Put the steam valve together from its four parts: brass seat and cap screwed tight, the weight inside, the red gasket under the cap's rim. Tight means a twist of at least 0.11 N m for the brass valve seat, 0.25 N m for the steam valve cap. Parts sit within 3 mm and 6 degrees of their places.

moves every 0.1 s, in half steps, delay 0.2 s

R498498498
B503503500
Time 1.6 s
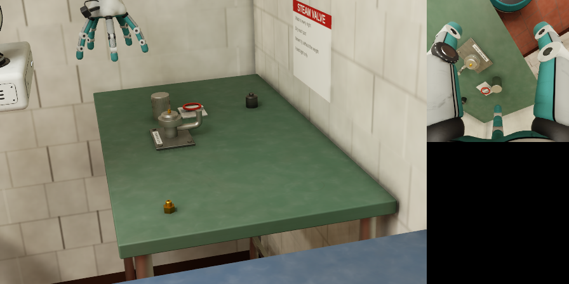C522 R426596666500600500476500597158t500410647i585472647m553573647r447573647l415472647e384470599

B509512500
R502500500 B517524500
B525535500
B531542501
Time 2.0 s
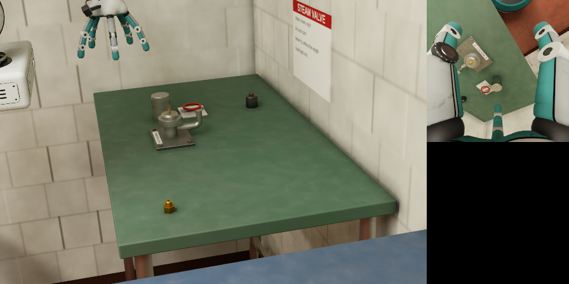C522 R428596671500600500476500597158t500410647i585472647m553573647r447573647l415472647e386470605

B534546501
B534546500
B531543500
B526536500
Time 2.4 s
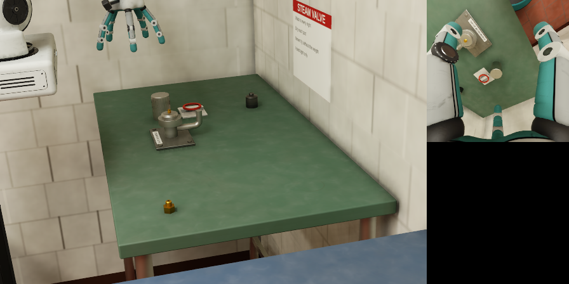C522 R438597695500600500476500597158t500410647i585472647m553573647r447573647l415472647e395470627

B520527500
B512516500
hold
hold
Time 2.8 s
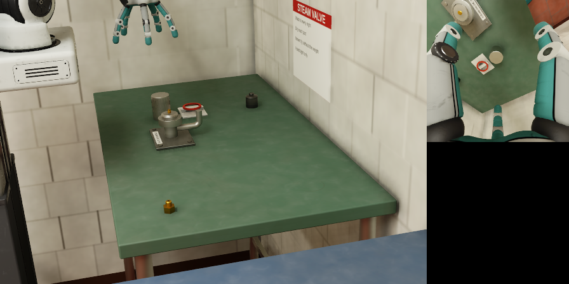C522 R444597709500600499476500597158t500410647i585472647m553573647r447573647l415472647e401470641

hold
hold
hold
hold
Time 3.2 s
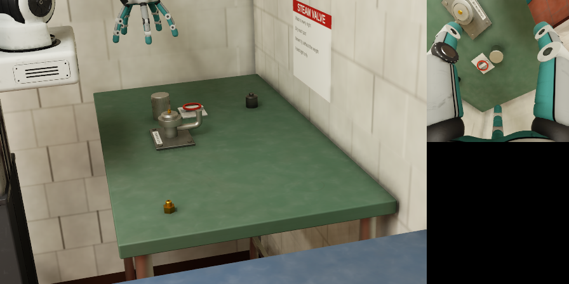C522 R444596708500600500476500597158t500410647i585472647m553573647r447573647l415472647e401470641

hold
hold
R517516509500494500500t500503500i497501500m498498500r502498500l503501500
R535534521500486500500t500506500i494502500m496495500r504495500l506502500
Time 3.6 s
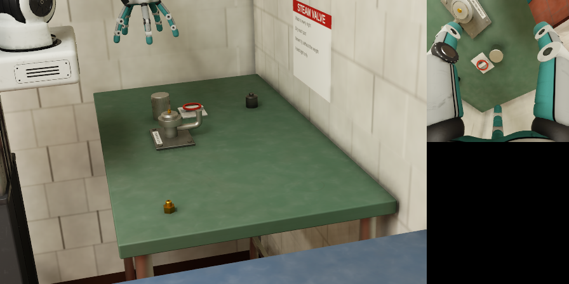C522 R444596709500600500476500597158t500410647i585472647m553573647r447573647l415472647e401470642

R545544529500484500500t500509500i492503500m495493500r505493500l508503500
R547544529500484500500t500510500i491503500m494492500r506492500l509503500
R548546527500486500500t500509500i490503500m494492500r506492500l510503500
R548546527502486498500t500507500i490503500m494491500r506491500l510503500
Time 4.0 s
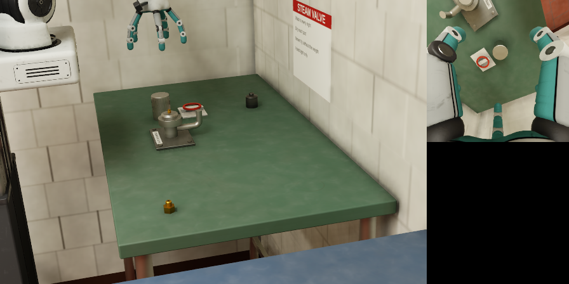C522 R453606715499600499465501594144t500420647i576475647m547565647r453565647l424475647e410475652

R546548527502484498500t500505500i490503500m494491500r506491500l510503500
R542550526500484498500t500505500i490503500m494491500r506491500l510503500
R538554524500486498500t500506500i490503500m494491500r506491500l510503500
R535556521502486498500t500507500i490504500m493491500r507491500l510504500
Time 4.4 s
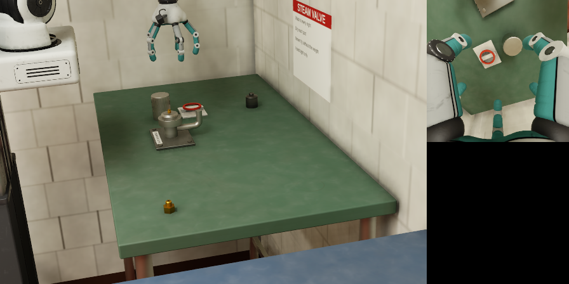C522 R464617722500600499454501589121t500428647i564479647m540554647r460554647l436479647e419484662

R531560518t500508500i489504500m493491500r507491500l511504500
R524564513t500509500i489504500m493491500r507491500l511504500
R515562507500500500500t500509500i495502500m497496500r503496500l505501500
R509556504t500509500i495501500m497496500r503496500l505501500
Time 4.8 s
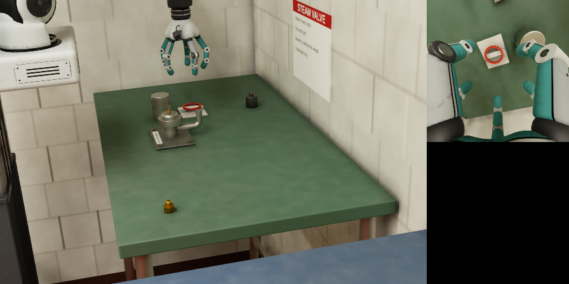C522 R471631726500600500449500586097t500438647i552483647m532544647r468544647l448483647e427494670

R504554501t500509500i496501500m498497500r502497500l504501500
R498554498t500505500
R498550498t500505500
R498544498t500505499i493502498m495494498r505494498l507503498
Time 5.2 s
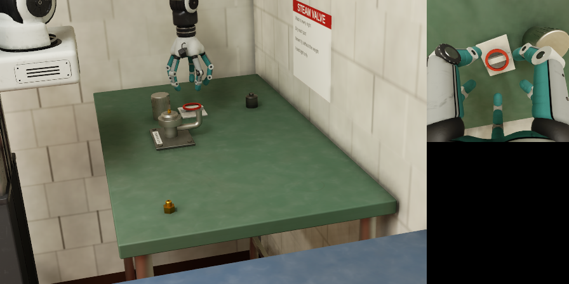C522 R473644727499600499449500586084t500449647i547485647m529540647r471540647l453485647e432503676

R498526498t500502500i499500500m500499500r500499500l501500500
Rt500501500i501500500l499500500
hold
hold
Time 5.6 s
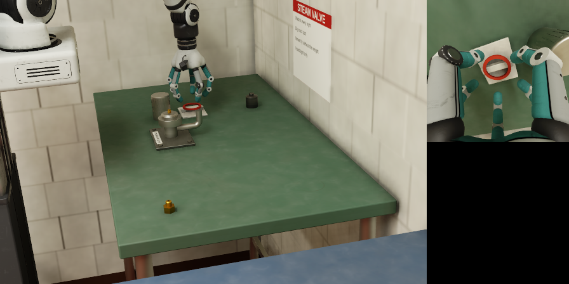C522 R473651727500600499449500586077t500452647i543486646m527537646r473537646l457486646e434507678

Rm500501500r500501500
hold
R498496498
R497496495
R497496495
hold
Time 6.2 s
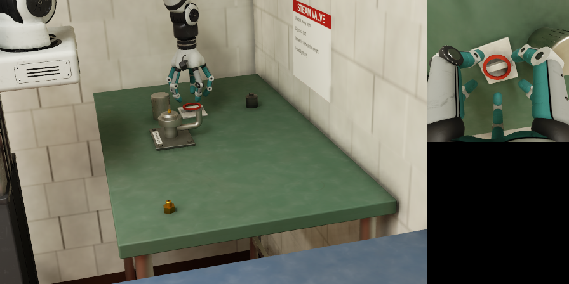C522 R472650727500600500449500586080t500452647i545485647m528539647r472539647l455485647e434507678

hold
hold
R502516502
R505534505
R502542502
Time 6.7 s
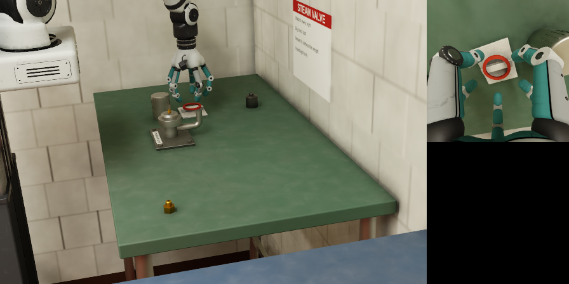C522 R473651727500600500449500586080t500452647i545485647m528539647r472539647l455485647e434508678

R500536500
R498520498
hold
hold
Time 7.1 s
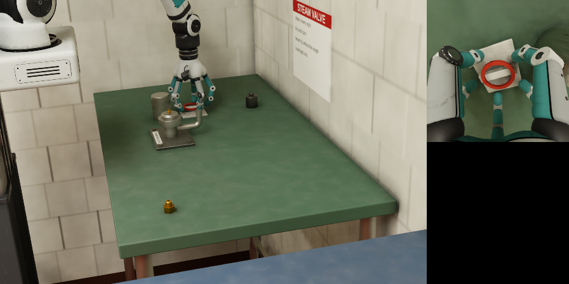C522 R473659728500600499449500586080t500452647i545485647m528539647r472539647l455485647e436514681

Rt500512500m494492500r506492500
Rt500513500
Rm494492500r506492500
Rm495493500r505493500
hold
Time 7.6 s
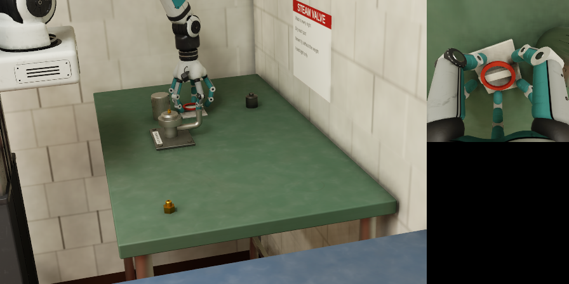C522 R473659728500600500449500586062t500463647i545485647m523532647r477532647l455485647e436514681

Rm496494499r503496499
Rt500503499m495493498r504494498
Rt500504499m493491497r506493498
Rt500506498m492491496r507492497
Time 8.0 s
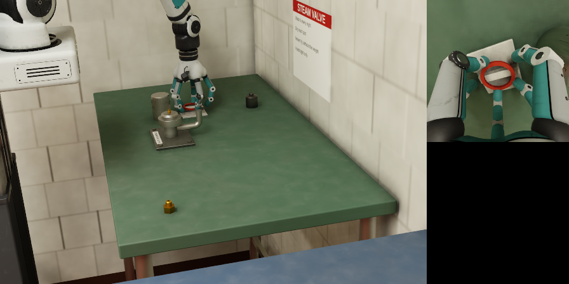C522 R473659728500600500449500586055t500464647i545485647m521528647r479528647l455485647e436514681

Rt500508497m492491495r508492496
Rt500511496r509493496
hold
R498494498500496500500
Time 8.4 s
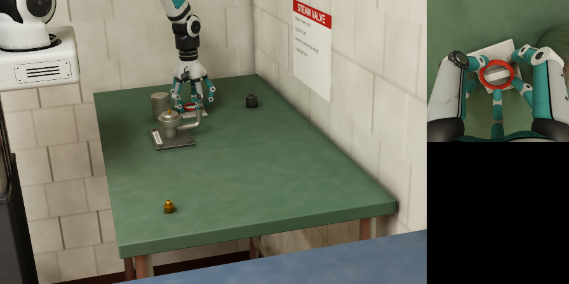C522 R473659728500600500449500586052t500462647i545485647m519526647r480526647l455485647e436514681

R497468495500486500500
R498440491500476500500
R494418477502468500500
R490410457500464500500
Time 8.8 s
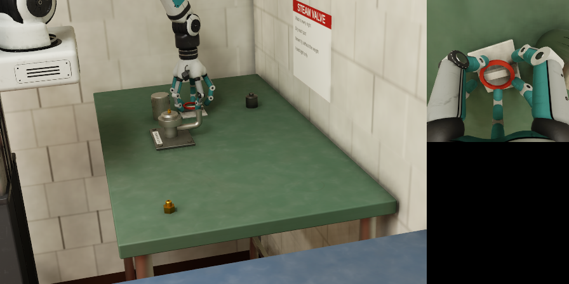C522 R473655728500600499443500582052t500463647i545485647m520526647r481526647l455485647e434509679

R484422434500462500500
R482442415500462500500
R480464403500462500500
R477482398498462500500
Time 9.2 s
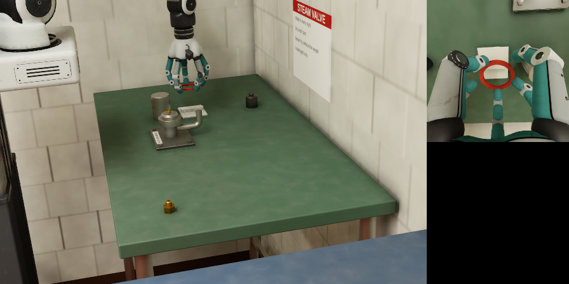C522 R471638717500600500422500563052t500463647i545485647m520526647r481526647l455485647e429493667

R475494395498462502500
R475498395500462502500
R477504394500462500500
R478510400498462500500
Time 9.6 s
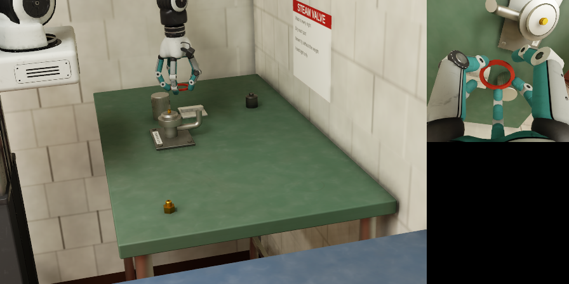C522 R466634694500600500407500537052t500463647i545485647m520526647r481526647l455485647e427484656

R482518421498466500500
R487524449500472500500
R493516474500484500500
hold
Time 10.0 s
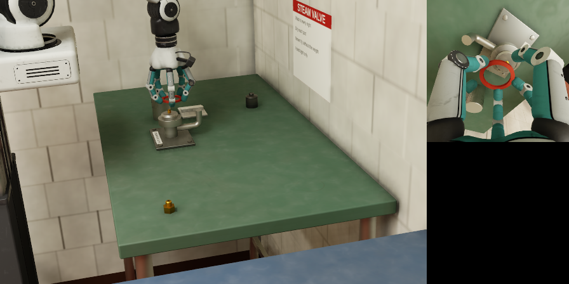C522 R462638675500600500401500511052t500463647i545485647m520526647r481526647l455485647e429482650

hold
R496498497498500500500
hold
hold
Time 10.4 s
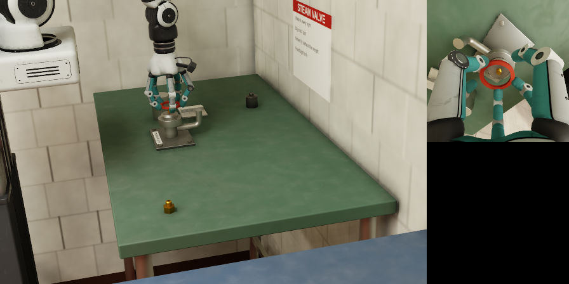C522 R461639674500600500400500506052t500463647i545485647m520526647r481527647l455485647e429483650

R497512495
R495524495
R494524497
R496518499
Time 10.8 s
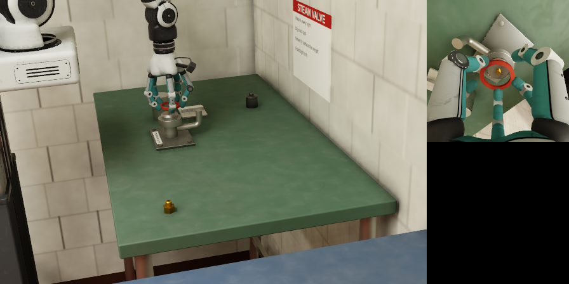C522 R460641673500600499400500506052t500463647i545485647m520526647r481527647l455485647e431484651

R498514498
R498512498
R498508498
hold
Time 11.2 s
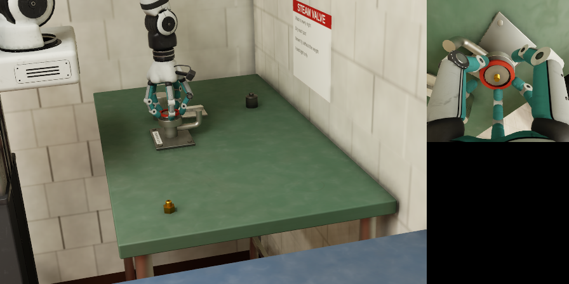C522 R460646673500600499400500506052t500463647i545485647m520526647r481527647l455485647e433487653

Rt500504499m498501500r499500500
Rt500506499
Rt500496500m504508500r495507500
Rt500490499m505506499r497506498
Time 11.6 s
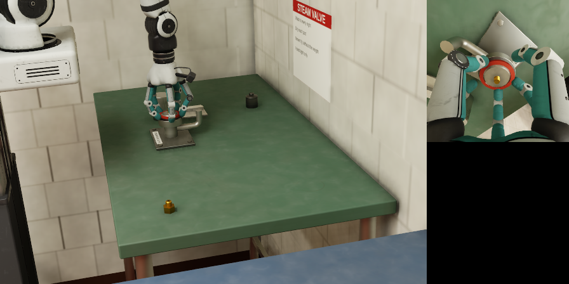C522 R460646673500600499400500506054t500463647i545485647m520527647r480527647l455485647e434487654

Rt500486499m506504499r497506498
Rt500493500m504503500r497505500
Rt500501500m501502500r498502501
Rt500505500
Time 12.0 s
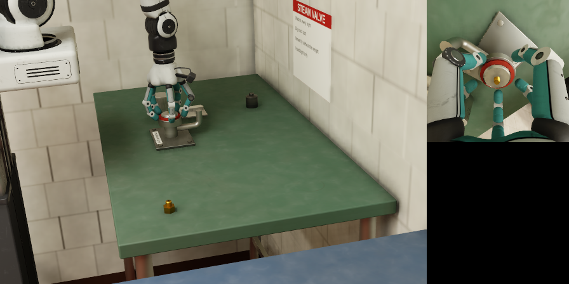C522 R460646673500600499400500506071t500452646i545485647m525533646r477534645l455485647e433487654

Rm499500500
hold
Rt500501500
hold
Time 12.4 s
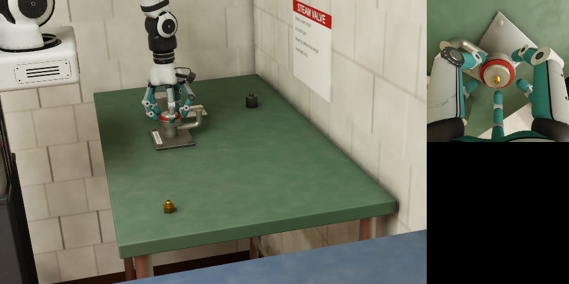C522 R460646673500600499400500506070t500457646i545485647m525534646r475535646l455485647e433487654

hold
R498474498502506500500t500498500i497501500m501502500r498501500l503501500
R500452492502516500500
R500454465500524500500
R502472435500530500500i499500500l501500500
R507488412500532500500
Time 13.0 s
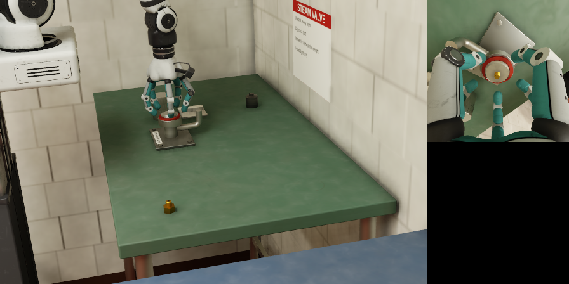C522 R460640672500600500401500515073t500455646i543486647m526536646r474536646l457486647e429482648

R508500396500532500500
R507506389498534500500
R507510389498534500500
R507512389498532500500
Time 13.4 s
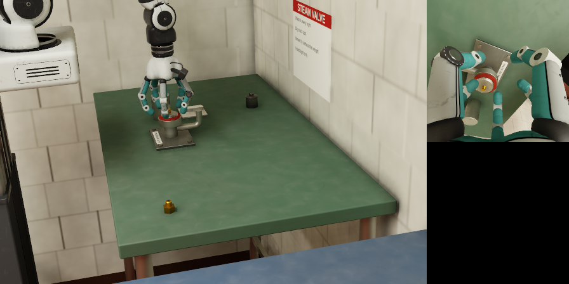C522 R462638652500600501408500538074t500455646i543486647m526536646r473536646l457486647e431479636

R507512387498532500500
R507512387498534500500
R507512389498534500500
R507512389498532500500
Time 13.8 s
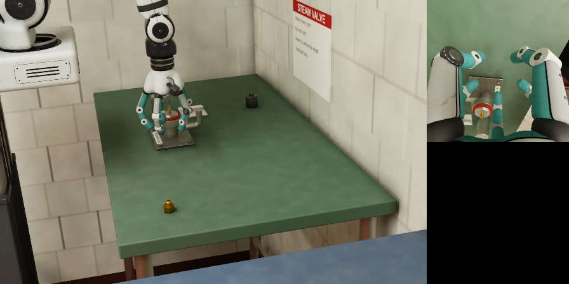C522 R464641628500600500421499561074t500455646i543486647m526536646r473536646l457486647e436481622

R507512387498532500500
R507512387498532500500
R507514389498534500500
R509514390498534500500
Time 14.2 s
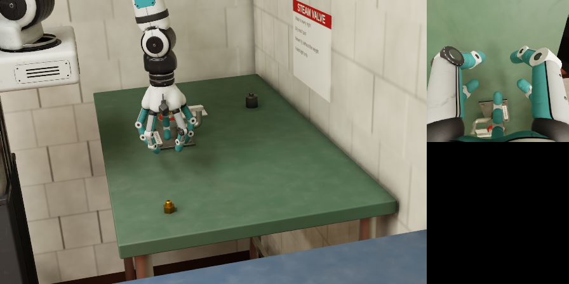C522 R465644604500600500438499579074t500455646i543486647m526536646r473536646l457486647e438483607

R509514390498532500500
R509518390498532500500
R506524395498532500500
R505530420498526500500
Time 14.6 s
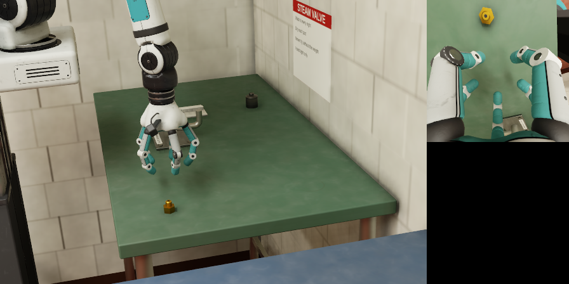C522 R467647579500600501461499592074t500455646i543486647m526536646r473536646l457486647e439488591

R504530448498518500500
R501518474498510500500
R500506492
hold
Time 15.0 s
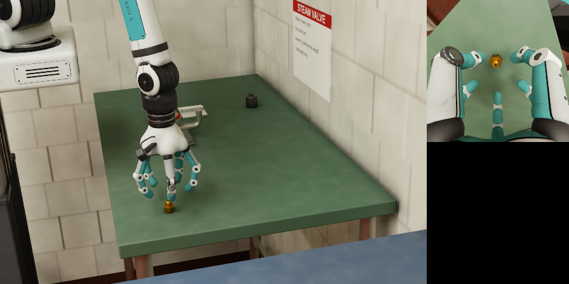C522 R468653564500600501477499597074t500455646i543486647m526536646r473536646l457486647e441494582

hold
hold
hold
R498498502
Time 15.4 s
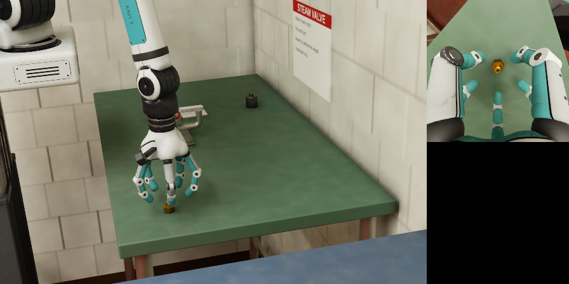C522 R468654563500600500478500598074t500455646i543486647m526536646r473536646l457486647e441495582

R497498504
hold
hold
hold
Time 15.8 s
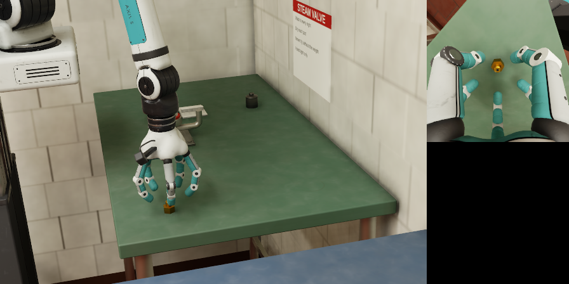C522 R468654564500600500478500598074t500455646i543486647m526536646r473536646l457486647e441495582

R499508496500514500500t500503500i497501500m498497500r502498500l503501500
R497520493500528500500t500507500i493502500m496495500r504495500l507502500
R497528495500534500500t500509500i491503500m494492500r506492500l509503500
R498530500500536500500t500510500i489504500m494491500r507491500l511504500
R498526502500536500500t500511500i489504500m494491500r507491500l511504500
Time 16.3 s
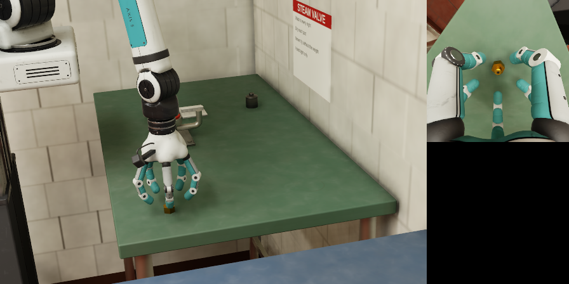C522 R468657563500600500492500600065t500459646i539487647m524533646r476533646l461487647e443498580

R498520500500532500500t500503499i496501499m498497499r502497499l504501499
R498510500500518500500t500507497i490503496m494492496r506492496l510503496
R498502502t500502500i498501500m499499500r501499500l502501500
Rt500501500i498501500m499499500r501499500l502501500
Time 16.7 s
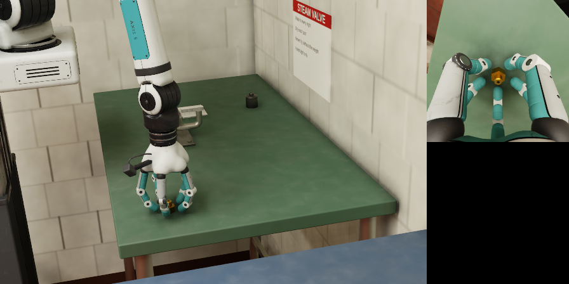C522 R468662562500600500517500599045t500469646i529491646m518525646r482525646l471491646e445502578

R498498502t500504499i493502498m496495498r504495498l507502498
Rt500500501i500500501m500500501r500500501l500500501
Rt500503502i498501502m499498502r501498502l502501502
Rt500505502i497501502m498497502r502497502l503501502
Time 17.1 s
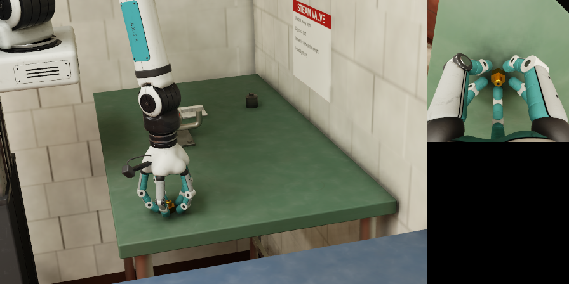C522 R468662563500600500517500599035t500473645i523493645m515520644r485520644l477493645e445502578

Rt500509501i492503501m495493501r505493501l508503501
Rt500510500i495502500m494491500r506491500l505502500
Rt500506500i494502500m497496500r503496500l506502500
Rt500502498i496501498m498498498r502498498l504501498
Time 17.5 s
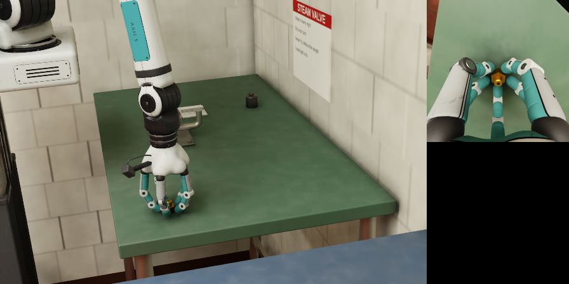C522 R468662563500600500517500599025t500480647i519494647m512517647r488517647l481494647e445502578

Rt500507495i489503494m494492494r506492494l511503494
Rt500512493i483505490m490486490r510486490l517505490
Rt500513493i481506489m488484489r511484489l519506489
R498496502
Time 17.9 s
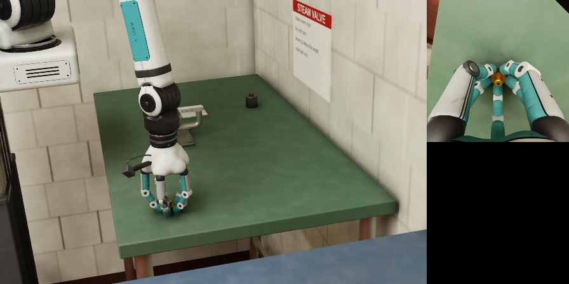C522 R468662563500600500517500599021t500482646i517495647m511515647r489515647l483494647e445502578

R497484507500486500500
R497472518500472500500l518507489
R497468536500464500500m489486490
R493468556500462500500
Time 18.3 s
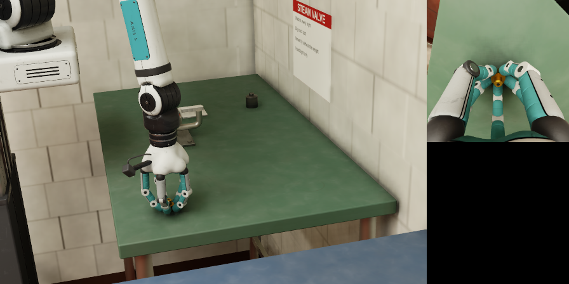C522 R468661563500600500513500599020t500483646i516495647m511514646r489515646l484494647e445501579

R493472568500462500500
R492476572500462498500
R492480574500462498500
R494482574500462500500
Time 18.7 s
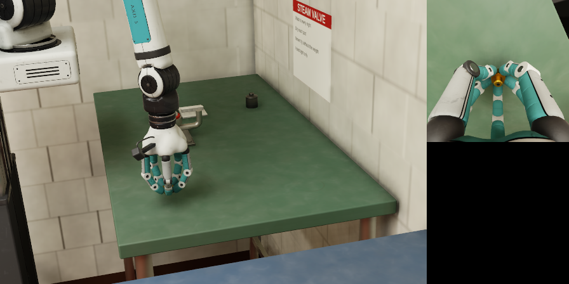C522 R467654576500600500481500598020t500483646i516495647m511514646r489515646l483494647e443492590

R494484574500462500500
R492484574502462500500
R492484574502462500500
R492484572500462500500
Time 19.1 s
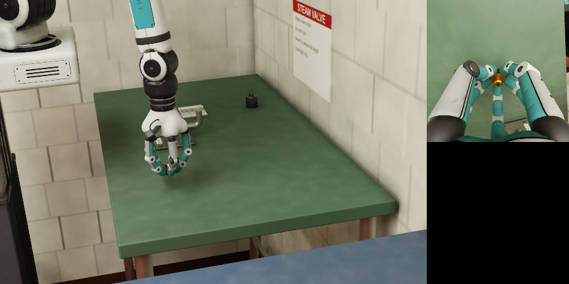C522 R466650593500600499453501588020t500483646i516495647m511514646r489515646l484494647e443488602

R492484574500462500500
R492484574502462500500
R492484572502462500500
R494484572502464500500
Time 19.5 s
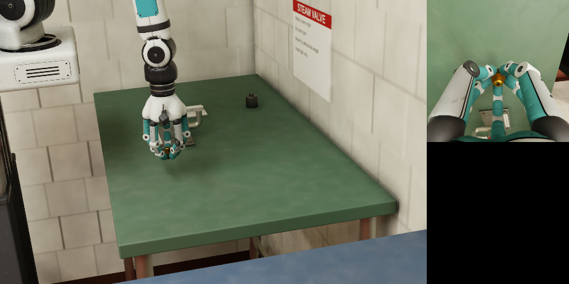C522 R465647609500600499429501570020t500483646i516495647m511514646r489515646l484494647e442485614

R492484574502464500500i483507489m488486490r512485489l517508489
R492484574502462500500
R492484572502462500500
R494484572502462500500
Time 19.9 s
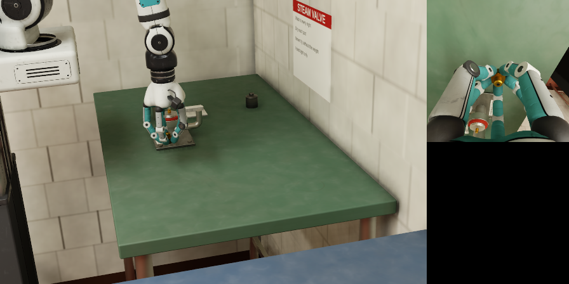C522 R464644626500600499412500547020t500483646i516495646m511514646r489515646l483495647e438482625

R494484572502462500500
R492484572502462500500
R492484572502462500500
R492484572500462500500
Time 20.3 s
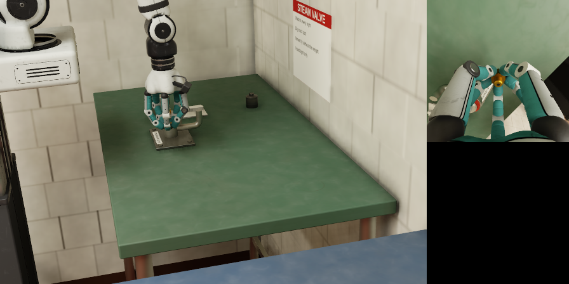C522 R463641643500600499402500519020t500483646i516495646m511515646r489516646l483495646e433481635

R494484572502462500500
R495484570502462500500
R493488568502462500500
R494490564502464500500t500511494m487486489r511484489l517508489
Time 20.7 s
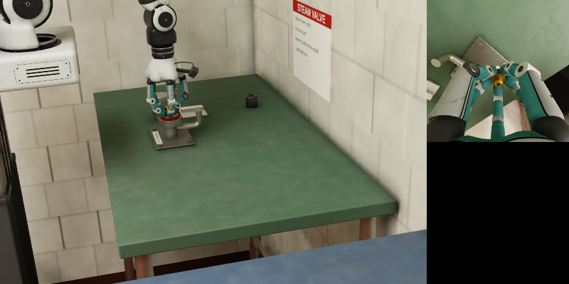C522 R462637659500600499401500490020t500483646i516495646m511515646r489516646l483495646e429480643

R495496548502464500500
R496500532502468500500
R497500516502480500500
hold
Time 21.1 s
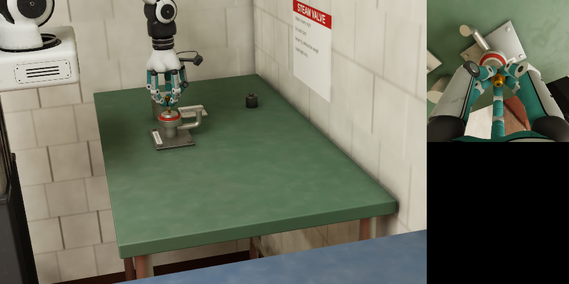C522 R461636672500600499407500462020t500483646i516495646m511515646r489515646l483495647e427481648

hold
hold
hold
hold
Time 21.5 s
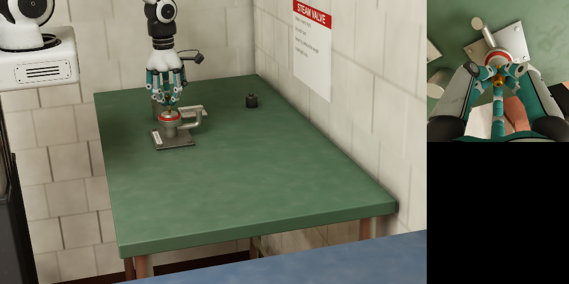C522 R460636674500600500410500457020t500483646i516495646m511515646r489515646l483495647e427481649

R499498496
R499498494
hold
Ri483506490l517509489
hold
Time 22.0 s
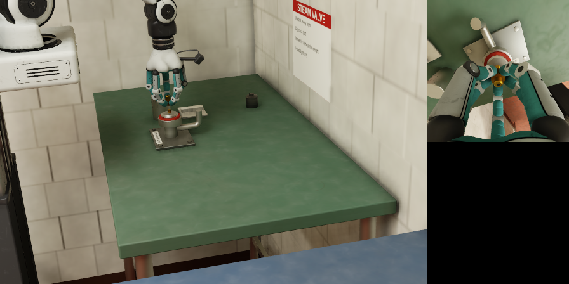C522 R461636673500600500410500457020t500483646i516495646m511515646r489515646l483495647e427481648

hold
R498510500
R500520500
R500520500
R498516498
R498512498
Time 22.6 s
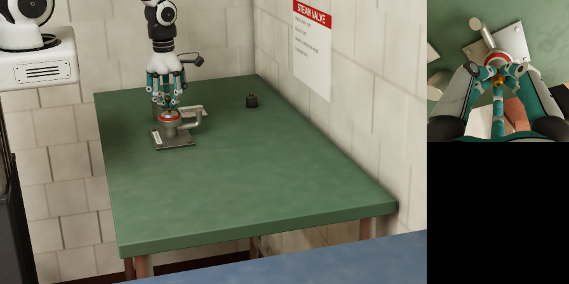C522 R461640674500600500410500457020t500483646i516495646m511515646r489515646l483495647e429483650

R498510498
hold
hold
R498504498
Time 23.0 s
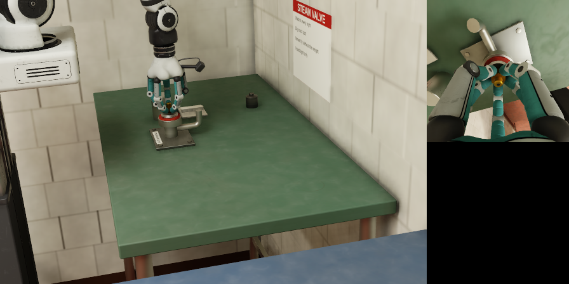C522 R461642674500600500410500457020t500483646i516495646m511515646r489515646l483495646e431485651

Rt500510495m487487490r511483489l517510489
R498502498500508500500
R498504498500544500500
R498504498500582500500
R496502497500600500500
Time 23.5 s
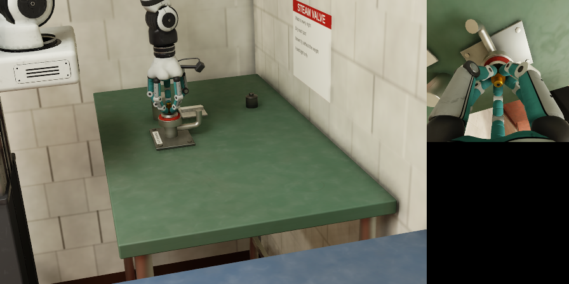C522 R461642674500600500405500470020t500483646i516495646m511515646r489515646l483495646e431485651

R496502497500604500500
R498504498500604500500
R498502498500604500500
R498502500500604500500
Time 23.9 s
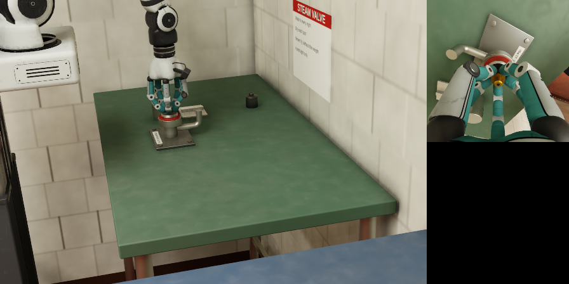C522 R461642674500600500411500545020t500483646i516495646m511515646r489515646l483495646e431485651

R498502500500604500500
R498502500500602500500
R498502500500602500500
R498502500500604500500i484508490m486487489l518509489
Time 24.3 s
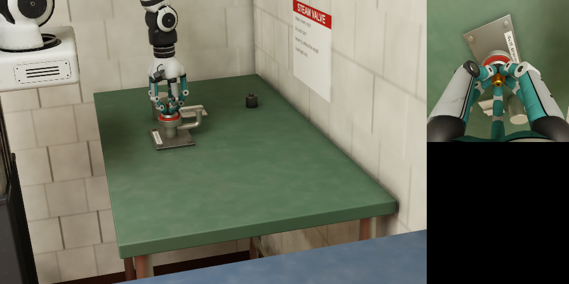C522 R461642673500600500469500595020t500483646i516495646m511514646r489515646l483495646e431485651

R498502500500604500500
R498502500500604500500
R498502500500604500500
R498502500500604500500
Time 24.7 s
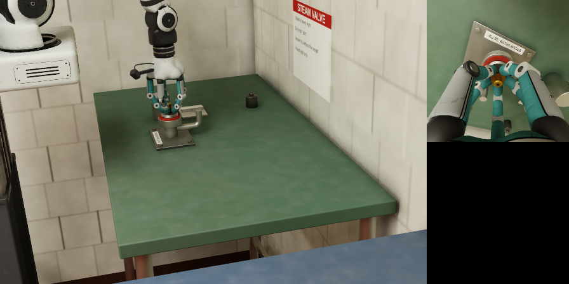C522 R461642673500600500545500589020t500483646i516495646m510514646r489515646l483495647e431485652

R498502500500604500500
R498502500500604500500
R498502500502604500500
R500502498502602498500
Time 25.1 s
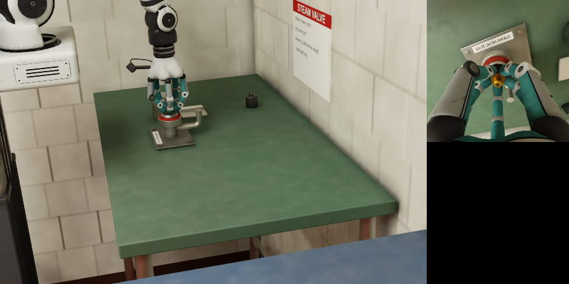C522 R461642673500600499595500530020t500483646i516495646m510515646r489515646l483495647e431485652

R500502498500602500500
R500502500500604500500
R500502498500604500500
R498502498500604500500
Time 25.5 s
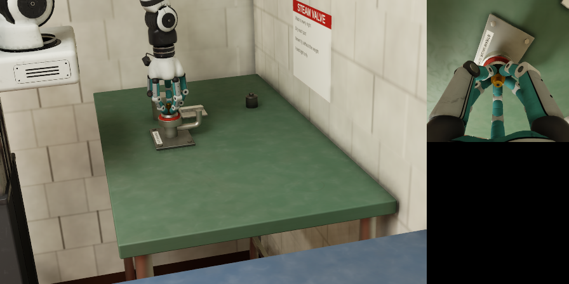C522 R461642674500600499589500454020t500483646i516496646m510515646r489515646l483495647e431485652

R498502498500604498500
R498502498500604498500
R498500498502604500500t500509495i485506491m487487490r512483488l518510488
R498500498502604500500
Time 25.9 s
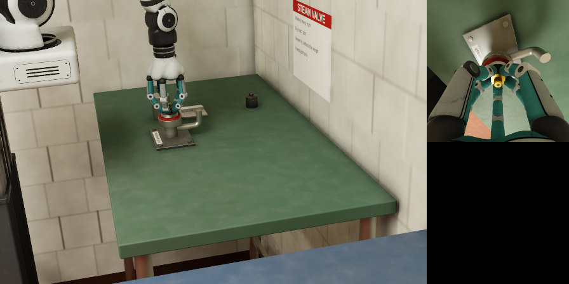C522 R461642674500600499530499405020t500483646i516496646m510515646r489515646l483495647e431485652

R498502498500604500500
R498500498500602500500
R498500498500596500500
R498500498500560500500
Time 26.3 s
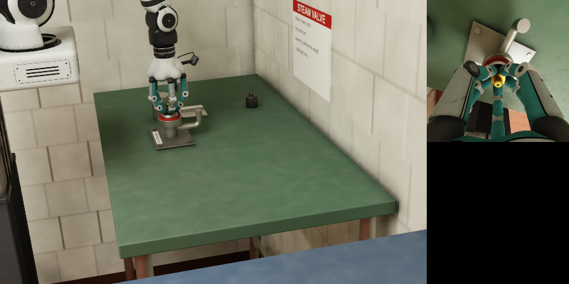C522 R461642674500600500454500411020t500483646i516495646m511515646r489515646l483495647e431485652

hold
hold
hold
R498500498500502500500t500505498i492503496m493493496r506491495l509505495
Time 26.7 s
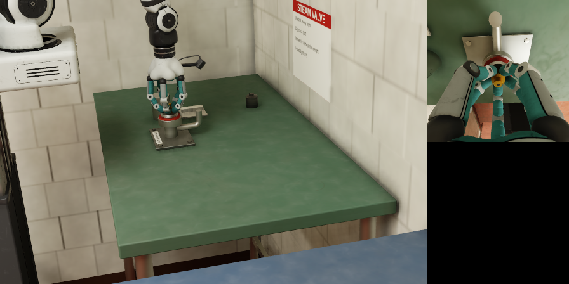C522 R461642674500600500432500427020t500483646i516495646m511515646r489515646l483495647e431485651

R498500498500504500500t500501500i499500500m500499500r500499500l501500500
Rt500499500i501500500m500501500r500501500l499500500
hold
Rt500499499i501500499m500501499r500500499l499500499
R496502497500492498500r499500499
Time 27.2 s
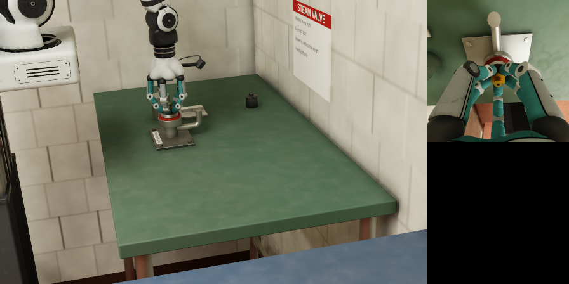C522 R461642674499600500430500428023t500482646i518495647m512516647r488517647l482495647e431485652

R496500497500456498500t500495500i505498500m502504500r497503500l495498500
R498498498500418500500t500491500i509497500m505508500r494507500l491497500
R498498498500402500500t500491500i508497500m504506500r496505500
R498498498500400500500t500495500i504498500m502503500r498503500l496498500
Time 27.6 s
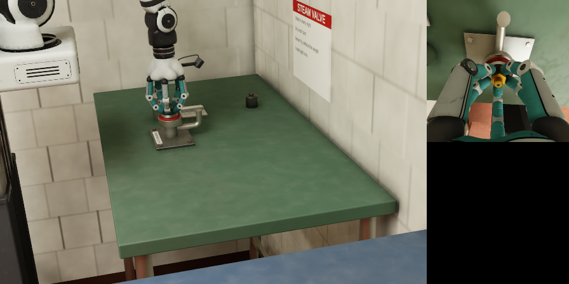C522 R461643674500600500457500410032t500477646i522493646m514520646r485520646l478493646e431485652

R498498498500400500500
R500498498500400500500
R500500498500400500500
R498500498500400500500
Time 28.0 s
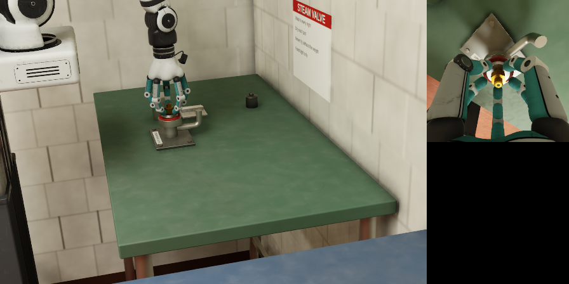C522 R461643674500600500523500403040t500472646i526491646m516523646r484523646l473491646e431485652

R498498498500400500500
R498498498500400500500
R498498498500400502500
R498498498500402502500
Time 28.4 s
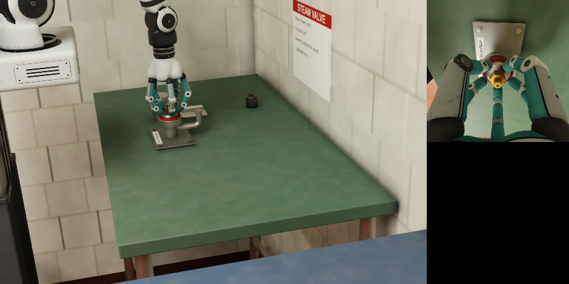C522 R461643674500600500589499455040t500472646i526491646m516523646r484523646l474491646e431485652

R498498498502402500500
R499498496502400500500
R499498496500400500500
R498498498500400500500
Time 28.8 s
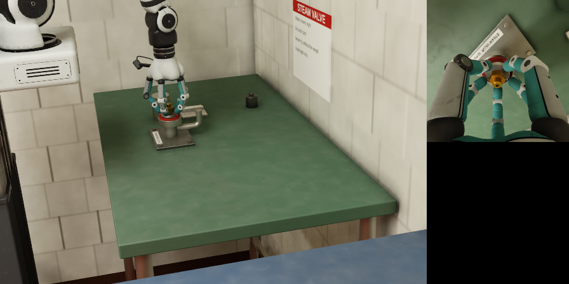C522 R461643674500600500596500529040t500472646i526491646m516523646r484523646l474491646e431485652

R498498500500400500500
R498498498500400500500
R498500498500400500500
R498500498500400500500
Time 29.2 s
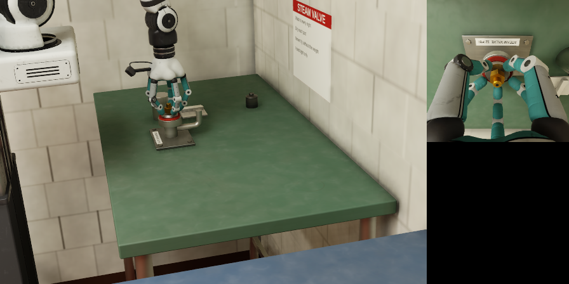C522 R461643674500600500549500587040t500472646i526491646m516523646r484523646l474491646e431485652

R498498498500400500500
R498498498500400500500
R498498498500400500500
R498498498500400500500
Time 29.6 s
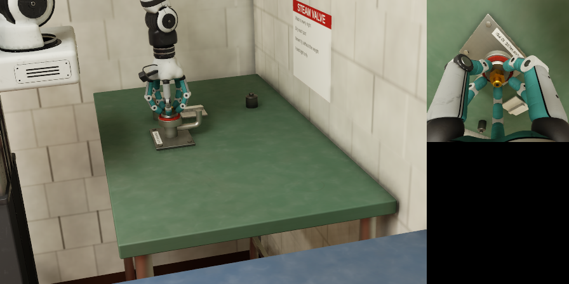C522 R461643674500600500474500597040t500472646i526491646m516523646r484523646l474491646e431485652

R498498498500400500500
R498498498502400500500
R498498498502402500500
R499498496500430500500
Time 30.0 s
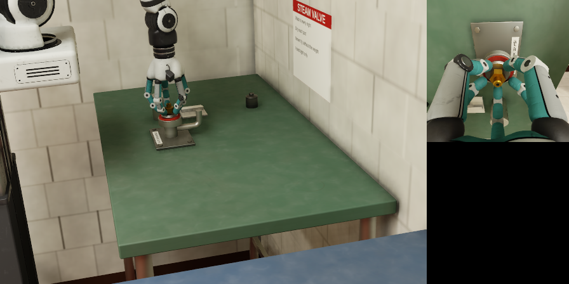C522 R461643674500600500414500551040t500472646i526491646m516523646r484523646l474491646e431485652

hold
R500498498500494500500
hold
hold
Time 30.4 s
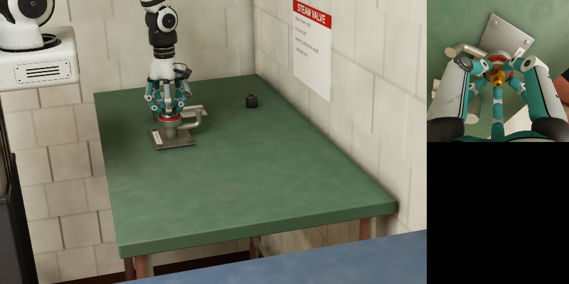C522 R461643674500600500402500522040t500472646i526491646m516523646r484523646l474491646e431485652

R496498497
R497496495t500503500i497501500m498497500r502497500l504501500
Rt500507500i494502500m496494500r504494500l507503500
Rt500509500i491503500m495492500r506492500l510503500
R498498498t500511500i489504500m494491500r507491500l510504500
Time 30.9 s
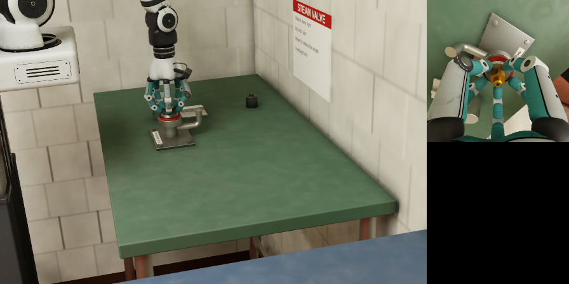C522 R461642673500600500402500522037t500473646i525492646m515521646r484521646l475492647e431485652

R498498498500508500500t500501500i497501499m498497499r502497499l504501499
R498498498500546500500t500503497i493502495m495494495r505493494l508503494
R498498498500584498500t500506495i490503493m493491492r507489492l512504492
R498498498500602498500t500507496i490504494
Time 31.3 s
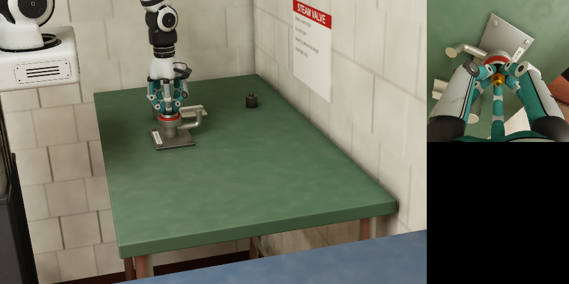C522 R461642673500600500404500529023t500481647i518494647m512515647r489516647l481494647e431485652

R498496498500604500500t500507496i490504494m492491493r507488493l513504492
R498496498500604500500t500509496i488505493m491490493r508487492l515505492
R499496496500606500500t500509495i487505492m490490492r508486491l516505491
R499494496500606500500
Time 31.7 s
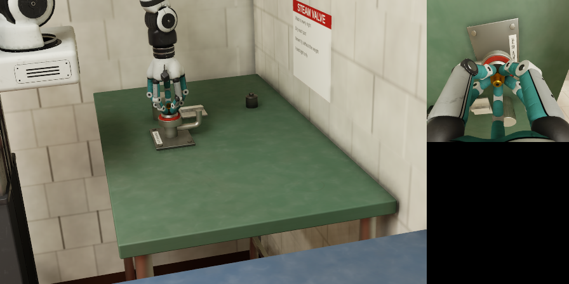C522 R461643674500600500451500587020t500482645i516494645m511514645r489515646l483494646e431485652

R498494498500604500500
R498494498500604500500i488505493
R499494496500606498500
R499494496500606498500
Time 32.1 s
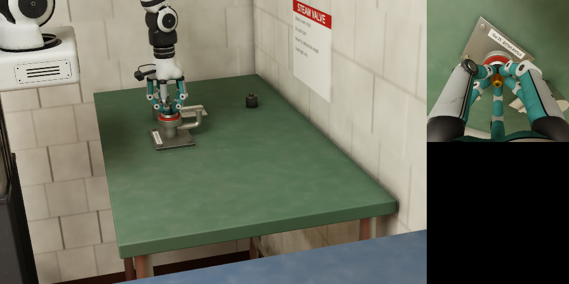C522 R461643674500600500529501596020t500482645i516494645m511514645r489515646l483494646e431485652

R498494498500604500500
R498494498500604500500
R496494497500604500500
R496494497502604500500
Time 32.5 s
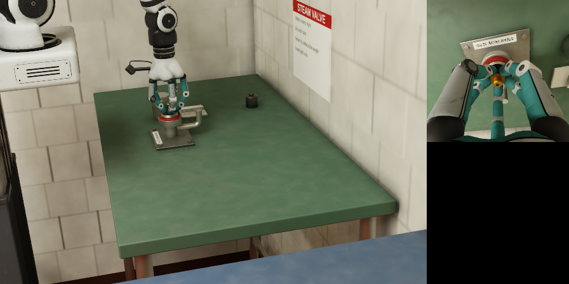C522 R461643674500600499589500545020t500482645i516494645m511514645r489515646l483494646e431485652

R496494497500606500500
R496494497500606500500
R496494497500604498500
R496494497500604498500
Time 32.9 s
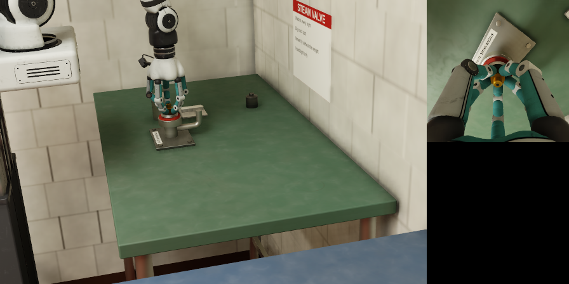C522 R461643674500600500597500477020t500482645i516495645m511514645r489515646l483494646e431485652

R496494497500606500500
R498494498500606500500
R498494498500604500500m489490492r508485491
R496494497500604500500
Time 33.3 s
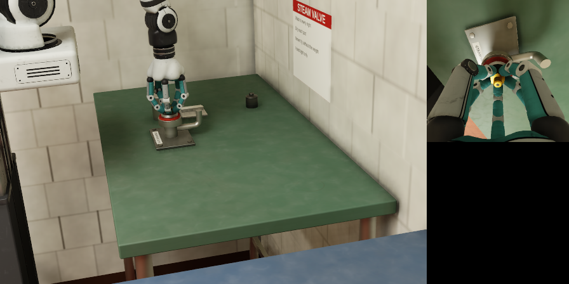C522 R461643673500600499541500409020t500482645i516495645m511514645r489515646l483494646e431485652

R496494497500606498500
R498494498500606498500
R498494498500596500500
R498494498500560500500
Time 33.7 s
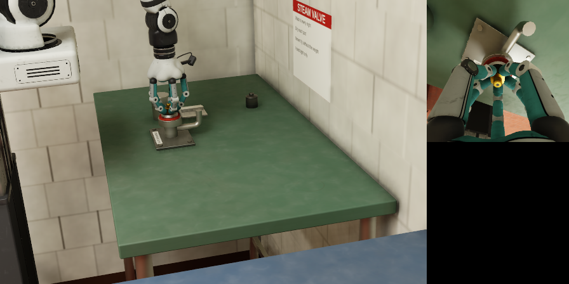C522 R461643673500600500463500407020t500482645i516494645m511514645r489515646l483494646e431485652

hold
Rt500507497i491504495m491493494r506487492l513506492
Rt500505498i494503497m492495496r505489494l510505494
hold
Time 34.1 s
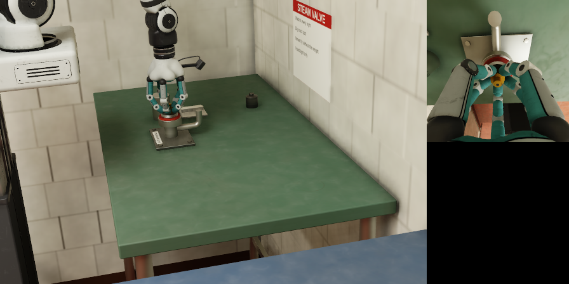C522 R461643673500600499432500427020t500482645i517494645m510514645r489515646l483494646e431485652

Rt500505497
R498492500i493503496m492494495
R498490500
Rt500506497i492503496r506488493l512505494
Rt500507496i490504494m490492493r507487491l513506492
Rt500508495i488504493m489490492r508485490l515507491
Rt500509495l515507490
R498490498502502500500t500504498i494502497m494495496r504492496l508503496
R498490498502504500500t500500501i501500500m500501500r500500501l500500501
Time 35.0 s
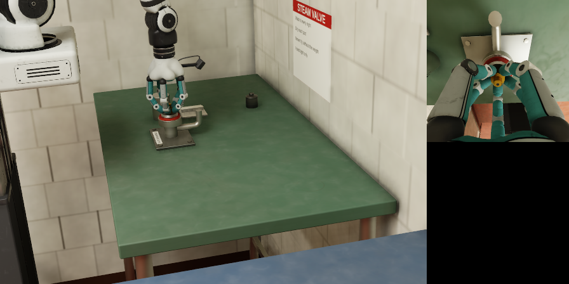C522 R461643673500600499432499426020t500482645i517495645m510514645r489515646l483494646e431485652

R498492498500504500500t500499500r500501500l499500500
Ri501500500m500501500r500500499
Rt500499499i501500500r500500499l499500499
R498498498t500498500m500501500r499501500
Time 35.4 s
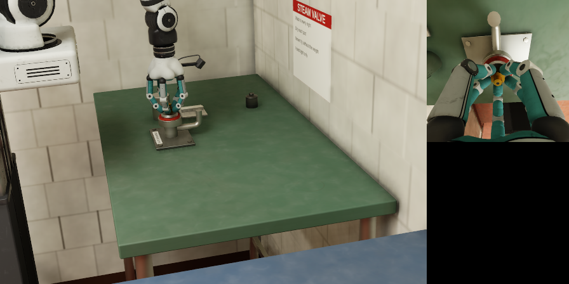C522 R461642673500600500431500428024t500481645i518494646m512516646r488517647l481493647e431484651

R498498498500478500500t500495500i505498500m503504499r496504500l495498500
R498498498500436500500t500494501i506498500m504506500r496505500l494498500
R496498497500408500500t500495501l494498500
R498498498500402500500t500497501i504499501
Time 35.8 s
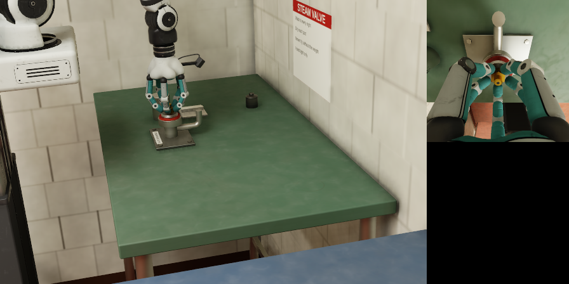C522 R461642674500600499449499414032t500476645i522493646m514519646r485520646l478492646e431484651

R498498498502400500500
R498498498502400500500
R499498496500400500500
R498498498500400500500t500499500
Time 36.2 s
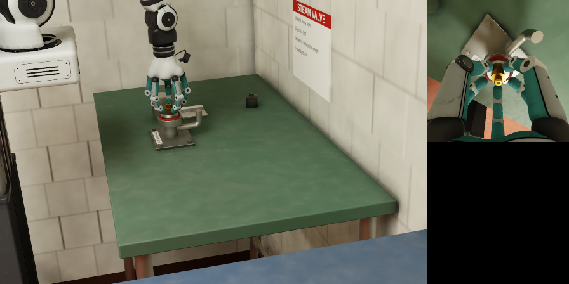C522 R461642674500600500523500403038t500473646i526492646m516522646r484522646l474491646e431484651

R498498498500400500500
R498498498500400500500
R498498498500400500500
R498498498500400500500
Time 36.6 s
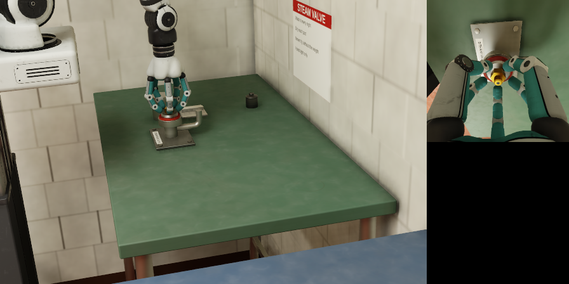C522 R461642674500600500584500446039t500472646i526492647m516522646r484522646l474491646e430484651

R498498498500400500500
R498498498500400500500
R498498498500400500500
R498498498500400500500
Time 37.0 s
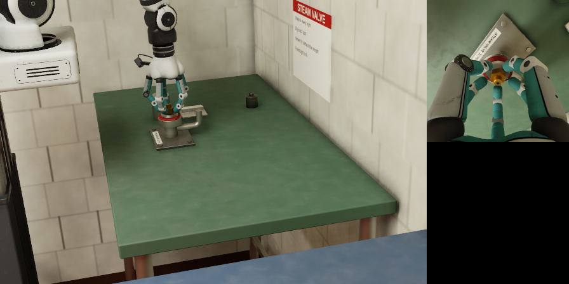C522 R460642674500600500598500520039t500472646i526492647m516522646r484522646l474491646e430484651

R498498498500400500500
R498498498500400500500
R499498496500400500500
R499498496500400500500
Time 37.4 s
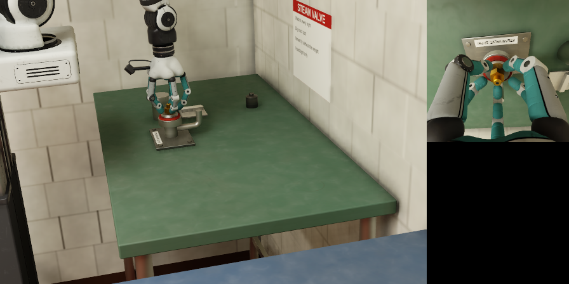C522 R460642674500600500556500583039t500472646i526492647m516522646r484522646l474491646e430484651

R498498498500400500500
R498498498500400500500
R498500498500400500500
R498500498500400500500
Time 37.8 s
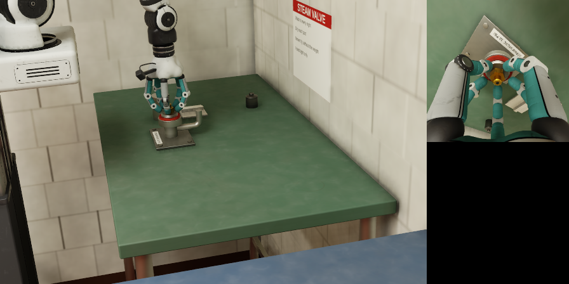C522 R460642673500600500483500599039t500472646i526492647m516522646r484522646l474491646e430484651

R498498498500400500500
R498498498500400500500
R498498498500400500500
R498498498500414500500
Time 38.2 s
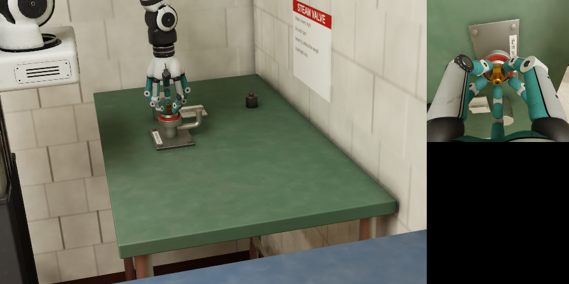C522 R460642674500600500419500559039t500472646i526492647m516522646r484522646l474491646e431484651

R498498498500452500500
hold
hold
hold
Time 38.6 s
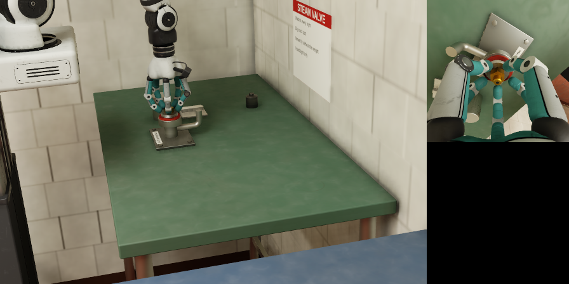C522 R460642674500600500402500522039t500472646i526492647m516522646r484522646l474491646e431484651

hold
hold
R498502498
hold
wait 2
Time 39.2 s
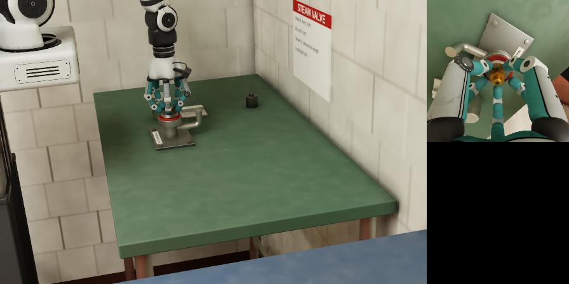C522 R460642674500600500403500522039t500472646i526492647m516522646r484522646l474491646e431485652

Rt500502500i498501500m499499500r501498500l501501500
R498500498t500505500i495502500m497496500r503496500l504502500
Rt500508500i491503500m495493500r505493500l508503500
Rt500510500i489503500m494491500r507491500l510503500
Rt500505500i495501500m496494500r503496500l509503500
R499498496500506500500t500499500i499500500m497496500r503496500l502501500
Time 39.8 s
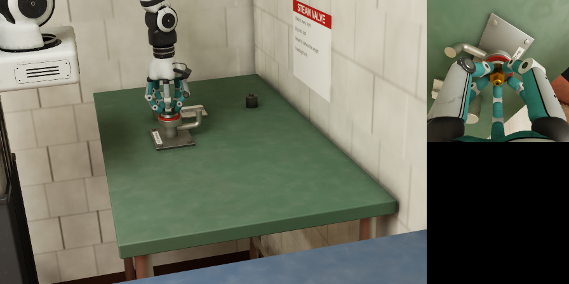C522 R460643674500600500403500522027t500479646i520494647m513518647r487517647l479493646e431485652

R499500496500544500500t500503498i494502497m497496498r504495497l504501498
R498500498500584500500t500509496i487504493m493491494r508489493l511503494
R500500498500602498500t500513493i481507489m489486489r511484488l518505489
R500498498500604498500t500513493i481507488m489486489r512484488l518506489
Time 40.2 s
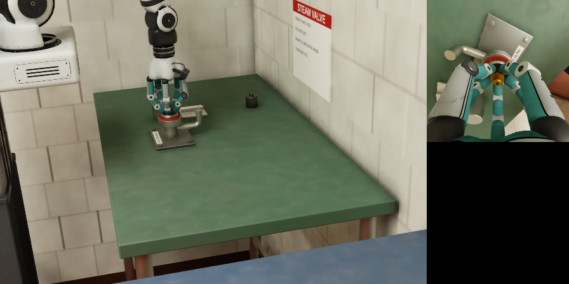C522 R460643674500600500410500545021t500481646i517494647m511514647r489515648l481494647e431485652

R498498498500604500500
R498498498500606500500r511484489
R499496496500606500500i482506489m489487490
R499496496500604500500
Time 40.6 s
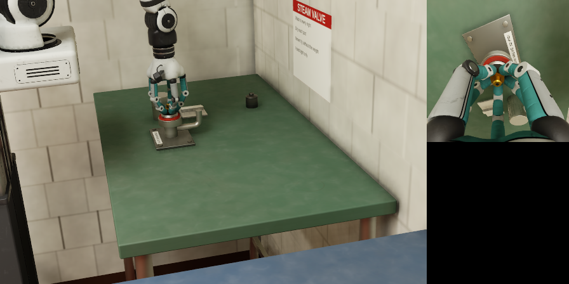C522 R460643674500600500470500595019t500482646i516494647m511513646r490515647l482495646e431485652

R499496496500604500500
R499496496500604500500
R499496496500606500500
R497496495500606500500
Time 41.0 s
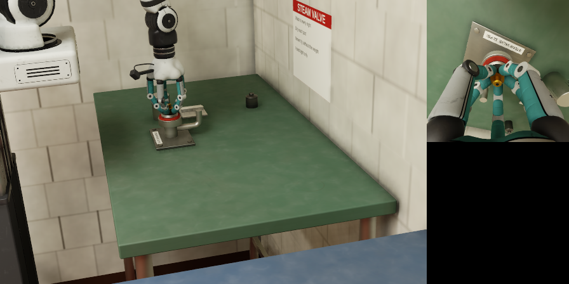C522 R461643674500600500547500588019t500482646i516495647m511514646r490515647l482495646e431485652

R497496495500604500500
R496496497500604500500
R496496497500606500500
R497496495500606500500i482507489m488487490
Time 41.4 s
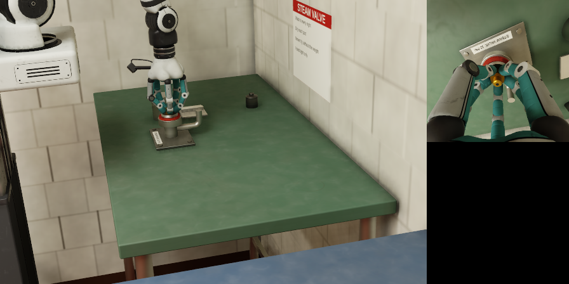C522 R461643674500600500596500527019t500482646i516495647m511514646r490515647l482495646e431485652

R496496497500604500500
R496496497500604500500
R496496497500606500500
R496496497500606500500
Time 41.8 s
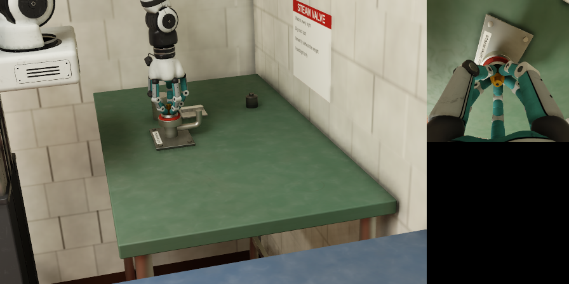C522 R461643674500600500586500449020t500483646i516495647m511514646r489515647l482495646e431485652

R496496497500604500500
R496496497500604500500
R496496497500604500500
R496496497500606500500m487488490l517506490
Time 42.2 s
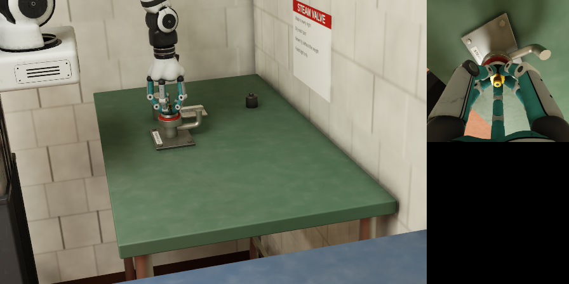C522 R461643673500600500523500403020t500483646i516495647m511514646r489515647l482495646e431485652

R496496497500606500500
R496496499500598500500
R496496499500560500500
hold
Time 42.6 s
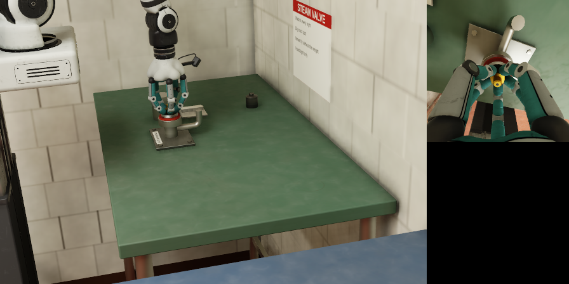C522 R461643673500600500446500416020t500483646i516495647m510514646r489515647l482495646e431485652

R498496500500502500500
Rr511483488l516507490
hold
Rt500509496i486505492m490491493r508487492l512506493
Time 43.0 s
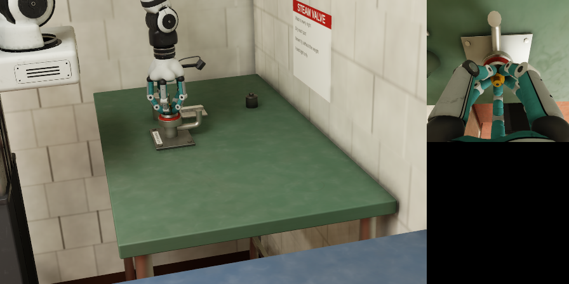C522 R461643673499600500432499427020t500483646i516495647m510514646r489515647l482495646e431485652

R496496499500502498500t500503499i495502498m497497498r503495498l504502498
Rt500499500i501500500m500501500r500501500l500499500
R498496498500502500500l499499500
R498496498t500499499i500500499m500500499r499500499
Ri500500499m500500499r499500499l499500499
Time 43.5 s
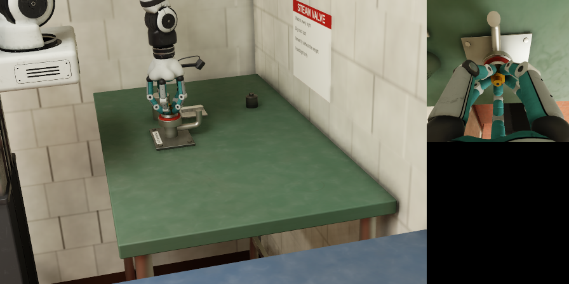C522 R461643673500600500430500428023t500481646i518494647m512515647r489517648l481494647e431485652

R498498498500492500500t500497499i502499499m501502499r498502499l497499499
R498498498500454500500t500493500i508497499m503506500r496506500l494498500
R498498498500416500500t500493501i508497500m504507500l494498501
R498498498502400500500i506498500r497504500
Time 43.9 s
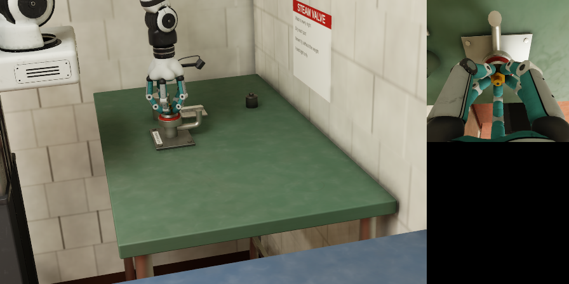C522 R461643673500600499442499419029t500478645i521493646m513517646r487519646l479493646e431485652

R498498498502398500500
R498498498500398500500m500501500r499500500
R498498498500398500500
R498498498500398500500
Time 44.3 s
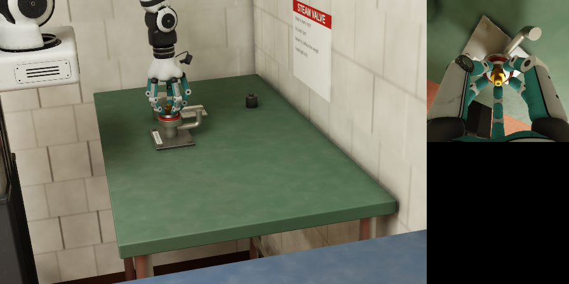C522 R460643674500600500515500401039t500473646i526491646m516523646r484522647l475492647e431485652

R498498498500398500500
R498498498500396500500
R498498498500396500500
R498498498500398500500
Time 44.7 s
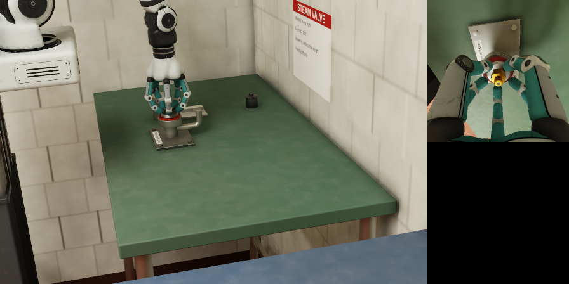C522 R460643674500600500581500442039t500473646i527491646m516523646r484522647l475492647e431485652

R498498498500398500500
R498498498500398502500
R499498496500398502500
R501500496500398500500
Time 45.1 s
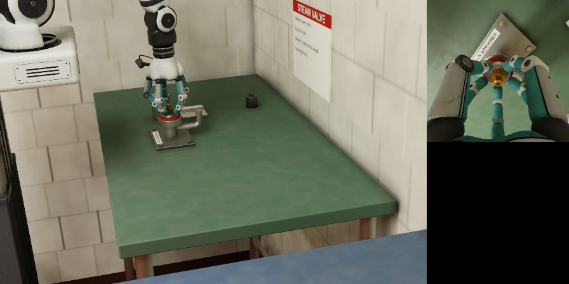C522 R460642674500600500599500516039t500473646i527491646m516523646r484522647l475492647e431485652

R498500498500404500500
R498498500500440500500
hold
hold
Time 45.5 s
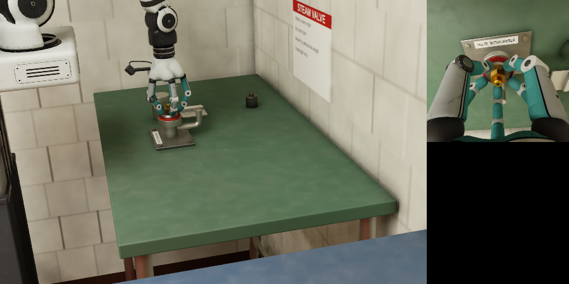C522 R460643674500600499569500573039t500473646i527491646m516523646r484522647l475492647e431485652

hold
Rt500503500i498501500m499498500r502497500l504501500
R499500496t500507500i494502500m497495500r504494500l507502500
Rt500510500i491503500m495492500r506492500l510503500
Rt500510500i489503500m494491500r507491499l506502499
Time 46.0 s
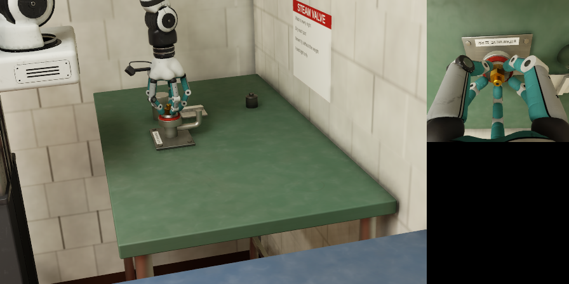C522 R461643674500600499568500573034t500476647i525492646m515521646r485520647l477493647e431485652

Rt500505500i495501500m497496500r504495499l506502499
R498498498500506500500t500499500i495502500m500500499r501500499l501500499
R498500498500544500500t500504497i496502497m496495497r505494496l506502497
R498500498500582500500t500510495i489504493m492489493r509488492l513504493
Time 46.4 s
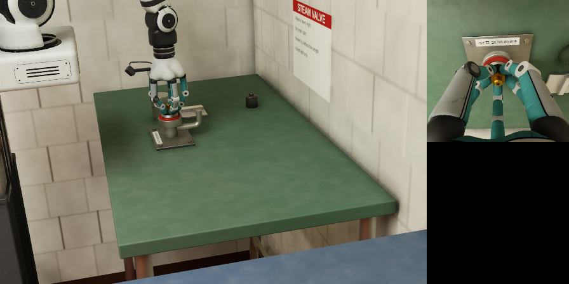C522 R461643673500600499570500572023t500482647i518494647m512516647r488516648l482494647e431485652

R498498498500600500500t500514493i484506490m488484490r512482489l518506490
R498498498500604498500i483506490m487485489r512482488l518506489
R498498498500604498500t500513493
R498496498502604500500i484507490r512484489l517505490
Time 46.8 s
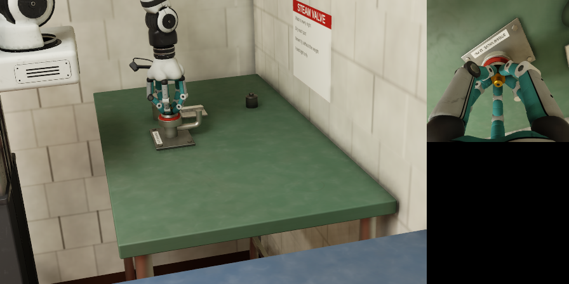C522 R461643673500600499600500509020t500484646i516494646m512514646r489515647l484495646e431485652

R498496498502604500500
R498496498500602500500m486487490
R498496498500602500500
R498496498500604498500
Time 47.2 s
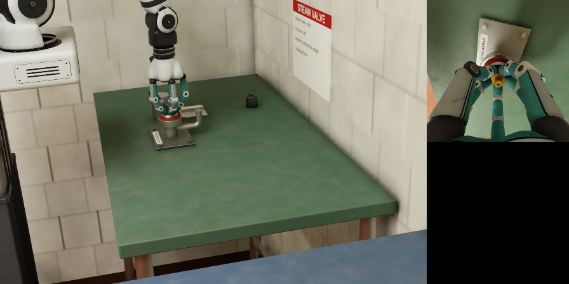C522 R460643674499600500577500436020t500484646i516494646m512514646r489515647l484495646e431485652

R498496498500604498500
R499496496500604500500
R499496496500604500500
R499496496500604500500
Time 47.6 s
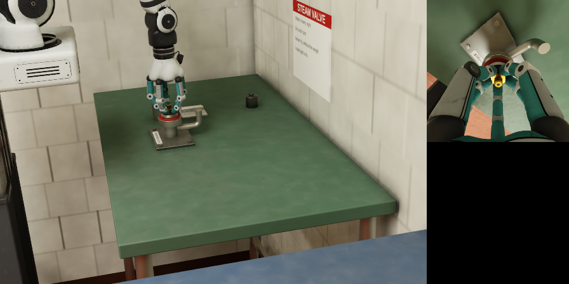C522 R461643674500600500507500400019t500484646i516494646m512514646r489515647l484495646e431485652

R499496496500586500500i484509490m484488489r510483489l517503490
R499496496500546500500
R499496496500514500500i485512490m481490489r507482490l518500491
hold
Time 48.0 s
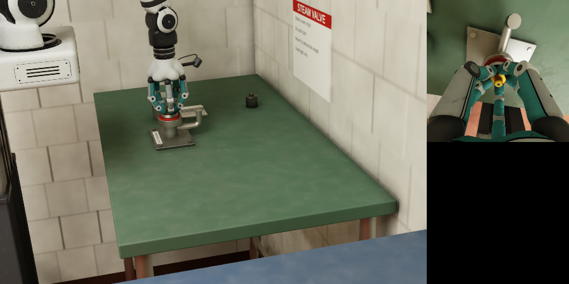C522 R461643674500600500451500413020t500484646i515491646m515513646r492516647l484498646e431485652

Ri486514490m479491489r506481490l518497491
Rt500508496i490507494m487494494r504489494l511499495
R499496496500498500500t500501499i498502499m498499499r501498499l502500499
Rt500499500i501500500m501500500r500501500l499500500
Rm500501500r500501500
Rt500500499r500500499l500500499
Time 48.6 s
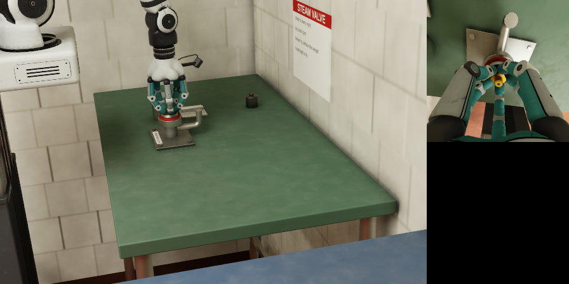C522 R461643674500600500451500413022t500482647i516490647m516513647r492517647l483497647e431485652

Rt500500499i501500499m500501499r499500499l500500499
R499490496500494500500t500497499i504500499m502504499r497503499l497499499
R499468496500484500500t500492500i509500500m503508500r494506500l492496500
R502452502500476500500t500488499i512500500m503510500r492507500l488493499
R513450515500468500500t500488500i512499500m504511500r492508500l488494500
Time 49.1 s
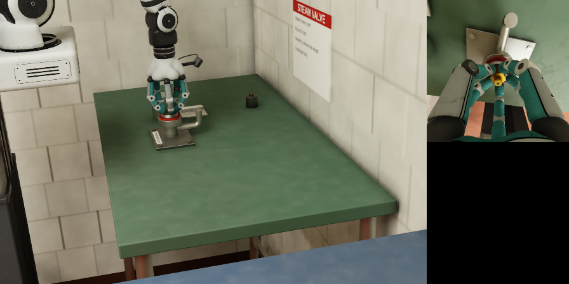C522 R461641673500600500454500411028t500479646i519490646m517516646r490519646l480497646e429483650

R530460532500462500500t500490500i511498500m505510500r492508500l489495500
R549476550500462500500t500490501i511497501m506510501r493509501l490496501
R560492560500462500500t500492501i509497501m505508501r494507501l492497501
R561504563500462500500t500495500m502505500r496505500
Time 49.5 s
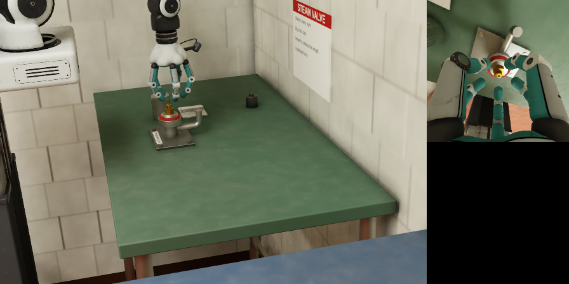C522 R466632679500600500478500402054t500465646i533489646m522528646r480528646l467490646e426481649

R561510563500462500500i503500500m500502500l497499500
R562512561502462500500i501500500
R560512560502462498500
R559514562502462498500
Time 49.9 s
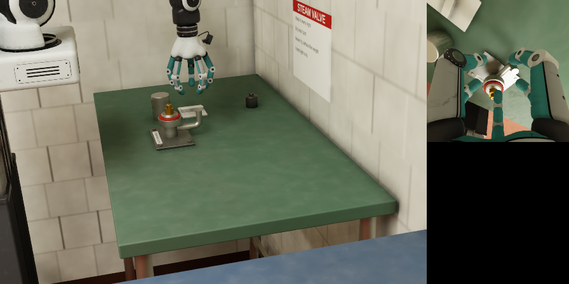C522 R480633693499600499507499400067t500459647i540487647m525534647r476534647l461488647e434489657

R559514562500462500500
R559514562500462500500
R561514563502462498500
R562514561502464498500
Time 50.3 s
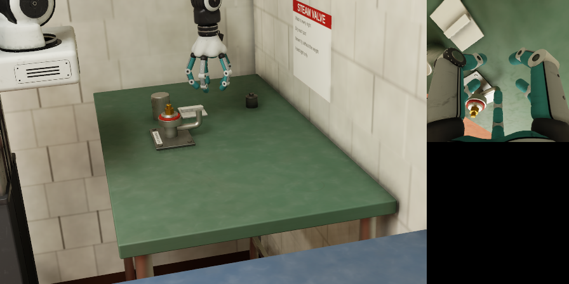C522 R494637708499600499536499407068t500458646i540487647m524534647r476534647l460487646e441501664

R560514560502464498500
R560516560502462498500
R558520560500462500500
R556524560500462500500
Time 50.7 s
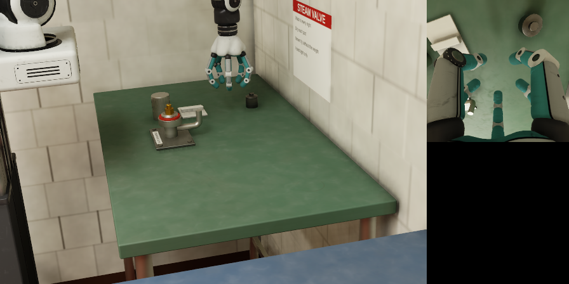C522 R508641722500600499562500421068t500458646i540487647m524534647r476534647l460487646e448516671

R549526552502462498500
R536526535502466498500
R519522518502474498500
R507510505
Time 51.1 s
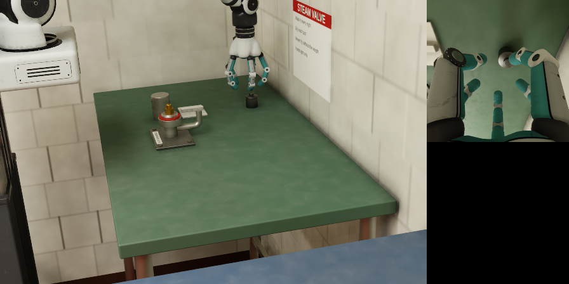C522 R520647734499600499582500442068t500458646i540487647m524534647r476534647l460487646e453536676

R500500500
R498496498500500498500
hold
hold
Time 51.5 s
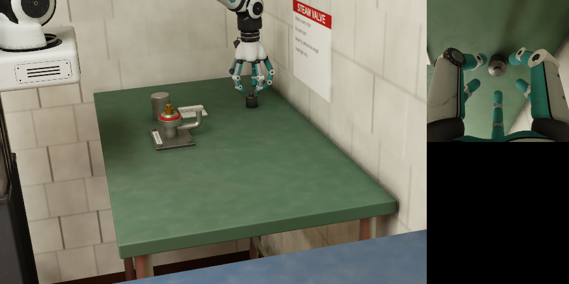C522 R521649736500600500586500450068t500458646i540487647m524534647r476534647l460487646e453539676

R498518498t500502500i497501500m498497500r501498500l502500500
R499538496t500505500i495502500m497495500r503496500l505501500
R499544496
R498534498t500504500i496501500m498497500r503496500l504501500
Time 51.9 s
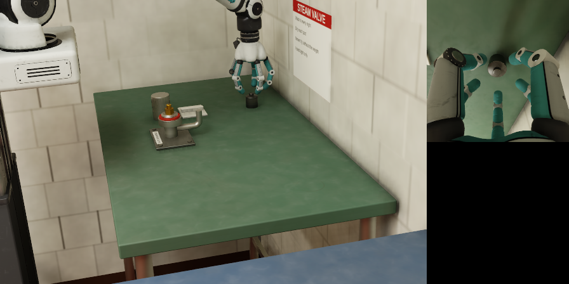C522 R521652736500600499586500450065t500460646i539487647m524533647r476533647l461487646e453542677

R497520495t500506498i491503497m494492497r505492497l508503497
Rt500501500i499500500m499499500r500499500l501500500
Rr499500501l500500501
R498496498
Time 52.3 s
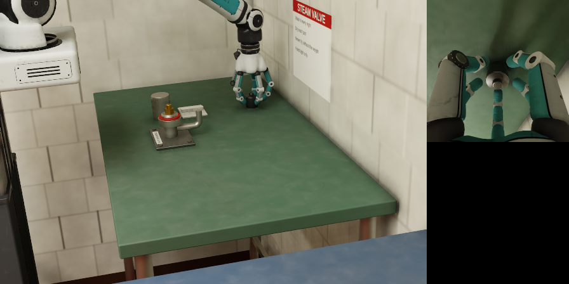C522 R522659736500600499586500450050t500466645i531490645m519526646r481527645l468490645e454546677

Rt500500501i499500501m500499501r500500501l500500501
Rt500504500i495502500m497496500r503496500l504502500
Rt500508500i492503500m495493500r505494500l507503500
Rt500510500i495502500m496495500r505494500l510503500
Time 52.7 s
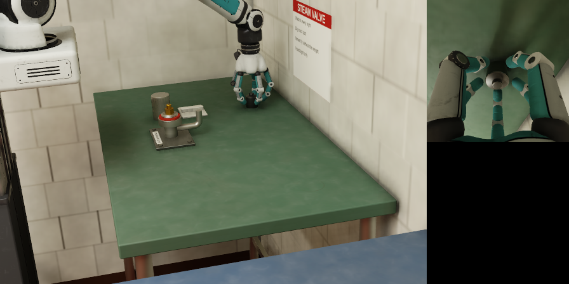C522 R522659736500600499586500450053t500465647i533489647m520528647r479528647l467489647e454546677

Rt500505500i495502500m497496500r504495500l505502500
Rt500504500i495502500m497496500r503495500l505501500
Rt500505497i491503496m495493496r505493496l508502496
Rt500511495i486504492m491487492r509488492l515505492
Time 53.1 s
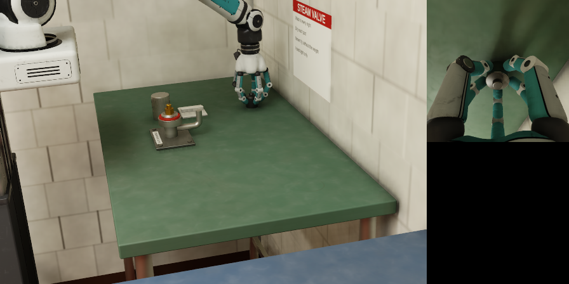C522 R521659736500600499586500450037t500473647i525492647m515521647r485521647l475492647e454546677

R497494495500498500500t500511494i485505491m490487491r509487491l516505491
R492478490500486500500t500512494i485505492m490487492r509487492l516505491
R483462482502474500500t500514493i482506490m489485490r511485490l519506489
R468452467502466500500t500517491i477507487m486481487r514481487l524507486
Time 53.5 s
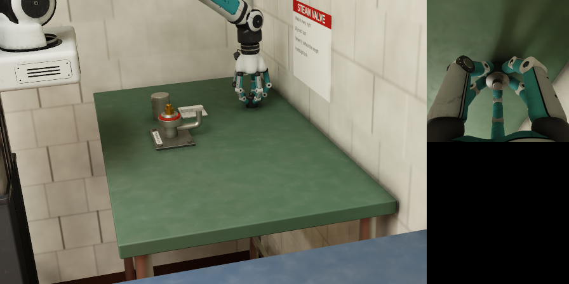C522 R521658735500600499589500454033t500475646i523493645m514519646r486519646l476492646e454544677

R452452450500464500500t500519489i474508484m484478483r516479484l527508483
R446456443500462500500t500520489i473508483m484477483r516478483l527509482
R444462440500462500500
R442466440500462502500t500520488i473508482m483477482r517477482l528509481
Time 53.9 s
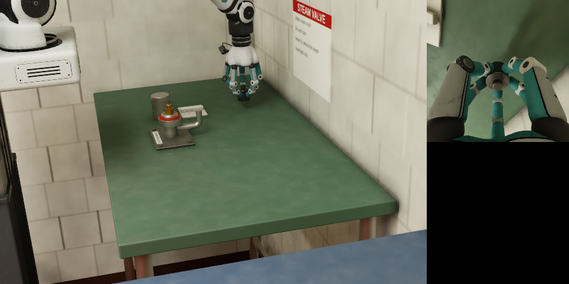C522 R512649726500600500598500479032t500476645i523493645m514519645r486519645l477493646e450523673

R443466438498462502500t500521488i472508482
R443468438498462500500
R443468438500462500500i471509481m482475480r517476481l529509480
R443468438500462502500
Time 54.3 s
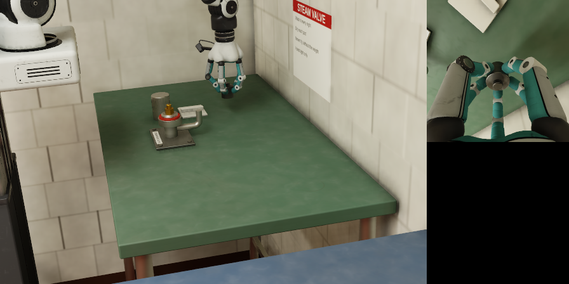C522 R499642713501600500600499509032t500476645i523493645m514519645r486519645l477493645e444506667

R442468440500462502500
R440470440500462502500
R441470438498462500500
R443470438498464500500
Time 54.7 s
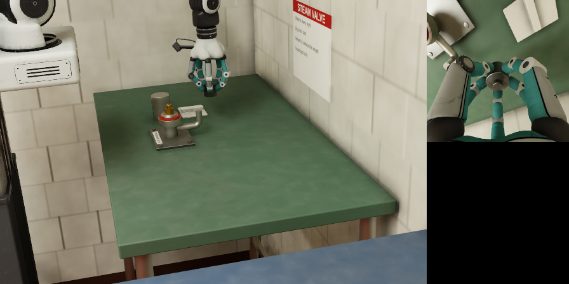C522 R486636700500600500593500538032t500476645i523493645m514519645r486519645l477493645e437493659

R442470440500464502500
R443470438500462502500
R443472438500462500500
R443478438500462500500
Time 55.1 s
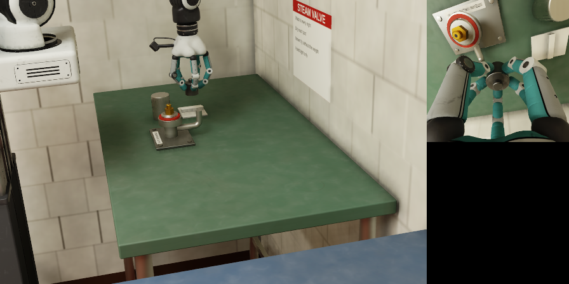C522 R474630687500600500578500563032t500476645i523493645m514519645r486519645l477493645e428483651

R444484442498462502500
R458496455498466502500
R473508472500470500500
R487508485500482500500
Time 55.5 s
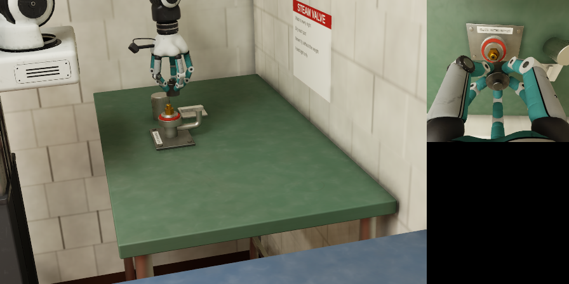C522 R462627675500600500557500582032t500476645i523493645m514519645r486519645l477493645e421477644

hold
hold
hold
R498508498
R498522498
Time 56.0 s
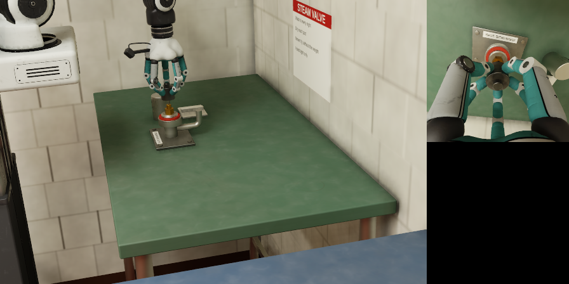C522 R461629673500600500550500587032t500476645i523493645m514519645r486519645l477493645e421477644

R498522498
R498516498
R498514498
R498510498
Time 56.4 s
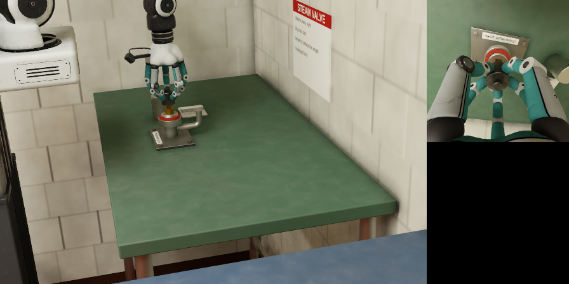C522 R461633673500600500550500587032t500476645i523493645m514519645r486519645l477493645e425479647

R498504498
hold
hold
R498498498500498500500t500517491i477506486m486480486r514481487l523507486
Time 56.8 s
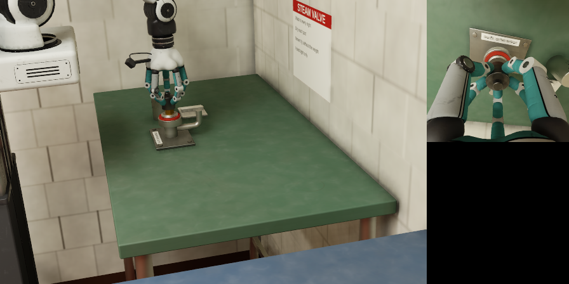C522 R461636674500600500550500587032t500476645i523493645m514519645r486519645l477493645e426480648

R498498498500496500500t500506497i492502496m495493496r505493496l508502496
Rt500499500i500500501m500500501r500500501l500500501
Ri501500500m500501500r500501500l499500500
hold
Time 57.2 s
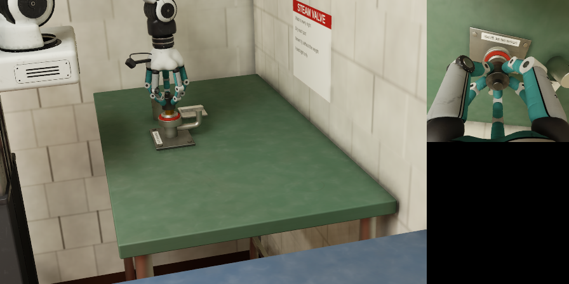C522 R461636674500600500549500587034t500474646i524492646m514520646r485520646l476492646e426480648

R497496495500498500500t500500499i500500499m500500499r500500499l500500499
R499478496500492500500t500498499i502499499m502502499r499502499l498499499
R498458498500484500500t500492500i507498500m505506500r495506500l493498500
R495446505500474500500t500488501i512496500m508510500r493510500l489496500
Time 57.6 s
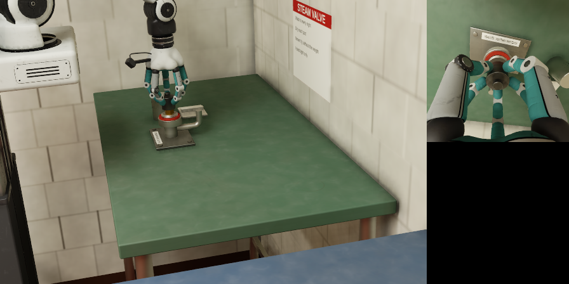C522 R461634673500600500546500589037t500473645i526492645m516521646r484521646l474492646e425479647

R493444515500466500500t500487501i513496501m508511501r492511501l488496501
R489460539500462500500t500488501i512496501m507511501r492511501l488496501
R484482562500460502500t500489501i511496501m507510501r493510501l488496501
R479502575500462502500t500491500i510497500m506509500r494509500l490497500
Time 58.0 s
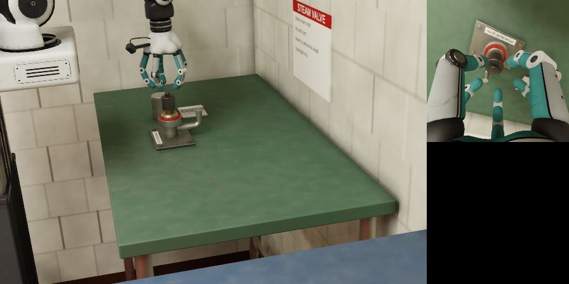C522 R459623678501600500524500597066t500458646i539488646m524533646r476533646l462488646e417475644

R479512577500462500500l493498500
R479518577502462500500m502503500r498503500
R479522575502462500500t500499500i501499500
R479526575502462500500
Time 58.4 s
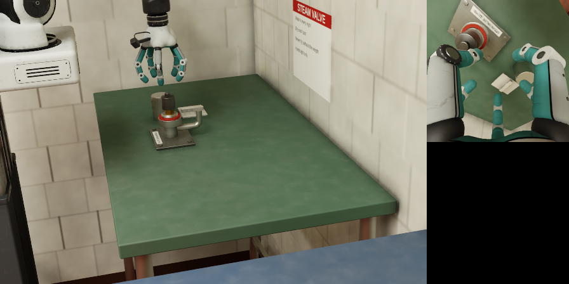C522 R455626696500600499494501600085t500449646i548485646m530541646r471541646l452485647e417478653

R480528574502462500500
R481536566502462500500
R483544556502464500500
R489544537502470500500
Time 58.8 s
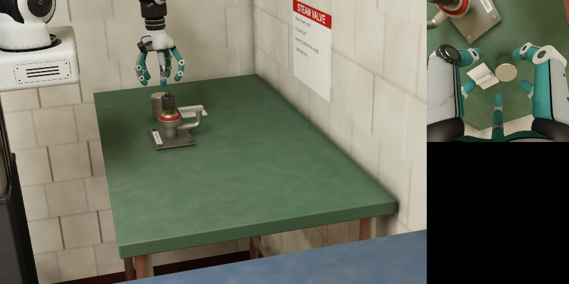C522 R451633712500600499465501594086t500449646i548484646m530541647r470541647l452484647e419486665

R493536515502476500500
R497518504502486500500
hold
R499498496
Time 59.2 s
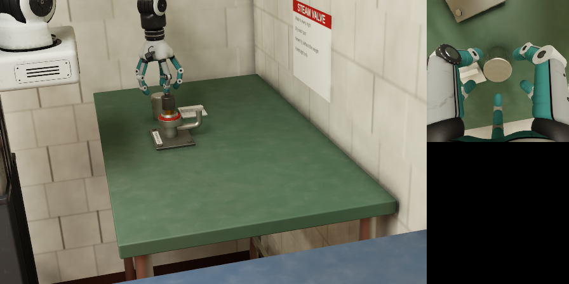C522 R450641718499600500448500585086t500449646i548484646m530541647r470541647l452484647e421492672

hold
R498502498t500501500i499501500m499498500r501499500l502500500
R498522498t500505500i496502500m497496500r503496500l505501500
R498542498m497496500
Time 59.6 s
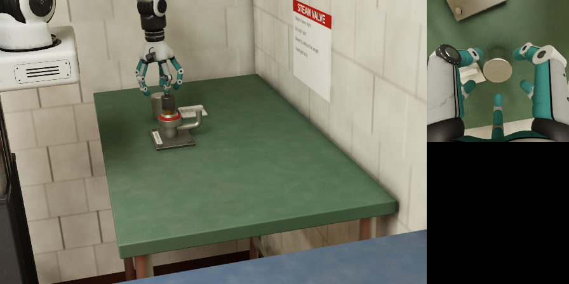C522 R450641718499600500448500585085t500449646i548484646m530541647r470541647l452484647e421492672

R500546498t500504500i496501500m498497500r502496500
R498538498t500506499i491503498m494492498r505492498l509503498
R499522496500500498500t500501500i499500500m499499500r501499500l501501500
Ri500500501
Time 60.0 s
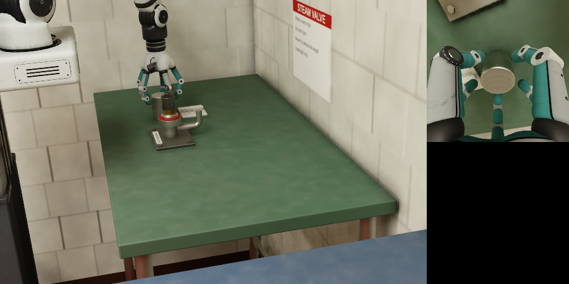C522 R450651718499600500448500585073t500455646i543486646m526536646r474536646l458486646e424498677

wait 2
Rt500501500i498500500m499498500r501499500l502500500
Rt500505500i495501500m497495500r503496500l505502500
Rt500508500i492502500m495493500r505493500l508503500
Rt500510500i490503500m494491500r506491500l510503500
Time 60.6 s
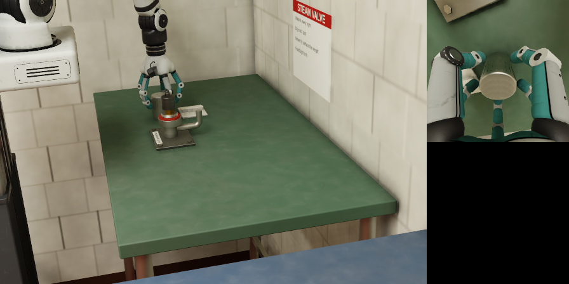C522 R450652718500600500448500585072t500456646i542486647m526535647r474536647l458486647e424499677

Rt500505500i496502500m499499500r502496500l504501500
Rt500507498i489504497m493491497r506491497l510503497
Rt500514494i479507490m486481490r513482490l522507490
Rt500523489i468510482m479472482r520473482l533511482
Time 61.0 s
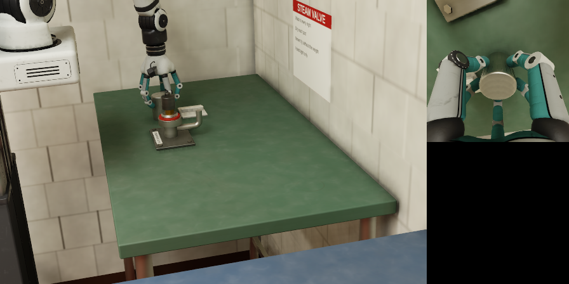C522 R450652718500600500448500585055t500465646i534489647m521529647r479529647l466489647e424499677

R498494498500498500500t500523488i467511480m479471480r520472480l534512480
R498480498500484500500r520473481
R498462498500470500500t500522489l532512481
R499446494500464500500
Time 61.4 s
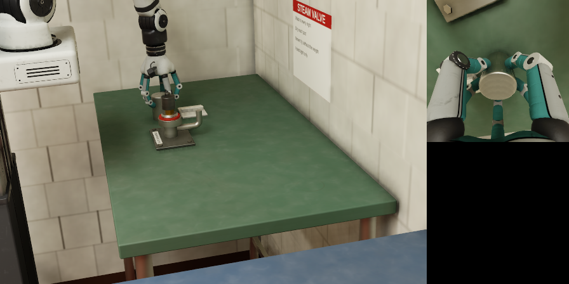C522 R450651718500600499446500584049t500468645i531489646m519527646r481527645l469489646e424498677

R500432488500462500500i468512481r519472481
R503428482500462500500
R505430476500462500500
R506434469500462500500
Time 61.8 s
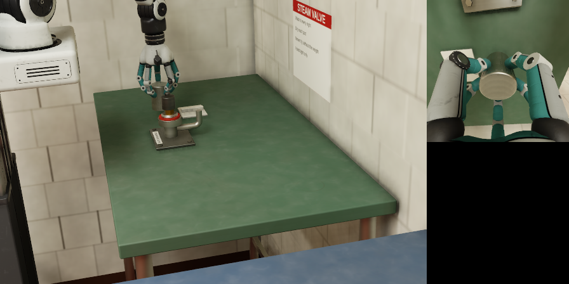C522 R450639716500600500425500566049t500468645i530489646m519527646r481527645l469489646e420489669

R508438459500462500500
R509444451500462500500
R511452445500462500500
R514460439500462500500
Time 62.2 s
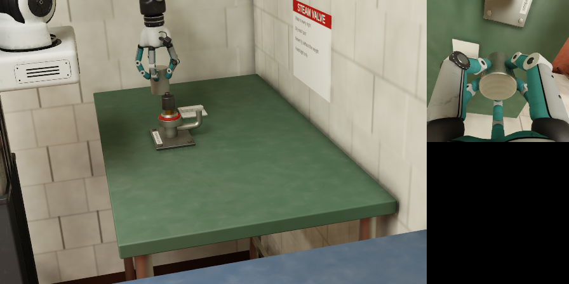C522 R452625709500600500409500541049t500468645i530489646m519527646r481527645l469489646e415480658

R514466436500462500500
R515468434498462500500
R515470434498462500500
R515472434500462500500
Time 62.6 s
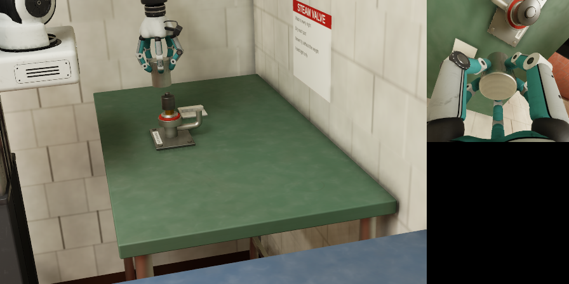C522 R455617696500600500401500513049t500468645i530489646m519527646r481527645l469489646e412474647

R515474434500462500500
R514478436498462500500
R511486441498462500500
R508500459500464500500i469513481m480471480r518472482l532513481
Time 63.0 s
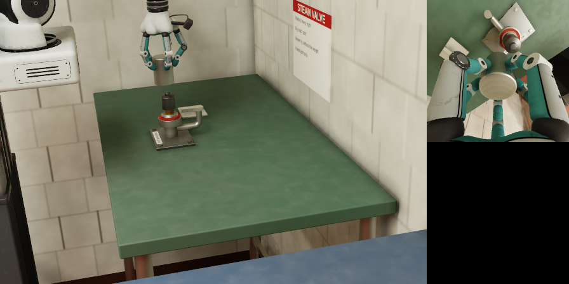C522 R459612681500600500401500483049t500468645i530489645m519527646r481527645l469489646e409471638

R505510474500468500500
R502506488498480500500
hold
R498496498
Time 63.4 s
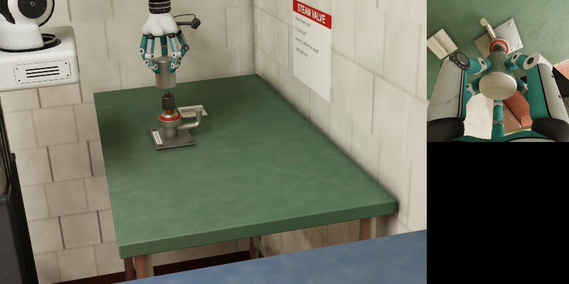C522 R460613674500600500409500459049t500468645i530490645m519527646r481527645l469489646e410470636

hold
R499500496
R499522496
R498546498
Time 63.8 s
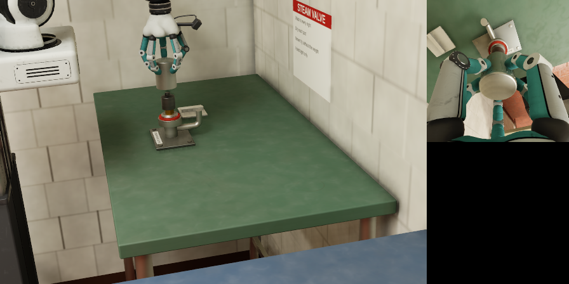C522 R461613674500600499409500458049t500468645i530490645m519527646r481527645l469489646e410470636

R498558498
R500560498
R499550496
R499538496i469514481r518471481l532514480
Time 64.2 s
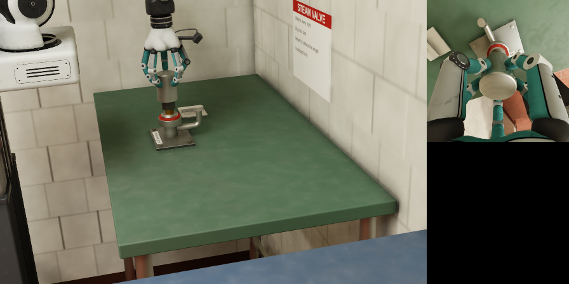C522 R461626674500600499409499458049t500468645i530490645m519527646r481527645l469489646e419475643

R498526498
R498516498
R496506497
hold
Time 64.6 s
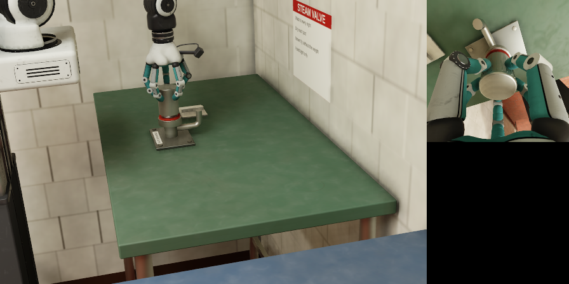C522 R461633674500600499409500458049t500468645i531490645m519527646r481527645l469489645e424479647

hold
R496500497500542500500
R496500497500586500500
R496500497500602500500
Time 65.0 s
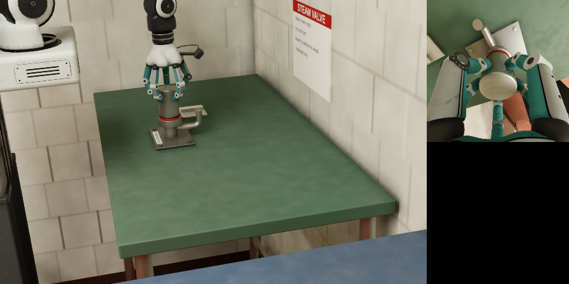C522 R461633674500600500405500470049t500468645i531490645m519527646r481527645l469489645e424479647

R496500497500604500500
R496500497500604500500
R496500497500604500500
R496500497500604500500
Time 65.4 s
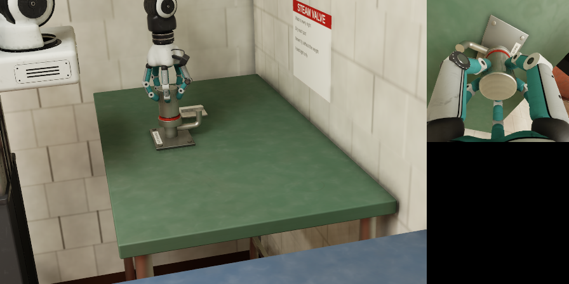C522 R461633673500600500411500546049t500468645i531490645m519527646r481527645l469489645e424479647

R496500497500604500500t500521490m481470479r517471482l531515481
R496498497500604500500
R498498498500604500500
R498498498500602500500
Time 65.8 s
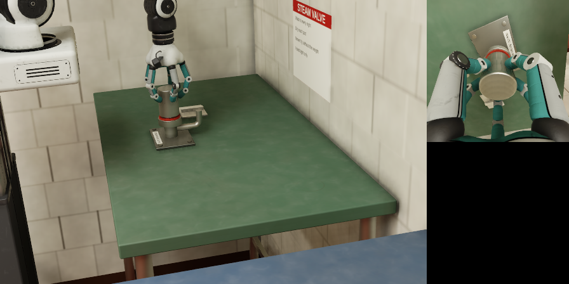C522 R461633673500600500470500595049t500468645i530490645m519526646r481527645l469489645e424479647

R498498498500602498500
R498498498500602498500
R498498498500602500500
R498498498500602500500
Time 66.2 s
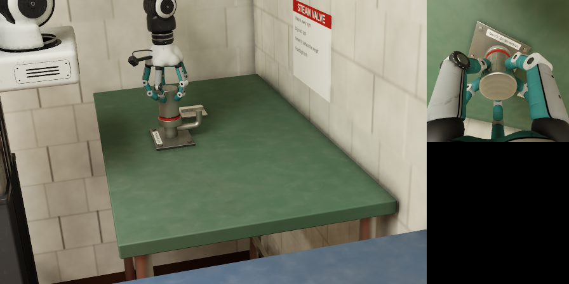C522 R461633673500600500546500589049t500468645i530490645m519526646r481527645l469490646e424479647

R498498498500602500500
R498498498500602500500
R498498498500602500500
R498498498500602500500
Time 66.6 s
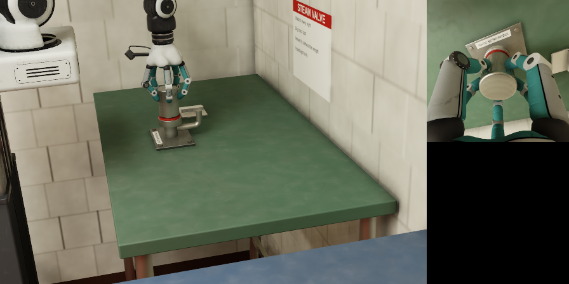C522 R461633673500600500595500530049t500468645i530490645m519527646r481527645l469490645e424479647

R498498498500602500500
R499498496500602500500i470515481r516470481l531515480
R499498496500602500500
R499498496500602500500
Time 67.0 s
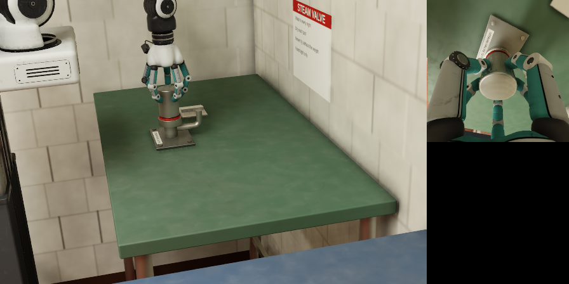C522 R461633674500600500589500454049t500468645i531490645m520526646r481527645l469490645e424479647

R499498496500602500500
R499498496500604500500
R499498496500604500500
R497498495500602500500
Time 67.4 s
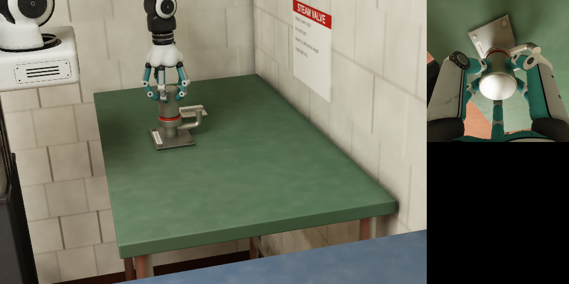C522 R461633674500600500529500404049t500468645i531490645m519526646r481527645l469489645e425479647

R497498495500602500500
R497498495500602500500
R496498497500594500500
R496498497500558500500
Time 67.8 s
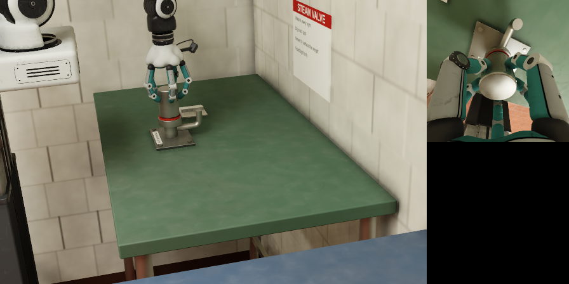C522 R461633674500600500453500412049t500468645i531490645m519526646r481527645l469489645e424479647

R496496497500520500500
hold
hold
R497498495500500500500t500516493i476511487m484477485r513477487l525511486
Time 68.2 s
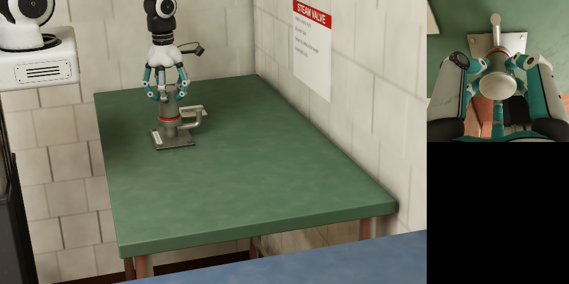C522 R461633674500600500432500427049t500468645i531490645m519526646r481527645l469489645e424479647

R497498495500502500500t500506498i491505497m494491497r505491497l509504497
R496498497500502500500t500499500i500500501m500500501r500500501l500501500
Ri501500500m501500500r500501500l500501500
Rm500500499r500500499l500500499
R498500498500492500500t500500499i500501499m500500499r499500499l500500499
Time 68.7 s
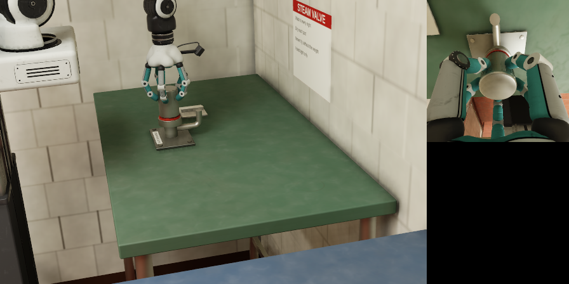C522 R461633674500600500430500428052t500466645i532489647m520528647r480528646l467488646e424479647

R498500498500456500500t500498500i502500500m501502500r498502500l498500500
R498500498500418500500t500496500i503499500m502503500r497503500l496500500
R498498498500400500500r498503500l496500500
R498498498500396500500i502499500m502502500
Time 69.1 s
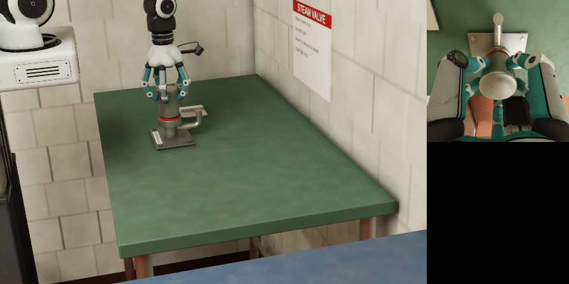C522 R461633674500600500449500414056t500464645i534489646m521529646r479529646l466488646e424479647

R499498496500398500500i503500500m501502500
R499498496500398500500t500498501m501502500r499501501l499500501
R498498498500398502500i502500500r499502501l499500501
R498498498500398502500t500498501l499500501
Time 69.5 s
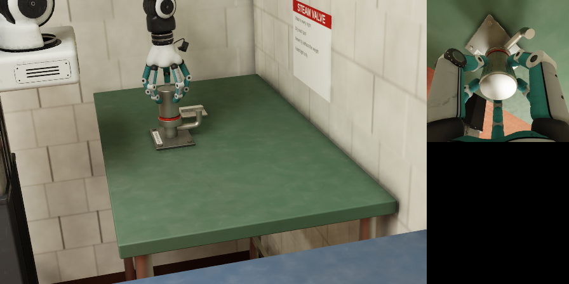C522 R460633673500600500525499403062t500462645i537488646m523532646r477531646l463488646e424479647

R500498498502398500500
R498498498502398500500
R498498498500398500500
R498498498500396500500
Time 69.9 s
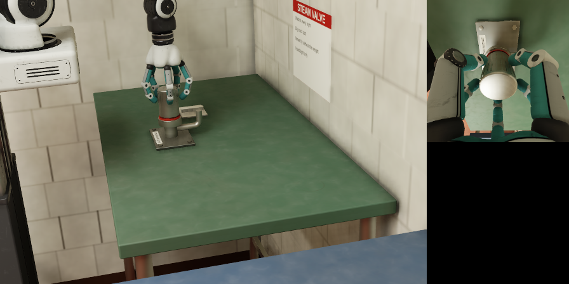C522 R461633673500600500586500449065t500460646i538488646m524533646r476533647l461488647e425479647

R498498498500396500500
R498500498500398500500
R498500498500398500500
R498498498500398500500
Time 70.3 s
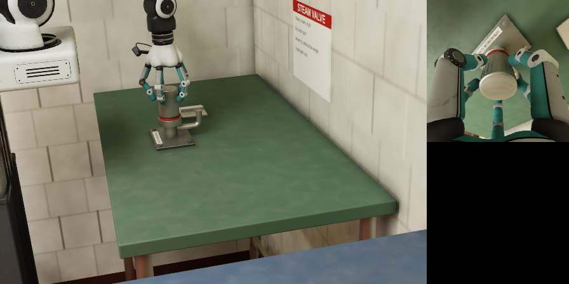C522 R461633673500600500597500526065t500460646i538488646m524533646r476533647l461488647e425479647

R498498498500398500500
R498498498500398500500
R498498498500398500500
R498498498500398500500
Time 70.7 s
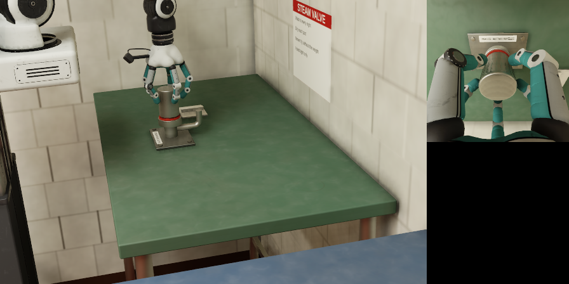C522 R460633673500600500550500587065t500460646i538488646m524533646r476533647l461488647e425479647

R498498498500398500500
R498498498500398500500
R498498498500398500500
R499498496500398500500
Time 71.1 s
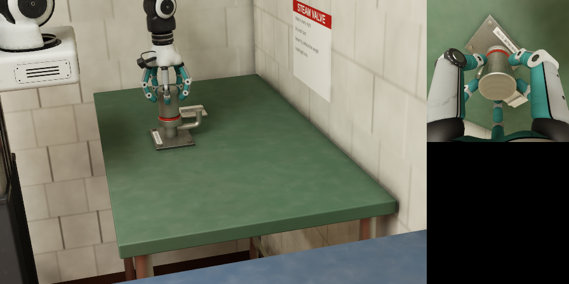C522 R460633674500600500474500596065t500460646i538488646m524533646r476533647l461488647e424479647

R499498496500398500500
R498498498500398500500
R498498498500396500500
R498498498500396500500
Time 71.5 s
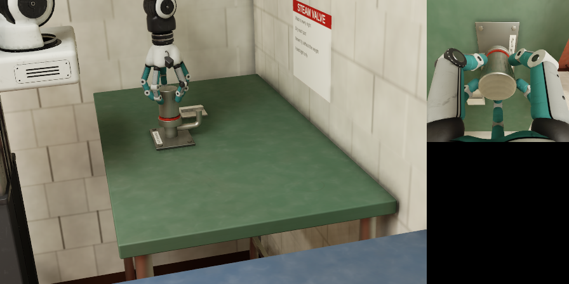C522 R460633673500600500418500558065t500460646i538488646m524533646r476533647l461488647e424479647

R498498498500398500500
R498498498500406500500
R498498498502442500500
R498498498502480500500
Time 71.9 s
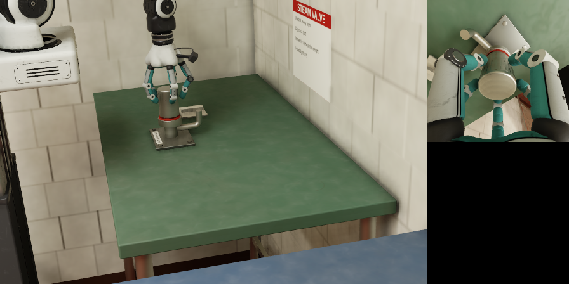C522 R460633673500600499404500473065t500460646i538488646m524533646r476533647l461488647e424479647

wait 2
Rt500501500i499500500m500499500r501499500l502500500
Rt500505500i496501500m498496500r503496500l505501500
Rt500508500i492502500m496494500r505493500l505502500
Rt500504500i496501500r503496500l505502500
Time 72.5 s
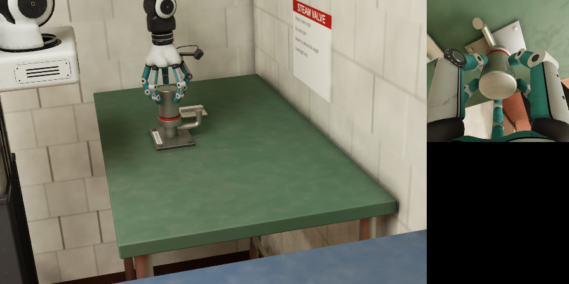C522 R460633673500600500410500457064t500460646i538488646m524533646r477533647l462488647e424479647

Ri496501500r503496500l505502500
R498498498500508500500t500501500i499500500m499500500r501499500l502500500
R498498498500544500500t500512496i486505495m491488495r509488494l514504494
R498498498500582500500t500522491i473509486m484477487r516477486l527508486
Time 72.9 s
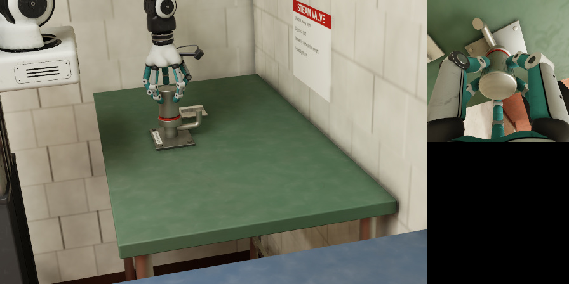C522 R460633673500600500409500458054t500464647i533489647m521528647r480528647l467489647e424479647

R499498496500598500500t500527486i465512479m479471480r520470479l535511479
R499496496500602500500
R498496498500602500500l534509480
R496496497500602500500t500525487i468512480m481472481
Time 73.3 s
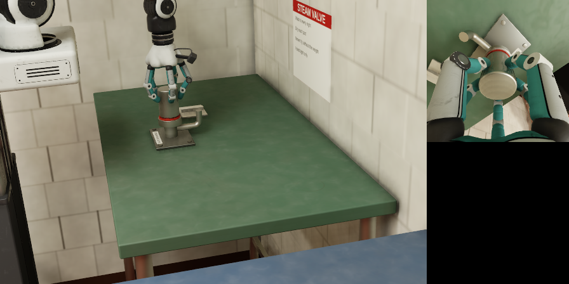C522 R461633674500600500402500518049t500467646i531489646m519527646r482526646l469491646e425479647

R496496497500602500500l534508480
R496496497500602500500
R497496495500604500500
R497496495500604500500
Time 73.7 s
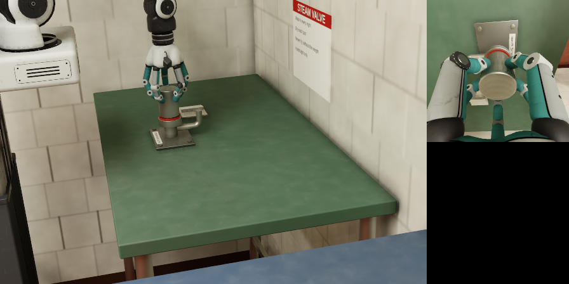C522 R461634674500600500443500582049t500467646i531489646m519527646r482526646l469491646e425479647

R496496497500602500500
R496494497500602500500i468512481m482471481
R496494497500602500500
R496496497500602500500
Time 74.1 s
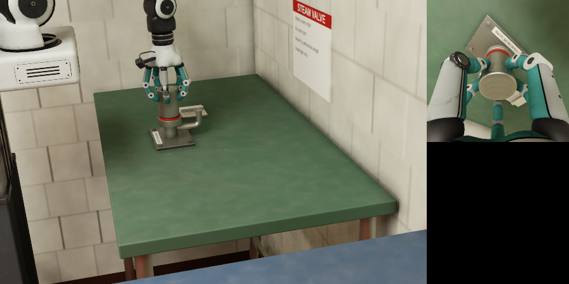C522 R461634674500600500519500598049t500467646i531490645m518527646r481526646l469491646e424479647

R496494497500602500500
R496494497500602500500
R496494497500602500500
R496494497500602500500
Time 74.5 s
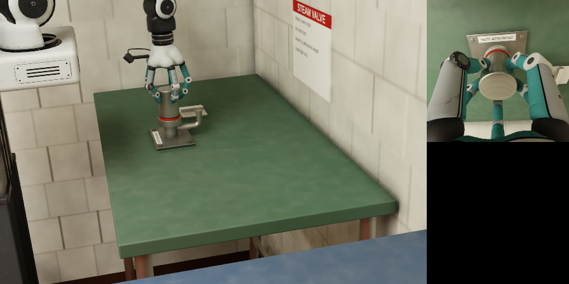C522 R461634674500600500583500556049t500467646i531490646m518527646r481526646l469491646e424479647

R496494497500602500500
R496494497500602500500m483470481l534507480
R496494497502602500500
R496494497502602500500
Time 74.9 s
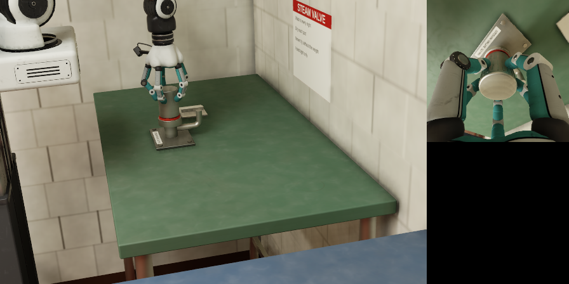C522 R461634673500600499598500481049t500468646i531490646m519527646r482526646l469491646e425479647

R496494497500602500500
R496494497500602500500
R496494497500602500500
R498494498500602500500
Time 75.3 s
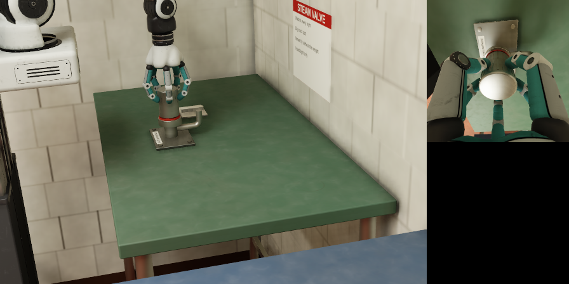C522 R461634673500600500556500417049t500467646i531489646m519527646r482526646l469491646e425479647

R498494498500602500500
R498494498500602500500
R498494498500602500500i468514480m482470480r518471480l534506480
R498494498500596500500
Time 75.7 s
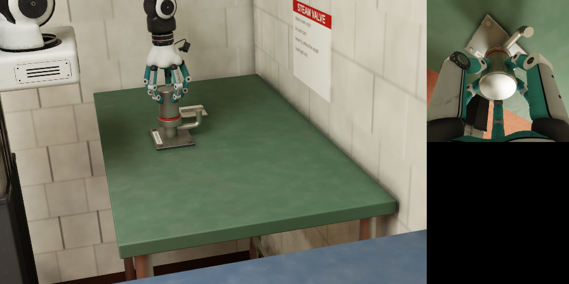C522 R461634673500600500481500402049t500467646i531489646m519526646r482526646l469491646e425479647

R498494498500560500500
hold
hold
R498494498500500500500
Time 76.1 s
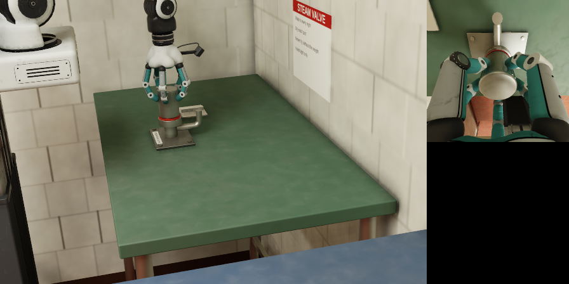C522 R461634673500600500432500427049t500467646i531489646m519527646r482526646l469491646e425479647

hold
Rt500519492i475511487m486477487r514477487l527505487
R498494498500502500500t500507498i491504497m495491497r505492497l510502497
R498494498500504500500t500499500i500500501m500500501r500500501l500500501
Ri501500500m501500500r500501500l499500500
Rt500500499m500500499r500500499
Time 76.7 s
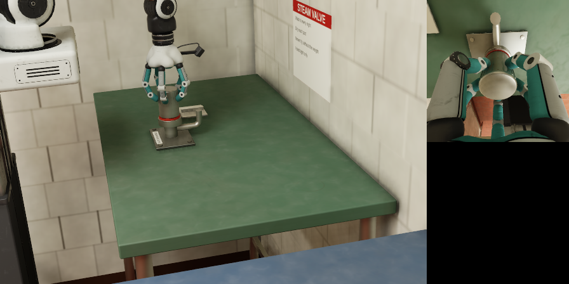C522 R461634673500600500431500428050t500466646i532489646m519527646r481527646l468490647e425479647

Rt500500499i500500499m500500499r500500499l500500499
R498496498500494500500t500498499i502500499m501502499r498501499l498499499
R498496498500458500500t500494500i505499499m503504499r496505499l495497499
R498498498500418500500i505499500m504505500r495505500l495497500
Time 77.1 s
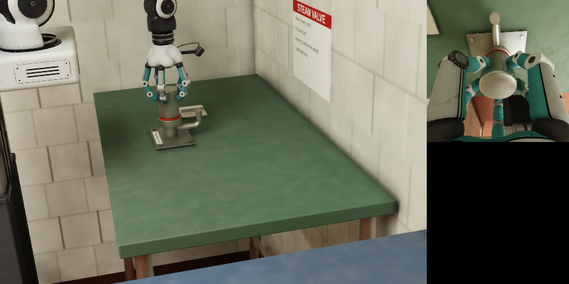C522 R461633674500600499432499427055t500464646i534488646m521529646r480528646l466490646e425479647

R497498495502400500500t500497501m503503501r497504501
R497498495502396500500
R498498498500398500500
R500498498500398500500
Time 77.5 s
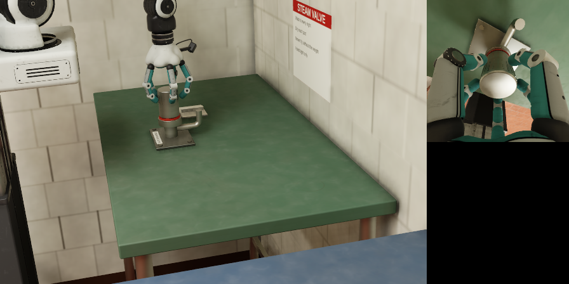C522 R460633673500600500496500400066t500459646i538487646m524533647r476533647l461487646e424479647

R498498498500398500500
R498498498500398500500
R498498498500398500500
R498498498502398500500
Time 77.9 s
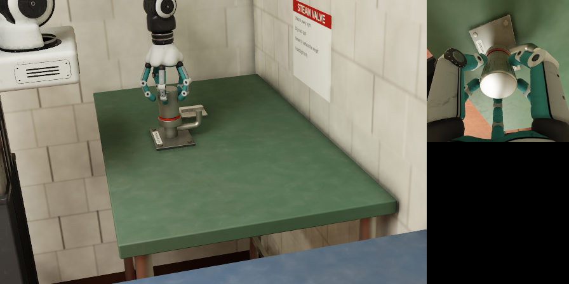C522 R460633673500600499568500426066t500459647i538487646m524533647r476533647l461487646e424479647

R498500498502396500500
R499498496500398500500
R498498498500398500500
R498498498500398500500
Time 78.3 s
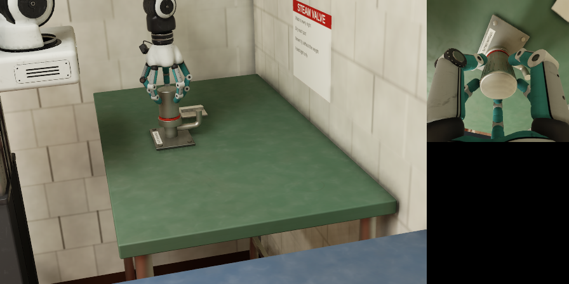C522 R460633673500600500600500496066t500459647i538487646m524533647r476533647l461487646e424479647

R498498498500398500500
R498498498500398500500
R500498498500398500500
R498498498500398500500
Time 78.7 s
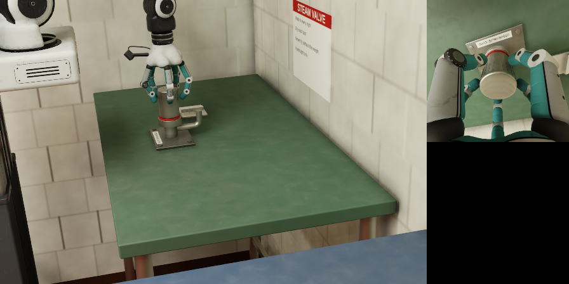C522 R460633673500600500573500568066t500459647i538487646m524533647r476533647l461487646e424479647

R498498498500398500500
R498498498500396500500
R498498498500396500500
R498498498500398500500
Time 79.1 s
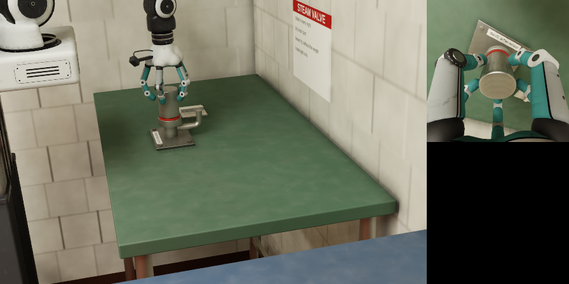C522 R460633673500600500503500600066t500459647i538487646m524533647r476533647l461487646e424479647

R498498498500398500500
R498500498500398500500
R498500498500398500500
R498498498500398500500
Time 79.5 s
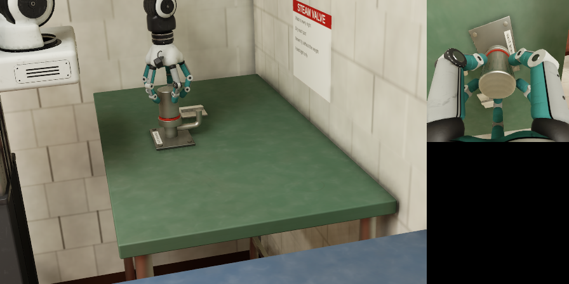C522 R460633673500600500431500572066t500459647i538487646m524533647r476533647l461487646e424479647

R499498496500398500500
R499498496500398500500
R498498498502398500500
R498498498502404500500
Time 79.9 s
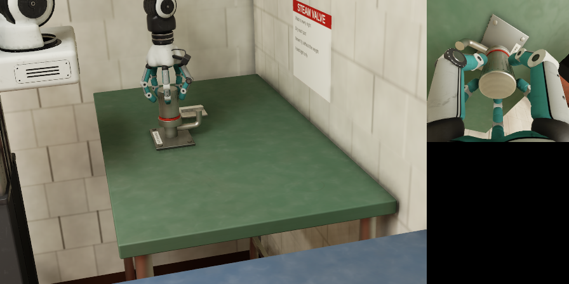C522 R460633673500600499400500502066t500459647i538487646m524533647r476533647l461487646e424479647

R498498498500442500500
R498498498500480500500
hold
hold
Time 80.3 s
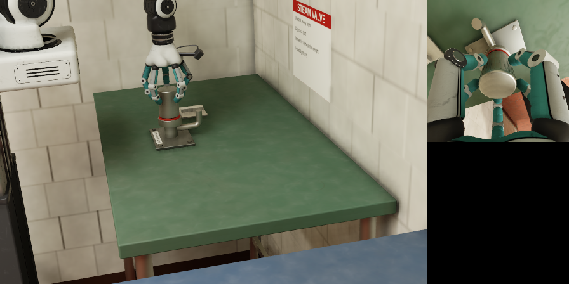C522 R460633674500600500410500457066t500459647i538487646m524533647r476533647l461487646e424479647

Rt500502500i499500500m499498500r501498500l501500500
R498500498t500505500i496501500m497496500r503496500l504502500
Rt500505500i493502500m495493500r505493500l507503500
Rt500505500i492503500m497496500r503496500l506502500
Rt500502500i496501500m497496500r503496500
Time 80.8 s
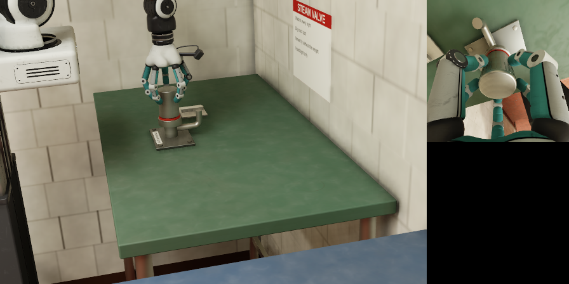C522 R460633673500600500410500457058t500463647i535488646m522530647r478530647l465489646e425479647

R499498496500508500500t500499500i501500500m499499500r503497500l504501500
R498500498500544500500t500510496i488504495m491488494r508488494l512504495
R498500498500582500500t500521491i474509487m484478486r516478486l525508487
R498498498500600498500t500528486i465512479m478471478r521470478l535510479
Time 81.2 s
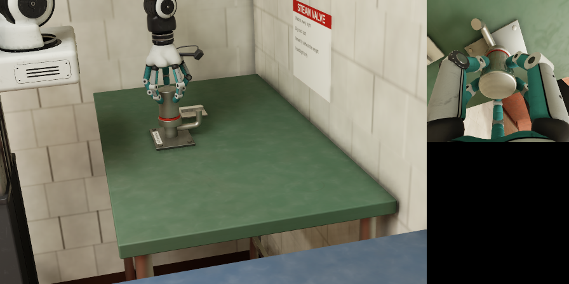C522 R460633673500600500404500471052t500464647i533489646m520527647r481527647l468490646e425479647

R498498498500602498500i466512480m478472480r520471480
R498496498500602500500t500526487
R499496496500602500500i467511481l534508480
R499496496500602500500r520471480
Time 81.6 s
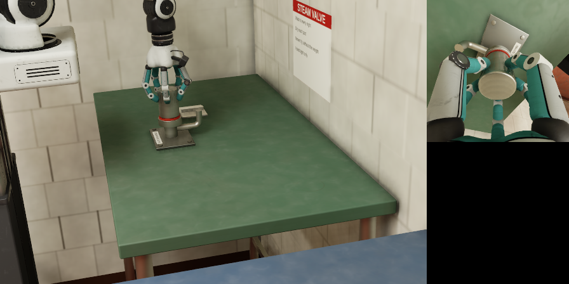C522 R460634674500600500411500546049t500466646i531490645m520525645r481526646l469491646e425479647

R499496496500602500500
R499496496500602500500
R499496496500602500500
R499496496500604500500
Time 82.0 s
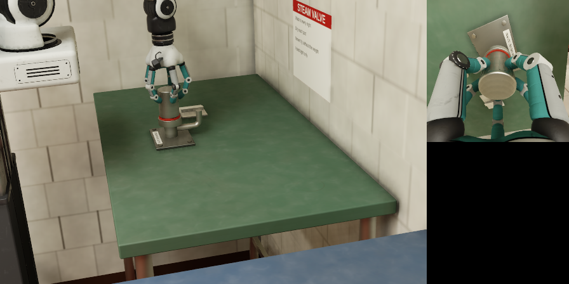C522 R461634674500600500470500595049t500466646i530490645m519526645r481526646l469491646e425479647

R497496495500604500500
R497496495500602500500
R497496495500602500500
R497496495500602500500m478473481l535507480
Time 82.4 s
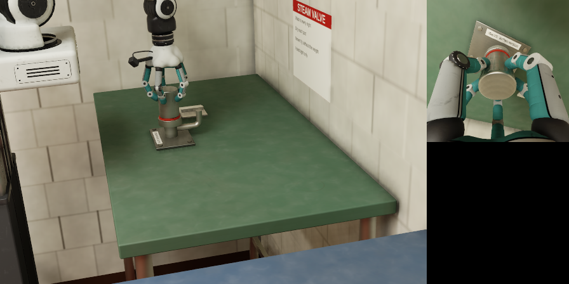C522 R461634674500600500547500589049t500467646i530490645m519526645r481526646l469491646e425479647

R497496495500602500500
R497496495500602500500
R497496495500602500500
R497496495500602500500
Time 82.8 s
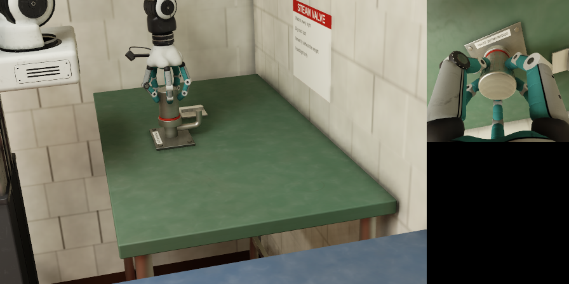C522 R461634674500600500595500530049t500466646i531490645m519526646r481526646l469491646e425479647

R497496495500602500500
R496494497500602500500
R494494497500602500500
R496494497500602500500
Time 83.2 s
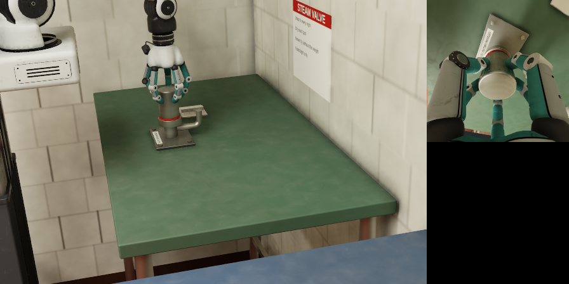C522 R461634673500600500589500453049t500466646i531490645m519526646r481526646l469491646e425479647

R496494497500602500500m477474481l535506480
R496494497500602500500
R496494497500604500500
R496494497500604500500
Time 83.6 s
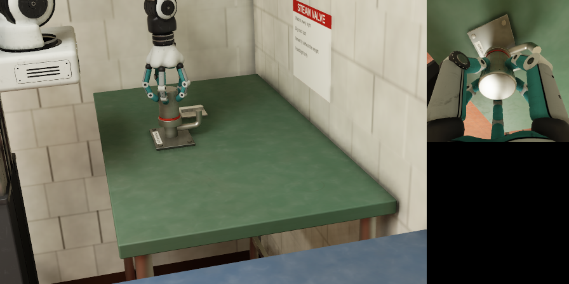C522 R461634673500600500530500405049t500466646i531490645m519526646r481526646l469491646e425479647

R496494497500602500500
R496494499500602500500
R496494499500594500500
R496494499500558500500
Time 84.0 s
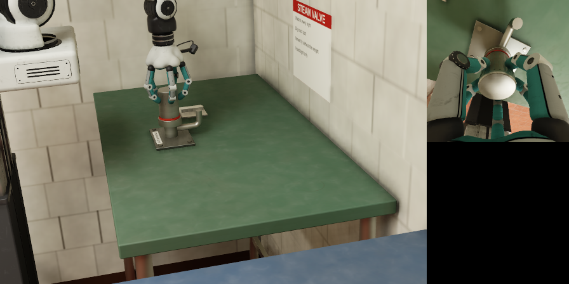C522 R461634673500600500453500412049t500466646i531490645m519526646r481526646l469490646e425479647

R498494500500520500500
hold
hold
R498494498500502500500t500514495i482506493m488486493r511484492l519503492
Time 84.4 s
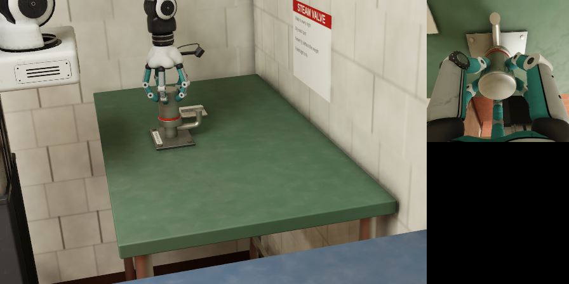C522 R461634673500600500431500427049t500466646i531490645m519526646r481526646l469490646e425479647

Rt500501500i499500500m500499500r500499500l501500500
R498494500500502500500t500499500i501500500m500501500r500501500l499500500
hold
Rt500500499i500500499m499500499r500500499
R498498498500492500500t500499499m500500499l500499499
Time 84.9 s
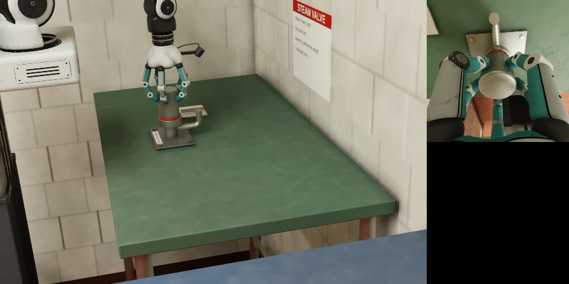C522 R461634673500600500430500429054t500464647i533489646m521527647r480528647l467490646e425479647

R498498498500458500500t500496500i503499500m502503500r497503500l496498500
R498498498500422500500t500494500i505498500m503505500r496506500l494497500
R498498498500406500500t500496500i506498500r496506500
R499498496502404500500t500499500i504499500r498503500
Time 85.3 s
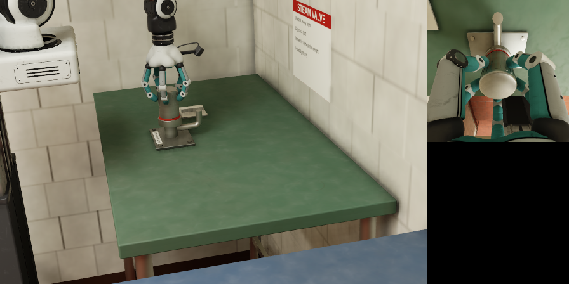C522 R461634674500600499448499415058t500462646i535489646m522529646r478529646l465489646e425479647

R499498496502404500500i501500500
R498498498500404500500t500500501i500500501l500500501
R498498498500404500500
R498498498500404500500
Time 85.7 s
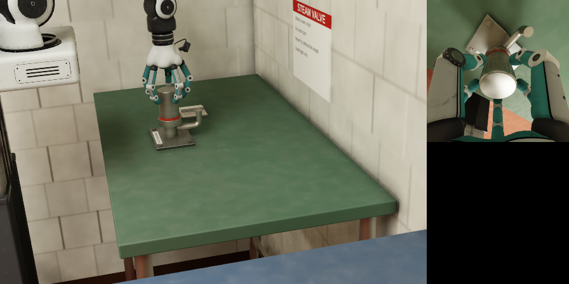C522 R461634673500600500519500402066t500459646i539488646m524533646r475533646l461487646e425479647

R498498498500404500500
R498498498500404500500
R498498498500404500500
R498498498500410500500
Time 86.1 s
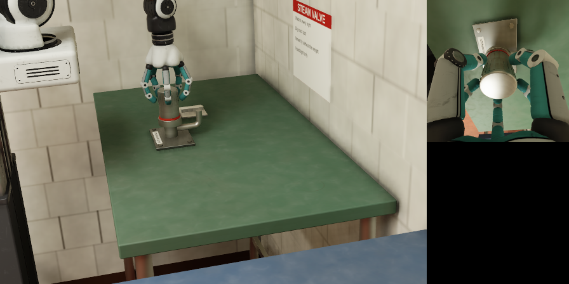C522 R460634673500600500580500440066t500459647i539487647m524533646r475533646l461487647e425479647

R498498498500444500500
hold
hold
hold
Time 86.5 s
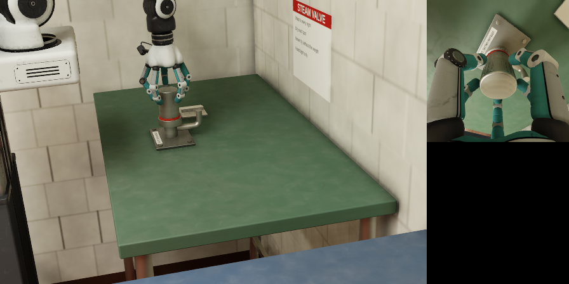C522 R460634673500600499599500489066t500459647i539487647m524533646r475533646l461487647e424479647

Rt500504500i496501500m498498501r502498501l504501500
R498500498t500508500i495502500m496495501r504495501l505502500
Rt500506500i494502500m495492500r506492500l505502500
Rt500506500i494502500m497495500r504495500l505502500
Rt500504500i494502500m497496500l506502500
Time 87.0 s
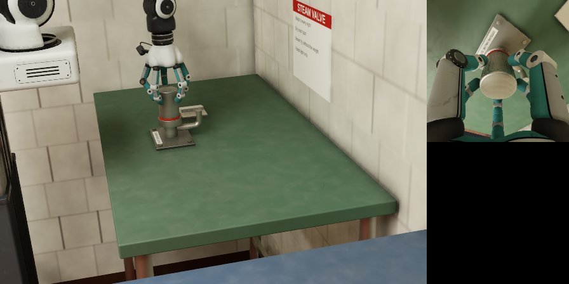C522 R460634673500600499599500488058t500464647i536489647m522530647r478531647l465488647e425479647

R499498496500506500500t500506498i492502497m495493497r506492497l508503497
R499498496502542500500t500515493i480506490m486482489r514481489l520506490
R498500498502580500500t500522489i471509484m481475483r519474483l528509485
R498498498500596500500t500519491i474509487m482478486r517477486l524507488
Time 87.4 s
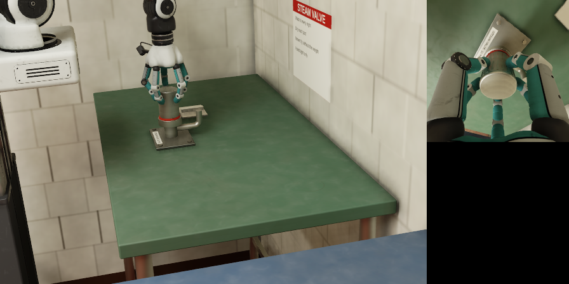C522 R461634673500600500598500482052t500467647i532489647m521527647r480528647l469490647e425479647

R498496498500598500500t500520491i474509486m482478486r517477486l524508487
R498496498500600500500t500520490i473509485m481477485r518476485l525508486
R498496498500600500500
R498496498500598500500
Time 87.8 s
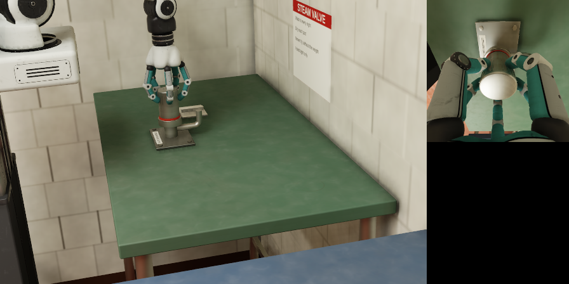C522 R461634673500600500562500421050t500468646i531490646m520526646r480527646l470490646e425479647

R499496496500598500500t500521490i472509485m480476484r519475484l527508486
R499496496500600500500t500522489i471510484m480475483r520475483l528509485
R497496495500592500500t500523489i470510483m479474482r520474483l528509484
R497496495500556500500
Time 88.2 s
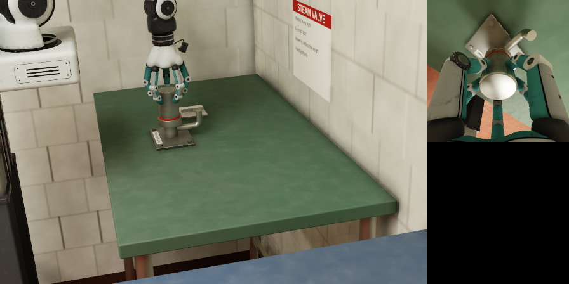C522 R461634674500600500490500400050t500468646i531490646m520526646r480527646l470490646e425479647

R499496496500520500500m478475482l528507485
Ri471512483m477476482r517474483
hold
Rt500517492i477510488m482481488r513479488l522505490
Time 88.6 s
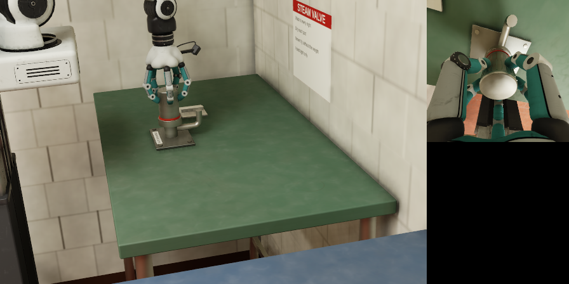C522 R460634674500600500458500409050t500467646i531489646m521525646r482527646l470491646e425479647

R499496496500500500500t500506498i492503497m493493497r505493497l508502497
R499496496500498500500t500499500i500499500m500500501r500501500l499500500
Rm500501500
Ri500501500m500501500r500501500
Rt500500499i500501500l500500499
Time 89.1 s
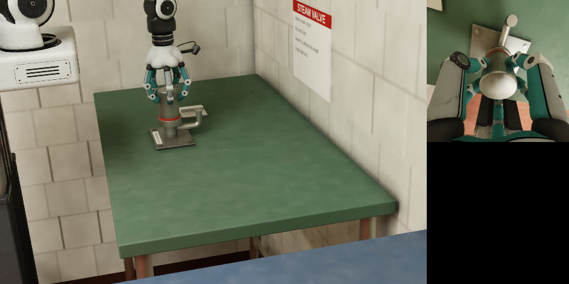C522 R460634673500600500459500409053t500465647i533488647m523526647r481529647l468490646e425479647

R498494498t500498500i502500500m502502500r499502500l498500500
R498474498500502500500t500494500i507499500m504506500r496506500l494498500
R498448498500504500500t500490500i510498499m505509499r493509499l490496500
R497426495t500489500i511497500m505510500r492509500l488495501
R497412495t500489500i511497500m505510500r492508500l488495500
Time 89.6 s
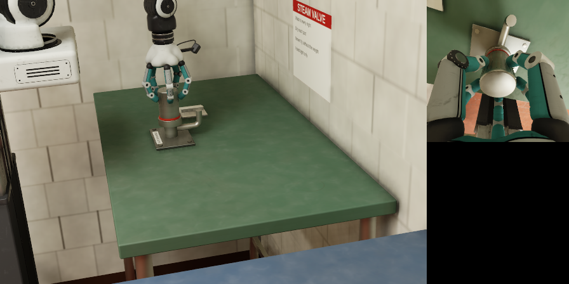C522 R461630673500600500457500410062t500461647i537487647m525530647r478532647l464489646e421476644

R496408497500500500500t500489500i511497500m506510500r493508500l489496500
R494410497t500490500i510497500m506509500r494508500l490497500
R495428495t500494500
R497448495
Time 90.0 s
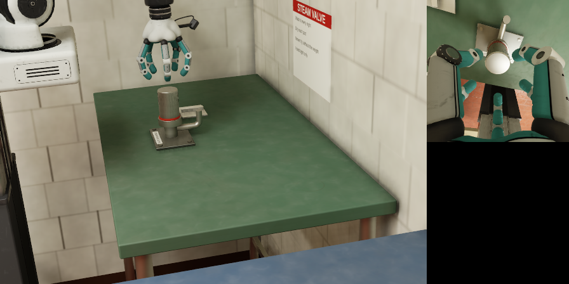C522 R460611673500600500457500410090t500446647i550484647m531542647r469542646l450484646e406469633

R499472496
Rm500501500
hold
hold
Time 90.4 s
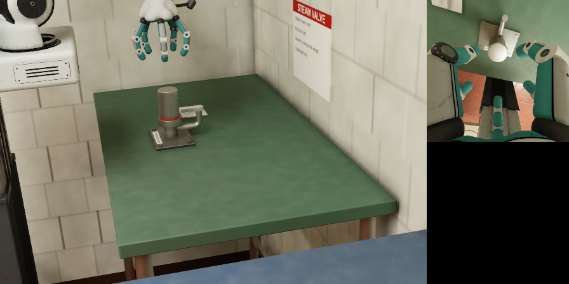C522 R459602673500600500457500410099t500442647i555482647m534546647r466547646l445483647e401468630

hold
hold
hold
hold
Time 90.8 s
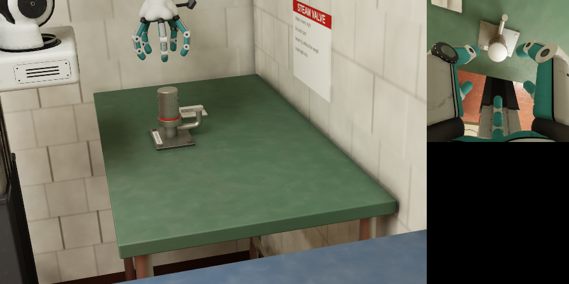C522 R460602673500600500457500410099t500442647i555482647m534547647r466547646l445483647e401468630

hold
hold
hold
hold
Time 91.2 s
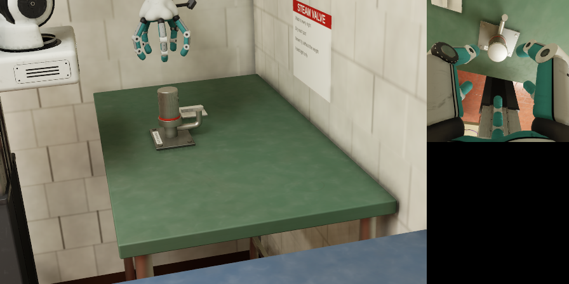C522 R460602673500600500457500410099t500442647i555482647m534547647r466547646l445483647e401468630

hold
hold
hold
hold
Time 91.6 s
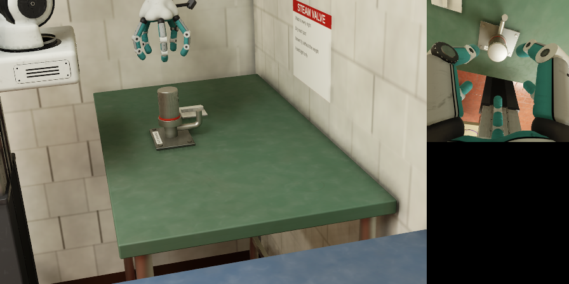C522 R460602673500600500457500410099t500442647i555482647m534547647r466547646l445483647e401468630

done
